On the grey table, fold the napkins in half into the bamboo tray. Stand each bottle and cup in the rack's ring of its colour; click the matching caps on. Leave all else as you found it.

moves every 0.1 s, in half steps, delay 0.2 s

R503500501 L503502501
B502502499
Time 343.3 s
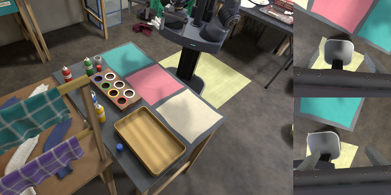C551 R499650540500600500413500549110e532560605 L546641481500600500413500549110e618563508

B508507494
B517513487
L504500500 B527519481
B536525475
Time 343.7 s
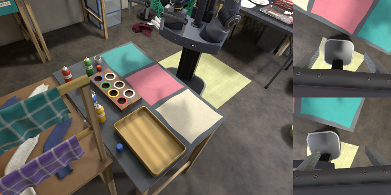C551 R500650539500600500413500550110e533560604 L545641479500600500413500550110e618563507

B543530469
B549533465
B553536462
B558539459
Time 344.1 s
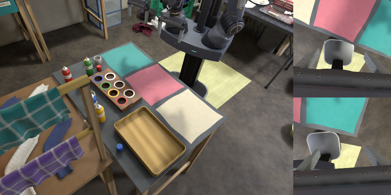C551 R499650528500600500417500556110e537560593 L540641465500600500417500556110e615563489

B559540458
B558539459
B557539459
B553537462
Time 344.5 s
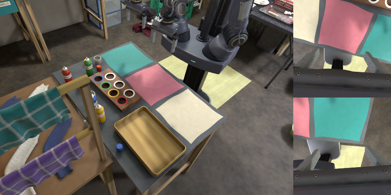C551 R496650512500600500424500565110e541560573 L530641445500600500424500566110e607563462

B548534466
B543530469
B536525475
B527519481
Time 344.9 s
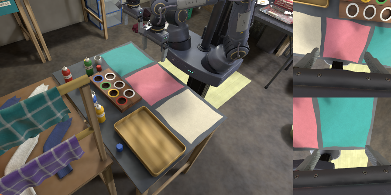C551 R492650499500600500432500573110e543560553 L518641428500600500432500573110e597563435

B517512487
B509506493
hold
hold
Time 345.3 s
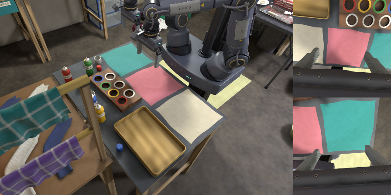C551 R489650492500600500436500576110e543560542 L512641420500600500436500577110e589564422

hold
hold
hold
hold
R508504493500498500500 L510504497500502500500
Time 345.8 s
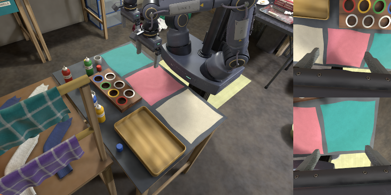C551 R489650492500600500436500577110e542560541 L512641420500600500436500577110e588564421

R517508481500494500494 L520508491500506500494
R528512469500488500500 L532514483500512500500
R536514457500484500489 L541520475500516500489
R543518449500480500500 L548524471500520500500
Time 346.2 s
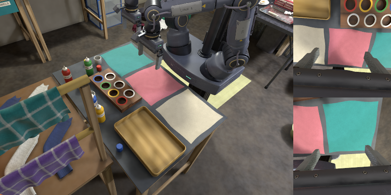C551 R491651489500600500434500575110e541560541 L515642418500600500438500578110e590563420

R545520446498476501484 L552526469500524500495
R546520447497472499500 L553526468498528501500
R545518446499470498496 L553526468498528501496
R545518446500470500500 L552524469499530498500
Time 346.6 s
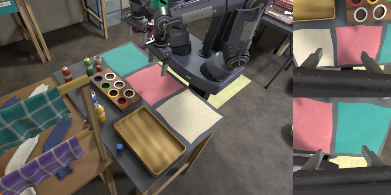C551 R500655478500600500423500563094e537560539 L525647412500600500451500587094e597562416

R544520444500468500495 L553524468499532498495
R545520446497466499500 L553526468500534500500
R545520446497466499495 L552526469500534500495
R547520445500464500500 L553526468499536498500
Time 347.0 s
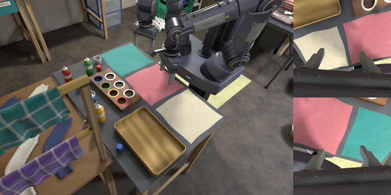C551 R510659466500600501410500545085e530560532 L536653405500600500472500596085e606561413

R545518446500464500496 L552524469499536498496
R545518446497464499500 L553524468500538500500
R545518446497462499495 L553524468500538500495
R545520446500462500500 L552526467498538501500
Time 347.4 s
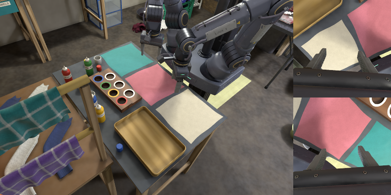C551 R519662454500600500402500520076e523562522 L546658398500600500497500600076e613561410

R545520446500462500495 L551526468498538501495
R545520446500462500500 L552524469500536500500
R545518446497464499495 L552524469499536498495
R547518445497464499500 L553526468499536498500
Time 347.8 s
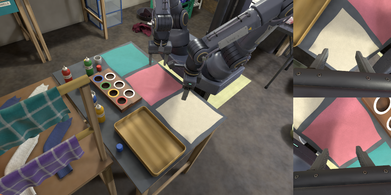C551 R529667442500600501400500493066e518564509 L557664391500600500524500597066e620561409

R545518446498466501496 L553526468500536500496
R547520445500466500500 L553528468500534500500
R545522446500468500495 L552532469498532501495
R544526446500470500500 L546536472497532499500
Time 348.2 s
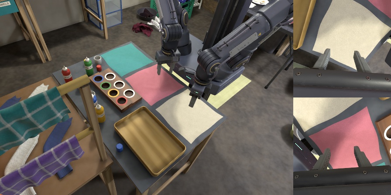C551 R538671430500600500405500468057e516568495 L568669384500600500548500588057e624561408

R543532449497470499500 L545542473499530498500
R540538453497474499500e500540429 L539546476500526500500
R536544457498476501500e503544430 L537550480500524500500
R532554462500478500500e508546432 L532554483498522501500
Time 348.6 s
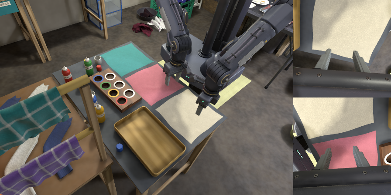C551 R547677419500600500414500448052e517574480 L578677377500600500566500575052e625562406

R525560470500482500497e510544440 L526558486498518501497
R518562479497490499497 L518558490500510500497
R515560485497496499497 L513556495499504498497
R510554492 L506546499499500498497
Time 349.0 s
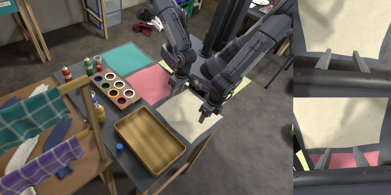C551 R553688411500600501423500437052e519583467 L584689373500600500576500565052e622565400

R505542497500500500500 L504538500
R500530500 L503526501
R499518503 L501516502498500501500
R502508504
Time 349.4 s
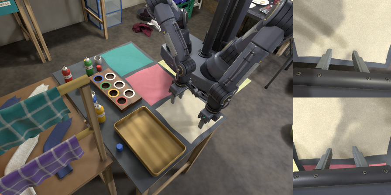C551 R555699409500600500423500436049e520589459 L585699372500600500577499564049e616569393

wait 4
R499498503
L500498504
R500498504
hold
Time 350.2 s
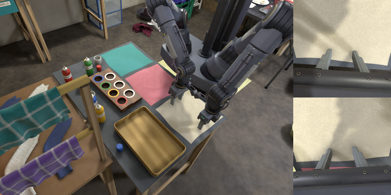C551 R555700409500600500423500436049e521590458 L585700372500600500577500564049e614570391

hold
R499500503
L499500503
R501506502 L502506504
R502510504 L503510505
R502510504 L505510504
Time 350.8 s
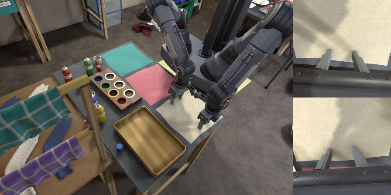C551 R555700409500600500423500436049e520590458 L585700373500600500577500564049e614570391

R502508504 L501506502500500500500
L501506502
hold
L501504502
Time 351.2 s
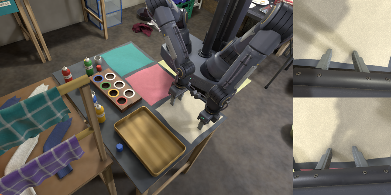C551 R555701409500600500423500436049e521591457 L586702373500600500577500564049e613571390

hold
L501502502
R502504504498500501496 L501502502500500500496
hold
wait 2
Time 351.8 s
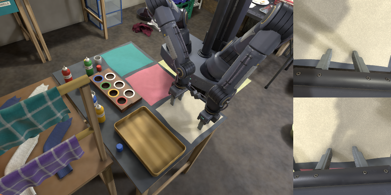C551 R555701409499600500423499436049e521591457 L586702373500600500577500564049e613571390

hold
L501504502
R499504503500500500495 L501504502500500500495
hold
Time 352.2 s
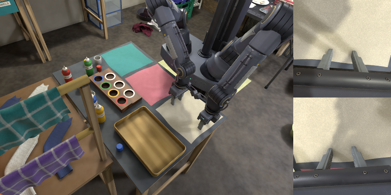C551 R555701409500600500423500436045e521591457 L586702373500600500577500564046e613571390

R498504501498500501495 L501502502500500500494
hold
R499504503500500500497
L499504503
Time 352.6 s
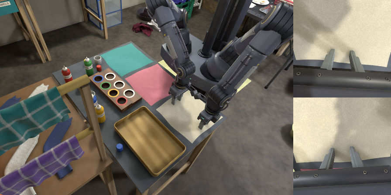C551 R555701409500600500423500436036e521591457 L586702373500600500577500564036e613571390

R499504503500500500497 L499504503500500500495
hold
R499506503500500500497 L502502504
hold
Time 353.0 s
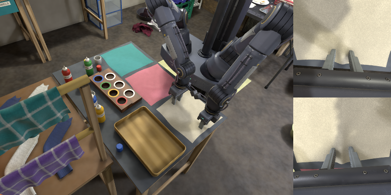C551 R555701409500600500423500436031e521591457 L586702373500600500577500564031e613571390

R499504503 L501504502500500500497
L501504502500500500496
R499504503498500501497 L499502503500500500497
hold
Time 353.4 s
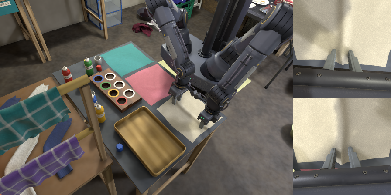C551 R555701409500600500423500436028e521591457 L586702373500600500577500564027e613571390

R500506504500500500495 L499504503500500500495
hold
R499504503500500500497 L501504502500500500497
hold
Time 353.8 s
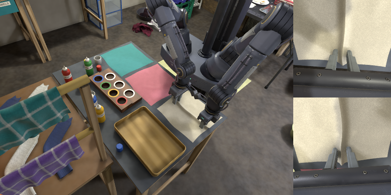C551 R555701409500600500423500436021e521591457 L586702373500600500577500564021e613571390

R499504503500500500497 L502502504500500500497
hold
R499506503500500500497 L500504504500500500497
hold
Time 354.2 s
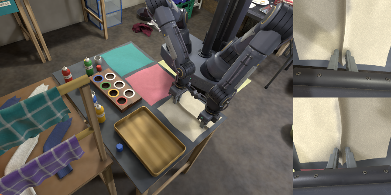C551 R555701409500600500423500436016e521591457 L586702373500600500577500564016e613571390

R499504503500500500497 L499504503500500500497
hold
R500504504498500501497 L499502503500500500497
R500506504
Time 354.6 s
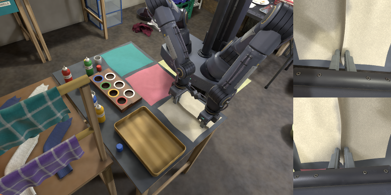C551 R555701409500600500423500436011e521591457 L586702373500600500577500564011e613571390

R500506504500500500497 L502504504500500500497
hold
R497504504
hold
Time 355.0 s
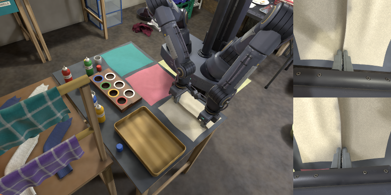C551 R556701409500600500423500436002e521590457 L586702373500600500577500564002e613571390

hold
hold
R497506504
L501502502
hold
R497504504 L501504502
hold
hold
hold
R497506504
hold
hold
hold
R497504504
hold
L502502504
R497506504
hold
L501504502
R497504504
hold
hold
R497506504
hold
hold
hold
R497504504
hold
L501502502
R497506504
hold
L501504502
R497504504
hold
hold
R497506504
hold
hold
hold
R497504504
hold
L501502502
R497506504
hold
L501504502
R497504504
hold
hold
R497506504
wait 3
R497504504
hold
hold
R497498504 L502496504
R497488504 L502486504
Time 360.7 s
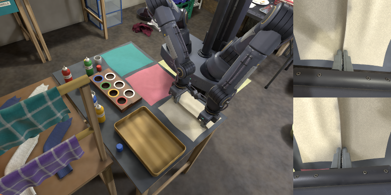C551 R556701409500600500423500436002e521590458 L586702373500600500577500564002e613571390

R499474503 L499472503
R499460503 L499460503
R501450502 L501450502
R502442504 L501442502
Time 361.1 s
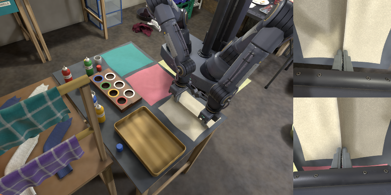C551 R555698409500600500423500436002e521589459 L586698373500600500577500564002e615570392

R500436504 L499436503
R499430503 L499430503
R498432501 L499432503
R497432499 L497432499
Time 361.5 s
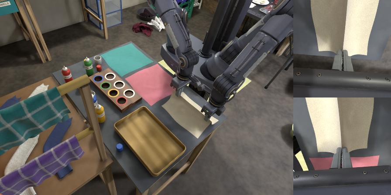C551 R555686410500600499423500436002e521583464 L586686373500600500577500564002e624565400

R492434498 L491434496
R484436491 L484436491
R472446481 L472444481
R461456474499500503500 L462456473499500503500
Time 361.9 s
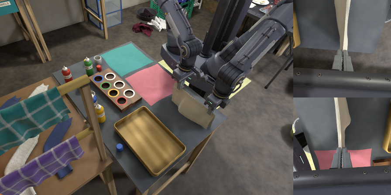C551 R554670408500600500423500436002e520577472 L584670372500600500577500564002e632561409

R452470467496500505500 L452470467496500505500
R449482464495500507500 L449480464494500506500
R442492461493500508500e489520483 L444490460493500508500
R441498459493500508500 L444498460493500508500
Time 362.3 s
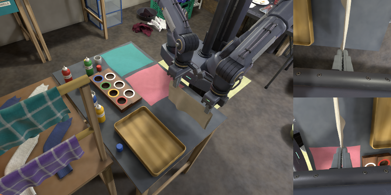C551 R546663402498600498423497436002e519577473 L576663366498600498577503564002e630561408

R441500459491500509500 L444500460491500509500
R444502460491500512500 L443500458490500510500
R445500462491500512500 L444500460491500512500
R444500460491500512500 L441500459489500513500
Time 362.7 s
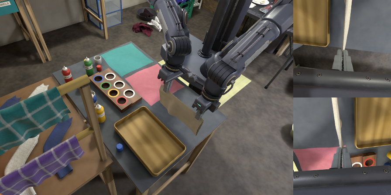C551 R534663393492599493424490436002e517581470 L564663357492599494576510564002e624563403

R441500459489500513500 L441500459489500513500
R441500459489500513500 L441498459489500513500
R441500459489500513500 L444498460491500512500
R444498460491500512500 L444498460491500512500
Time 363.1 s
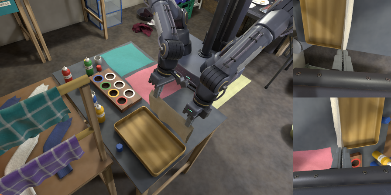C551 R522663384484598486425479437002e517583467 L552663348484598487575521563002e618566398

R441498459491500512500 L441500459491500512500
R444500460490500510500 L441500459488500511500
R446500464490500510500 L446498464490500510500
R449498464491500509500 L449498464491500509500
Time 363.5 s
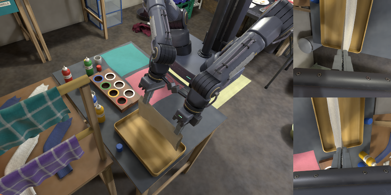C551 R510663375476595480427469439002e517587464 L540663339476595481573531561002e612570393

R452498467493500508500 L454498466493500508500
R457500471495500507500 L458500468493500508500
R464500476494500506500 L464498476
R469498481496500505500 L472498481496500505500
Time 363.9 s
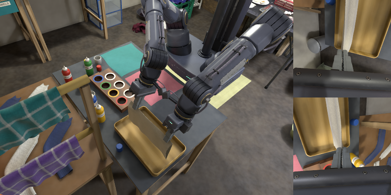C551 R499663367471592476429462441002e516591460 L530663331470592476571538559002e605574389

R474498487497500504500 L476498486
R481498490 L483498489
R487500493496500502500 L487498493498500501500
R492500498 L491498496
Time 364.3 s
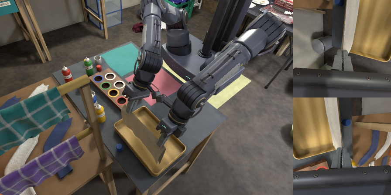C551 R493663363468591474430459441002e516595457 L524663326468591474570541558002e601577386

L496498500498500501500
R499498503
hold
hold
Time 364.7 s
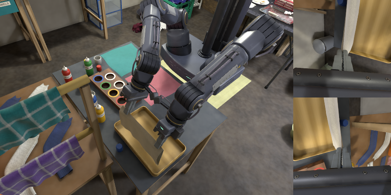C551 R492663362468591473431457442002e516597456 L522663325467591473570542558002e599578385

hold
hold
hold
hold
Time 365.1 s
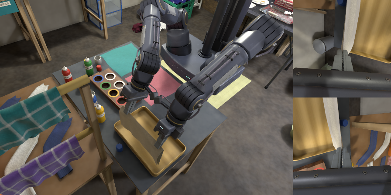C551 R492663362468590472431457442002e516597456 L522663325467591473570542558002e600578385

hold
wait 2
R499504503 L501502502
R499508503e494518489 L498508501
R498516501 L498516501498500501500
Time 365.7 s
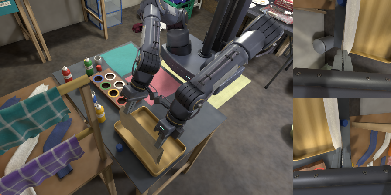C551 R492663362468590472431457442002e516597456 L522663325467591473570542558002e600578385

R498522501499500503500 L497520499
R498524501 L497524499498500501500
R500524500499500503500 L497526499499500503500
R499524503 L499526503497500504500
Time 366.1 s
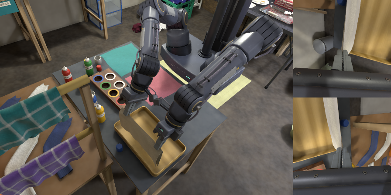C551 R491667361467590472431457442002e515599455 L522666325467590472569543558002e599579385

R503526505496500502500 L503524505
R508524510 L507522508496500502500
R511520512497500504500 L510520510
R514518513497500504500 L514518513497500504500
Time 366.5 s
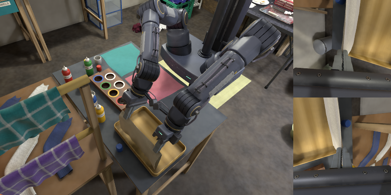C551 R491672361466590472431456442002e515600455 L522672325466589472569545557002e598581383

R515516515497500504500 L517516514
R515516515 L518516515497500504500
R516518516496500502500 L516516516
R516518516497500504500 L516518516496500502500
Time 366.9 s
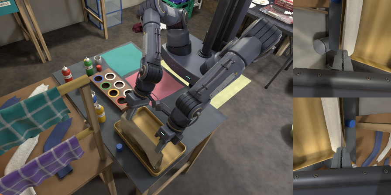C551 R494676363464588470432453443002e515598455 L524676326464588470568547557002e599580383

R514516517497500504500 L515518515496500502500
R514516517 L515518515497500504500
R515518515496500502500 L515516515497500504500
R515518515497500504500 L515516515
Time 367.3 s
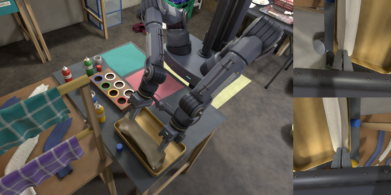C551 R497680365462587469433451444002e517596456 L527680329462587469567549556002e599579384

R515518515497500504500 L515518515496500502500
R515518515 L514518513497500504500
R513520516499500503500 L512518514497500504500
R512520514497500504500 L514518513496500502500
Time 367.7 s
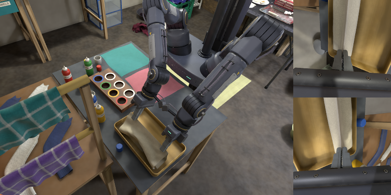C551 R500684368460586467434449445002e518594456 L530684331461586467566551555002e599579385

R512520514 L513520516496500502500
R512518514497500504500 L511520512
R512520514 L513520511497500504500
R512522514 L514520513
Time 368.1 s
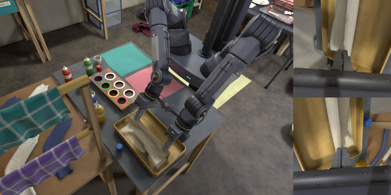C551 R502688370459585466435447446002e521594455 L533688334459584466565554554002e598578386

R511520512496500502500e504510491 L512520514496500502500
R512520514 L511520512
R512518514499502503500 L513518511498500501500
R514518513499500503500 L514518513499500503500
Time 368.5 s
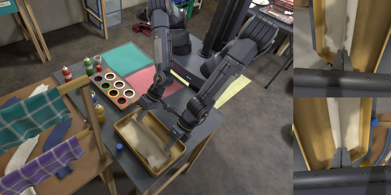C551 R505693372457583465436445446002e523594454 L535693336457583465564556553002e595579386

R514516513 L514516513
R512512514498500501500 L511512512498500501500
R508508511 L510508510
R508506510 L508506510
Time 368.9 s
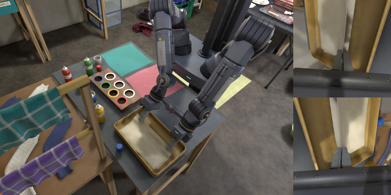C551 R508697374456582464437443447002e525594453 L538697338456582464563557553002e594580386

R505506509 L506504506
hold
hold
hold
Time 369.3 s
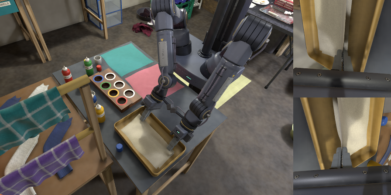C551 R509698376456582464437443447002e527594452 L539698339456582464563557552002e592580387

R499500503
L502498504
R503500505502500499500 L503498505501500497500
R504498507504500495500 L504498507503500494500
R505498509507500492500 L507498508507498492500
R505498509509500488500 L508498510509498488500
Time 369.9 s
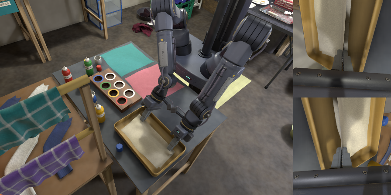C551 R509698376456582464437443447002e526594452 L540698339456582464564557552002e592580387

R508500510511502487500 L510498510511500487500
R507500508509500488500 L510498510509500488500
R509500509509500488500 L510498510508500489500
R507498508507500492500 L508498511506500490500
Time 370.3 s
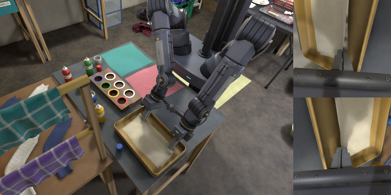C551 R511698377463588470433452444002e522595454 L541698341463588469567548556002e595580386

R504498507 L507498508
R504498507 L506498506
R503498505500500500500
L502498504
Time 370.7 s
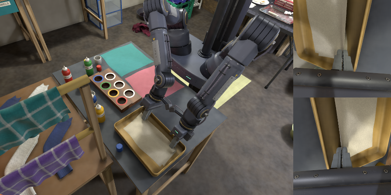C551 R512698378468591474430459442002e519596455 L543698342468591473570541558002e597579385

hold
hold
R500500504500500500514 L500498504500500500514
hold
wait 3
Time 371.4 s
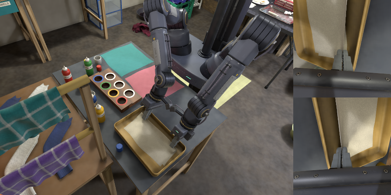C551 R512698378468591474430459442002e519596455 L543698343468591473570541558002e597579386

R501498502
R501496502500500500503 L499498503500500500503
R500496500 L498496501
R498492501500500500503 L498492501500500500503
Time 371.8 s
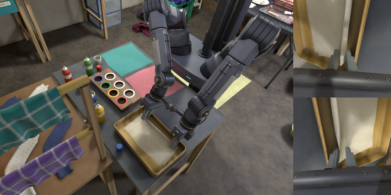C551 R512698378468591474430459442016e519596455 L543698343468591473570541558016e597579385

R499486503 L499484503
R503474505500500500505 L503476505500500500505
R506466506 L504466507
R507458508498500501507 L506456506500500500507
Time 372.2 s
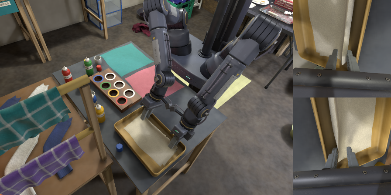C551 R512697378468591474430459442022e519595455 L543697342468591473570541558022e598578386

R508450510 L507450508
R508444510500500500507 L508446510500500500507
R507444508 L508444510
R506458506 L507456508
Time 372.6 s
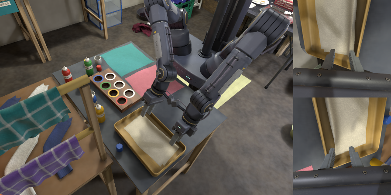C551 R513689379468591474430458442034e520590459 L544688343469591474570541558034e604574389

R505478504 L503478505
hold
hold
hold
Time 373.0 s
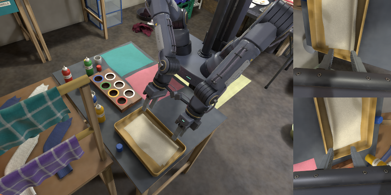C551 R514680380468591474430459442041e520586462 L545680344469591474570541558041e610570392

R499498519499500498500 L499498519
R497498540501500497500 L498498538501500497500
R496498568503500494500 L495496566503500494500
R497498586507502492503 L494496585507500492503
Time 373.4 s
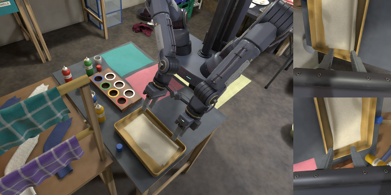C551 R514680381468591474430459441041e520586463 L545680345469591474570541558041e609570393

R497496599508502489500e471474559 L493496600509500491500
R497498607509502488504e468474566 L494498606509502488504e477484538
R496498609511502487500 L492498607510502485500
R497498611512502484500 L493498609510502485503
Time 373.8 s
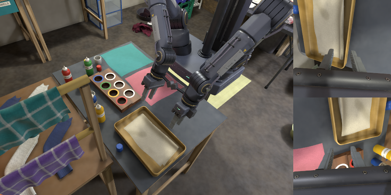C551 R513680397473594478427465441041e516579474 L544679361473594478572535560041e607566400

R499498610512500484500 L495498608512502484500
R499498610512500484503 L495498608513502486500
R499498610512502484500 L493498609513502486500
R498498608512502484500 L493498609512502484503
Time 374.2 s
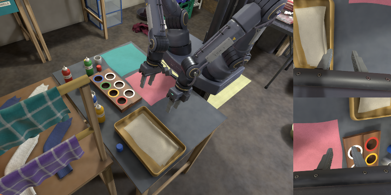C551 R513679419482597485424477439045e511574489 L543679382483597485576523561046e603563407

R497500611513502486500 L493500609512502484500
R499504606511502487500 L492506602511502487500
R498522601509502488500 L495524599510502490500
R497542595508500489503 L495542591509502491500
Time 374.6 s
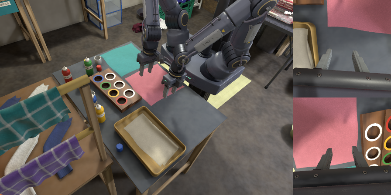C551 R512679441493600493422490439048e510570505 L541679404493600493578510562049e599563412

R497562570505500493500 L496560568506500494500
R497572549 L495572546503500496500
R499570528502500499500 L498570526
R500558513 L500556512
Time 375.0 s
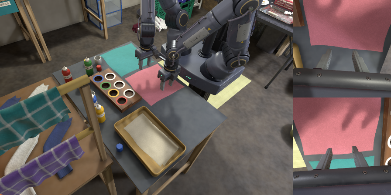C551 R511687459500600499421499439048e508570513 L540687422499600499579501561049e587565416

R502542504 L502540504
R501526502 L501526502
R501512502 L501512502
hold
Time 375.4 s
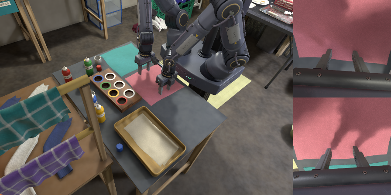C551 R511699463500600500421500439051e503575506 L540699425500600500579500561049e576571418

hold
hold
R499502503 L502502504
R501504502500502500500 L502506504
R501506502 L502508504
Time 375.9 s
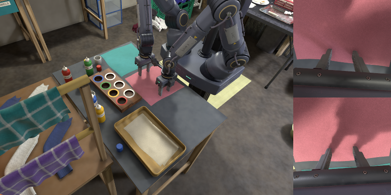C551 R511701463500600499421500439051e502576504 L540701425500600500579500561049e575572418

R501506502 L502506504
R501506502500500500497
R501506502500500500496
R501506502500500500509
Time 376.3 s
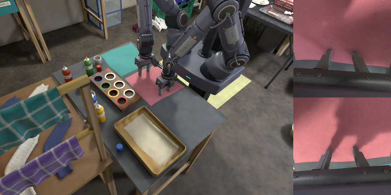C551 R511701463500600500420500440051e502576503 L540702425500600500579500561049e574572418

hold
R501504502
hold
R501504502500500500496 L502504504501500502496
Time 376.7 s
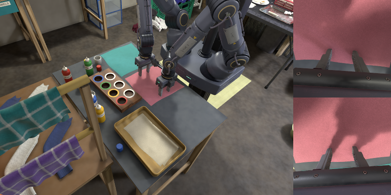C551 R511701463500600500420500440049e502576503 L540702425500600500579500561049e574573418

hold
hold
L499502503500500500500
R499504503499500498497
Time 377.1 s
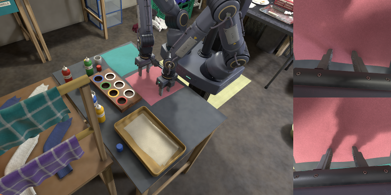C551 R511701463500600500420500440046e502576503 L540702425500600500579500561046e574572418

L498504501
hold
hold
hold
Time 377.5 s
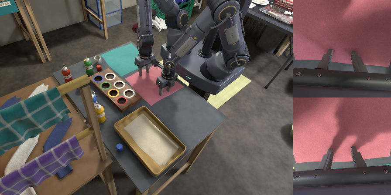C551 R511701463500600500420500440043e502576503 L540702425500600500579500561045e574573418

hold
R502504504500500500497 L499504503500500500495
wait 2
R499506503
L501502502
R499504503
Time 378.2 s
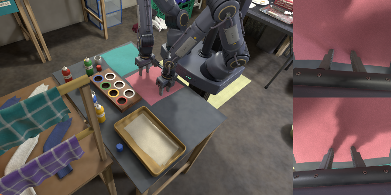C551 R511701463500600500420500440040e502576503 L540702425500600500579500561041e574573418

R499504503500500500495 L501504502500500500495
hold
R502504504500500500497 L501504502500500500497
hold
R502504504500500500497 L499504503500500500497
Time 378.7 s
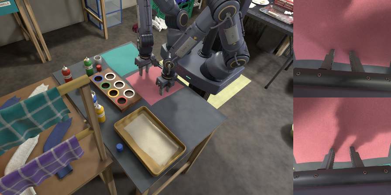C551 R511701462500600500420500440036e502576503 L540702425500600500579500561036e574573418

hold
R499504503500500500497
hold
R499506503500500500497 L501504502500500500494
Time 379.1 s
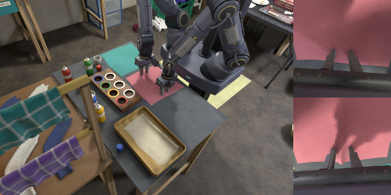C551 R511701463500600500420500440031e502576503 L540702425500600500579500561031e574573418

hold
R499504503
hold
R499504503499500498495 L502504504500500500495
hold
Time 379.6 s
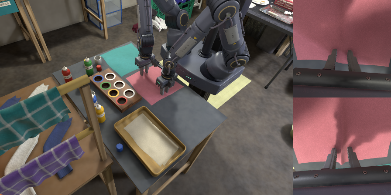C551 R511701463500600500420500440025e502576503 L540702425500600500579500561025e574573418

R502504504500500500497
hold
R502504504500500500497 L501504502500500500495
hold
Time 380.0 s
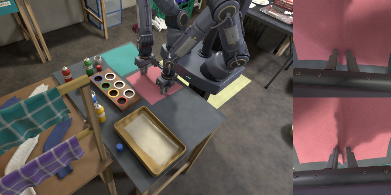C551 R511701462500600500420500440018e502576503 L540702425500600500579500561021e574573418

R499506503500500500497 L501504502500500500497
hold
R500504504500500500497 L501504502500500500496
hold
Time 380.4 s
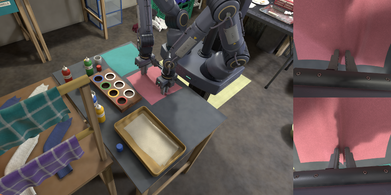C551 R511701463500600500420500440013e502576503 L540702425500600500579500561015e574573418

hold
hold
R499506503500500500497 L501504502500502500496
hold
R499504503 L501504502500500500497
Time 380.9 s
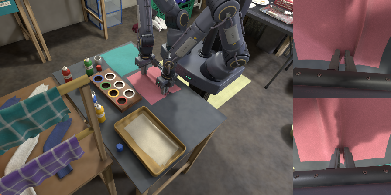C551 R511701463500600500420500440011e502576503 L540702425500600500579500561012e574573418

hold
R499504503500500500495
hold
hold
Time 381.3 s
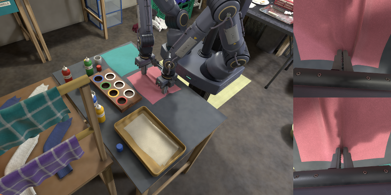C551 R511701462500600500420500440006e502576503 L540702425500600501579500561002e574573418

hold
R499506503
hold
R499504503
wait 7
R499506503
hold
R499504503
hold
hold
hold
hold
hold
hold
R499506503
hold
R499504503
L503506501
hold
L503504501
hold
hold
hold
hold
hold
hold
R499506503
hold
R499504503
L503506501
hold
L503504501
hold
hold
hold
hold
hold
hold
R499506503 L503506501
hold
R499504503 L503504501
hold
hold
hold
hold
hold
hold
R499496503 L503496501
R499486503 L503486501
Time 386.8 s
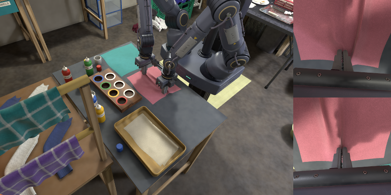C551 R512701462500600500420500440002e502576503 L540702425499600501579500561002e574573417

R498472505 L501472502
R499458507 L501458502
R500444504 L501442502
R500432504 L501432502
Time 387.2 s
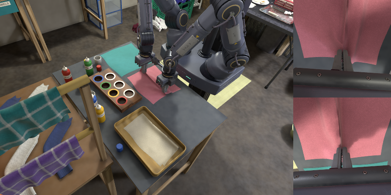C551 R511698462500600500420500440002e503574505 L540698425500600501579500561002e577571417

R500424504 L501426502
R498422505 L501424502
R499420503 L500422500
R497424499 L499424498
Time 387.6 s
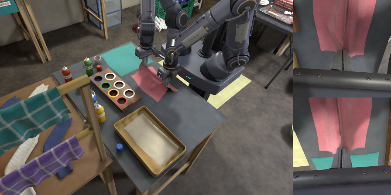C551 R512683462500600500420500440002e510568515 L540684425499600501579500561002e588565416

R496426489 L499428489
R495428478 L497430479
R492440461 L494442460
R488456445 L491454446
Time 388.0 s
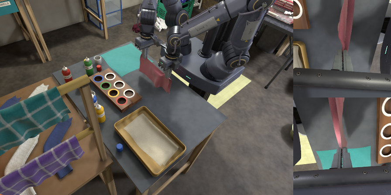C551 R511668460500600500420500440002e519564524 L540668423499600501579500561002e600561416

R489474433498500501500 L489472433497500499500
R486488428497500504500 L487486427495500503500
R486498424494498506500 L486496424494500506500
R485502426495498507500 L487500425493500508500
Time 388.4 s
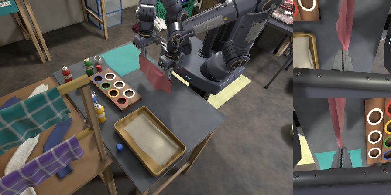C551 R509660448500600500420499440002e517564520 L538660411499600500579500561002e605560413

R486504424493498508500 L488502424493498508500
R486504424491500509500 L488502424490498508500
R484504425490500510500 L486504424490498508500
R483504427491498512500 L485502426491500509500
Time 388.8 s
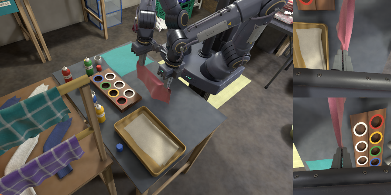C551 R506660432495600496421494439002e511568508 L535660395494600496579507561002e606562410

R483504423491498512500 L486502424490500510500
R485502422491498512500 L487502423490498510500
R483502423491498512500 L486502424491498512500
R483502423491498512500 L487500423491498512500
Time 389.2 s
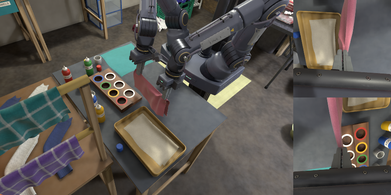C551 R503661416488599490422484439002e510572496 L532661379488599490578516561002e605563406

R483502423491500512500 L486500424490500510500
R484502425491500512500e500532441 L487500425490500510500
R484502425491498512500 L487502425490498510500
R482502425490498510500 L487500427490498510500
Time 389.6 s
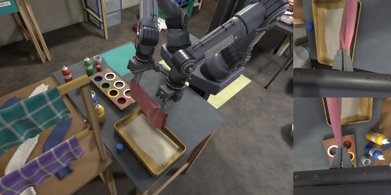C551 R500661399480597484424475440002e510577484 L529661363480597484576525560002e604566402

R482502425490498510500 L487500425491498509500
R484502429491498509500 L487500427491500509500
R487502434492498511500 L489502433493500508500
R488502440493500508500 L489500442493498508500
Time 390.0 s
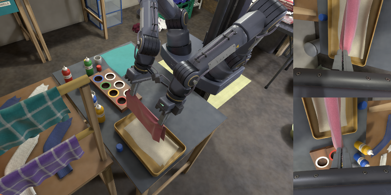C551 R497662383474594478427467440002e511583473 L526661347474594478573534559002e602569397

R487500448495500507500 L491498450494498506500
R488500454496500505500 L492498456495500503500e482520480
R491500462496500505500 L494500460496500502500e483520482
R493500467496500505500 L495500466497500504500
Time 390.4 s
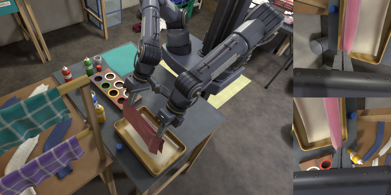C551 R494662371470592475429461441002e514589464 L524662334470592474571539558002e600573392

R496500475 L497500474
R497500481 L497498481
R496500489 L498498488498498501500
R497500495498500501500 L499498494
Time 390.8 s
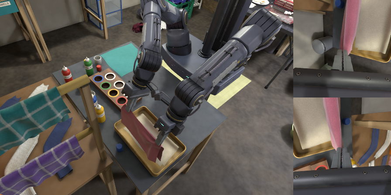C551 R493662364468591474430459442002e516594458 L523662327468591474571541558002e598576389

R499498498 L501498497498500501500
hold
hold
hold
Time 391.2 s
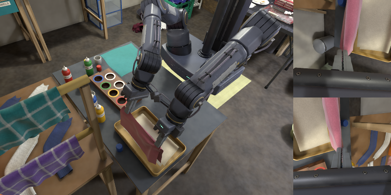C551 R493662362468591473430458442002e517596456 L522662326468591473570542558002e598577388

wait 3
R500502504 L499502503
R497508504 L498506501
R496516502 L498514501498500501500
R496522500499500503500 L497520499
R496524500 L497524499
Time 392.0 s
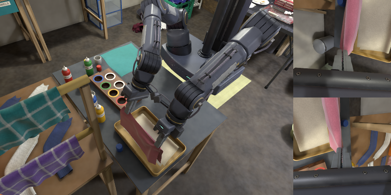C551 R493663362468591473430458442002e517596456 L522663325468591473570542558002e597577388

R496526502 L497526499498500501500
R497526504498500501500 L500526500496500502500
R501524506496500502500 L504524503
R506522511 L508522507499498503500
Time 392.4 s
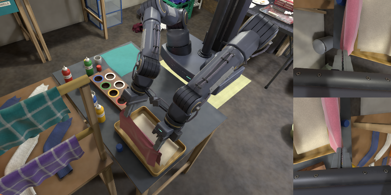C551 R492668361467590473431457442002e516599455 L521668325467590472570543557002e596579386

R509520513497500504500 L512520509497498504500
R513518516 L514518513
R516516516499500503500 L515518515
R516518516499500503500 L517518514496500502500
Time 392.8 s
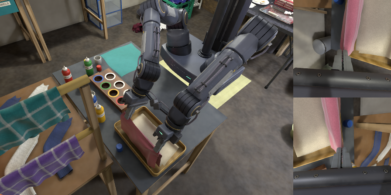C551 R493673362466589471431455443002e516598455 L523673325466589471569545557002e596579386

R514518517 L517516514
R516518516497500504500 L518516515496500502500
R516516516 L518516515
R516516516497500504500 L518518515499500503500
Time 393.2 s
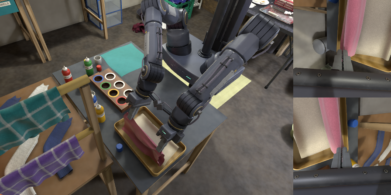C551 R496677364464589470432454443002e517596456 L526677328464588470568547556002e597578386

R513516516e499504498 L515518515497500504500
R514518517499500503500 L515518515
R513520516498500501500 L515518515496500502500
R515518515496500502500 L516518512
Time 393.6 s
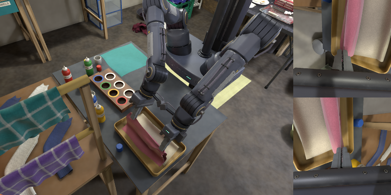C551 R499681367463587469433451444002e518594456 L529681331463587469567549556002e598578387

R513520516497500504500 L514518513496500502500
R513520516 L514520513
R512520514499500503500 L514520513498500501500
R512520514 L513520511499500503500
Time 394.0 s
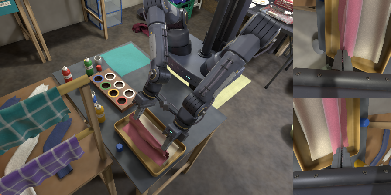C551 R502686370461586467434449445002e520593456 L532685333461586467566551555002e597578387

R512522514497500504500 L514522513497498504500
R512522514 L513522511
R512522514 L514522513
R513522516499500503500 L513520511498500501500
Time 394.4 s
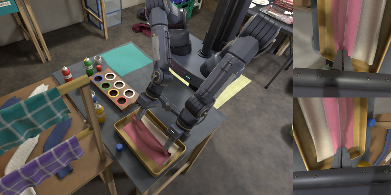C551 R504689371460585466435448445002e521593455 L534689335460585467565552555002e597578387

R513520516 L515518515
R513516516 L517516514496500502500
R513514516498502501500 L517514514
R512512514 L513510511
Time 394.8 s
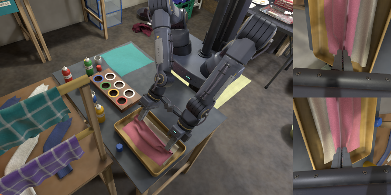C551 R507694374459584465436446445002e524593454 L537694337459585466565553554002e595579387

R511508512 L510506510
R508504510501500502500 L508504507
R505502509 L506502506
hold
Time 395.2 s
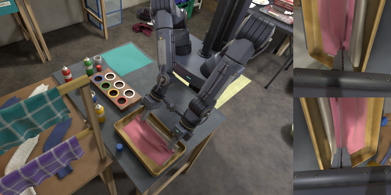C551 R509697376459584465435446446002e526593453 L540696339458584465564554554002e594579387

L502500504
hold
hold
R498500505500500500516 L501498502498500501516
hold
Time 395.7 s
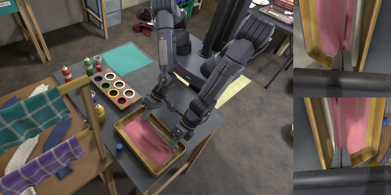C551 R510697376458584465436446446002e527592453 L540697340458584465564554554002e594579387

hold
hold
hold
R501498502
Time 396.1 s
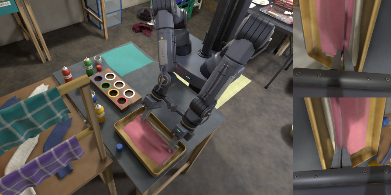C551 R510697377458584465436446446007e527592453 L541697340458584465564555554012e594579387

hold
R504496503 L500496504
R506492506498500501503 L504492507500500500503
R508486510 L508486510
R510482510500500500508 L508482511500500500508
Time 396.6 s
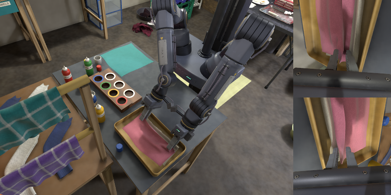C551 R510697377458584465436446446018e527592453 L541697340458584465564555554018e594578388

R514476513 L512474514
R515466515500500500507 L515466515499500498515
R515454515 L516454516
R515448515500500500507 L513448516500500500507
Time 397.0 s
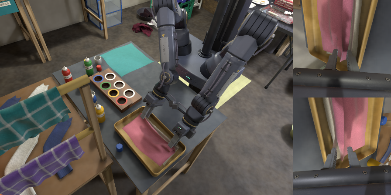C551 R512694378458584465436446446026e528589455 L542694342458584465564555554026e597576389

R514446513 L512444514
R513450511 L511448512
R507468508 L507468508
R503486505 L503486505
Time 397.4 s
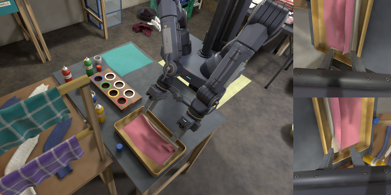C551 R515682381458584465436445446040e529582461 L546682344458584464564555554040e606568396

hold
hold
R497500499500500500496 L494500501502500499496
R493502495501500497488 L489502497501500497488
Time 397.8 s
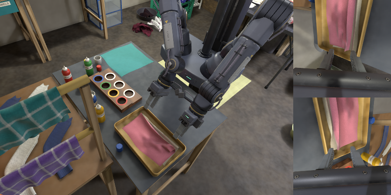C551 R516680381458584465436445446040e529581462 L546679345458584465564555554040e607568397

R487504489503500494500 L485504493503500496500
R483504486505500493481 L482506492505500493481
R484504484505500493500 L481506490507500492500
R484506484507500492492 L479506491507500492492
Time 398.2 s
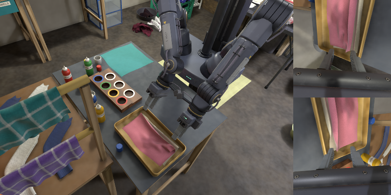C551 R514680379460586467434448445026e526583461 L544680343460585466565552555026e606569395

R484508484507500492500 L479506491507500492500
R484506484509500491495 L480506488509500491495
R485506485509500491500 L481504490509500491500
R485504485508502489500 L481504490508500489500
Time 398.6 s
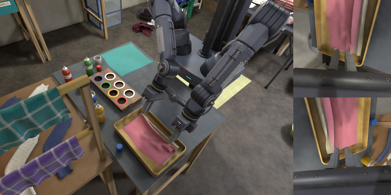C551 R511682376465589471432454443013e522587460 L540682341465589470568546557013e603572392

R485506485508502489500 L479506491508500489500
R483506486508500489500 L479506491509500491500
R485510485507500492500 L481510490509500491500
R486512487507500492504 L485512493507500492504
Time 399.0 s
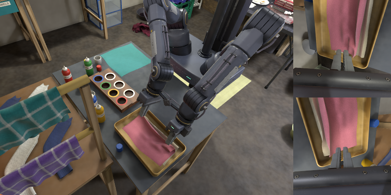C551 R508683372471593477428463441005e518593457 L536683338472593476571537559005e599575389

R491514487505500493504 L485516494507500492504
R489518492505500493504 L488520495505500493504
R494524497503500494504 L492522498504500495504
R497526499503500496500 L496524500503500496500
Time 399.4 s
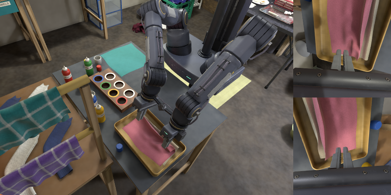C551 R505685369477596481426470439005e516600454 L532686336478596481573529561005e595580385

R500524500 L498524501
R501526502 L501526502
R500526504 L502526504
R503526505500500500503 L503524505500500500503
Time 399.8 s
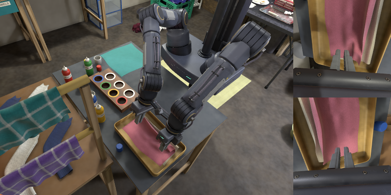C551 R504691368480597484426474438009e515605451 L531691335480597484574525562008e591584383

R508522510500500500503 L508522510500500500503
R512518514500500500503 L514518513500500500495
R517508518500500500503 L519508517
R522502520500500500495 L519502519e501492506
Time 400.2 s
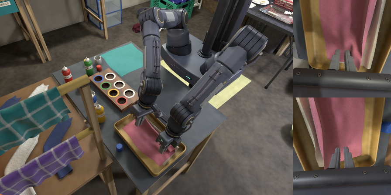C551 R505696368480597484426474438009e515607450 L532696336481597484574525562011e590586382

R523500522 L520498521
R523500522 L521498522
R522498520e497496504 L522498520
R522498520e497496504 L522500520
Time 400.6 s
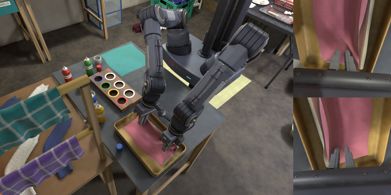C551 R509698372480597484426474438003e516604452 L536698339480597484574525562007e591583384

R518498520 L521500518
R519498517 L519498517
R518500515 L515498515
R514500513 L512498514
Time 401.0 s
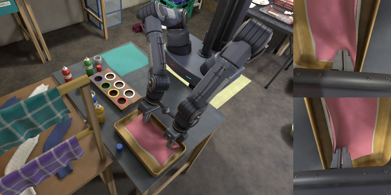C551 R513698375480597484426474438003e516602453 L540698343480597484574525562002e593582385

R508498510 L508498511
R505498509 L506498506
L503498505
hold
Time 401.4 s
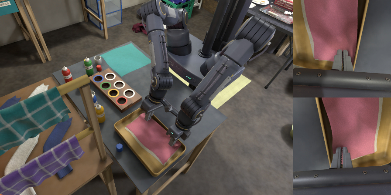C551 R516698377480597484426474438003e517600454 L543698345480597484574525562002e594580386

R501500502
hold
R501496502 L501496502
R500480504 L501482502
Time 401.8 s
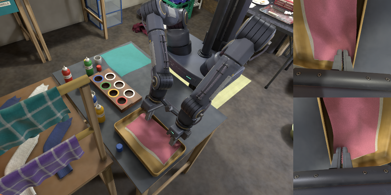C551 R516698377480597484426474438003e517599454 L543698345480597484574525562002e594580386

R500460504 L499462503
R500432504 L499434507
R497416511 L497418511
R490412535499500498500 L490412533
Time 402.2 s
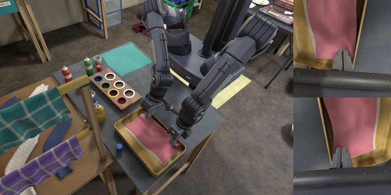C551 R516694378480597484426474438003e517597455 L543694345480597484574525562002e596578387

R480428563501500497505 L483426557501500497506
R470456587 L473454581
R465484599503500496508 L468480595503500496509
R463498607504500495500 L466496605504502495500
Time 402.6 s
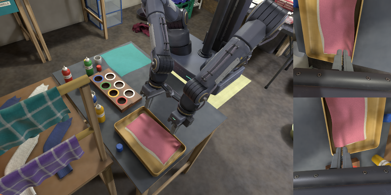C551 R514677384481597484425475438003e515587465 L541678351481597484574525562002e602570395

R463500607504502495508 L466500605504502495504
R466500605504502495500 L467500602504500495500
R465500606504500495504e476482577 L467500602504500495504
R464500609506500494500 L466500605504500495500
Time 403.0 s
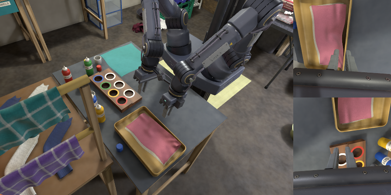C551 R506675404483598486425478438015e510578481 L534676371483598486576522562016e599566403

R465502606505500493504 L466500605504502495504
R465500603503500494500 L467500602504502495500e459502538
R465500606504500495504 L467500602505500493504
R464500609506502494500 L466500605505500493500
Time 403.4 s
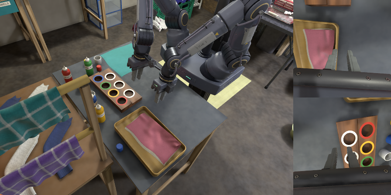C551 R499676426487599489424483438023e506574498 L527676392487598489576517562024e593565410

R465502608506502494505 L466500605506502494504
R466500605506500494500 L467500602504502495500
R465500606506500494504 L465500603504500495505
R463500607505502493500 L466500605504500495500
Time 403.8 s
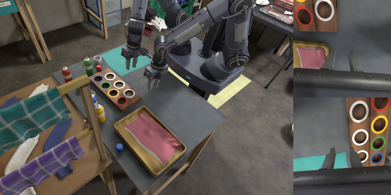C551 R491676447491599492423488438032e508570515 L520676413491599492577511562032e585566419

R465502606503502494504 L466500605504500495504
R465500606504500495500 L466500605504502495500
R465500608504500495504 L466500605504502495504
R465500608504500495500 L465500603504502495500
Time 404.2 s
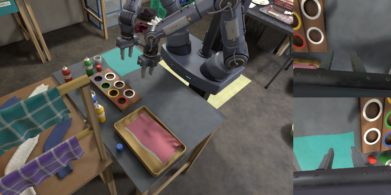C551 R484676469495600495422493438040e513568527 L513676433495600495578507563041e577568428

R464502609504500495500 L466502605504500495500
R464506604504500495500 L467508602503500496500
R464514604 L466516601504500498500
R466534596 L469534592e457544555
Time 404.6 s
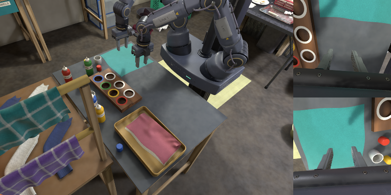C551 R477676490499600498422498438044e518566535 L506676454498600498578502562045e569573437

R470554587502500499503 L473554581502500499500e456550556
R478572564 L481570561e456554545
R485578543 L487578539
R495576523 L494576522
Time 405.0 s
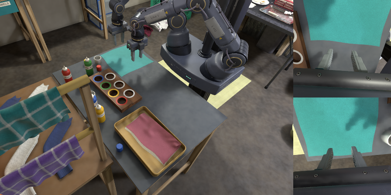C551 R469683510501600499422500438044e517568539 L499683473500600499578500562045e560581449

R500560512501500502503 L499560510
R502542504 L499542503
R501528502 L500526500
L500512500
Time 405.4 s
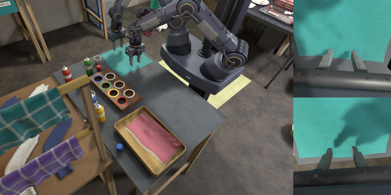C551 R467698516501600500422500438047e507575540 L497698479500600500578500562045e554590454

R501504502
hold
hold
hold
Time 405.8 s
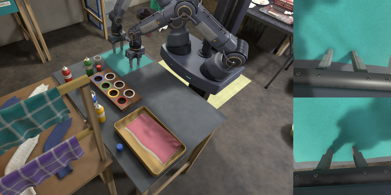C551 R467701516500600500422500438047e504577539 L497701479500600500578500562045e552592454

hold
R499502503 L502502504
R499504503 L502506504
R499504503 L502508504
R501506502500500500497 L499508503
L499508503
hold
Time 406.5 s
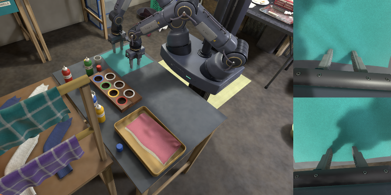C551 R467701516500600500422500438047e504577539 L497702479500600500578500562044e552593455

hold
hold
L501506502
hold
R501504502498500501497 L499506503500500500497
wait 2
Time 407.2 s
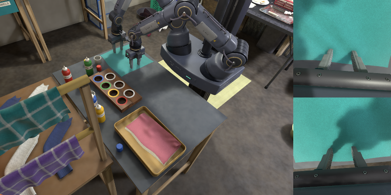C551 R467701516500600500422500438045e504577539 L497702479500600500578500562045e552593455

R498506501500500500497
L501504502
R498504501 L501506502500500500497
R498504501498500501497 L501506502500500500494
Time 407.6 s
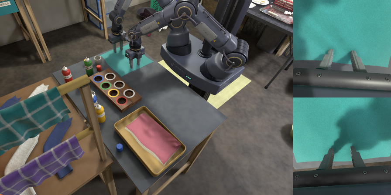C551 R467701516500600500422500438039e504577539 L497702479500600500578500562042e552593455

hold
hold
hold
R498506501500500500495 L501506502500500500495
hold
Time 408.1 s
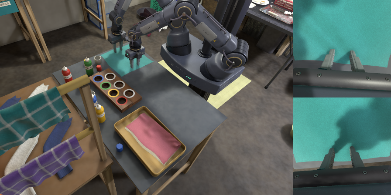C551 R467701516500600500422500438036e504577539 L497702479500600500578500562036e552593454

R501506502498500501497
R501504502498500501490
R501504502500500500497 L501506502500500500495
hold
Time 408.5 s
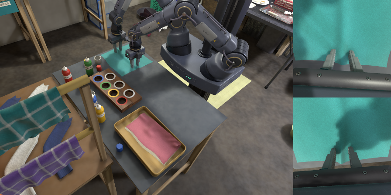C551 R467701516500600500422500438029e504577539 L497702479500600500578500562032e552593454

R498506501 L501506502500500500497
hold
R501506502497502499495 L501506502500500500497
R501504502
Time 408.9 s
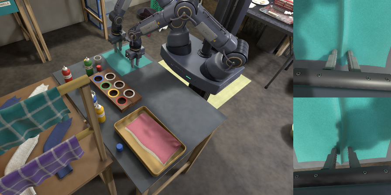C551 R467701516500600500422500438026e504577539 L497702479500600500578500562025e552593454

L501508502500500500497
R501506502
L501506502
hold
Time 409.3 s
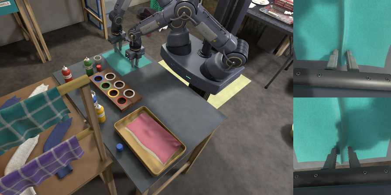C551 R467701516500600500421500438026e504577539 L497702479500600500578500562020e552593454

R500504500500500500495 L501506502498500501497
hold
R501506502500500500497 L501506502500500500497
hold
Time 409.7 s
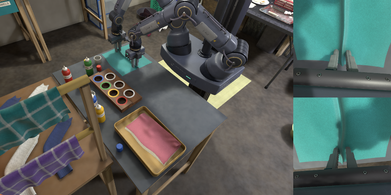C551 R467701516500600500421500438017e504577539 L497702479500600500578500562017e552593454

R501506502498500501497 L500506500500500500497
hold
R501504502 L500508500500500500497
hold
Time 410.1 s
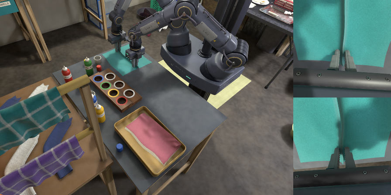C551 R467701516500600500421500438012e504577539 L497702479500600500578500562012e552593454

R501506502499500498497 L501506502498500501497
hold
L501506502500502500506
hold
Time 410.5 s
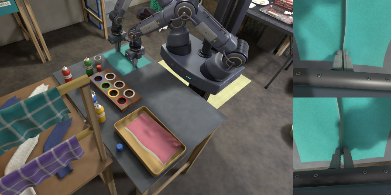C551 R467701516500600500421500438007e504577539 L497702479500600500578500562002e552593454

R500504500500500500495 L501508502499500498495
hold
R498506501 L503506501
hold
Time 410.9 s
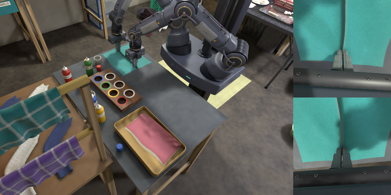C551 R467701516500600500421500438002e504577539 L497702479500600500579500562004e552593454

hold
R498504501 L501506502500500500500
L501508502
hold
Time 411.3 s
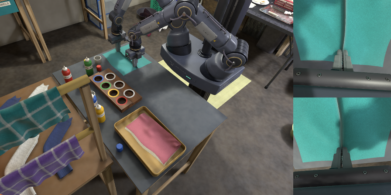C551 R467701516500600500421500438002e504577539 L497702479500600500579500562002e552593455

L501506502
R498506501
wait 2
R498498501 L501498502
R498486501 L501488502
R501470502 L501470502
R504454503 L504454503
R504442503 L504440503
R501430502 L501430502
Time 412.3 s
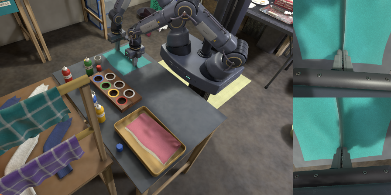C551 R467699516500600500421500438002e506575539 L497699479500600500579500562002e553591454

R499418503 L500418500
R501410502 L500410500
R504408498 L503408496
R503410489 L504410491
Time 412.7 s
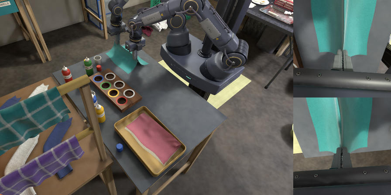C551 R467684516500600500421500438002e516569540 L497685479500600500579500562002e558584452

R506418469 L507418471
R509432450 L510430451
R513454429 L513452429
R517476418 L517474418
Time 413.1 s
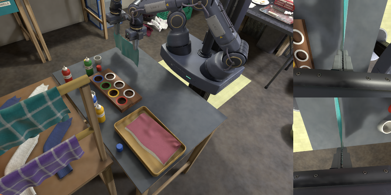C551 R468666513500600500421500438002e528563539 L498666476500600500579500562002e565577448

R516492413498500501500 L516492412498500501500
R517500411496498502500 L516500409
R517502411496498505500 L517504411496500502500
R516504409496500505500 L515502410496500505500
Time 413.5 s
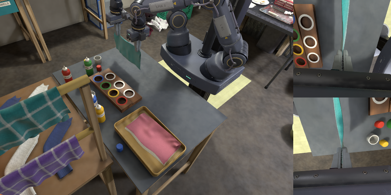C551 R471659496500600500421500438002e527563538 L501659459499600500579501562002e571571438

R517502406494500506500 L515502407494500506500
R515502410494500506500 L515502410494498506500
R515502410492500507500 L515502410494498506500e524490469
R515504407493500508500 L515502407493500508500e525492470
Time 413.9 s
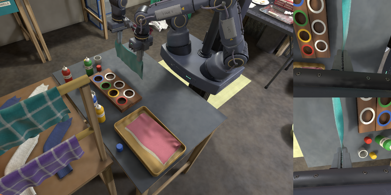C551 R475660477497600497422496438002e520565533 L504660440497600498579504562002e576568429

R515502407493498508500 L515502407493500508500
R516502409493498508500 L516502409493500508500
R514502408493498508500 L515502407493498508500
R515502407493500508500 L515502407493498508500
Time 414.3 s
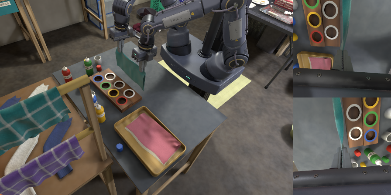C551 R478660457491599493422489438002e513567526 L507661421492599493578511562002e582566423

R515500410491500509500 L515502410492500507500
R515500410491500509500e473522437 L515500410490500508500
R515502410491498509500 L515500410491498509500
R516502409490498508500 L515500410493498508500
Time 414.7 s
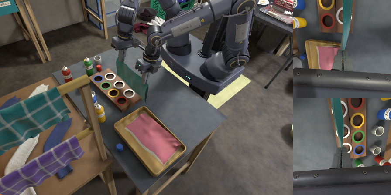C551 R481660435485598488424481438002e507571511 L511661399486598488577518561002e588566414

R515502407491498509500 L515502407493500508500
R515500407493500508500 L515500407491500509500
R515500410493500508500 L516500409491498509500
R515500410491500509500 L516500409493498508500
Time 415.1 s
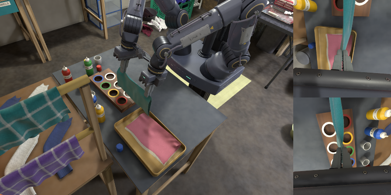C551 R484661418480597483425474439002e505574501 L513662382481597484575525561002e591566409

R515502410491498509500 L514502408493500508500
R515500410493498508500 L513500411493500508500
R516500412493500508500 L516500412493500508500
R515500414492500507500 L516500416494500506500
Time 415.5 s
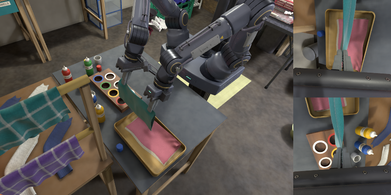C551 R487661399474594479427467440002e506579486 L516662362475595479573532560002e594568403

R515500423494500506500 L513500424494498506500
R512500430496500505500 L512500430494498506500
R511500437496498505500 L511500437496500505500
R509500445496498505500 L510500444497500504500
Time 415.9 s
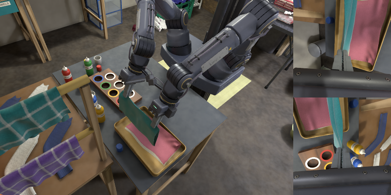C551 R490662380470592475429461441002e510586471 L520662344471593476571538559002e596571396

R508500452 L508500452497500504500
R507500459 L507498459
R507500471498500501500 L506498469
R505498477496500502500 L505498477498500501500
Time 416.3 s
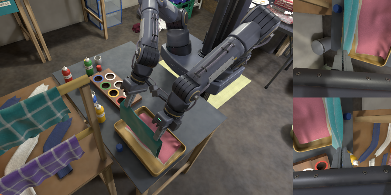C551 R492662368468591473431458441002e514592461 L522663331468591474570541558002e597575390

R503498485 L503498485
R502500492 L502498492
R502500499 L501498497
R501498502
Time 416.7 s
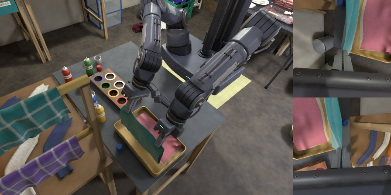C551 R493662362467590472431457442002e516596457 L523663325468591473570542558002e598577388

hold
hold
hold
hold
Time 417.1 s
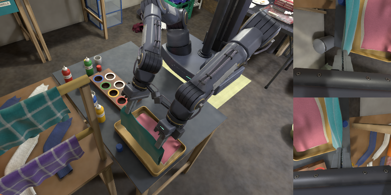C551 R493662361467590472431457442002e517596456 L523663325468591473570542558002e597577387

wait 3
R499502503 L499504503
R499508503499500503500 L499508503499500503500
R496516502 L498516501497500504500
R496520502497500504500 L498518501
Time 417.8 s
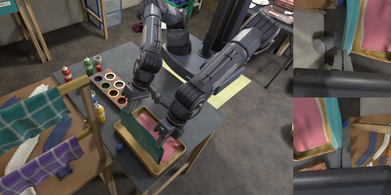C551 R493662361467590472431457442002e517596456 L523663325468591473570542558002e597577387

R494524501 L496524502496500502500
R494526501496500505500 L496524502496500505500
R496528502496500505500 L498526501496500505500
R499526503496500505500e493516495 L502524504496500505500
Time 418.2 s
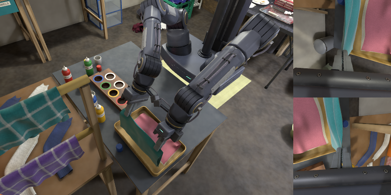C551 R492667361465589471432455442002e516597455 L522668324466589472569545557002e597578386

R501524506496500505500e494512497 L507524508496500505500
R506522511494500506500 L508520511495500507500
R512518514494500506500 L511518512495500507500
R515516515497500506500 L515516515494500506500
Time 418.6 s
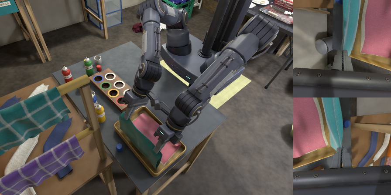C551 R492673361462587469433451444002e515598455 L522673325463587469567549556002e596579386

R515518515497500506500 L515516515496500505500
R515516515494500506500 L515516515496500505500
R516516516494500506500 L515518515494500506500
R516516516494500506500 L514516517495500507500
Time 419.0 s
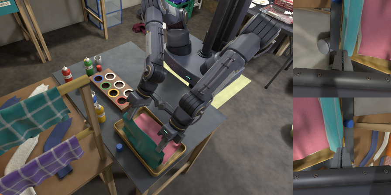C551 R494677363459584466436446445002e517596456 L525677327459585466565553554002e598578386

R515518515497500506500 L515514515495500507500
R515518515495500507500 L515516515494500506500
R515518515494500506500 L515518515494500506500
R513516516494502506500 L513518516494500506500
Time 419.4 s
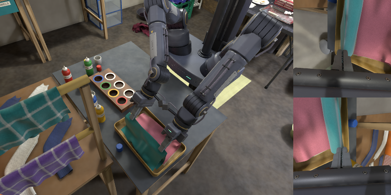C551 R498680366455581463438442447002e520593456 L528681330455581463563558552002e598577387

R513516516496500505500 L512516514495500507500
R515518515497500506500 L512516514495500507500
R512518514496500505500 L514518513496498505500
R515520515494500506500 L514520513496500505500
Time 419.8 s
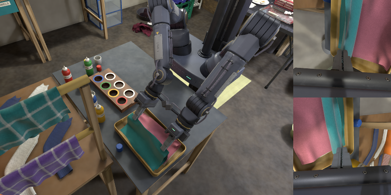C551 R501685369451578460441437450002e524591455 L531685332451577460559563550002e597577388

R512520514494500506500 L512518514494500506500
R514520513497500506500 L514518513494500506500
R512520514497500506500 L512520514496500505500
R514520513496500505500 L511520512496500505500
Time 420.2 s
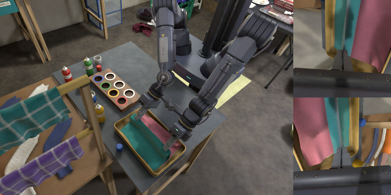C551 R503688370449575457443433452002e528591454 L534689334449574457557567548002e595578388

R515520515496500505500 L514518513496500505500e496516484
R515518515 L515516515497500504500
R513516516497500504500 L515514515497500504500
R513514516 L513514516
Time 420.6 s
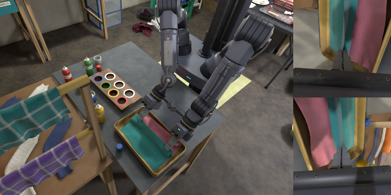C551 R506693373446572455445430454002e532591452 L536693336446572455555570546002e593580387

R512510514 L512510514
R511508512 L511506512
R509504509 L508504510
R506502506 L506502506
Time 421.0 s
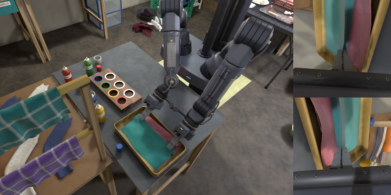C551 R509696375446571455446429454002e535592450 L539696339445571455554571545002e593581385

R503500505
hold
hold
hold
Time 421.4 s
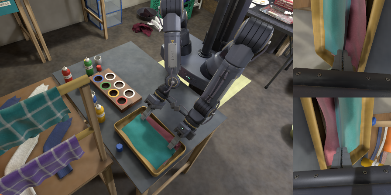C551 R510696376446571455446429454002e535592450 L540696339445571455554571545002e593581385

R499498503498502501514 L499498503498500501514
hold
R501500502500500500500
hold
hold
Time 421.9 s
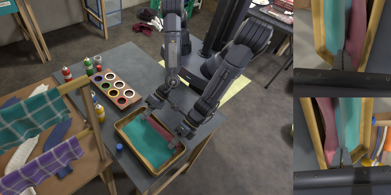C551 R509696376445570455446429455011e536592450 L540696339445570455554571545007e593581385

hold
R503496505 L502498504
R504494507 L506494506
R508490510500500500503 L510490510500500500503
R514486513 L512484514
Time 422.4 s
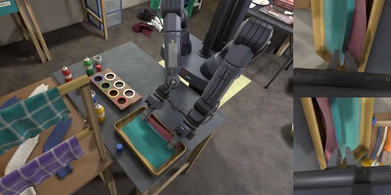C551 R510696376445571455446429455016e536592450 L540696339445570455554571545016e593581385

R519478517500500500508 L516476516500500500508
R520468521 L520468521
R521456522498500501511 L522456520500500500515
R522448520 L520446521
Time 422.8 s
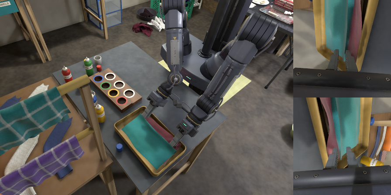C551 R513692378445571455446429455024e537589452 L543692342445570455554571545021e596578387

R519444519500500500507 L520442521500500500507
R517442518 L517442518
R515454515 L514456513
R508476510 L507476508
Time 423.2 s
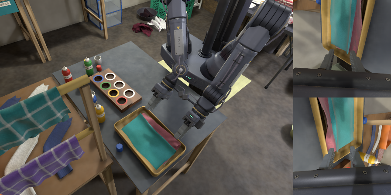C551 R517682382445570455446429455038e538581458 L547682346445570455554571545038e604570394

hold
L497498504
hold
hold
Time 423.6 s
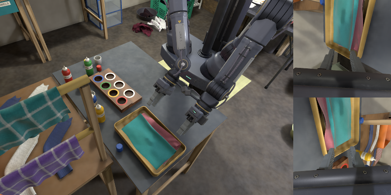C551 R518677383445571455446429455038e539578462 L549678347445571455554571545038e609567398

R492498511499502498500
R483496523500504496503
R468492538500508491500 L499498503
R461492549500512488505
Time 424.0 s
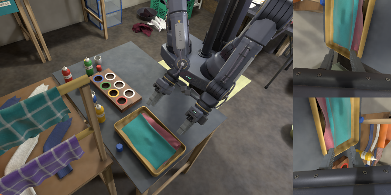C551 R517677384445571455445429455038e538577462 L549678347445571455554571545038e609567398

R452492558500516484500
R451492561499518482508
R451492561500520479500
R452490563499522478500
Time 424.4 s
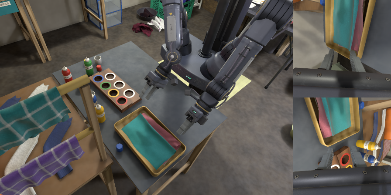C551 R509676394449576460435435461046e532574469 L548678347445571455554571545038e609567398

R452490563501524477500
R452492563501526477504
R450494559500526475500
R448492556500526475503
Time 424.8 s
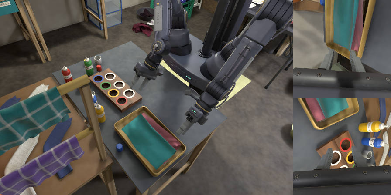C551 R499674406455584468420447473050e524570480 L548677347445571455554571545038e609567398

R441492551499526473500
R439494543499526473500
R434496534499526473500
R434496525500526475504
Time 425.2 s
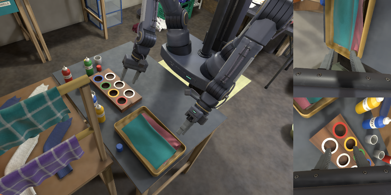C551 R487673417466591475408463489053e516569491 L549677347445570455554571545038e610567398

R431498515501524477500
R429498507501524477503
R428502498501522477500
R428502489500522479500
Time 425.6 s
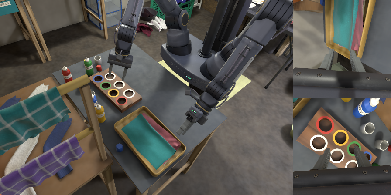C551 R473672421479596481402480506060e507574497 L548677347445570455554571545038e610567398

R431504483499518482500
R431508478499518485500
R431516478500514487500
R435522476500510491503
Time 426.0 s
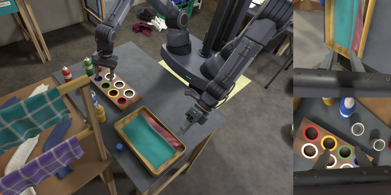C551 R458673418491598483402494520060e498583494 L548677347445570455554571545038e610567398

R442530477
R454538479
R470540482
R482536487
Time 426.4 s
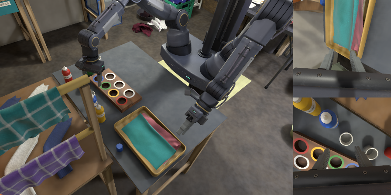C551 R445679412496599484403500526063e490598485 L548677347445571455554571545038e610567398

R493526492
R498518496
hold
hold
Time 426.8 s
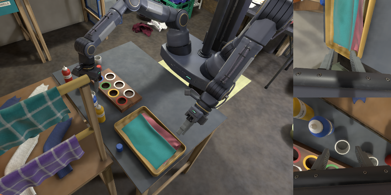C551 R442685409495599484403500526063e489603482 L548678347445571455554571545038e610567398

hold
hold
R499506503
R499514503499502498500
R502524504
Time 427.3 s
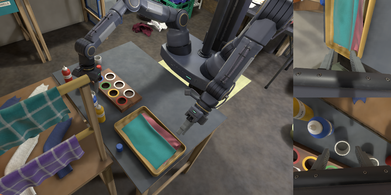C551 R442685409495598483403499526063e488604481 L548677347445571455554571545038e610567398

R502528504
R502532504
R499532503
R499526503
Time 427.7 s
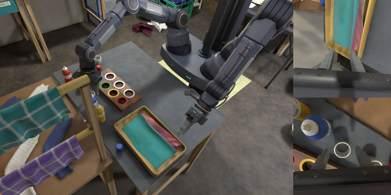C551 R442690409496599483404500527063e488606481 L548677347445571455554571545038e610567398

R499520503
R501514502
R502510504
hold
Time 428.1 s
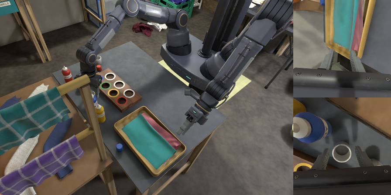C551 R442696409496598483404500527063e487609480 L548678347445571455554571545038e610567398

hold
hold
R501498502500500500496
hold
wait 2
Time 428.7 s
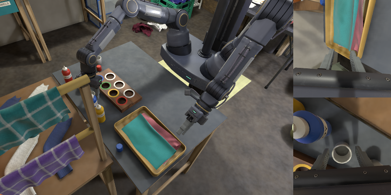C551 R442697409496599483404500527063e487610479 L548677347445571455554571545038e610567398

R502500504498500501496
hold
R499498503500500500496
R499498503
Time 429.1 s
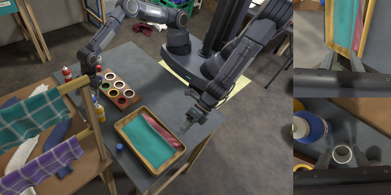C551 R442697409495598483404500527055e487609480 L548677347445571455554571545038e610567398

R501500502500500500496
hold
R502498504500500500496
hold
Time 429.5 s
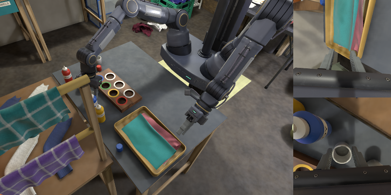C551 R442697409495598483404500527047e487610479 L548678347445571455554571545038e610567398

R499498503500500500496
R499500503
R502500504500500500496
R502500504
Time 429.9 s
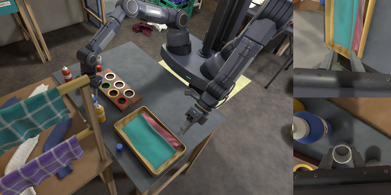C551 R442697409496599483404500527042e487610479 L548678347445571455554571545038e610567398

R502500504500500500496
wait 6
R502490504
R502476504e499500503
R502456504
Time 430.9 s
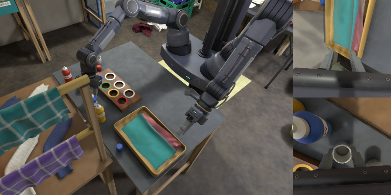C551 R442697409496599484404500527041e487610479 L548678347445571455554571545038e610567398

R507444505
R529444507499504498500
R553452510499508498500
R571472513500514500500
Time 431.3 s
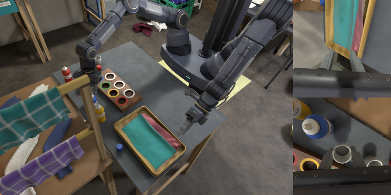C551 R443688409495599483404500527041e487606481 L548678347445571455554571545038e610567398

R581490515500520500500
R587498516500526500500
R585498517500528500500
R587498516499530498500
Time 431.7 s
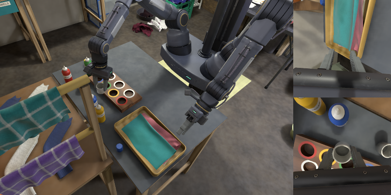C551 R458683411493598484408500538041e493593485 L549678347445571455554571545038e610567398

R584500516499528498500
R583500514500526500500
R578500514500522500500
R567502514500514500500
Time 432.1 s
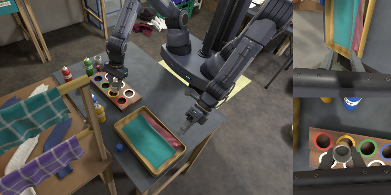C551 R475683414490598485417501556041e502583486 L548678347445571455554571545038e610567398

R557508512501510497500
R541514507
R528522505
R515520506
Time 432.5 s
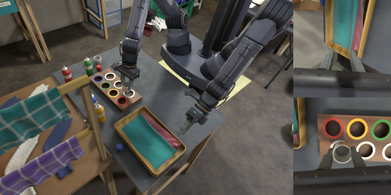C551 R488684416489598486424501565041e509577485 L549677347445571455554571545038e610567398

R505514504
R502506504
hold
hold
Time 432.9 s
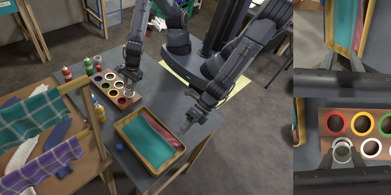C551 R491688417490599486424501565041e510577483 L548677347445571455554571545038e610567398

hold
R499502503
R498506501499500503500
R497510499
R500510500501500502500
R501510502
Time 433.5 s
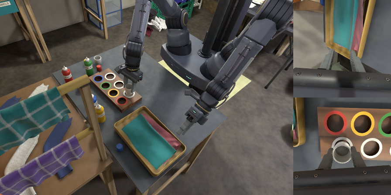C551 R491689417489598486424500565041e510578482 L548677347445571455554571545038e610567398

R502512504
R500512504
R499512503
R499510503
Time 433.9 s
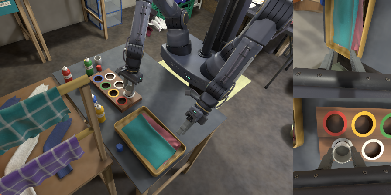C551 R491691416488598487424500565041e510579480 L548677347445571455554571545038e610567398

R501506502
R501504502
R501504502
R499504503
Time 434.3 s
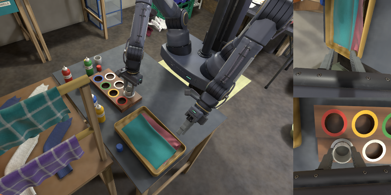C551 R491693416488598487424500565041e510580479 L548678347445571455554571545038e610567398

R499504503
hold
R501504502
R502504504
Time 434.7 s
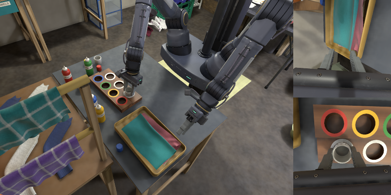C551 R491694416488598487424500565041e509580479 L548677347445571455554571545038e610567398

R502504504
R501500502
hold
hold
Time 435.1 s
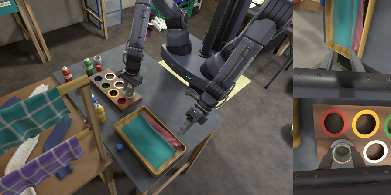C551 R491695416488598487424500565041e509580478 L548678347445571455554571545038e610567398

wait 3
R500500504500500500519
hold
hold
R501500502
hold
hold
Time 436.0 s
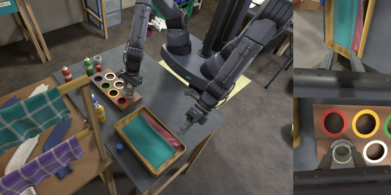C551 R491695416489598487424500565051e509580478 L549678347445571455554571545038e610567398

hold
hold
R499482503
R496464505
R483442507498502501500
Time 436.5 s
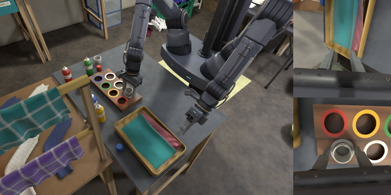C551 R491695416488599487424499565060e510581478 L548678347445571455554571545038e610567398

R465434510500508500500
R435446515499516498500
R412468518499526498500
R401488522500532500500
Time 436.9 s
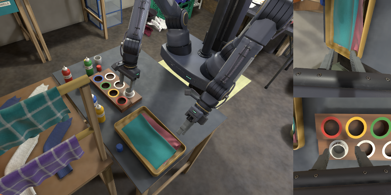C551 R486683417488598487426499567060e510577484 L549677347445570455554571545038e610567398

R401496522500534500500
R398500526500538500500
R399500523498538501500
R399500523498536501500
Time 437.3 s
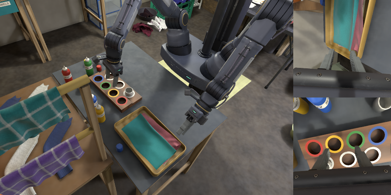C551 R465680421486599490443500582060e505579486 L548677347445571455554571545038e610567398

R401500522500534500500
R402500524500530500500
R411502521500522500500
R422506520499514503500
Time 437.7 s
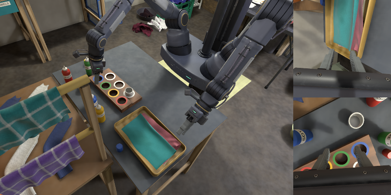C551 R444680425484599494466500594060e499586485 L548677347445571455554571545038e610567398

R433512516
R450520513
R468524508500500500500
R484522504
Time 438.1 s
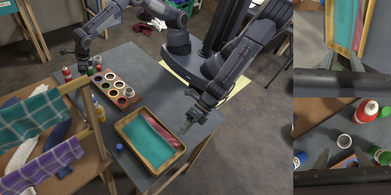C551 R428683429483598495474500597060e492597483 L548677347445571455554571545038e610567398

R493518504
hold
R502504504
hold
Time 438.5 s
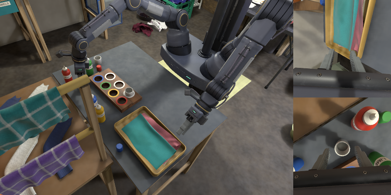C551 R425686429483599495474500597060e490600482 L548677347445571455554571545038e610567398

hold
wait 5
R499508503
R499518503
R500530504
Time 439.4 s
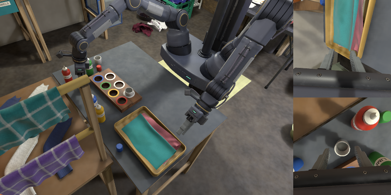C551 R425687429483598495474500597060e490600482 L548678347445571455554571545038e610567398

R502534504
R502532504
R501528502
R499518503
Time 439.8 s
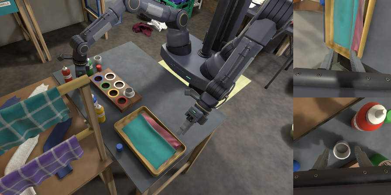C551 R425692429483598495474500597060e489603481 L548678347445571455554571545038e610567398

R499512503
hold
hold
hold
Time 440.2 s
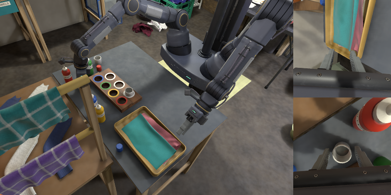C551 R425696429483598495474500597060e488605480 L548678347445571455554571545038e610567398

R502500504500500500496
hold
hold
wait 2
R501498502500500500496
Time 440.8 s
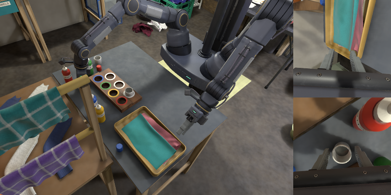C551 R425697429483598496474500597057e488605480 L548677347445571455554571545038e610567398

hold
R501500502498500501496
hold
R500500504500500500496
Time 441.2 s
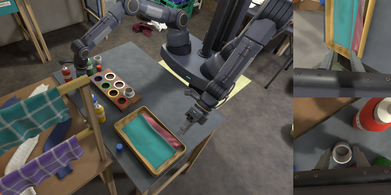C551 R425697429483598495474500597048e488605480 L548678347445571455554571545038e610567398

hold
R502500504500500500496
hold
R502498504500500500496
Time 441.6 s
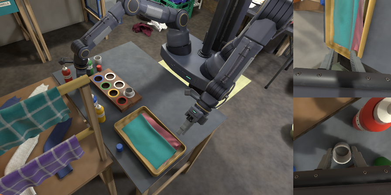C551 R425697429483598495474500597042e488605480 L548678347445571455554571545038e610567398

hold
R499498503500500500496
hold
hold
R502500504
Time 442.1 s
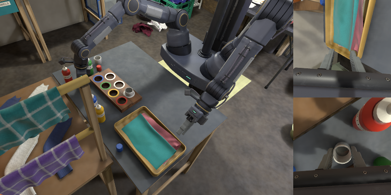C551 R425697429483598496474500597042e488605480 L548678347445571455554571545038e610567398

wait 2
R501488502
R501474502
R501454502
R508444502
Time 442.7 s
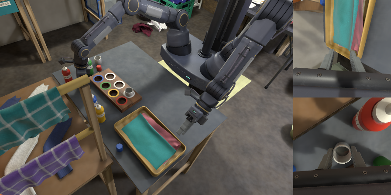C551 R425695429483598496474500597042e488605480 L548678347445571455554571545038e610567398

R532444505499496498500
R557454508499492498500
R576472509500484500500
R585490506500478500500e527450524
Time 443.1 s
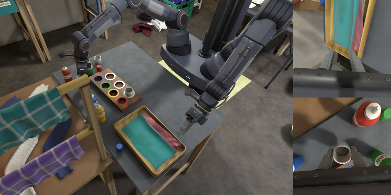C551 R429685429483598495473500596042e491598482 L548678347445571455554571545038e610567398

R591500507500474500500
R588498507500472500500
R591498507500472500500
R588500507499472498500
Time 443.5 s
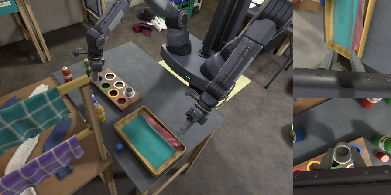C551 R447683430484598492458500591042e497586488 L548678347445571455554571545038e610567398

R585500506499474498500
R579500507500478500500
R570504507500486500500
R560510506502490499500
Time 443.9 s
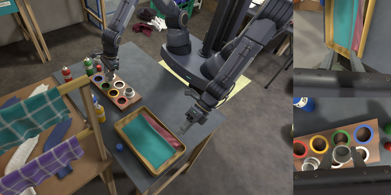C551 R464683431486598489441501581042e503578493 L548678347445571455554571545038e610567398

R541518505
R527522503
R514520504
R506516503
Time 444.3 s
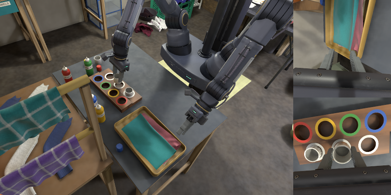C551 R475685432486598489436500577042e507575493 L549678347445571455554571545038e610567398

hold
hold
hold
R499500503
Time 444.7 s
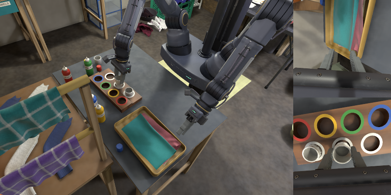C551 R477688432487598489436500577042e507575491 L548678347445571455554571545038e610567398

R498504501
R498508501
R499510503498500501500
R499512503
R502512504
R501512502
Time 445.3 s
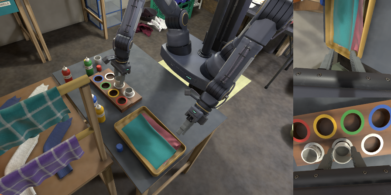C551 R476690432486598489436500577042e507576490 L548678347445571455554571545038e610567398

R501512502
R501510502
R502508504
R502506504
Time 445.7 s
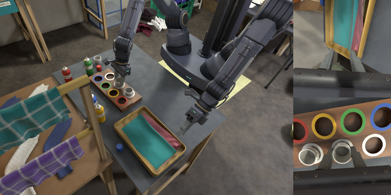C551 R476692432486598488436500577042e506577489 L548677347445571455554571545038e610567398

R499504503
R499504503
R499504503
R502504504
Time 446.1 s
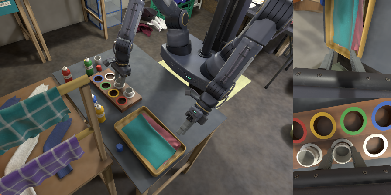C551 R476694432486598488436500577042e506578488 L548677347445571455554571545038e610567398

R501504502
R501504502
R501500502
hold
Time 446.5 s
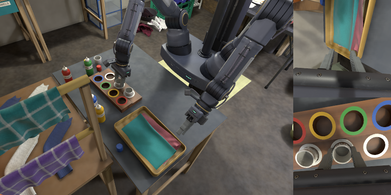C551 R476695432486598488436500577042e506578488 L548677347445571455554571545038e610567398

hold
hold
hold
hold
R499500503500500500518
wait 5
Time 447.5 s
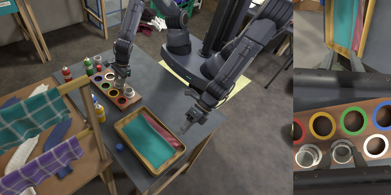C551 R476695432486598489436500577053e506578487 L548678347445571455554571545038e610567398

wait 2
R500482504
R496462509
R484442525499496498500
R471436543503492496500
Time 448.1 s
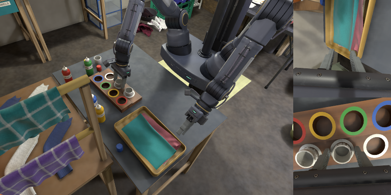C551 R476694432486598489436500577060e506578488 L548678347445571455554571545038e610567398

R454454566504488495500
R442478582508482493500
R436494592510478492500
R433498594510476492500
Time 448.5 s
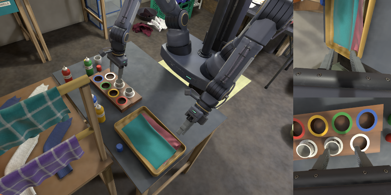C551 R469682442489599490431500573060e505574503 L549677347445570455554571545038e610567398

R435500595510474492500
R437502594510476492500
R439500588508478493500
R442502582506482494500
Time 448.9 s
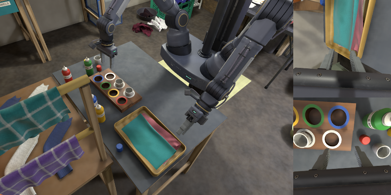C551 R457682458495600495421499561060e501576510 L548677347445571455554571545038e610567398

R447504574504488495500
R456508565
R466514550
R475520537501500502500
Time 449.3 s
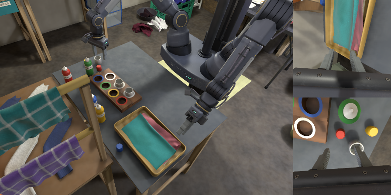C551 R445682475500600499414501551060e496580517 L548677347445571455554571545038e610567398

R485520519
R494518510
R498510505
R500504504
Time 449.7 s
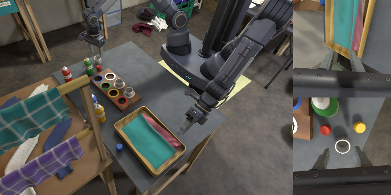C551 R439686483500600500413500550060e494583519 L548677347445571455554571545038e610567398

hold
hold
R501508502
R501518502
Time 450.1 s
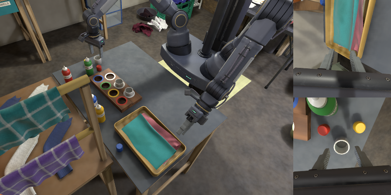C551 R439687483500600500414500550060e493583519 L548677347445571455554571545038e610567398

R501530502
R502536504
R502534504
R500528504
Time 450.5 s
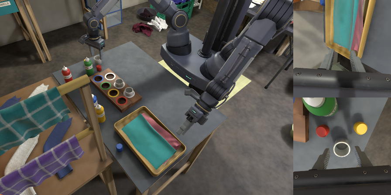C551 R439691483500600500414500550060e492585518 L548677347445571455554571545038e610567398

R499518503
R501514502
hold
hold
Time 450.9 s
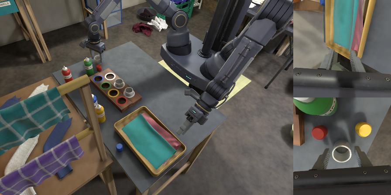C551 R439696483500600500414500550060e490587517 L548678347445571455554571545038e610567398

hold
R499500503500500500496
hold
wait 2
R501500502500500500496
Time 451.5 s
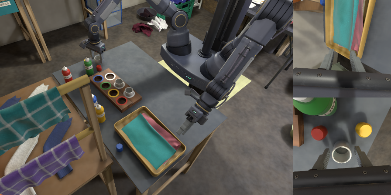C551 R439697483500600500414500550060e489588517 L548677347445571455554571545038e610567398

hold
R501500502500500500496
hold
R502500504500500500496
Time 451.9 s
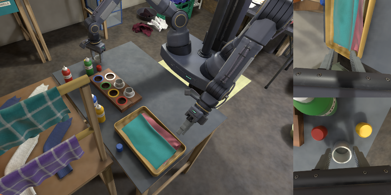C551 R439697483500600500414500550048e489588517 L548677347445571455554571545038e610567398

hold
R499500503500500500496
hold
R499500503500500500496
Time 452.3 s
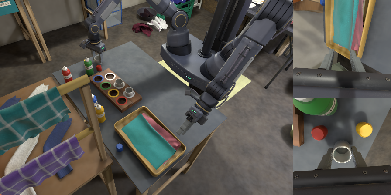C551 R439697483500600500414500550044e489588517 L548677347445571455554571545038e610567398

hold
R501500502500500500496
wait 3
R502488504
R501474502
R501456502
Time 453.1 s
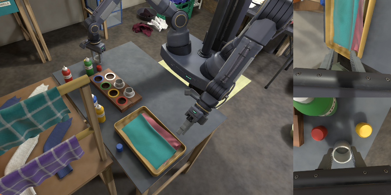C551 R439697483500600501414500550042e489588517 L548677347445571455554571545038e610567398

R503444496
R515446478499504498500
R531458456499508498500
R542476438500514500500
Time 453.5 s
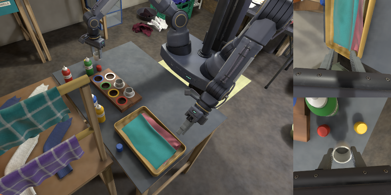C551 R440687482500600500414500550042e493584518 L548677347445570455554571545038e610567398

R547492431500518500500
R550500429500520500500
R550500429500520500500
R547500431500518500500e504502461
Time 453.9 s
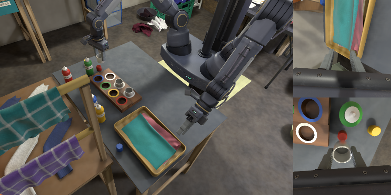C551 R448683469500600500419500559042e496580513 L549678347445571455554571545038e610567398

R544500435499516498500
R538502445499512498500
R531506453498508501500
R523516467498504501500
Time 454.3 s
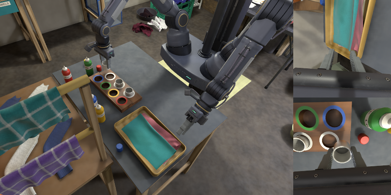C551 R458683455501600501428500569042e498579506 L548678347445571455554571545038e610567398

R514522483
R508522493
R504516498
R501508502500500500500
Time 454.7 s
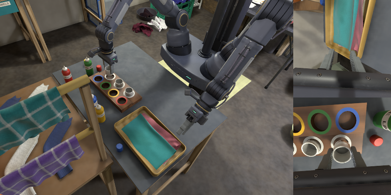C551 R462687448500600500429500571042e498580500 L548677347445571455554571545038e610567398

hold
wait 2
R501502502
R502506504
R502510504
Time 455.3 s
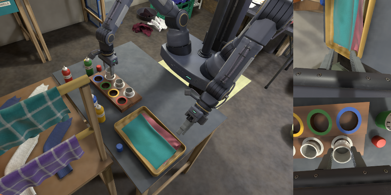C551 R462689448500600500429500571042e498581499 L548677347445571455554571545038e610567398

R502512504
R501512502
R499512503
R499512503
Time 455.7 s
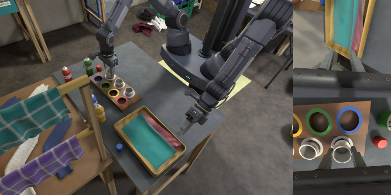C551 R462690448501600500429500571042e497582499 L548677347445571455554571545038e610567398

R499510503
R502510504
R502506504
R501506502
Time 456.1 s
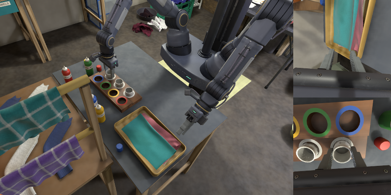C551 R462693448501600500429500571042e496583498 L548678347445571455554571545038e610567398

R499504503
R499504503
R501504502
R501504502
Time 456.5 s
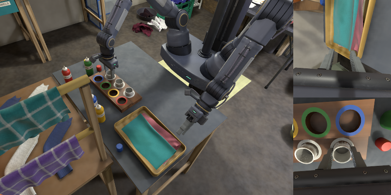C551 R462694448500600500429500571042e496584497 L548678347445571455554571545038e610567398

hold
R500502504
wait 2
R500502504500500500518
hold
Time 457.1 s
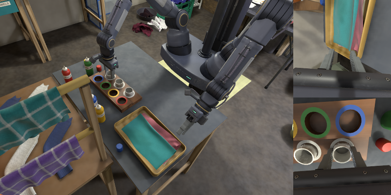C551 R462695448500600500429500571042e496584497 L549678347445571455554571545038e610567398

hold
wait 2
R501502502
hold
hold
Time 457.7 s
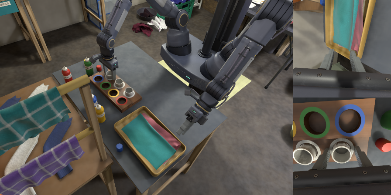C551 R462695448500600500429500571060e496584497 L548678347445571455554571545038e610567398

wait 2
R499484503
R499468503
R501446502
R502432499498496501500
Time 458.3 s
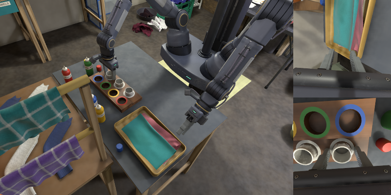C551 R462695448500600500429500571060e496584497 L548678347445571455554571545038e610567398

R497420486495488503500
R491424471491482505500
R486444449488476507500
R482464430486472508500
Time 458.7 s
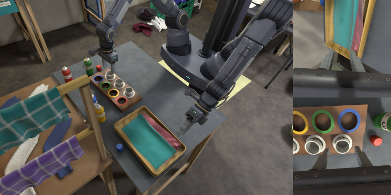C551 R462682447499600498427501568060e500578501 L549677347445570455554571545038e610567398

R478484418486470508500
R476494415484470509500
R478500414484470509500
R478500414484470509500
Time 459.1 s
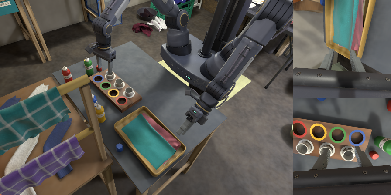C551 R458673433496599489415502553060e500579499 L549677347445571455554571545038e610567398

R480500413484470509500
R479498416484474509500
R478498418488478507500
R481500424491484505500
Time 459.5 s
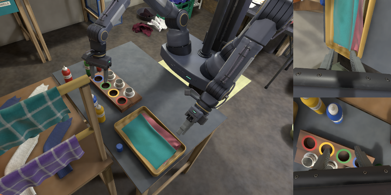C551 R453673412494597476405501531060e494589490 L548677347445571455554571545038e610567398

R485504435495490503500
R487508443
R489514458
R492516473
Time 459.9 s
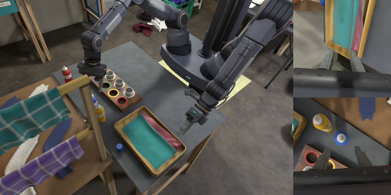C551 R450673398494595471402500521060e493596482 L548678347445571455554571545038e610567398

R495516487
R500512496
R501506502
hold
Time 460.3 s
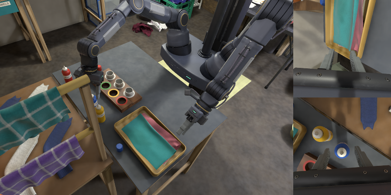C551 R448676391494595470402500521060e493603475 L548678347445571455554571545038e610567398

hold
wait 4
R502506504
R502514504
R500526504
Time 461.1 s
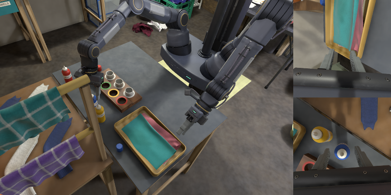C551 R448677391494595470402500521060e492604474 L548677347445571455554571545038e610567398

R500532504
R502536504
R501534502
R501530502
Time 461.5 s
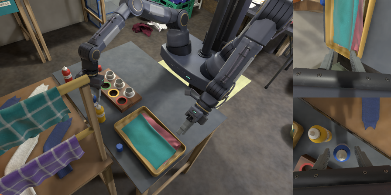C551 R448682391494595470402500521060e492606474 L548678347445571455554571545038e610567398

R499522503
R502516504
R502510504
R502504504
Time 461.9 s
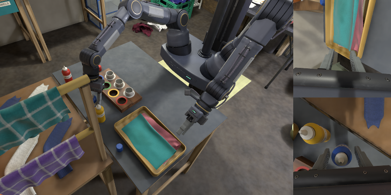C551 R448688391494595470402500521060e491608473 L548678347445571455554571545038e610567398

hold
R499498503498500501496
hold
hold
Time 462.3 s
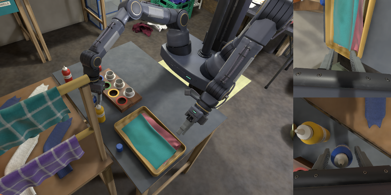C551 R448690391494595470402500521060e491609473 L548678347445571455554571545038e610567398

hold
R502500504
R502500504500500500496
hold
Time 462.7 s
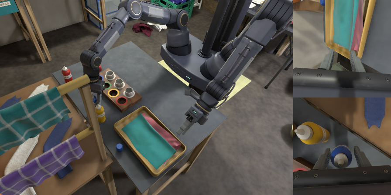C551 R448690391493595470402500521056e491609473 L548678347445571455554571545038e610567398

R502498504500500500496
hold
R502498504500500500496
hold
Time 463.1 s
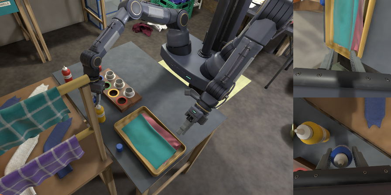C551 R448690391493595470402500521048e491609473 L548678347445571455554571545038e610567398

R501500502500500500496
hold
R499500503500500500496
hold
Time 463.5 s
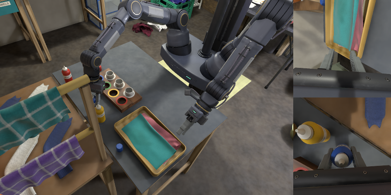C551 R448690391493595470402500521041e491609473 L548677347445571455554571545038e610567398

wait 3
R500492504
R500484504
R501472502
R504462503
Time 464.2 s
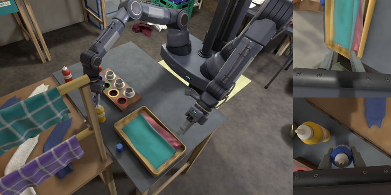C551 R448689391494595470402500521041e491609473 L548678347445571455554571545038e610567398

R503452505
R501446511499502498500
R499452523499506498500
R497462536500514500500
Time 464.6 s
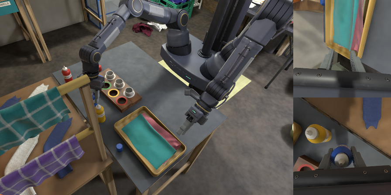C551 R448682391493595470402500521041e492605474 L548678347445571455554571545038e610567398

R497478549500520500500
R498490556500524500500e501466536
R499496560500530500500
R498498558500532500500
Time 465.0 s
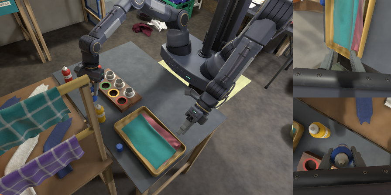C551 R448675397491595471404500529041e493598480 L548678347445571455554571545038e610567398

R498498558500534500500
R498498558500536500500
R498498558500536500500
R498498558502536499500
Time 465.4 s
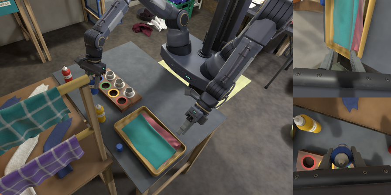C551 R447674409485595473413500550041e495589487 L548678347445571455554571545038e610567398

R499498560502536499500
R499500560500534500500
R498500558500532500500
R498498558500530500500
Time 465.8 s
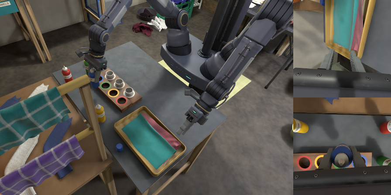C551 R446674420478595479430500571041e499582491 L548678347445571455554571545038e610567398

R498498556500524500500
R499502553500518500500
R500508546500512500500
R501512538
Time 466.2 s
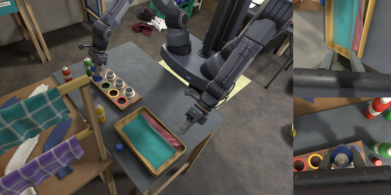C551 R446674432474595483446500584041e503578495 L548677347445571455554571545038e610567398

R499516528
R500516516
R501514506
R502510504
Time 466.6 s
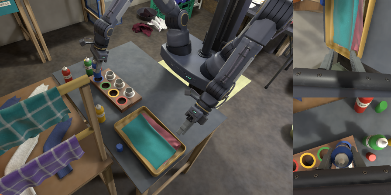C551 R445677439473595485451500587041e503576498 L548677347445571455554571545038e610567398

hold
hold
hold
R499500503
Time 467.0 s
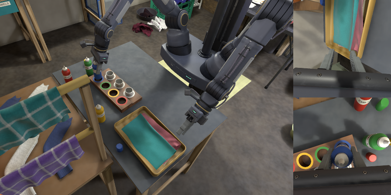C551 R446679440473595485450500587041e503577497 L548678347445571455554571545038e610567398

R499506503
R499510503
R502512504
R502510504
R502510504
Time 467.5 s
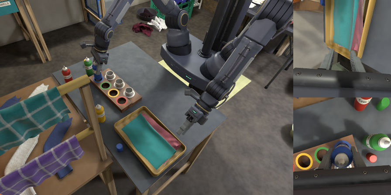C551 R445680440473595485450500587041e502577497 L548678347445571455554571545038e610567398

R499512503
R499512503
R499512503
R502510504
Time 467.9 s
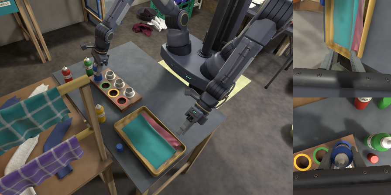C551 R446683440473595485450500587041e502578496 L548677347445571455554571545038e610567398

R502510504
R501510502
R499510503
R499508503
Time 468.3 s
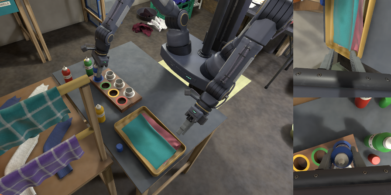C551 R446685440473595485450500587041e501579495 L548677347445571455554571545038e610567398

R501504502
R502504504
R502504504
hold
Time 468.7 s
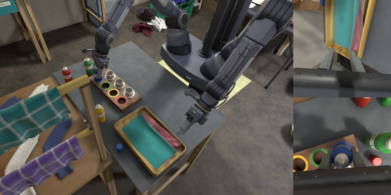C551 R445687440473595485450500587041e500580494 L548678347445571455554571545038e610567398

R501502502
hold
R501500502
hold
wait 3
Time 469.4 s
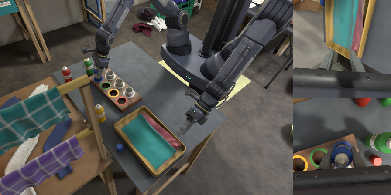C551 R446688440473595485450500587041e500580494 L548678347445571455554571545038e610567398

hold
R499500503499500498517
hold
hold
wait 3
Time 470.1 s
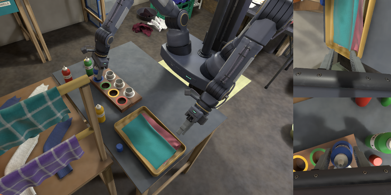C551 R445688440474595485450500587058e500580494 L548678347445571455554571545038e610567398

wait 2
R502482504
R502460504
R499432503501502497500
R496418509503502494500
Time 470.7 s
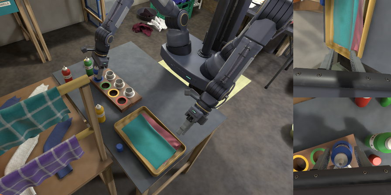C551 R445685440474595485450500587058e500580495 L548678347445571455554571545038e610567398

R483420527507504485500
R465434549513508477500
R450464566514510472500
R445494571512508473500
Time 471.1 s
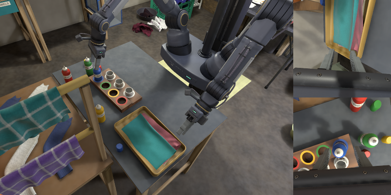C551 R443670443481597489453501588058e503576500 L549677347445570455554571545038e610567398

R450520566511506478500
R463534550507504485500
R482542530506504490500
R493540515
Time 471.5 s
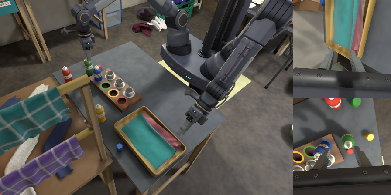C551 R433669456497600498457501590058e495583502 L548677347445571455554571545038e610567398

R498532505
R499522503
hold
R500504504
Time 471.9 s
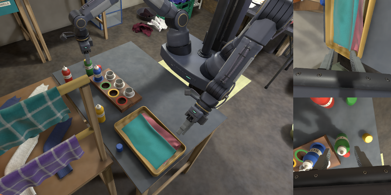C551 R431677458501600500459500591058e491588500 L548677347445571455554571545038e610567398

hold
hold
R501506502
R501514502
R502526504
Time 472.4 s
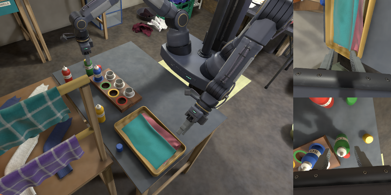C551 R431678458500600500459500591058e491589500 L548677347445571455554571545038e610567398

R500532504
R500536504
R502534504
R502530504
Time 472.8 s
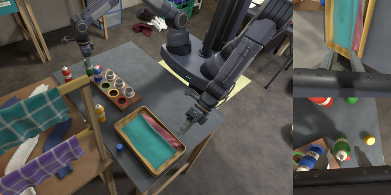C551 R431683458500600500459500591058e489591499 L548677347445571455554571545038e610567398

R501524502
R501516502
R501510502
hold
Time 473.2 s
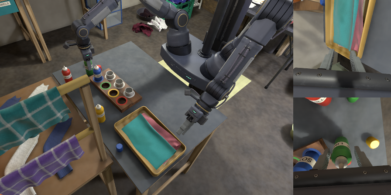C551 R431689459500600500459500591058e488593499 L548678347445571455554571545038e610567398

hold
R499500503500498500496
hold
hold
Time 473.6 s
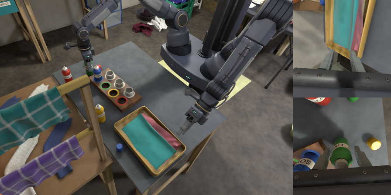C551 R431690459500600500459500591058e488593499 L548677347445571455554571545038e610567398

R502500504500500500496
hold
R501500502500500500496
hold
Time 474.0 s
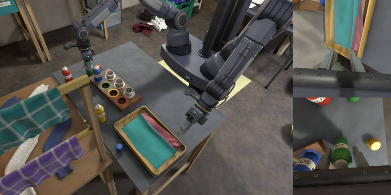C551 R431690459500600500458500591050e488593498 L548677347445571455554571545038e610567398

R501500502498500501496
hold
R500498504500500500496
hold
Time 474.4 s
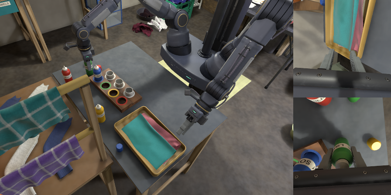C551 R431690458500600500458500591042e488593498 L548678347445571455554571545038e610567398

R501498502500500500496
hold
hold
hold
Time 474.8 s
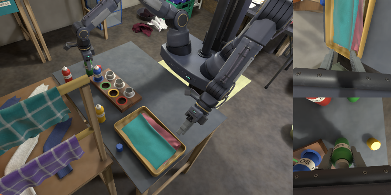C551 R431690459500600500458500591041e488593499 L548678347445571455554571545038e610567398

R500488504
R500476504
R501458502
R503444501
R514432504
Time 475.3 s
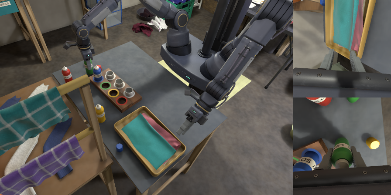C551 R431687459500600500458500591041e489591499 L548677347445571455554571545038e610567398

R528430505500498500500
R551446506500494500500
R570468507499488498500
R579488502499484498500
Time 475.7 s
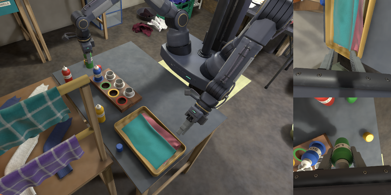C551 R435674459500600500457500590041e495583503 L548678347445571455554571545038e610567398

R580496493500480500500
R581500476502478499500
R573498462502478499500
R564498447499476498500
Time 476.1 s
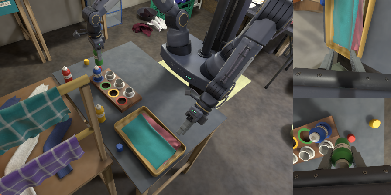C551 R449671458500600500448500585041e501576506 L548678347445571455554571545038e610567398

R553498439499476498500
R537500430500478500500
R518500424500480500500
R491500430498482501500
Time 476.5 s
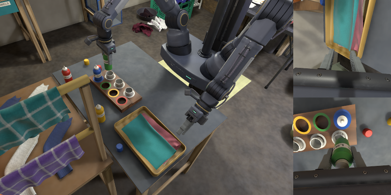C551 R462671448500600500435500576041e505574503 L548677347445571455554571545038e610567398

R473502437498486501500
R470512450498490501500
R477522462
R488530482
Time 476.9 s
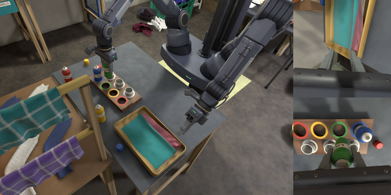C551 R462671433500600500425500567041e502579493 L548678347445571455554571545038e610567398

R495530496500500500500
R499524503
R499516503
hold
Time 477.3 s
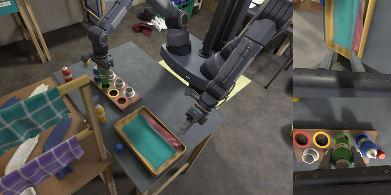C551 R459678428500600500424500565041e499585487 L548677347445571455554571545038e610567398

hold
hold
hold
R502504504
R502508504
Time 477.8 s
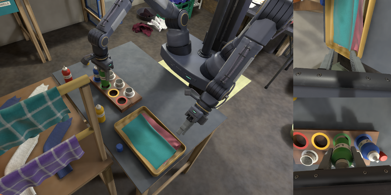C551 R459679428500600500424500565041e498586487 L548677347445571455554571545038e610567398

R500512504
R499510503
R501510502
R501510502
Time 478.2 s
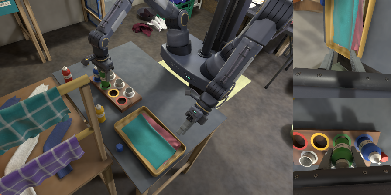C551 R459681428500600500424500565041e498586486 L548678347445571455554571545038e610567398

R502510504
R500510504
R499510503
R499512503
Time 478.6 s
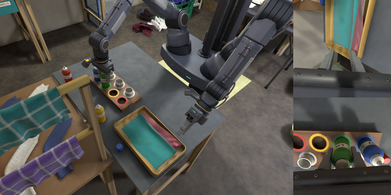C551 R459684428500600500424500565041e497587486 L548678347445571455554571545038e610567398

R501512502
R502510504
R502506504
R501504502
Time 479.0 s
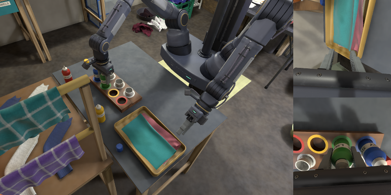C551 R459686428500600500424500565041e497588485 L548678347445571455554571545038e610567398

R501504502
R501504502
R499504503
hold
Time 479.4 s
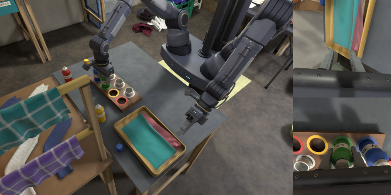C551 R459687428500600500424500565041e497589485 L548678347445571455554571545038e610567398

R500502504
R502502504e493510499
hold
R499498503
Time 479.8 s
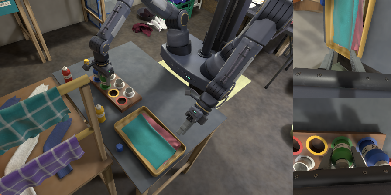C551 R459688428500600500424500565041e496589485 L548677347445571455554571545038e610567398

hold
hold
R502500504
hold
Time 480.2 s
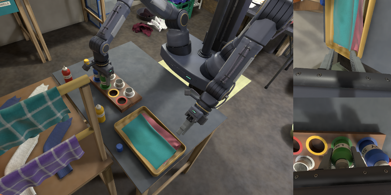C551 R459688428500600500424500565041e496590485 L548678347445571455554571545038e610567398

hold
R501498502500500500513
R501500502
hold
hold
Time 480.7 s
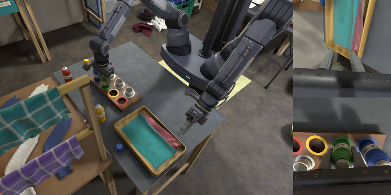C551 R459688428500600500424500565041e496590485 L548677347445571455554571545038e610567398

hold
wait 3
R500490504 L490496508503498501500
R500480504 L479494512503496501503
R501466502 L463490516505490502500
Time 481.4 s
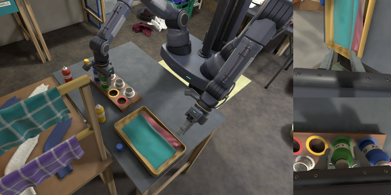C551 R459688428500600500424500565054e496590485 L548678347445571455554571545038e610567398

R501458502 L453490519511486503504
R501450502 L446486523515484503500
R501446502 L443486524516482505500
R501446502 L442486527519478506500
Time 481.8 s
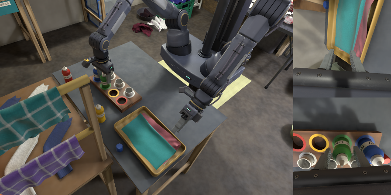C551 R459682428500600500424500565054e497587487 L542676349447572455550569552042e604566401

R497448504498500501500 L441486525519476506503
R489450506496502502500 L443486524521474505500
R479452507494502506500 L441486525522474506500
R466464509492504507500 L441486525523472505500
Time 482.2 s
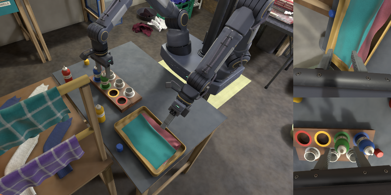C551 R458672428500600500424500565054e500583489 L530674353451576457539563567045e594565409

R457476512493504508500 L444486526523472505503
R450486513491506509500 L442486527524472507500
R448494513491506509500 L443486524524472507500
R448498513490506510500 L441486525524470507500
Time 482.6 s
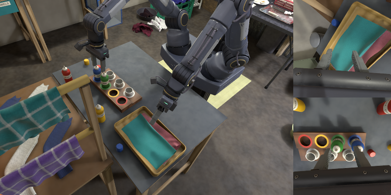C551 R452664429495600495426500567054e500581492 L518671358456581461521552583048e583567419

R448502513490506510503 L444488526523470505504
R446500514488506511500 L441488525524472507500
R444498515488506511500 L440488524524472507500
R446498514488506511500 L440490524523472505500e451534518
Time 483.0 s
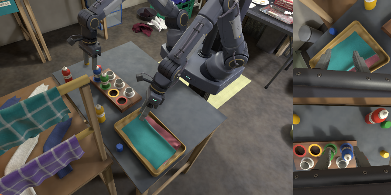C551 R441663431488599489428499570054e498582495 L506669363460585467500536593052e574570426

R447498515490506510500 L439492526522474506503e451538515
R449500514490506510500 L438494525520476507500
R448498513490506510500 L441496521519476506500
R448498513491506509500 L438496520519478506500
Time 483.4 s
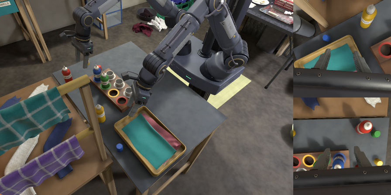C551 R430663433481596482432500573057e496584497 L493667367462589474480520596055e566576431

R447498515493506508500 L438498520516480505503
R448502513493504508500 L436498521515484506500
R449506514494504506500 L438500520512486505500
R454514512496502505500 L440504519508492502500
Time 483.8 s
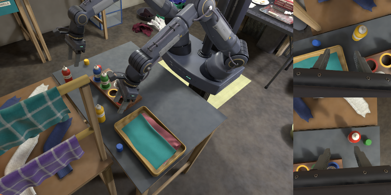C551 R419663435474594477435500576057e493587498 L480666371462590480464506593058e558584431

R460524510 L442508518
R469534506 L444514515
R477540504 L450522513
R487538500 L463530511
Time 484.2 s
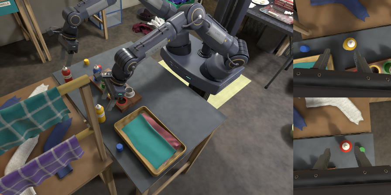C551 R409666437470592475436500577057e488593498 L467667374462591483458500591058e551593430

R495534498 L474532510
R497528499 L483530507
R498524501 L491524505
R499514503 L495516503
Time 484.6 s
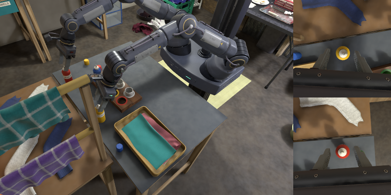C551 R405673437470592475436500577057e485599496 L459673376462591483458500591058e546602428

R501508502 L499510503
R501504502 L501506502
hold
R502500504
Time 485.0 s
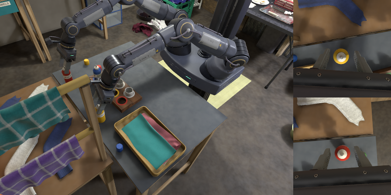C551 R405677436470592475436500577057e484600495 L457677376462591483458500591058e545605427

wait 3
L502498504
L505498504
hold
hold
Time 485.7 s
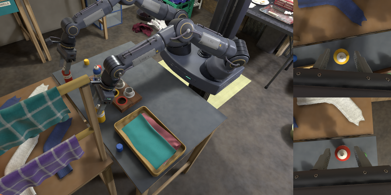C551 R405677436470592475436500577057e484601495 L457677376462591483458500591058e545605427

hold
L501506502
L501516502
L501526502
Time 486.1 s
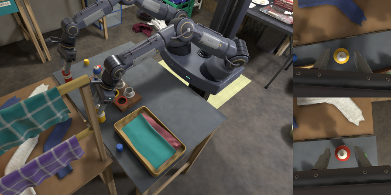C551 R405677436470592475436500577057e484601495 L457677376462591483458500591058e545604428

L502530504e488528500
L502534504e488528500
L500534504
L501530502
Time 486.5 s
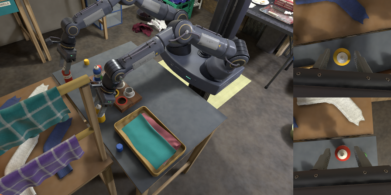C551 R405677436470592475436500577057e484601495 L457683376462591483458500591058e544607428

L501522502
L501516502
L501508502
L502504504
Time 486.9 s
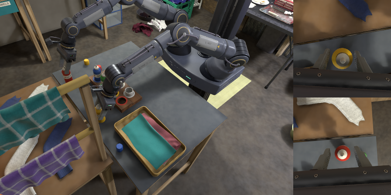C551 R405677436470592475436500577057e484600495 L457689376462591483458500591058e543610428

L502500504
hold
L501498502500500500496
hold
hold
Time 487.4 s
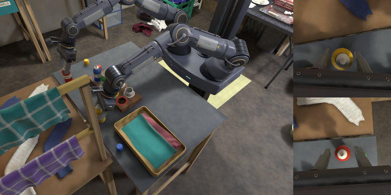C551 R405677436470592475436500577057e484600495 L457690376462591483458500591058e543610428

L502498504
L502498504498500501496
hold
L502498504500500500496
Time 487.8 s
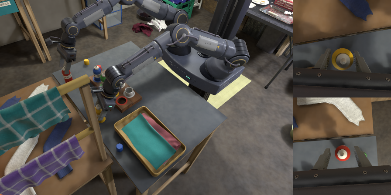C551 R405677436470592475436500577057e484600495 L457690376462591483458500591050e543610427

hold
L501500502500498500496
hold
L502500504500500500496
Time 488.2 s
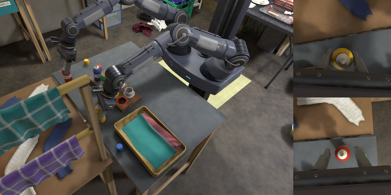C551 R405677436470592475436500577057e484600495 L457689376462591483458500591042e543610428

L502498504
L502498504500500500496
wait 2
L502488504
L502474504
L502456504
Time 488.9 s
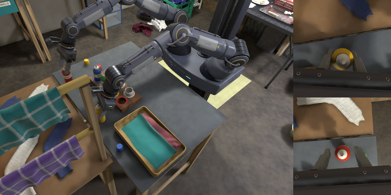C551 R405677436470592475436500577057e484600495 L457690376462591483458500591041e543610428

L503444505
L508438523498506501500
L513444545500512500500
L520464569500518500500
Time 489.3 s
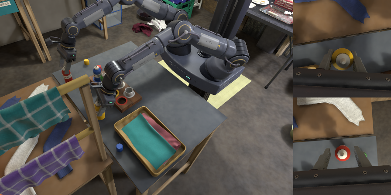C551 R405677436470592475436500577057e484600495 L457682377462591483458500591041e544606428

L524484581499524498500
L526496589499526498500e520464537
L526498586500526500500e520468532
L526500586500526500500
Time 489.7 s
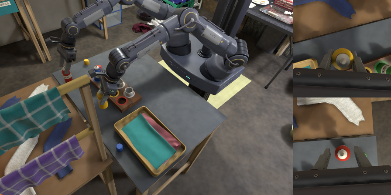C551 R405677436470592475436500577057e484601495 L461675388460591487469500595041e549595435

L524500578500522500500
L521502571502518499500
L518506558502512499500
L513514541
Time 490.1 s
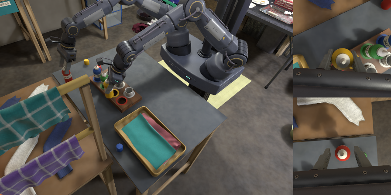C551 R405677436470592475436500577057e484601495 L466675407458591495488500599041e555586443

L509520529
L504518516
L502512508
L502508504
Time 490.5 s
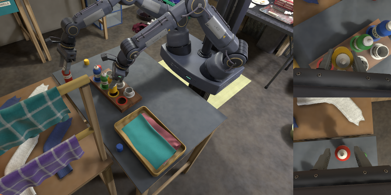C551 R405677436470592475436500577057e484601495 L469677414458591497492499600041e556586445

hold
hold
hold
L501500502
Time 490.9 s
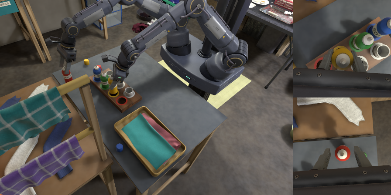C551 R405677436470592475436500577057e484601495 L469679415458591497492499600041e556586445

L501504502
L501510502
L501512502
L501510502
L501510502
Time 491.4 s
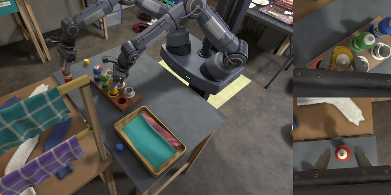C551 R405677436470592475436500577057e484601495 L469681415458591497492499600041e555587445

L501510502
L501510502
L502510504
L502510504
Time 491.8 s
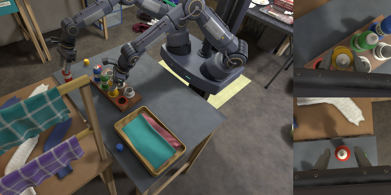C551 R405677436470592475436500577057e484601495 L469683414458591497492499600041e555588444

L501512502
L501512502
L499508503
L500506504
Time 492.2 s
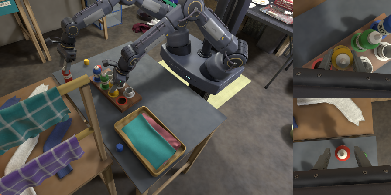C551 R405677436470592475436500577057e484601495 L469686414458591497492499600041e554589444

L501504502
L501504502
L501502502
hold
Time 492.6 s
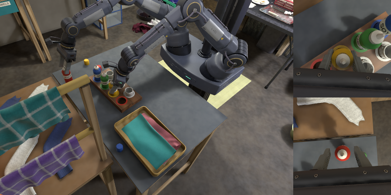C551 R405677436470592475436500577057e484601495 L469687414458591497492499600041e553589444

L502502504
hold
hold
L501502502500500500513
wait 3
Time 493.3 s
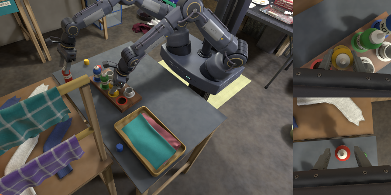C551 R405677436470592475436500577057e484601495 L469688415458591497492500600041e553590444

hold
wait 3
L502482504
L502460504e506492511
L501432502
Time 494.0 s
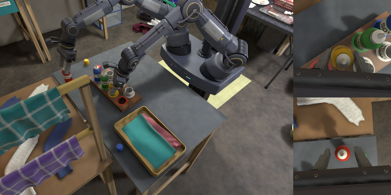C551 R405677436470592475436500577057e484601495 L469688414458591497492499600054e553590443

L502418495
L508420464499498498500
L513434436499494498500
L519466410500484500500
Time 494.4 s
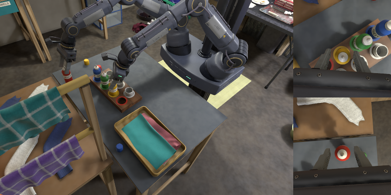C551 R405677436470592475436500577057e484601495 L469674413458591497492499600054e557585446

L521490397500476500500
L522504390500470500500
L521504393498466501497e480524468
L523506392498464501500e476530470
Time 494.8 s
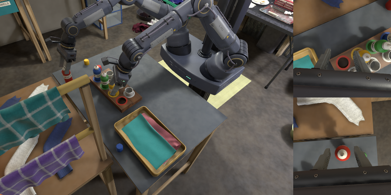C551 R405677436470592475436500577057e484601495 L473668394459591492479499598054e559582438

L524506394498464501500
L523504392498464501495
L523504392497466499495
L523506392499468498500
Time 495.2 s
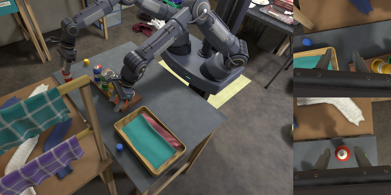C551 R405677436470592475436500577057e484601495 L478669368463591480453500588048e555588430

L521508397500474500500
L520520407500484500500
L518534420498492501500
L513552445e486550453
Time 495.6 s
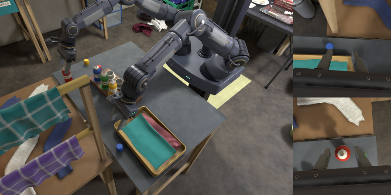C551 R405677436470592475436500577057e484601495 L482671349467591474438500578046e553593422

L506558474
L502554495
L502544499
L501530502
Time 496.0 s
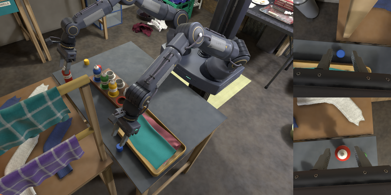C551 R405677436470592475436500577057e484601495 L484682338468591473436500577046e551601413

L502520504
hold
L502502504
hold
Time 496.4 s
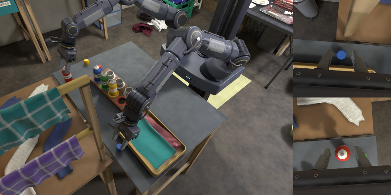C551 R405677436470592475436500577057e484601495 L484688338468591473436500577046e550604411

hold
R502508504
R500516504
R500526504
R499530503
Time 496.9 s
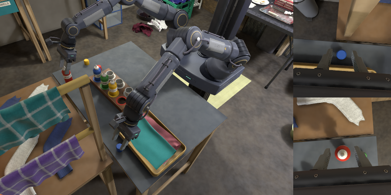C551 R405679436470592475436500577057e484601495 L484688338468591473436500577046e550604411

R501534502
R501534502
R501530502
R501524502
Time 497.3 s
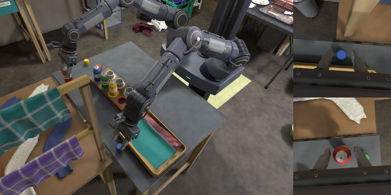C551 R404685436470592475436500577057e483603495 L484688338468591473436500577046e550604411

R500516504
R500510504
R502506504
R501502502
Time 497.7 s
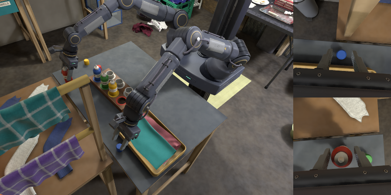C551 R404689436470592475436500577057e482606494 L484688338468591473436500577046e550604411

hold
R501498502500500500496
hold
hold
hold
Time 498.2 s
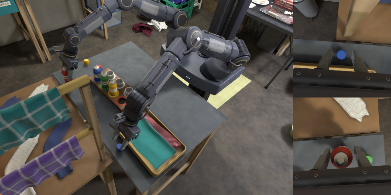C551 R404690436470592475436500577057e482606494 L484688338468591473436500577046e550604411

R502500504500500500496
R502500504500500500496
R502500504500500500496
R500498504500500500496
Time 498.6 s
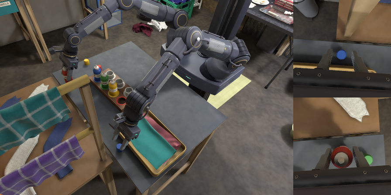C551 R404690436470592475436500577051e482606494 L484688338468591473436500577046e550604411

R500498504500500500496
R501500502500500500496
R501500502498500501496
hold
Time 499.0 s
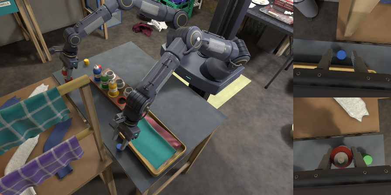C551 R404690436470592475436500577043e482606494 L484688338468591473436500577046e550604411

R502500504500500500496
hold
hold
hold
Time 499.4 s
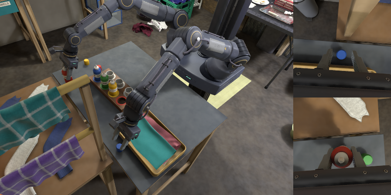C551 R404690436470592475436500577041e482606494 L484688338468591473436500577046e550604411

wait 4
R502488504
R502474504
R503452501
R509438495
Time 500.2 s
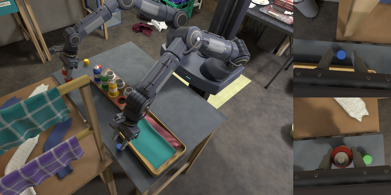C551 R404688436470592475436500577041e482605494 L484688338468591473436500577046e550604411

R527432483
R549442469
R566464457500504500500
R576486452500510500500
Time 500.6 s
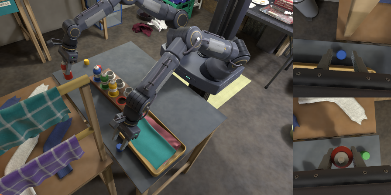C551 R408677434470592475436500577041e485600494 L484688338468591473436500577046e550604411

R577498449499514498500
R579498448499518498500
R576498447500522500500
R578498446500524500500
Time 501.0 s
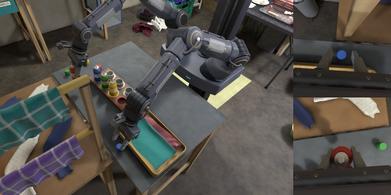C551 R425674422468592478443500582041e495589487 L484688338468591473436500577046e550604411

R575500445500524500500
R576500443500526500500
R574498444500526500500
R574496444500528500500
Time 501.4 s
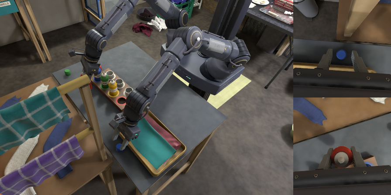C551 R439674411465592483457500590041e503586479 L484688338468591473436500577046e550604411

R574498444500526500500
R575500445500526500500
R581500456500524500500
R584498470500520500500
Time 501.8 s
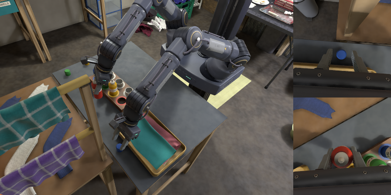C551 R454674399462592490475500597041e514586467 L484688338468591473436500577046e550604411

R585498497500518500500e544488485
R577498524500514500500
R562500539500508500500
R552506540
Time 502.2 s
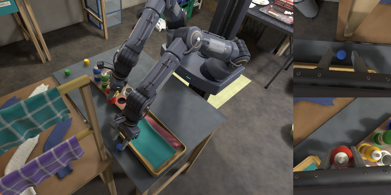C551 R471674395461592496489500599041e525585460 L484688338468591473436500577046e550604411

R533518532
R520526521
R508524511
R503516505
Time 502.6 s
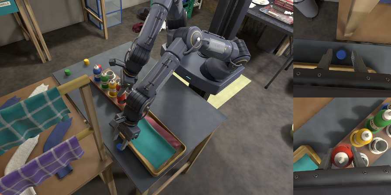C551 R480676401461592497491500600041e532579463 L484688338468591473436500577046e550604411

R502506504
R501502502
hold
hold
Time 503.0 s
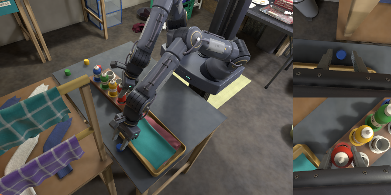C551 R481679402461592497491499600041e532580462 L484688338468591473436500577046e550604411

hold
hold
hold
R499496503
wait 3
R500502504
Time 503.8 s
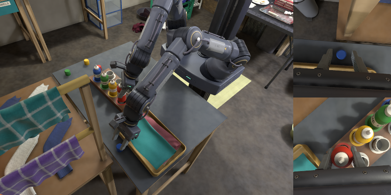C551 R481679402461592497491499600041e532580462 L484688338468591473436500577046e550604411

R500506504498502501500
R499510503
R501510502
R499510503
R500510504
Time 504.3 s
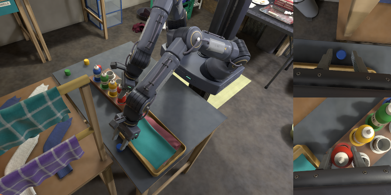C551 R481681402461592497492500600041e532580462 L484688338468591473436500577046e550604411

R500510504
R502510504
R501510502
R501510502
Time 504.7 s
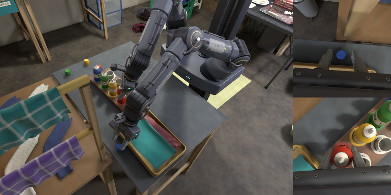C551 R480683402461592497492500600041e532581460 L484688338468591473436500577046e550604411

R499512503
R500512504
R500510504
R501504502
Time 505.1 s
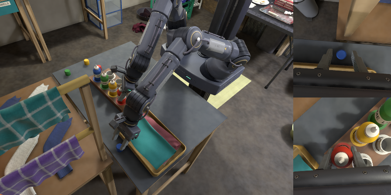C551 R480686402461592497492500600041e532582459 L484688338468591473436500577046e550604411

R501502502
R501502502
R502504504
R502504504
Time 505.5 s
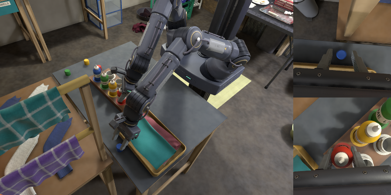C551 R480687402461592497492500600041e532583459 L484688338468591473436500577046e550604411

hold
hold
R499504503500500500513
hold
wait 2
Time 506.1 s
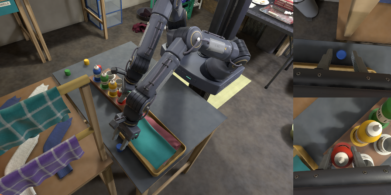C551 R481688402461592497492500600041e532583458 L484688338468591473436500577046e550604411

hold
R502498504
hold
hold
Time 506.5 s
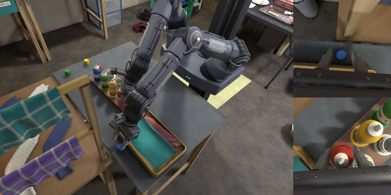C551 R480688402461592497492500600054e532584458 L484688338468591473436500577046e550605411

hold
R502482504
R506460503
R511432503
R513414507
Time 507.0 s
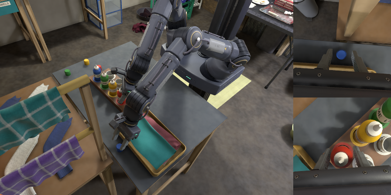C551 R481687402461592497492500600054e532583459 L484688338468591473436500577046e550604411

R505404518501498497500
R495408532503494496500
R473436558503490494500
R456470579504486491500
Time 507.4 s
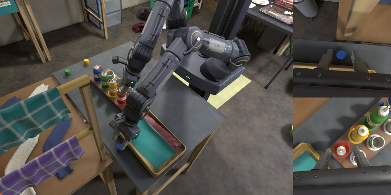C551 R483671403461592497491500600054e534575466 L484688338468591473436500577046e550604411

R444490594505482488500
R444496594504480486497
R443500592504478486500
R442500591506476485500
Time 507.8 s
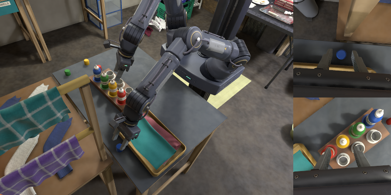C551 R475662417467594496482498598054e527568481 L484688338468591473436500577046e550605411

R440502590507476485500
R435502590507474483496
R434506588507474483497
R432506585507474483497
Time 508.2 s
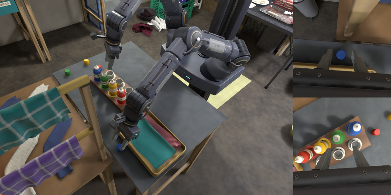C551 R463662435478597495465497594051e518567495 L484688338468591473436500577046e550604411

R431508583506476485500
R427510583506476485500
R426510581505478488500
R427512579505482488500
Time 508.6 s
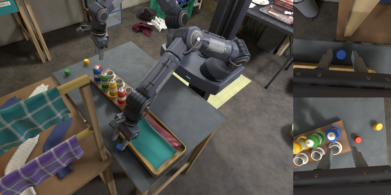C551 R448663453490599497449498586046e508571503 L484688338468591473436500577046e550604411

R427522579504486491500
R431534574502490495500
R441554564
R454568550
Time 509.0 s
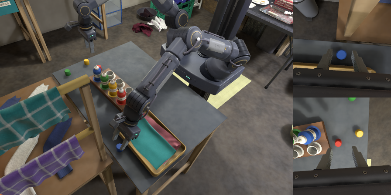C551 R433666469500600499438500578046e498579506 L484688338468591473436500577046e550604411

R470574532
R483570519
R493560508
R499546503
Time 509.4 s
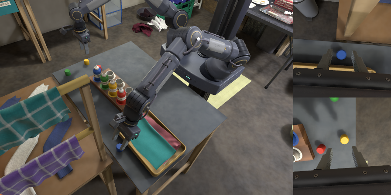C551 R423679479501600499436501577046e490588508 L484688338468591473436500577046e550604411

R502534504
R502522504
hold
hold
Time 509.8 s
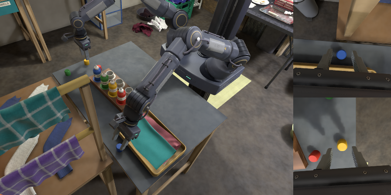C551 R422689479500600499436501577046e486593507 L484688338468591473436500577046e550604411

hold
R501514502
R501530502
R501542502
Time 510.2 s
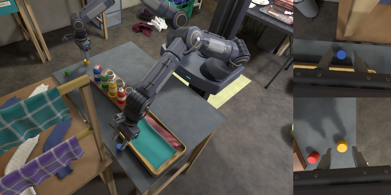C551 R422691480500600499436500577046e486593507 L484688338468591473436500577046e550604411

R501540502
R500532504
R500520504
R501510502
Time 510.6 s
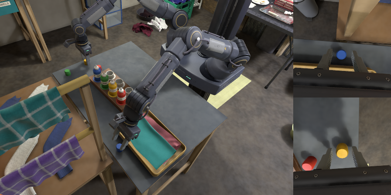C551 R422699479500600499436501577046e484597506 L484688338468591473436500577046e550604411

hold
R501500502
R500500504500500500460
R500500504500500500460
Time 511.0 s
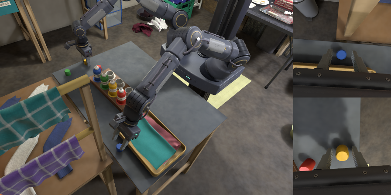C551 R422701479500600499436501577046e483599505 L484688338468591473436500577046e550604411

R502500504500500500460
R501500502
hold
R501500502500500500466
hold
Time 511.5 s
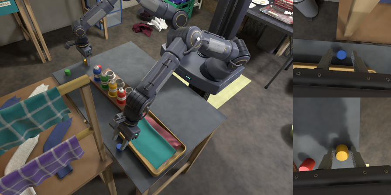C551 R422701480500600500436500577034e483599505 L484688338468591473436500577046e550604411

hold
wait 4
R499488503
R499472503
R501452502
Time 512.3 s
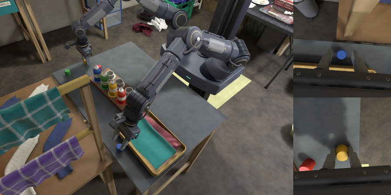C551 R422701479500600500436500577028e483599505 L484688338468591473436500577046e550604411

R502438504
R502422504
R501410502
R502406499
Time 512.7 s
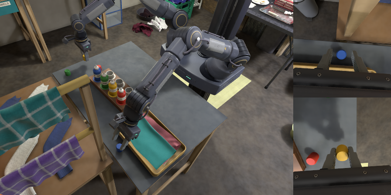C551 R422690480500600500436500577028e486594506 L484688338468591473436500577046e550604411

R504404495500498500500
R516412484
R527420469500496500500
R539442451500494500500
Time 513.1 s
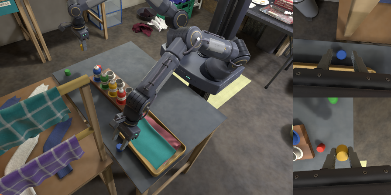C551 R423671478500600500435500576028e491586508 L484688338468591473436500577046e550604411

R548462437499494498500
R555482429501494497500
R558494427500494500500
R558500427500492500500
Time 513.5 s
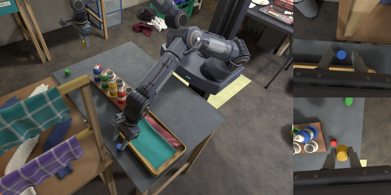C551 R431660467500600500433500574028e497580506 L484688338468591473436500577046e550604411

R560500426499492498500
R556500428499492498500
R558500427498494501500
R558500427498494501500
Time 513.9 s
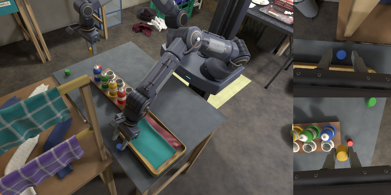C551 R443659452501600500429500570028e501577500 L484688338468591473436500577046e550604411

R558500427500494500500
R557500425499494498500
R557500425499494498500
R555498429
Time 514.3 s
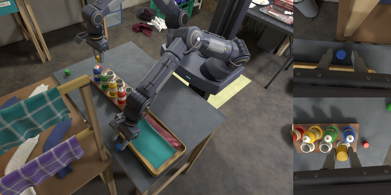C551 R455659436500600500426500567028e505576494 L484688338468591473436500577046e550604411

R553500434500496500500
R545508446
R538518457
R523524471
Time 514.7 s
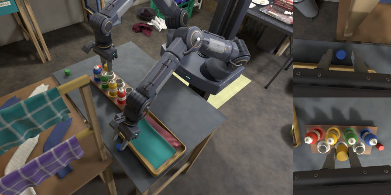C551 R466660421501600500424501565028e508578485 L484688338468591473436500577046e550604411

R514528483498500501500
R504526495
R503518501
R500508504
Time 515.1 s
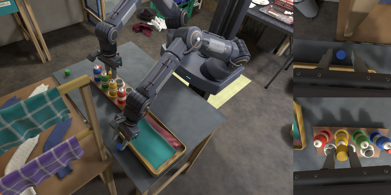C551 R471665415501600500424501565028e509580480 L484688338468591473436500577046e550604411

hold
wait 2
R502502504
R502506504
R500510504
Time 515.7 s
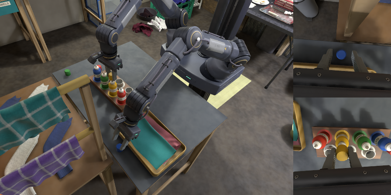C551 R471667415500600500424501565028e509580479 L484688338468591473436500577046e550604411

R499512503
R499512503
R502510504
R502510504
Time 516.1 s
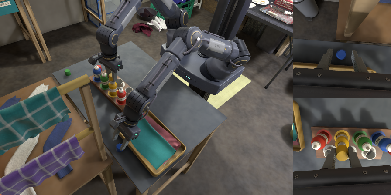C551 R471669415500600500424501565028e508581479 L484688338468591473436500577046e550604411

R502512504
R499512503
R499512503
R501510502
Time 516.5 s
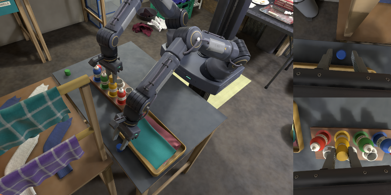C551 R471671415500600500424501565028e508581479 L484688338468591473436500577046e550604411

R502508504
R502504504
R500504504
R501504502
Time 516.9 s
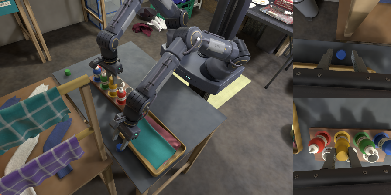C551 R471673415500600500424501565028e507582478 L484688338468591473436500577046e550604411

R501504502
R501504502
R500506504
hold
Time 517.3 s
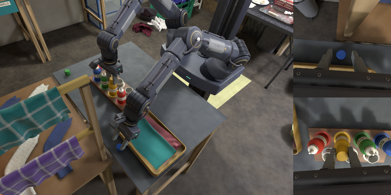C551 R471674415500600500424500565028e507583478 L484688338468591473436500577046e550604411

R499500503
hold
R502500504
R502500504
hold
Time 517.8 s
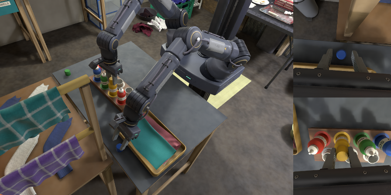C551 R471674415500600500424501565028e507583478 L484688338468591473436500577046e550605411

hold
R502502504
R502508504
R500512504
R500514504
R502516504
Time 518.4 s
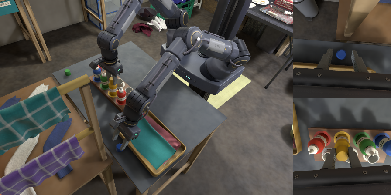C551 R471674415500600499424500565028e507582478 L484688338468591473436500577046e550604411

hold
hold
R500518504
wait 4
R500506504
R502510504
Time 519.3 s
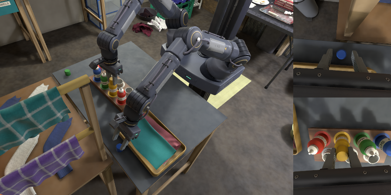C551 R471674415500600499424501565028e507583478 L484688338468591473436500577046e550605411

R502510504
R502508504
hold
R502506504
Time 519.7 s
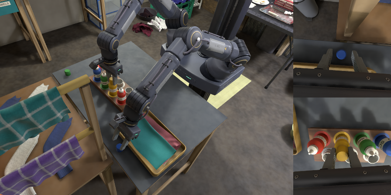C551 R471674415500600500424500565028e507583478 L484688338468591473436500577046e550605411

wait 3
R502502504
R502498504
R502494504
R502492504
R499492503
hold
hold
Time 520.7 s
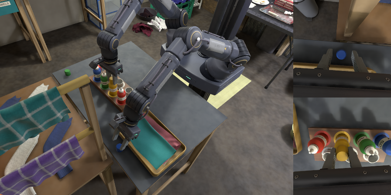C551 R471674415500600500424501565028e507582478 L484688338468591473436500577046e550604411

R502498504
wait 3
R499502503
R499504503
R500506504
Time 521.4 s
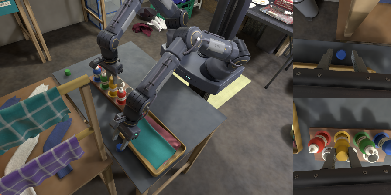C551 R471673415500600500424501565028e507582478 L484688338468591473436500577046e550604411

R502504504500500500518
hold
R501500502
hold
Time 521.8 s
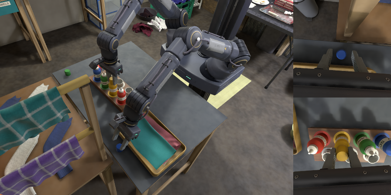C551 R471674415500600500424500565028e507583478 L484688338468591473436500577046e550604411

hold
hold
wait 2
R500486504
R500472504
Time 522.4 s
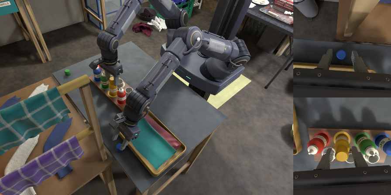C551 R471674415500600500424500565046e507583478 L484688338468591473436500577046e550604411

R497452511500498500500
R490444524500496500500
R479456546500488500500
R471478564500480500500
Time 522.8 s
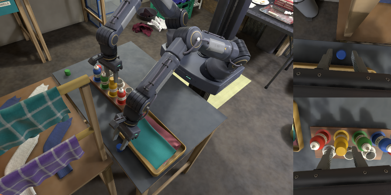C551 R470667416500600500423500564046e508581479 L484688338468591473436500577046e550604411

R466492576500474500500
R463498577500470500500
R464500577500466500500
R464500577500464500500
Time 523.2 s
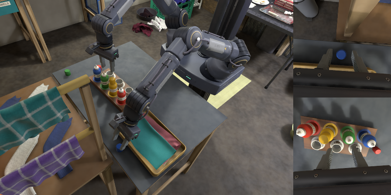C551 R464663429500600500414500552046e507577489 L484688338468591473436500577046e550604411

R464498577500464500500
R464498577500464500500
R464502577500464500500
R464504577501466502497
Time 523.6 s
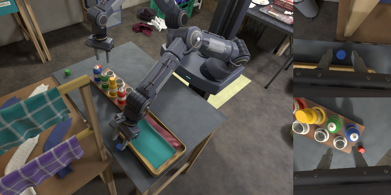C551 R456663444500600500404500528046e505575499 L484688338468591473436500577046e550604411

R465512574501468502500
R466524571500472500500
R469542560500482500500
R474556548500488500500
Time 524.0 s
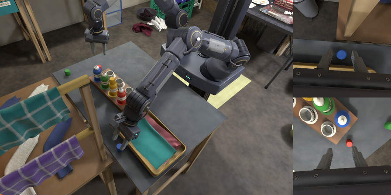C551 R449665459500600500400500504046e503574508 L484688338468591473436500577046e550604411

R483566532
R488568520
R493564508
R496554502
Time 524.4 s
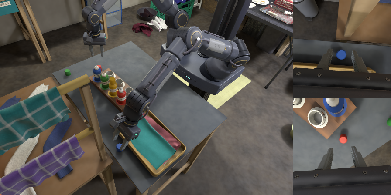C551 R444678468500600500400500497043e497579510 L484688338468591473436500577046e550604411

R499546498
R500536500
R500524500
R500516500
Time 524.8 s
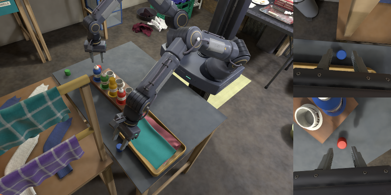C551 R443687467500600500400500497043e494583509 L484688338468591473436500577046e550604411

hold
hold
hold
R502508504
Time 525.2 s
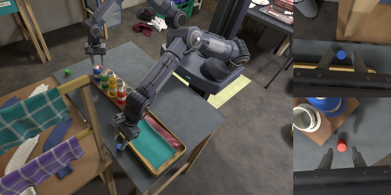C551 R443690467500600500400500497043e493585508 L484688338468591473436500577046e550604411

R502518504
R501530502
R499536503
R499534503
R501528502
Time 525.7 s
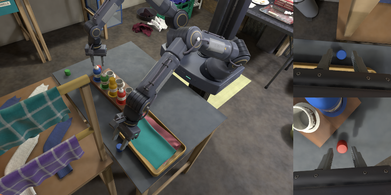C551 R443694467500600500400500497043e491586507 L484688338468591473436500577046e550604411

R501520502
R502512504
hold
hold
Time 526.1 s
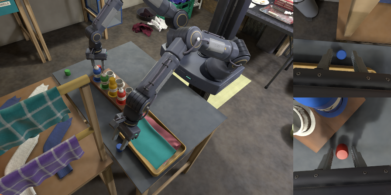C551 R443700467500600500400500497043e489589505 L484688338468591473436500577046e550604411

R499500503
R499500503500500500460
R499500503500500500460
R501500502500500500460
hold
R501500502500500500469
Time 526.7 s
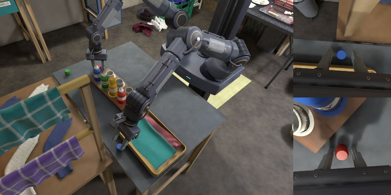C551 R443700467500600500400500497031e489590505 L484688338468591473436500577046e550604411

hold
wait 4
R501486502
R501470502
R501450502
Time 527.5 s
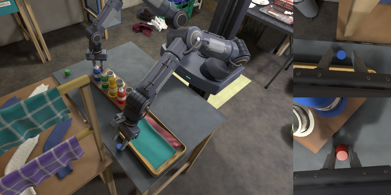C551 R443700467500600501400500497029e489590505 L484688338468591473436500577046e550604411

R500434504
R500418504
R501406502
R504402498500504500500
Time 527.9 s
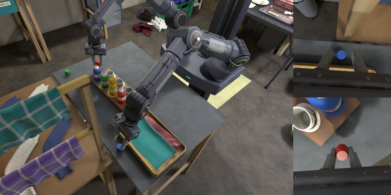C551 R443687467500600500400500497029e494583508 L484688338468591473436500577046e550604411

R507400492500508500500
R515410478500512500500
R527422458499514498500
R539444438499516498500
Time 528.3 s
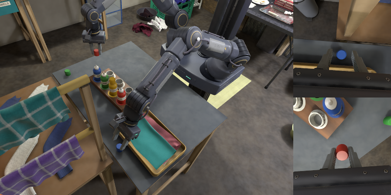C551 R444669466499600500400499501029e499577511 L484688338468591473436500577046e550604411

R547468427500518500500
R550488420500518500500
R553496418500520500500
R554500416500520500500
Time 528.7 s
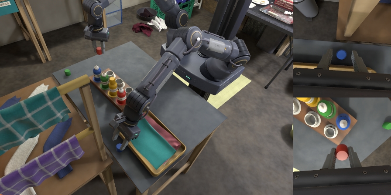C551 R452659452500600500401500513029e504573507 L484688338468591473436500577046e550604411

R552500417500520500500
R552500417499520498500
R552500417499520498500
R553500418498518501500
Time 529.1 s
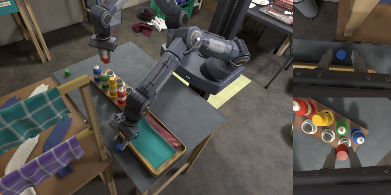C551 R463658434500600501404500527029e507574497 L484688338468591473436500577046e550604411

R552500417498516501500
R550500420498514501500
R547502427500510500500
R541508437500506500500
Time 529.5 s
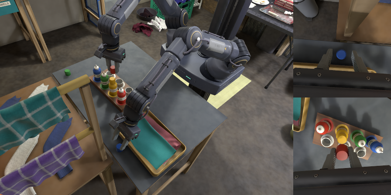C551 R474658416500600501408500539029e510576485 L484688338468591473436500577046e550604411

R532516450
R521526468
R514532483
R506528494
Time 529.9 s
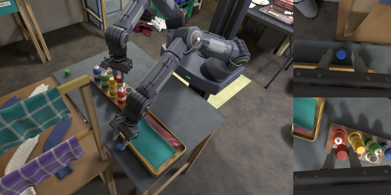C551 R482661404500600501410500543029e513581474 L484688338468591473436500577046e550604411

R503518501
R500510504
hold
hold
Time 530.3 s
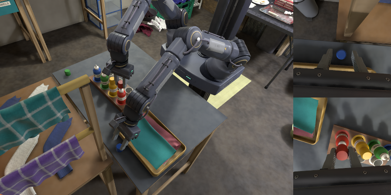C551 R483666402500600501409500542029e512583471 L484688338468591473436500577046e550604411

hold
R499500503
R500506504
R500510504
R502512504
R502510504
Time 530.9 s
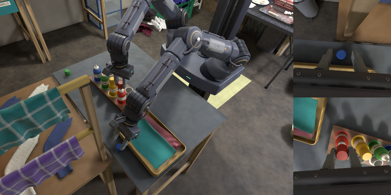C551 R483667402500600501409500542029e512583471 L484688338468591473436500577046e550604411

R500510504
R500510504
R500512504
R502512504
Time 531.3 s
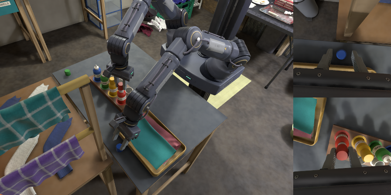C551 R483669402500600501409500542029e512584471 L484688338468591473436500577046e550604411

R501512502
R501510502
R499508503
R500504504
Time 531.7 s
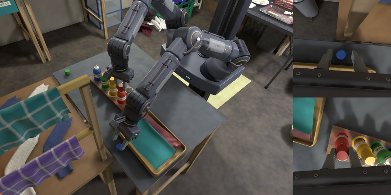C551 R483672402500600501409500542029e512585471 L484688338468591473436500577046e550604411

R500504504
R502504504
R502504504
R501504502
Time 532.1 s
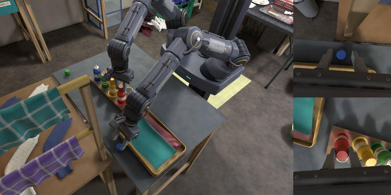C551 R483673402500600501409500542029e511585470 L484688338468591473436500577046e550604411

R499504503
R500506504
R499500503
hold
hold
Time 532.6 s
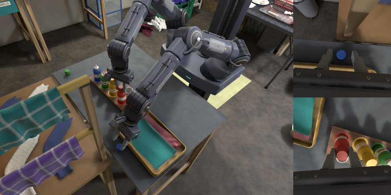C551 R483674402500600501409500542029e511585470 L484688338468591473436500577046e550604411

R502500504
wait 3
R500504504
R500508504
R500514504
R500516504
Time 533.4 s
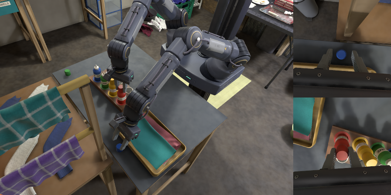C551 R483674402500600500409500542029e511585470 L484688338468591473436500577046e550604411

R500516504
R500516504
R500518504
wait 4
R500500504
hold
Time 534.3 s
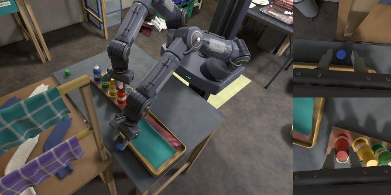C551 R483674402500600500409500542029e511586470 L484688338468591473436500577046e550605411

R500498504
R502494504
R502492504
R499490503
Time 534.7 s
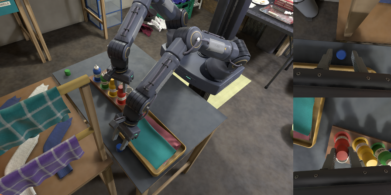C551 R483674402500600501409500542029e511585470 L484688338468591473436500577046e550605411

hold
hold
R502498504
hold
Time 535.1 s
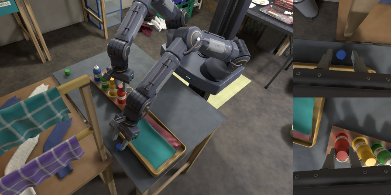C551 R483673402500600501409500542029e511585470 L484688338468591473436500577046e550604411

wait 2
R501504502
R501506502
R500508504
R500506504500500500517
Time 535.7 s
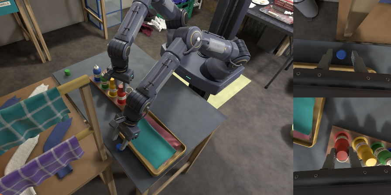C551 R483673402500600501409500542029e511585470 L484688338468591473436500577046e550604411

hold
hold
hold
hold
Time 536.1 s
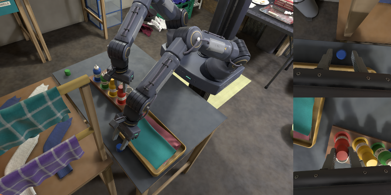C551 R483674402500600501409500542029e511585470 L484688338468591473436500577046e550604411

hold
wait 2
R500482504
R498464505
R486442512498502501500
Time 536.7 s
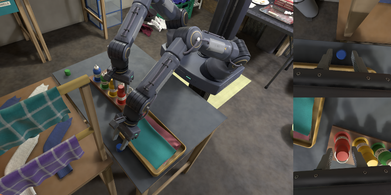C551 R483674402500600501409500542046e511586470 L484688338468591473436500577046e550604411

R470436521498504501500
R443454538496510502500
R423482551494518506500
R411500558492524507500
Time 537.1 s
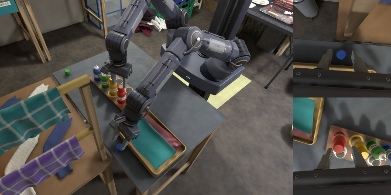C551 R480664404499600500410499544046e512582473 L484688338468591473436500577046e550604411

R409502559490528510500
R409502559490532510500
R411500558488534511500
R410502556488534511500
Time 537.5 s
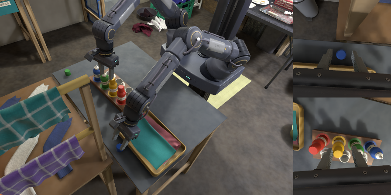C551 R463663414495600495418498557046e507580481 L484688338468591473436500577046e550604411

R409504559489534513500
R412506560489534513500
R413506561489532513500
R413508561490530510500
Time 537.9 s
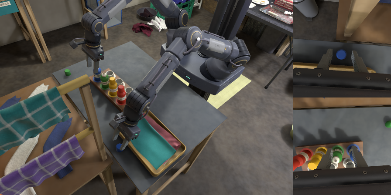C551 R444663426485598490434498575046e504580487 L484688338468591473436500577046e550604411

R415510560491526509500
R415514562492520507500
R419518565494514506500
R421524564
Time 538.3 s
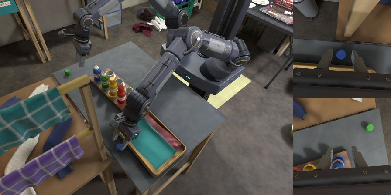C551 R426665438475596487452499588046e499582492 L484688338468591473436500577046e550604411

R425532559
R432548551
R445562537
R461568521
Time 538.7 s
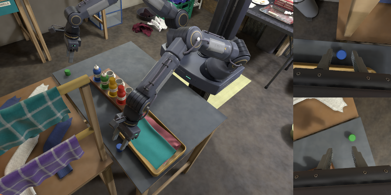C551 R409670450473595487458501591046e491590496 L484688338468591473436500577046e550604411

R478566510
R489554501
R496546500
R497530499
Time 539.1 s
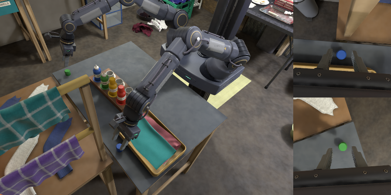C551 R400683455473595487458501591046e484601496 L484688338468591473436500577046e550604411

R501520502500502500500
R501508502
hold
hold
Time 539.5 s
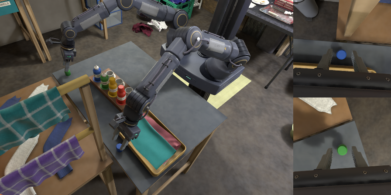C551 R399690454472595487458500591046e482606494 L484688338468591473436500577046e550604411

hold
R499514503
R499528503
R499540503501500502500
R501538502
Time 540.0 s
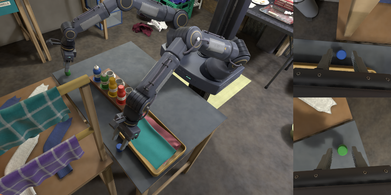C551 R399691454472595487458500591046e482607494 L484688338468591473436500577046e550604411

R502532504
R502520504
hold
hold
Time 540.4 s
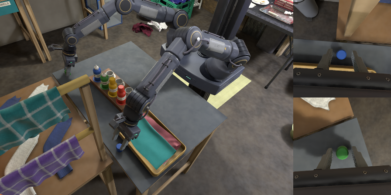C551 R399699454472595487458500591046e481610493 L484688338468591473436500577046e550604411

R502500504
R502500504500498500460
R501500502500498500460
R501500502500500500460
hold
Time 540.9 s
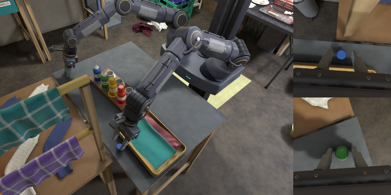C551 R399700454472595487458500591046e480611493 L484688338468591473436500577046e550604411

R502498504500500500460
R502498504500500500472
hold
hold
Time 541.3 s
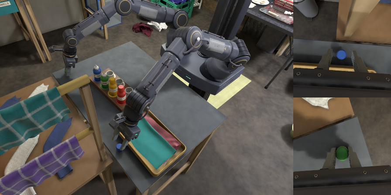C551 R399700454472595488458499591028e480611493 L484688338468591473436500577046e550604411

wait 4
R501488502
R501474502
R501452502
R502438504
R502420504
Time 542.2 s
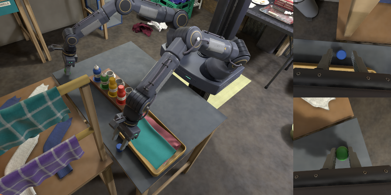C551 R399697454472595488458499591028e481610493 L484688338468591473436500577046e550604411

R505412502
R514406497499498498500
R524408494499494498500
R539416488500492500500
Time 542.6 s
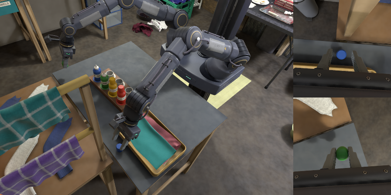C551 R399682454471595487458499591028e484602494 L484688338468591473436500577046e550604411

R553428480500490500500
R567442472500488500500
R578458467500488500500
R585474463500488500500
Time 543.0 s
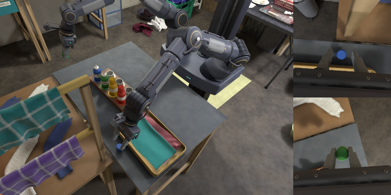C551 R406665451472595486453500588028e490591496 L484688338468591473436500577046e550604411

R587486464500488500500
R587496464499488498500
R589500463499488498500
R589500463500488500500
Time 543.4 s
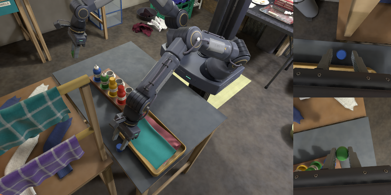C551 R423659443473595484446499584028e500579498 L484688338468591473436500577046e550604411

R587498464500488500500
R586498465500490500500
R578502468502494499500
R568510474502496499500
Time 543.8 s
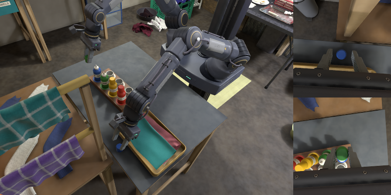C551 R441658435474595481439499579028e508573498 L484688338468591473436500577046e550604411

R556518478
R538524486
R521528493
R508526498
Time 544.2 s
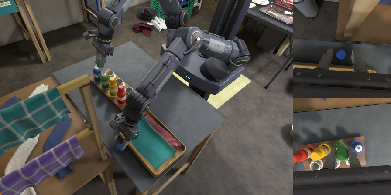C551 R455660428475595481436499577028e514569496 L484688338468591473436500577046e550604411

R504520503
hold
hold
hold
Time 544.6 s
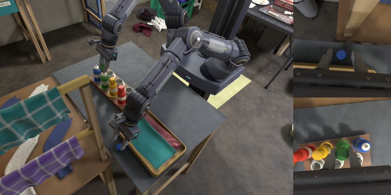C551 R458666427476595481436499577028e513570494 L484688338468591473436500577046e550604411

R499502503
R501506502
R501510502
R501512502
R500512504
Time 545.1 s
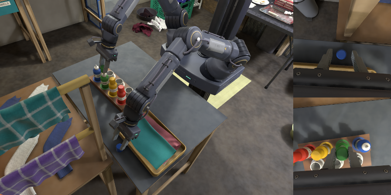C551 R458666427476595481436499577028e513570494 L484688338468591473436500577046e550604411

R500512504
R502512504
R501512502
R501512502
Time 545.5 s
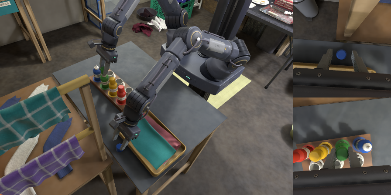C551 R458669427476595481436499577028e513571493 L484688338468591473436500577046e550604411

R499512503
R500510504
R500506504
R501506502
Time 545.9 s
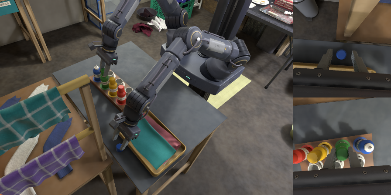C551 R458672427476595481436499577028e512572492 L484688338468591473436500577046e550604411

R501504502
R501504502
R500504504
R500504504
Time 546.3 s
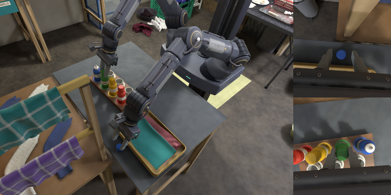C551 R458673427476595481436499577028e512572491 L484688338468591473436500577046e550604411

R502504504
R502506504
hold
R502500504500500500500
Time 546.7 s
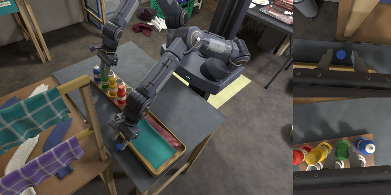C551 R458673427475595481436499577028e511572491 L484688338468591473436500577046e550604411

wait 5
R500502504
R500506504499500498500
R500512504
R500514504
R502516504
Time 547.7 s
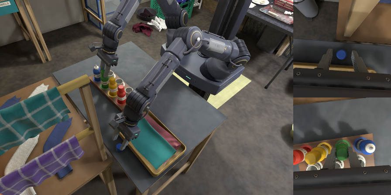C551 R458673427475595480436499577028e511572491 L484688338468591473436500577046e550604411

R502516504
R502518504
hold
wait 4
R500500504
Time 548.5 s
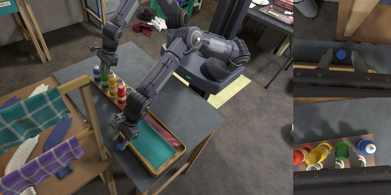C551 R458674427475595480436499577028e511573491 L484688338468591473436500577046e550605411

hold
R500498504
R502494504
R502490504
R501490502
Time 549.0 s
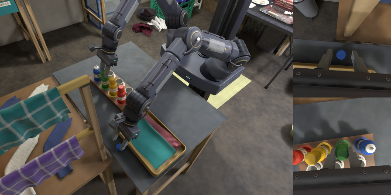C551 R458674427476595480436500577028e511573491 L484688338468591473436500577046e550605411

hold
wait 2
R499502503
R499504503
R500504504
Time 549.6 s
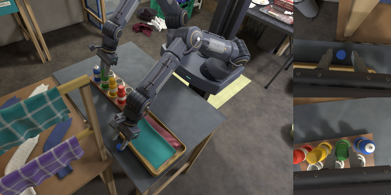C551 R458672427476595481436500577028e512572492 L484688338468591473436500577046e550604411

R502504504500500500518
hold
hold
hold
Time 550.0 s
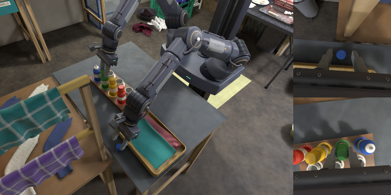C551 R458673427476595481436500577028e511572491 L484688338468591473436500577046e550604411

hold
hold
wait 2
R503484505
R508466510
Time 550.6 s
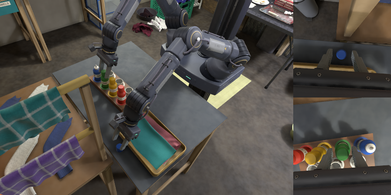C551 R458673427476595481436500577046e511573491 L484688338468591473436500577046e550604411

R512442518
R515428531
R515432556502500499500
R515452581504500495508
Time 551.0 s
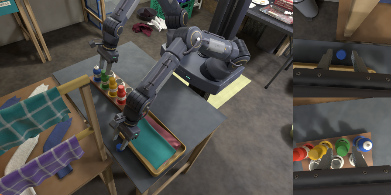C551 R459667429476595481436500577046e514570495 L484688338468591473436500577046e550604411

R513474598507500492500
R512486605508500489517
R512494605508500489500
R512494605508500489508
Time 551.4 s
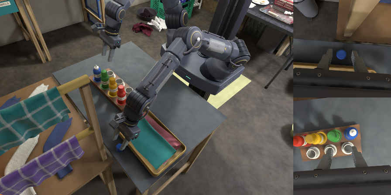C551 R462657443478596483436499577051e519564508 L484688338468591473436500577046e550604411

R512494605509500488500
R513494607511500487509
R511494608511500487500
R510492606510500490509
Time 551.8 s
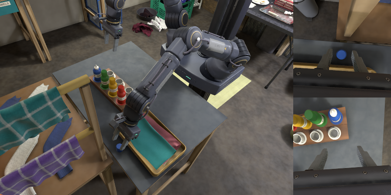C551 R465655467487599489436500577078e524561523 L484688338468591473436500577046e550605411

R512492605510500490500
R511494603508500489500
R510494602508500489500
R511494594507500492500
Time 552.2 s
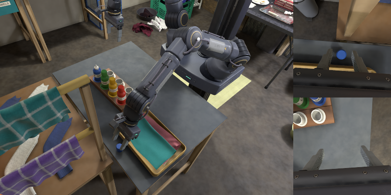C551 R467654485494600495436500577089e529560530 L484688338468591473436500577046e550605411

R509494587
R506496574
R506496561502500499500
R505498547
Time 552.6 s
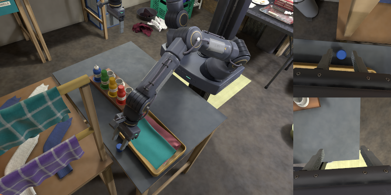C551 R469652505499600499436500577089e534560536 L484688338468591473436500577046e550605411

R502498533
R501500522
R500500512
R501500506
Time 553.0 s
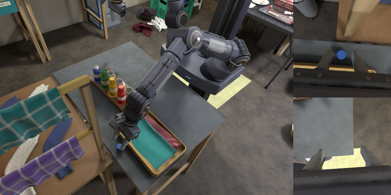C551 R470652514500600500436500577089e537560539 L484688338468591473436500577046e550605411

hold
hold
L502506504
L502514504
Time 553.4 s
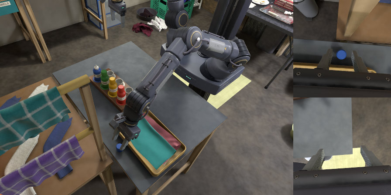C551 R470652516500600500436500577089e538560539 L484688338468591473436500577046e550605411

L502524504
L499528503
L499530503
L501530502
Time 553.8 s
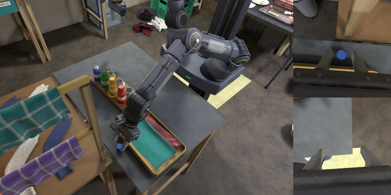C551 R470652516500600500436500577089e538560539 L484692338468591473436500577046e549606411

L501526502
L501520502
L500514504
L502510504
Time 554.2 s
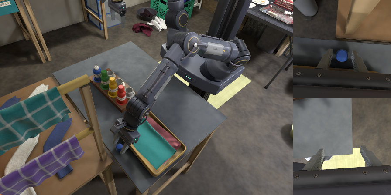C551 R470652516500600500436500577089e538560539 L484698338468591473436500577046e548609409

hold
hold
hold
L499498503500500500460
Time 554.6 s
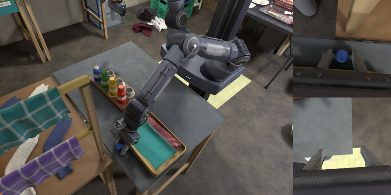C551 R470652516500600500436500577089e538560539 L484700338468591473436500577046e548610409

L499498503500500500460
L501498502500500500460
hold
L502498504500500500469
hold
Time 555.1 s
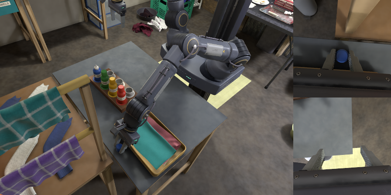C551 R470652516500600500436500577089e538560539 L484700338468591473436500577029e548611409

hold
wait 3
L501486502
L501470502
L502450504
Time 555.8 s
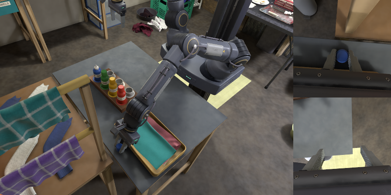C551 R470652516500600500436500577089e538560539 L484700338468591473436500577028e548610409

L502434504
L500418504
L498406505e511470512
L496400514e511468517
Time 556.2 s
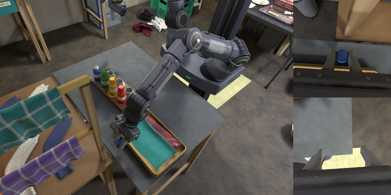C551 R470652516500600500436500577089e538560539 L484689338468591473436500577028e550605410

L495406523500502500500e510470518
L486410542500506500500
L482422558500512500500
L475442575500516500500
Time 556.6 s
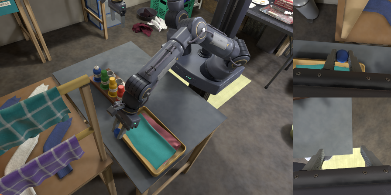C551 R470652516500600500436500577089e538560539 L483669341467591473437500578028e553597414

L469460585500518500500
L466478592499518498500
L464488597500520500500
L465496599500522500500
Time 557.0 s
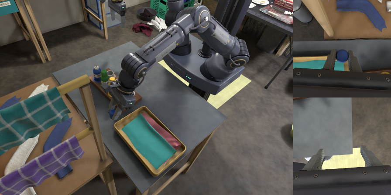C551 R470652516500600500436500577089e538560539 L477658356464591477446500584028e555590422

L467500598500524500500e494500540
L465500599500524500500
L465500599500524500500
L465498599500526500500
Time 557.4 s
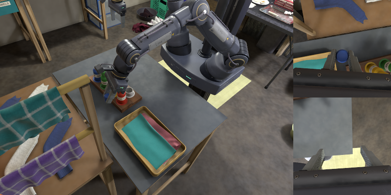C551 R470652516500600500436500577089e538560539 L470658376461591483460500592028e555587431

L466498601500526500500
L467500598500524500500
L466500596500522500500
L465500599500522500500e485520531
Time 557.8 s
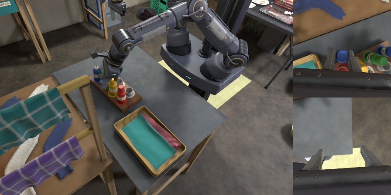C551 R470652516500600500436500577089e538560539 L463657396459591490477500597028e555587438

L467498598500520500500
L467500598500518500500
L466500596500516500500
L469500592500512500500
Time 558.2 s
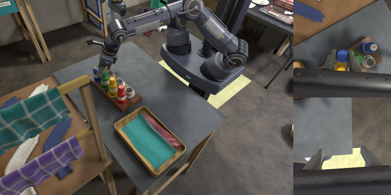C551 R470652516500600500436500577089e538560539 L455657416458591496492500600028e553590445

L472502586500510500500
L475510575
L480520559
L487530539
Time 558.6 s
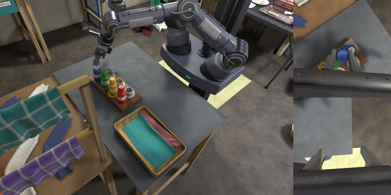C551 R470652516500600500436500577089e538560539 L449658434458591500500500600028e550595451

L493532524501500502500
L499526510
L500518504
L501510502
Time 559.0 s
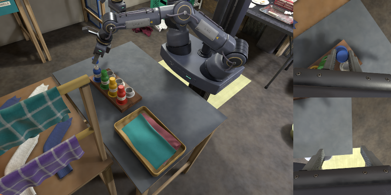C551 R470652516500600500436500577089e538560539 L446664441458591500500500600028e548599454

hold
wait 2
L501500502
L503506501
L503510501
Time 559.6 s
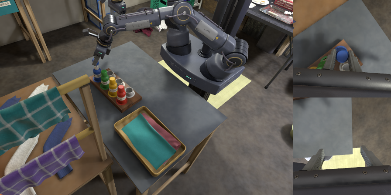C551 R470652516500600500436500577089e538560539 L446666441458591500500500600028e547600454

L501512502
L501512502
L501512502
L501512502
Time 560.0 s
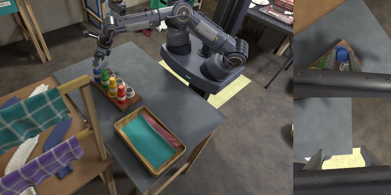C551 R470652516500600500436500577089e538560539 L446668440458591500500500600028e547601454

L501512502
L503512501
L504510503e496512505
L502510504
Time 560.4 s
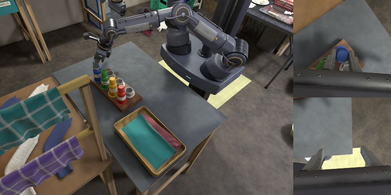C551 R470652516500600500436500577089e538560539 L446670440458591500500500600028e547602454

L502508504
L501506502
L501504502
L501504502
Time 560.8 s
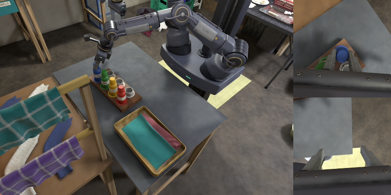C551 R470652516500600500436500577089e538560539 L446672440458591500500500600028e547603455

L501504502
L501504502
L501504502
L502506504
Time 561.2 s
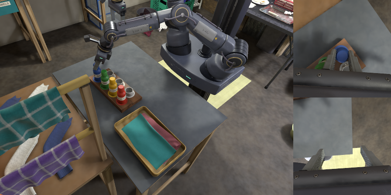C551 R470652516500600500436500577089e538560539 L446673440458591500500500600028e546603455

hold
L501500502
L501500502
hold
hold
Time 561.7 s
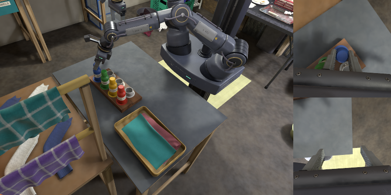C551 R470652516500600500436500577089e538560539 L446673440458591500500500600028e546603455

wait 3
L501506502
L501512502
L502516504
L502518504499500498500
L502518504
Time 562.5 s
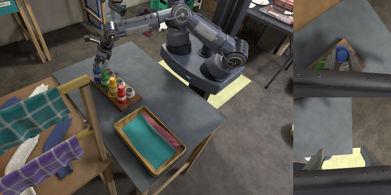C551 R470652516500600500436500577089e538560539 L446673440457590500501500600028e546603455

L503520501
L503522501
hold
hold
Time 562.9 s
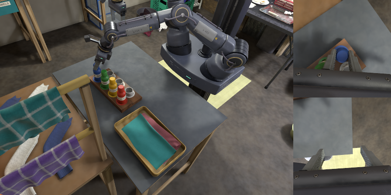C551 R470652516500600500436500577089e537560539 L446673440457590500501500600028e546603455

L501524502
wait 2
L501504502
hold
L502502504
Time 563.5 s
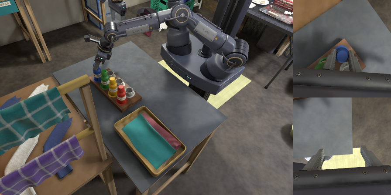C551 R470652516500600500436500577089e537560539 L446673440457590500501500600028e546603455

L504498503
L504496503
L501494502
hold
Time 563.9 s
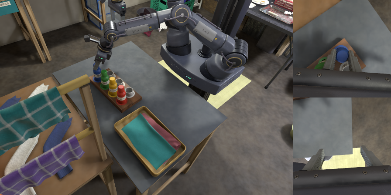C551 R470652516500600500436500577089e538560539 L446673440458591500501500600028e546603455

hold
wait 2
L502502504
hold
L502504504500500500518
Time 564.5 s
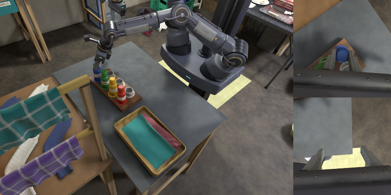C551 R470652516500600500436500577089e538560539 L446673440458591500500500600028e546603455

hold
hold
hold
hold
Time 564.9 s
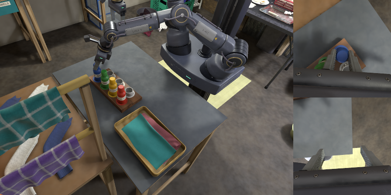C551 R470652516500600500436500577089e538560539 L446673441458591500500500600028e546603455

hold
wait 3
L507484501
L514464501
L528440501
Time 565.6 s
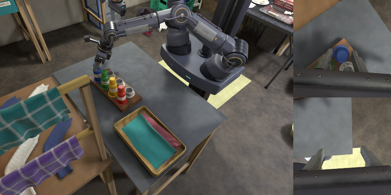C551 R470652516500600500436500577089e538560539 L446673440458591500500500600046e547603455

L540428499
L561428491
L580442484501498497505
L596466475501492493500e558434510
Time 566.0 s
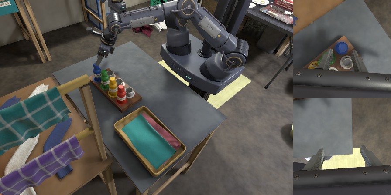C551 R470652516500600500436500577089e538560539 L452661440458591500501500600046e551594456

L602484469502486487513e554446511
L602494469503482485500
L604494468505480484512
L606494469504478482500
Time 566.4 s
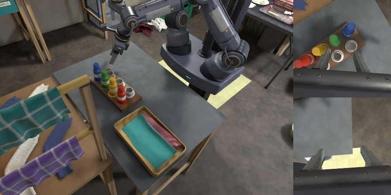C551 R470652516500600500436500577089e538560539 L471654434463593499494499600059e564580458

L605494470505478479508
L606494469504476477500e538476502
L605494467504474477508e536480503
L605494470505476479500e534480500
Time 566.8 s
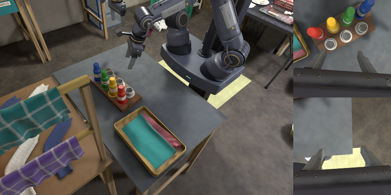C551 R470652516500600500436500577089e537560539 L493653428475597498479497598074e575571458

L606494469505476479508e536480494
L605492470505478479500e536480494
L605492470504478482500e536482491
L603492471503482485500e540480490
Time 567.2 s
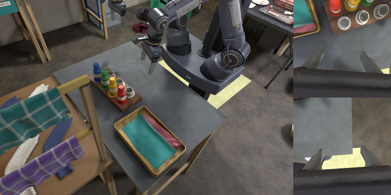C551 R470652516500600500436500577089e537560539 L514652421489599498462497593090e584565459

L593492474502486487500
L581492476501490490500
L571494479
L558496484
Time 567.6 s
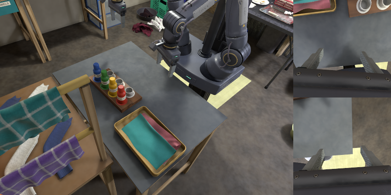C551 R470652516500600500436500577089e537560539 L535650415498600500451499587090e594561457

L543496488
L530496493
L519498497
hold
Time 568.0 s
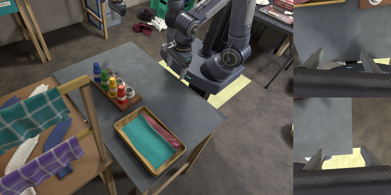C551 R470652516500600500436500577089e537560539 L546649411499600500450499587090e603558454

L504498503
L502498504
hold
hold
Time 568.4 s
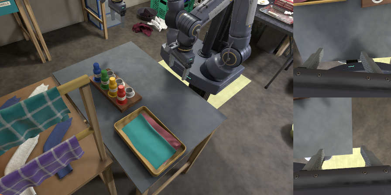C551 R470652516500600500436500577089e537560539 L547649411500600500450500587090e605557453

hold
hold
hold
hold
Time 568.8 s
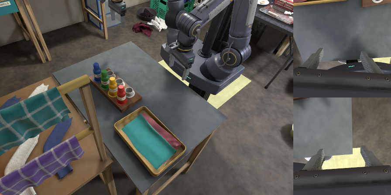C551 R470652516500600500436500577089e537560539 L547649411500600500450500587090e605557453

hold
hold
hold
hold
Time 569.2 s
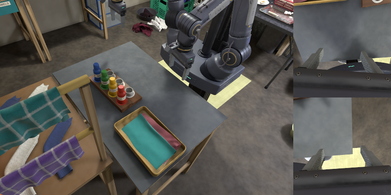C551 R470652516500600500436500577089e537560539 L547649411500600500450500587090e605557453

done
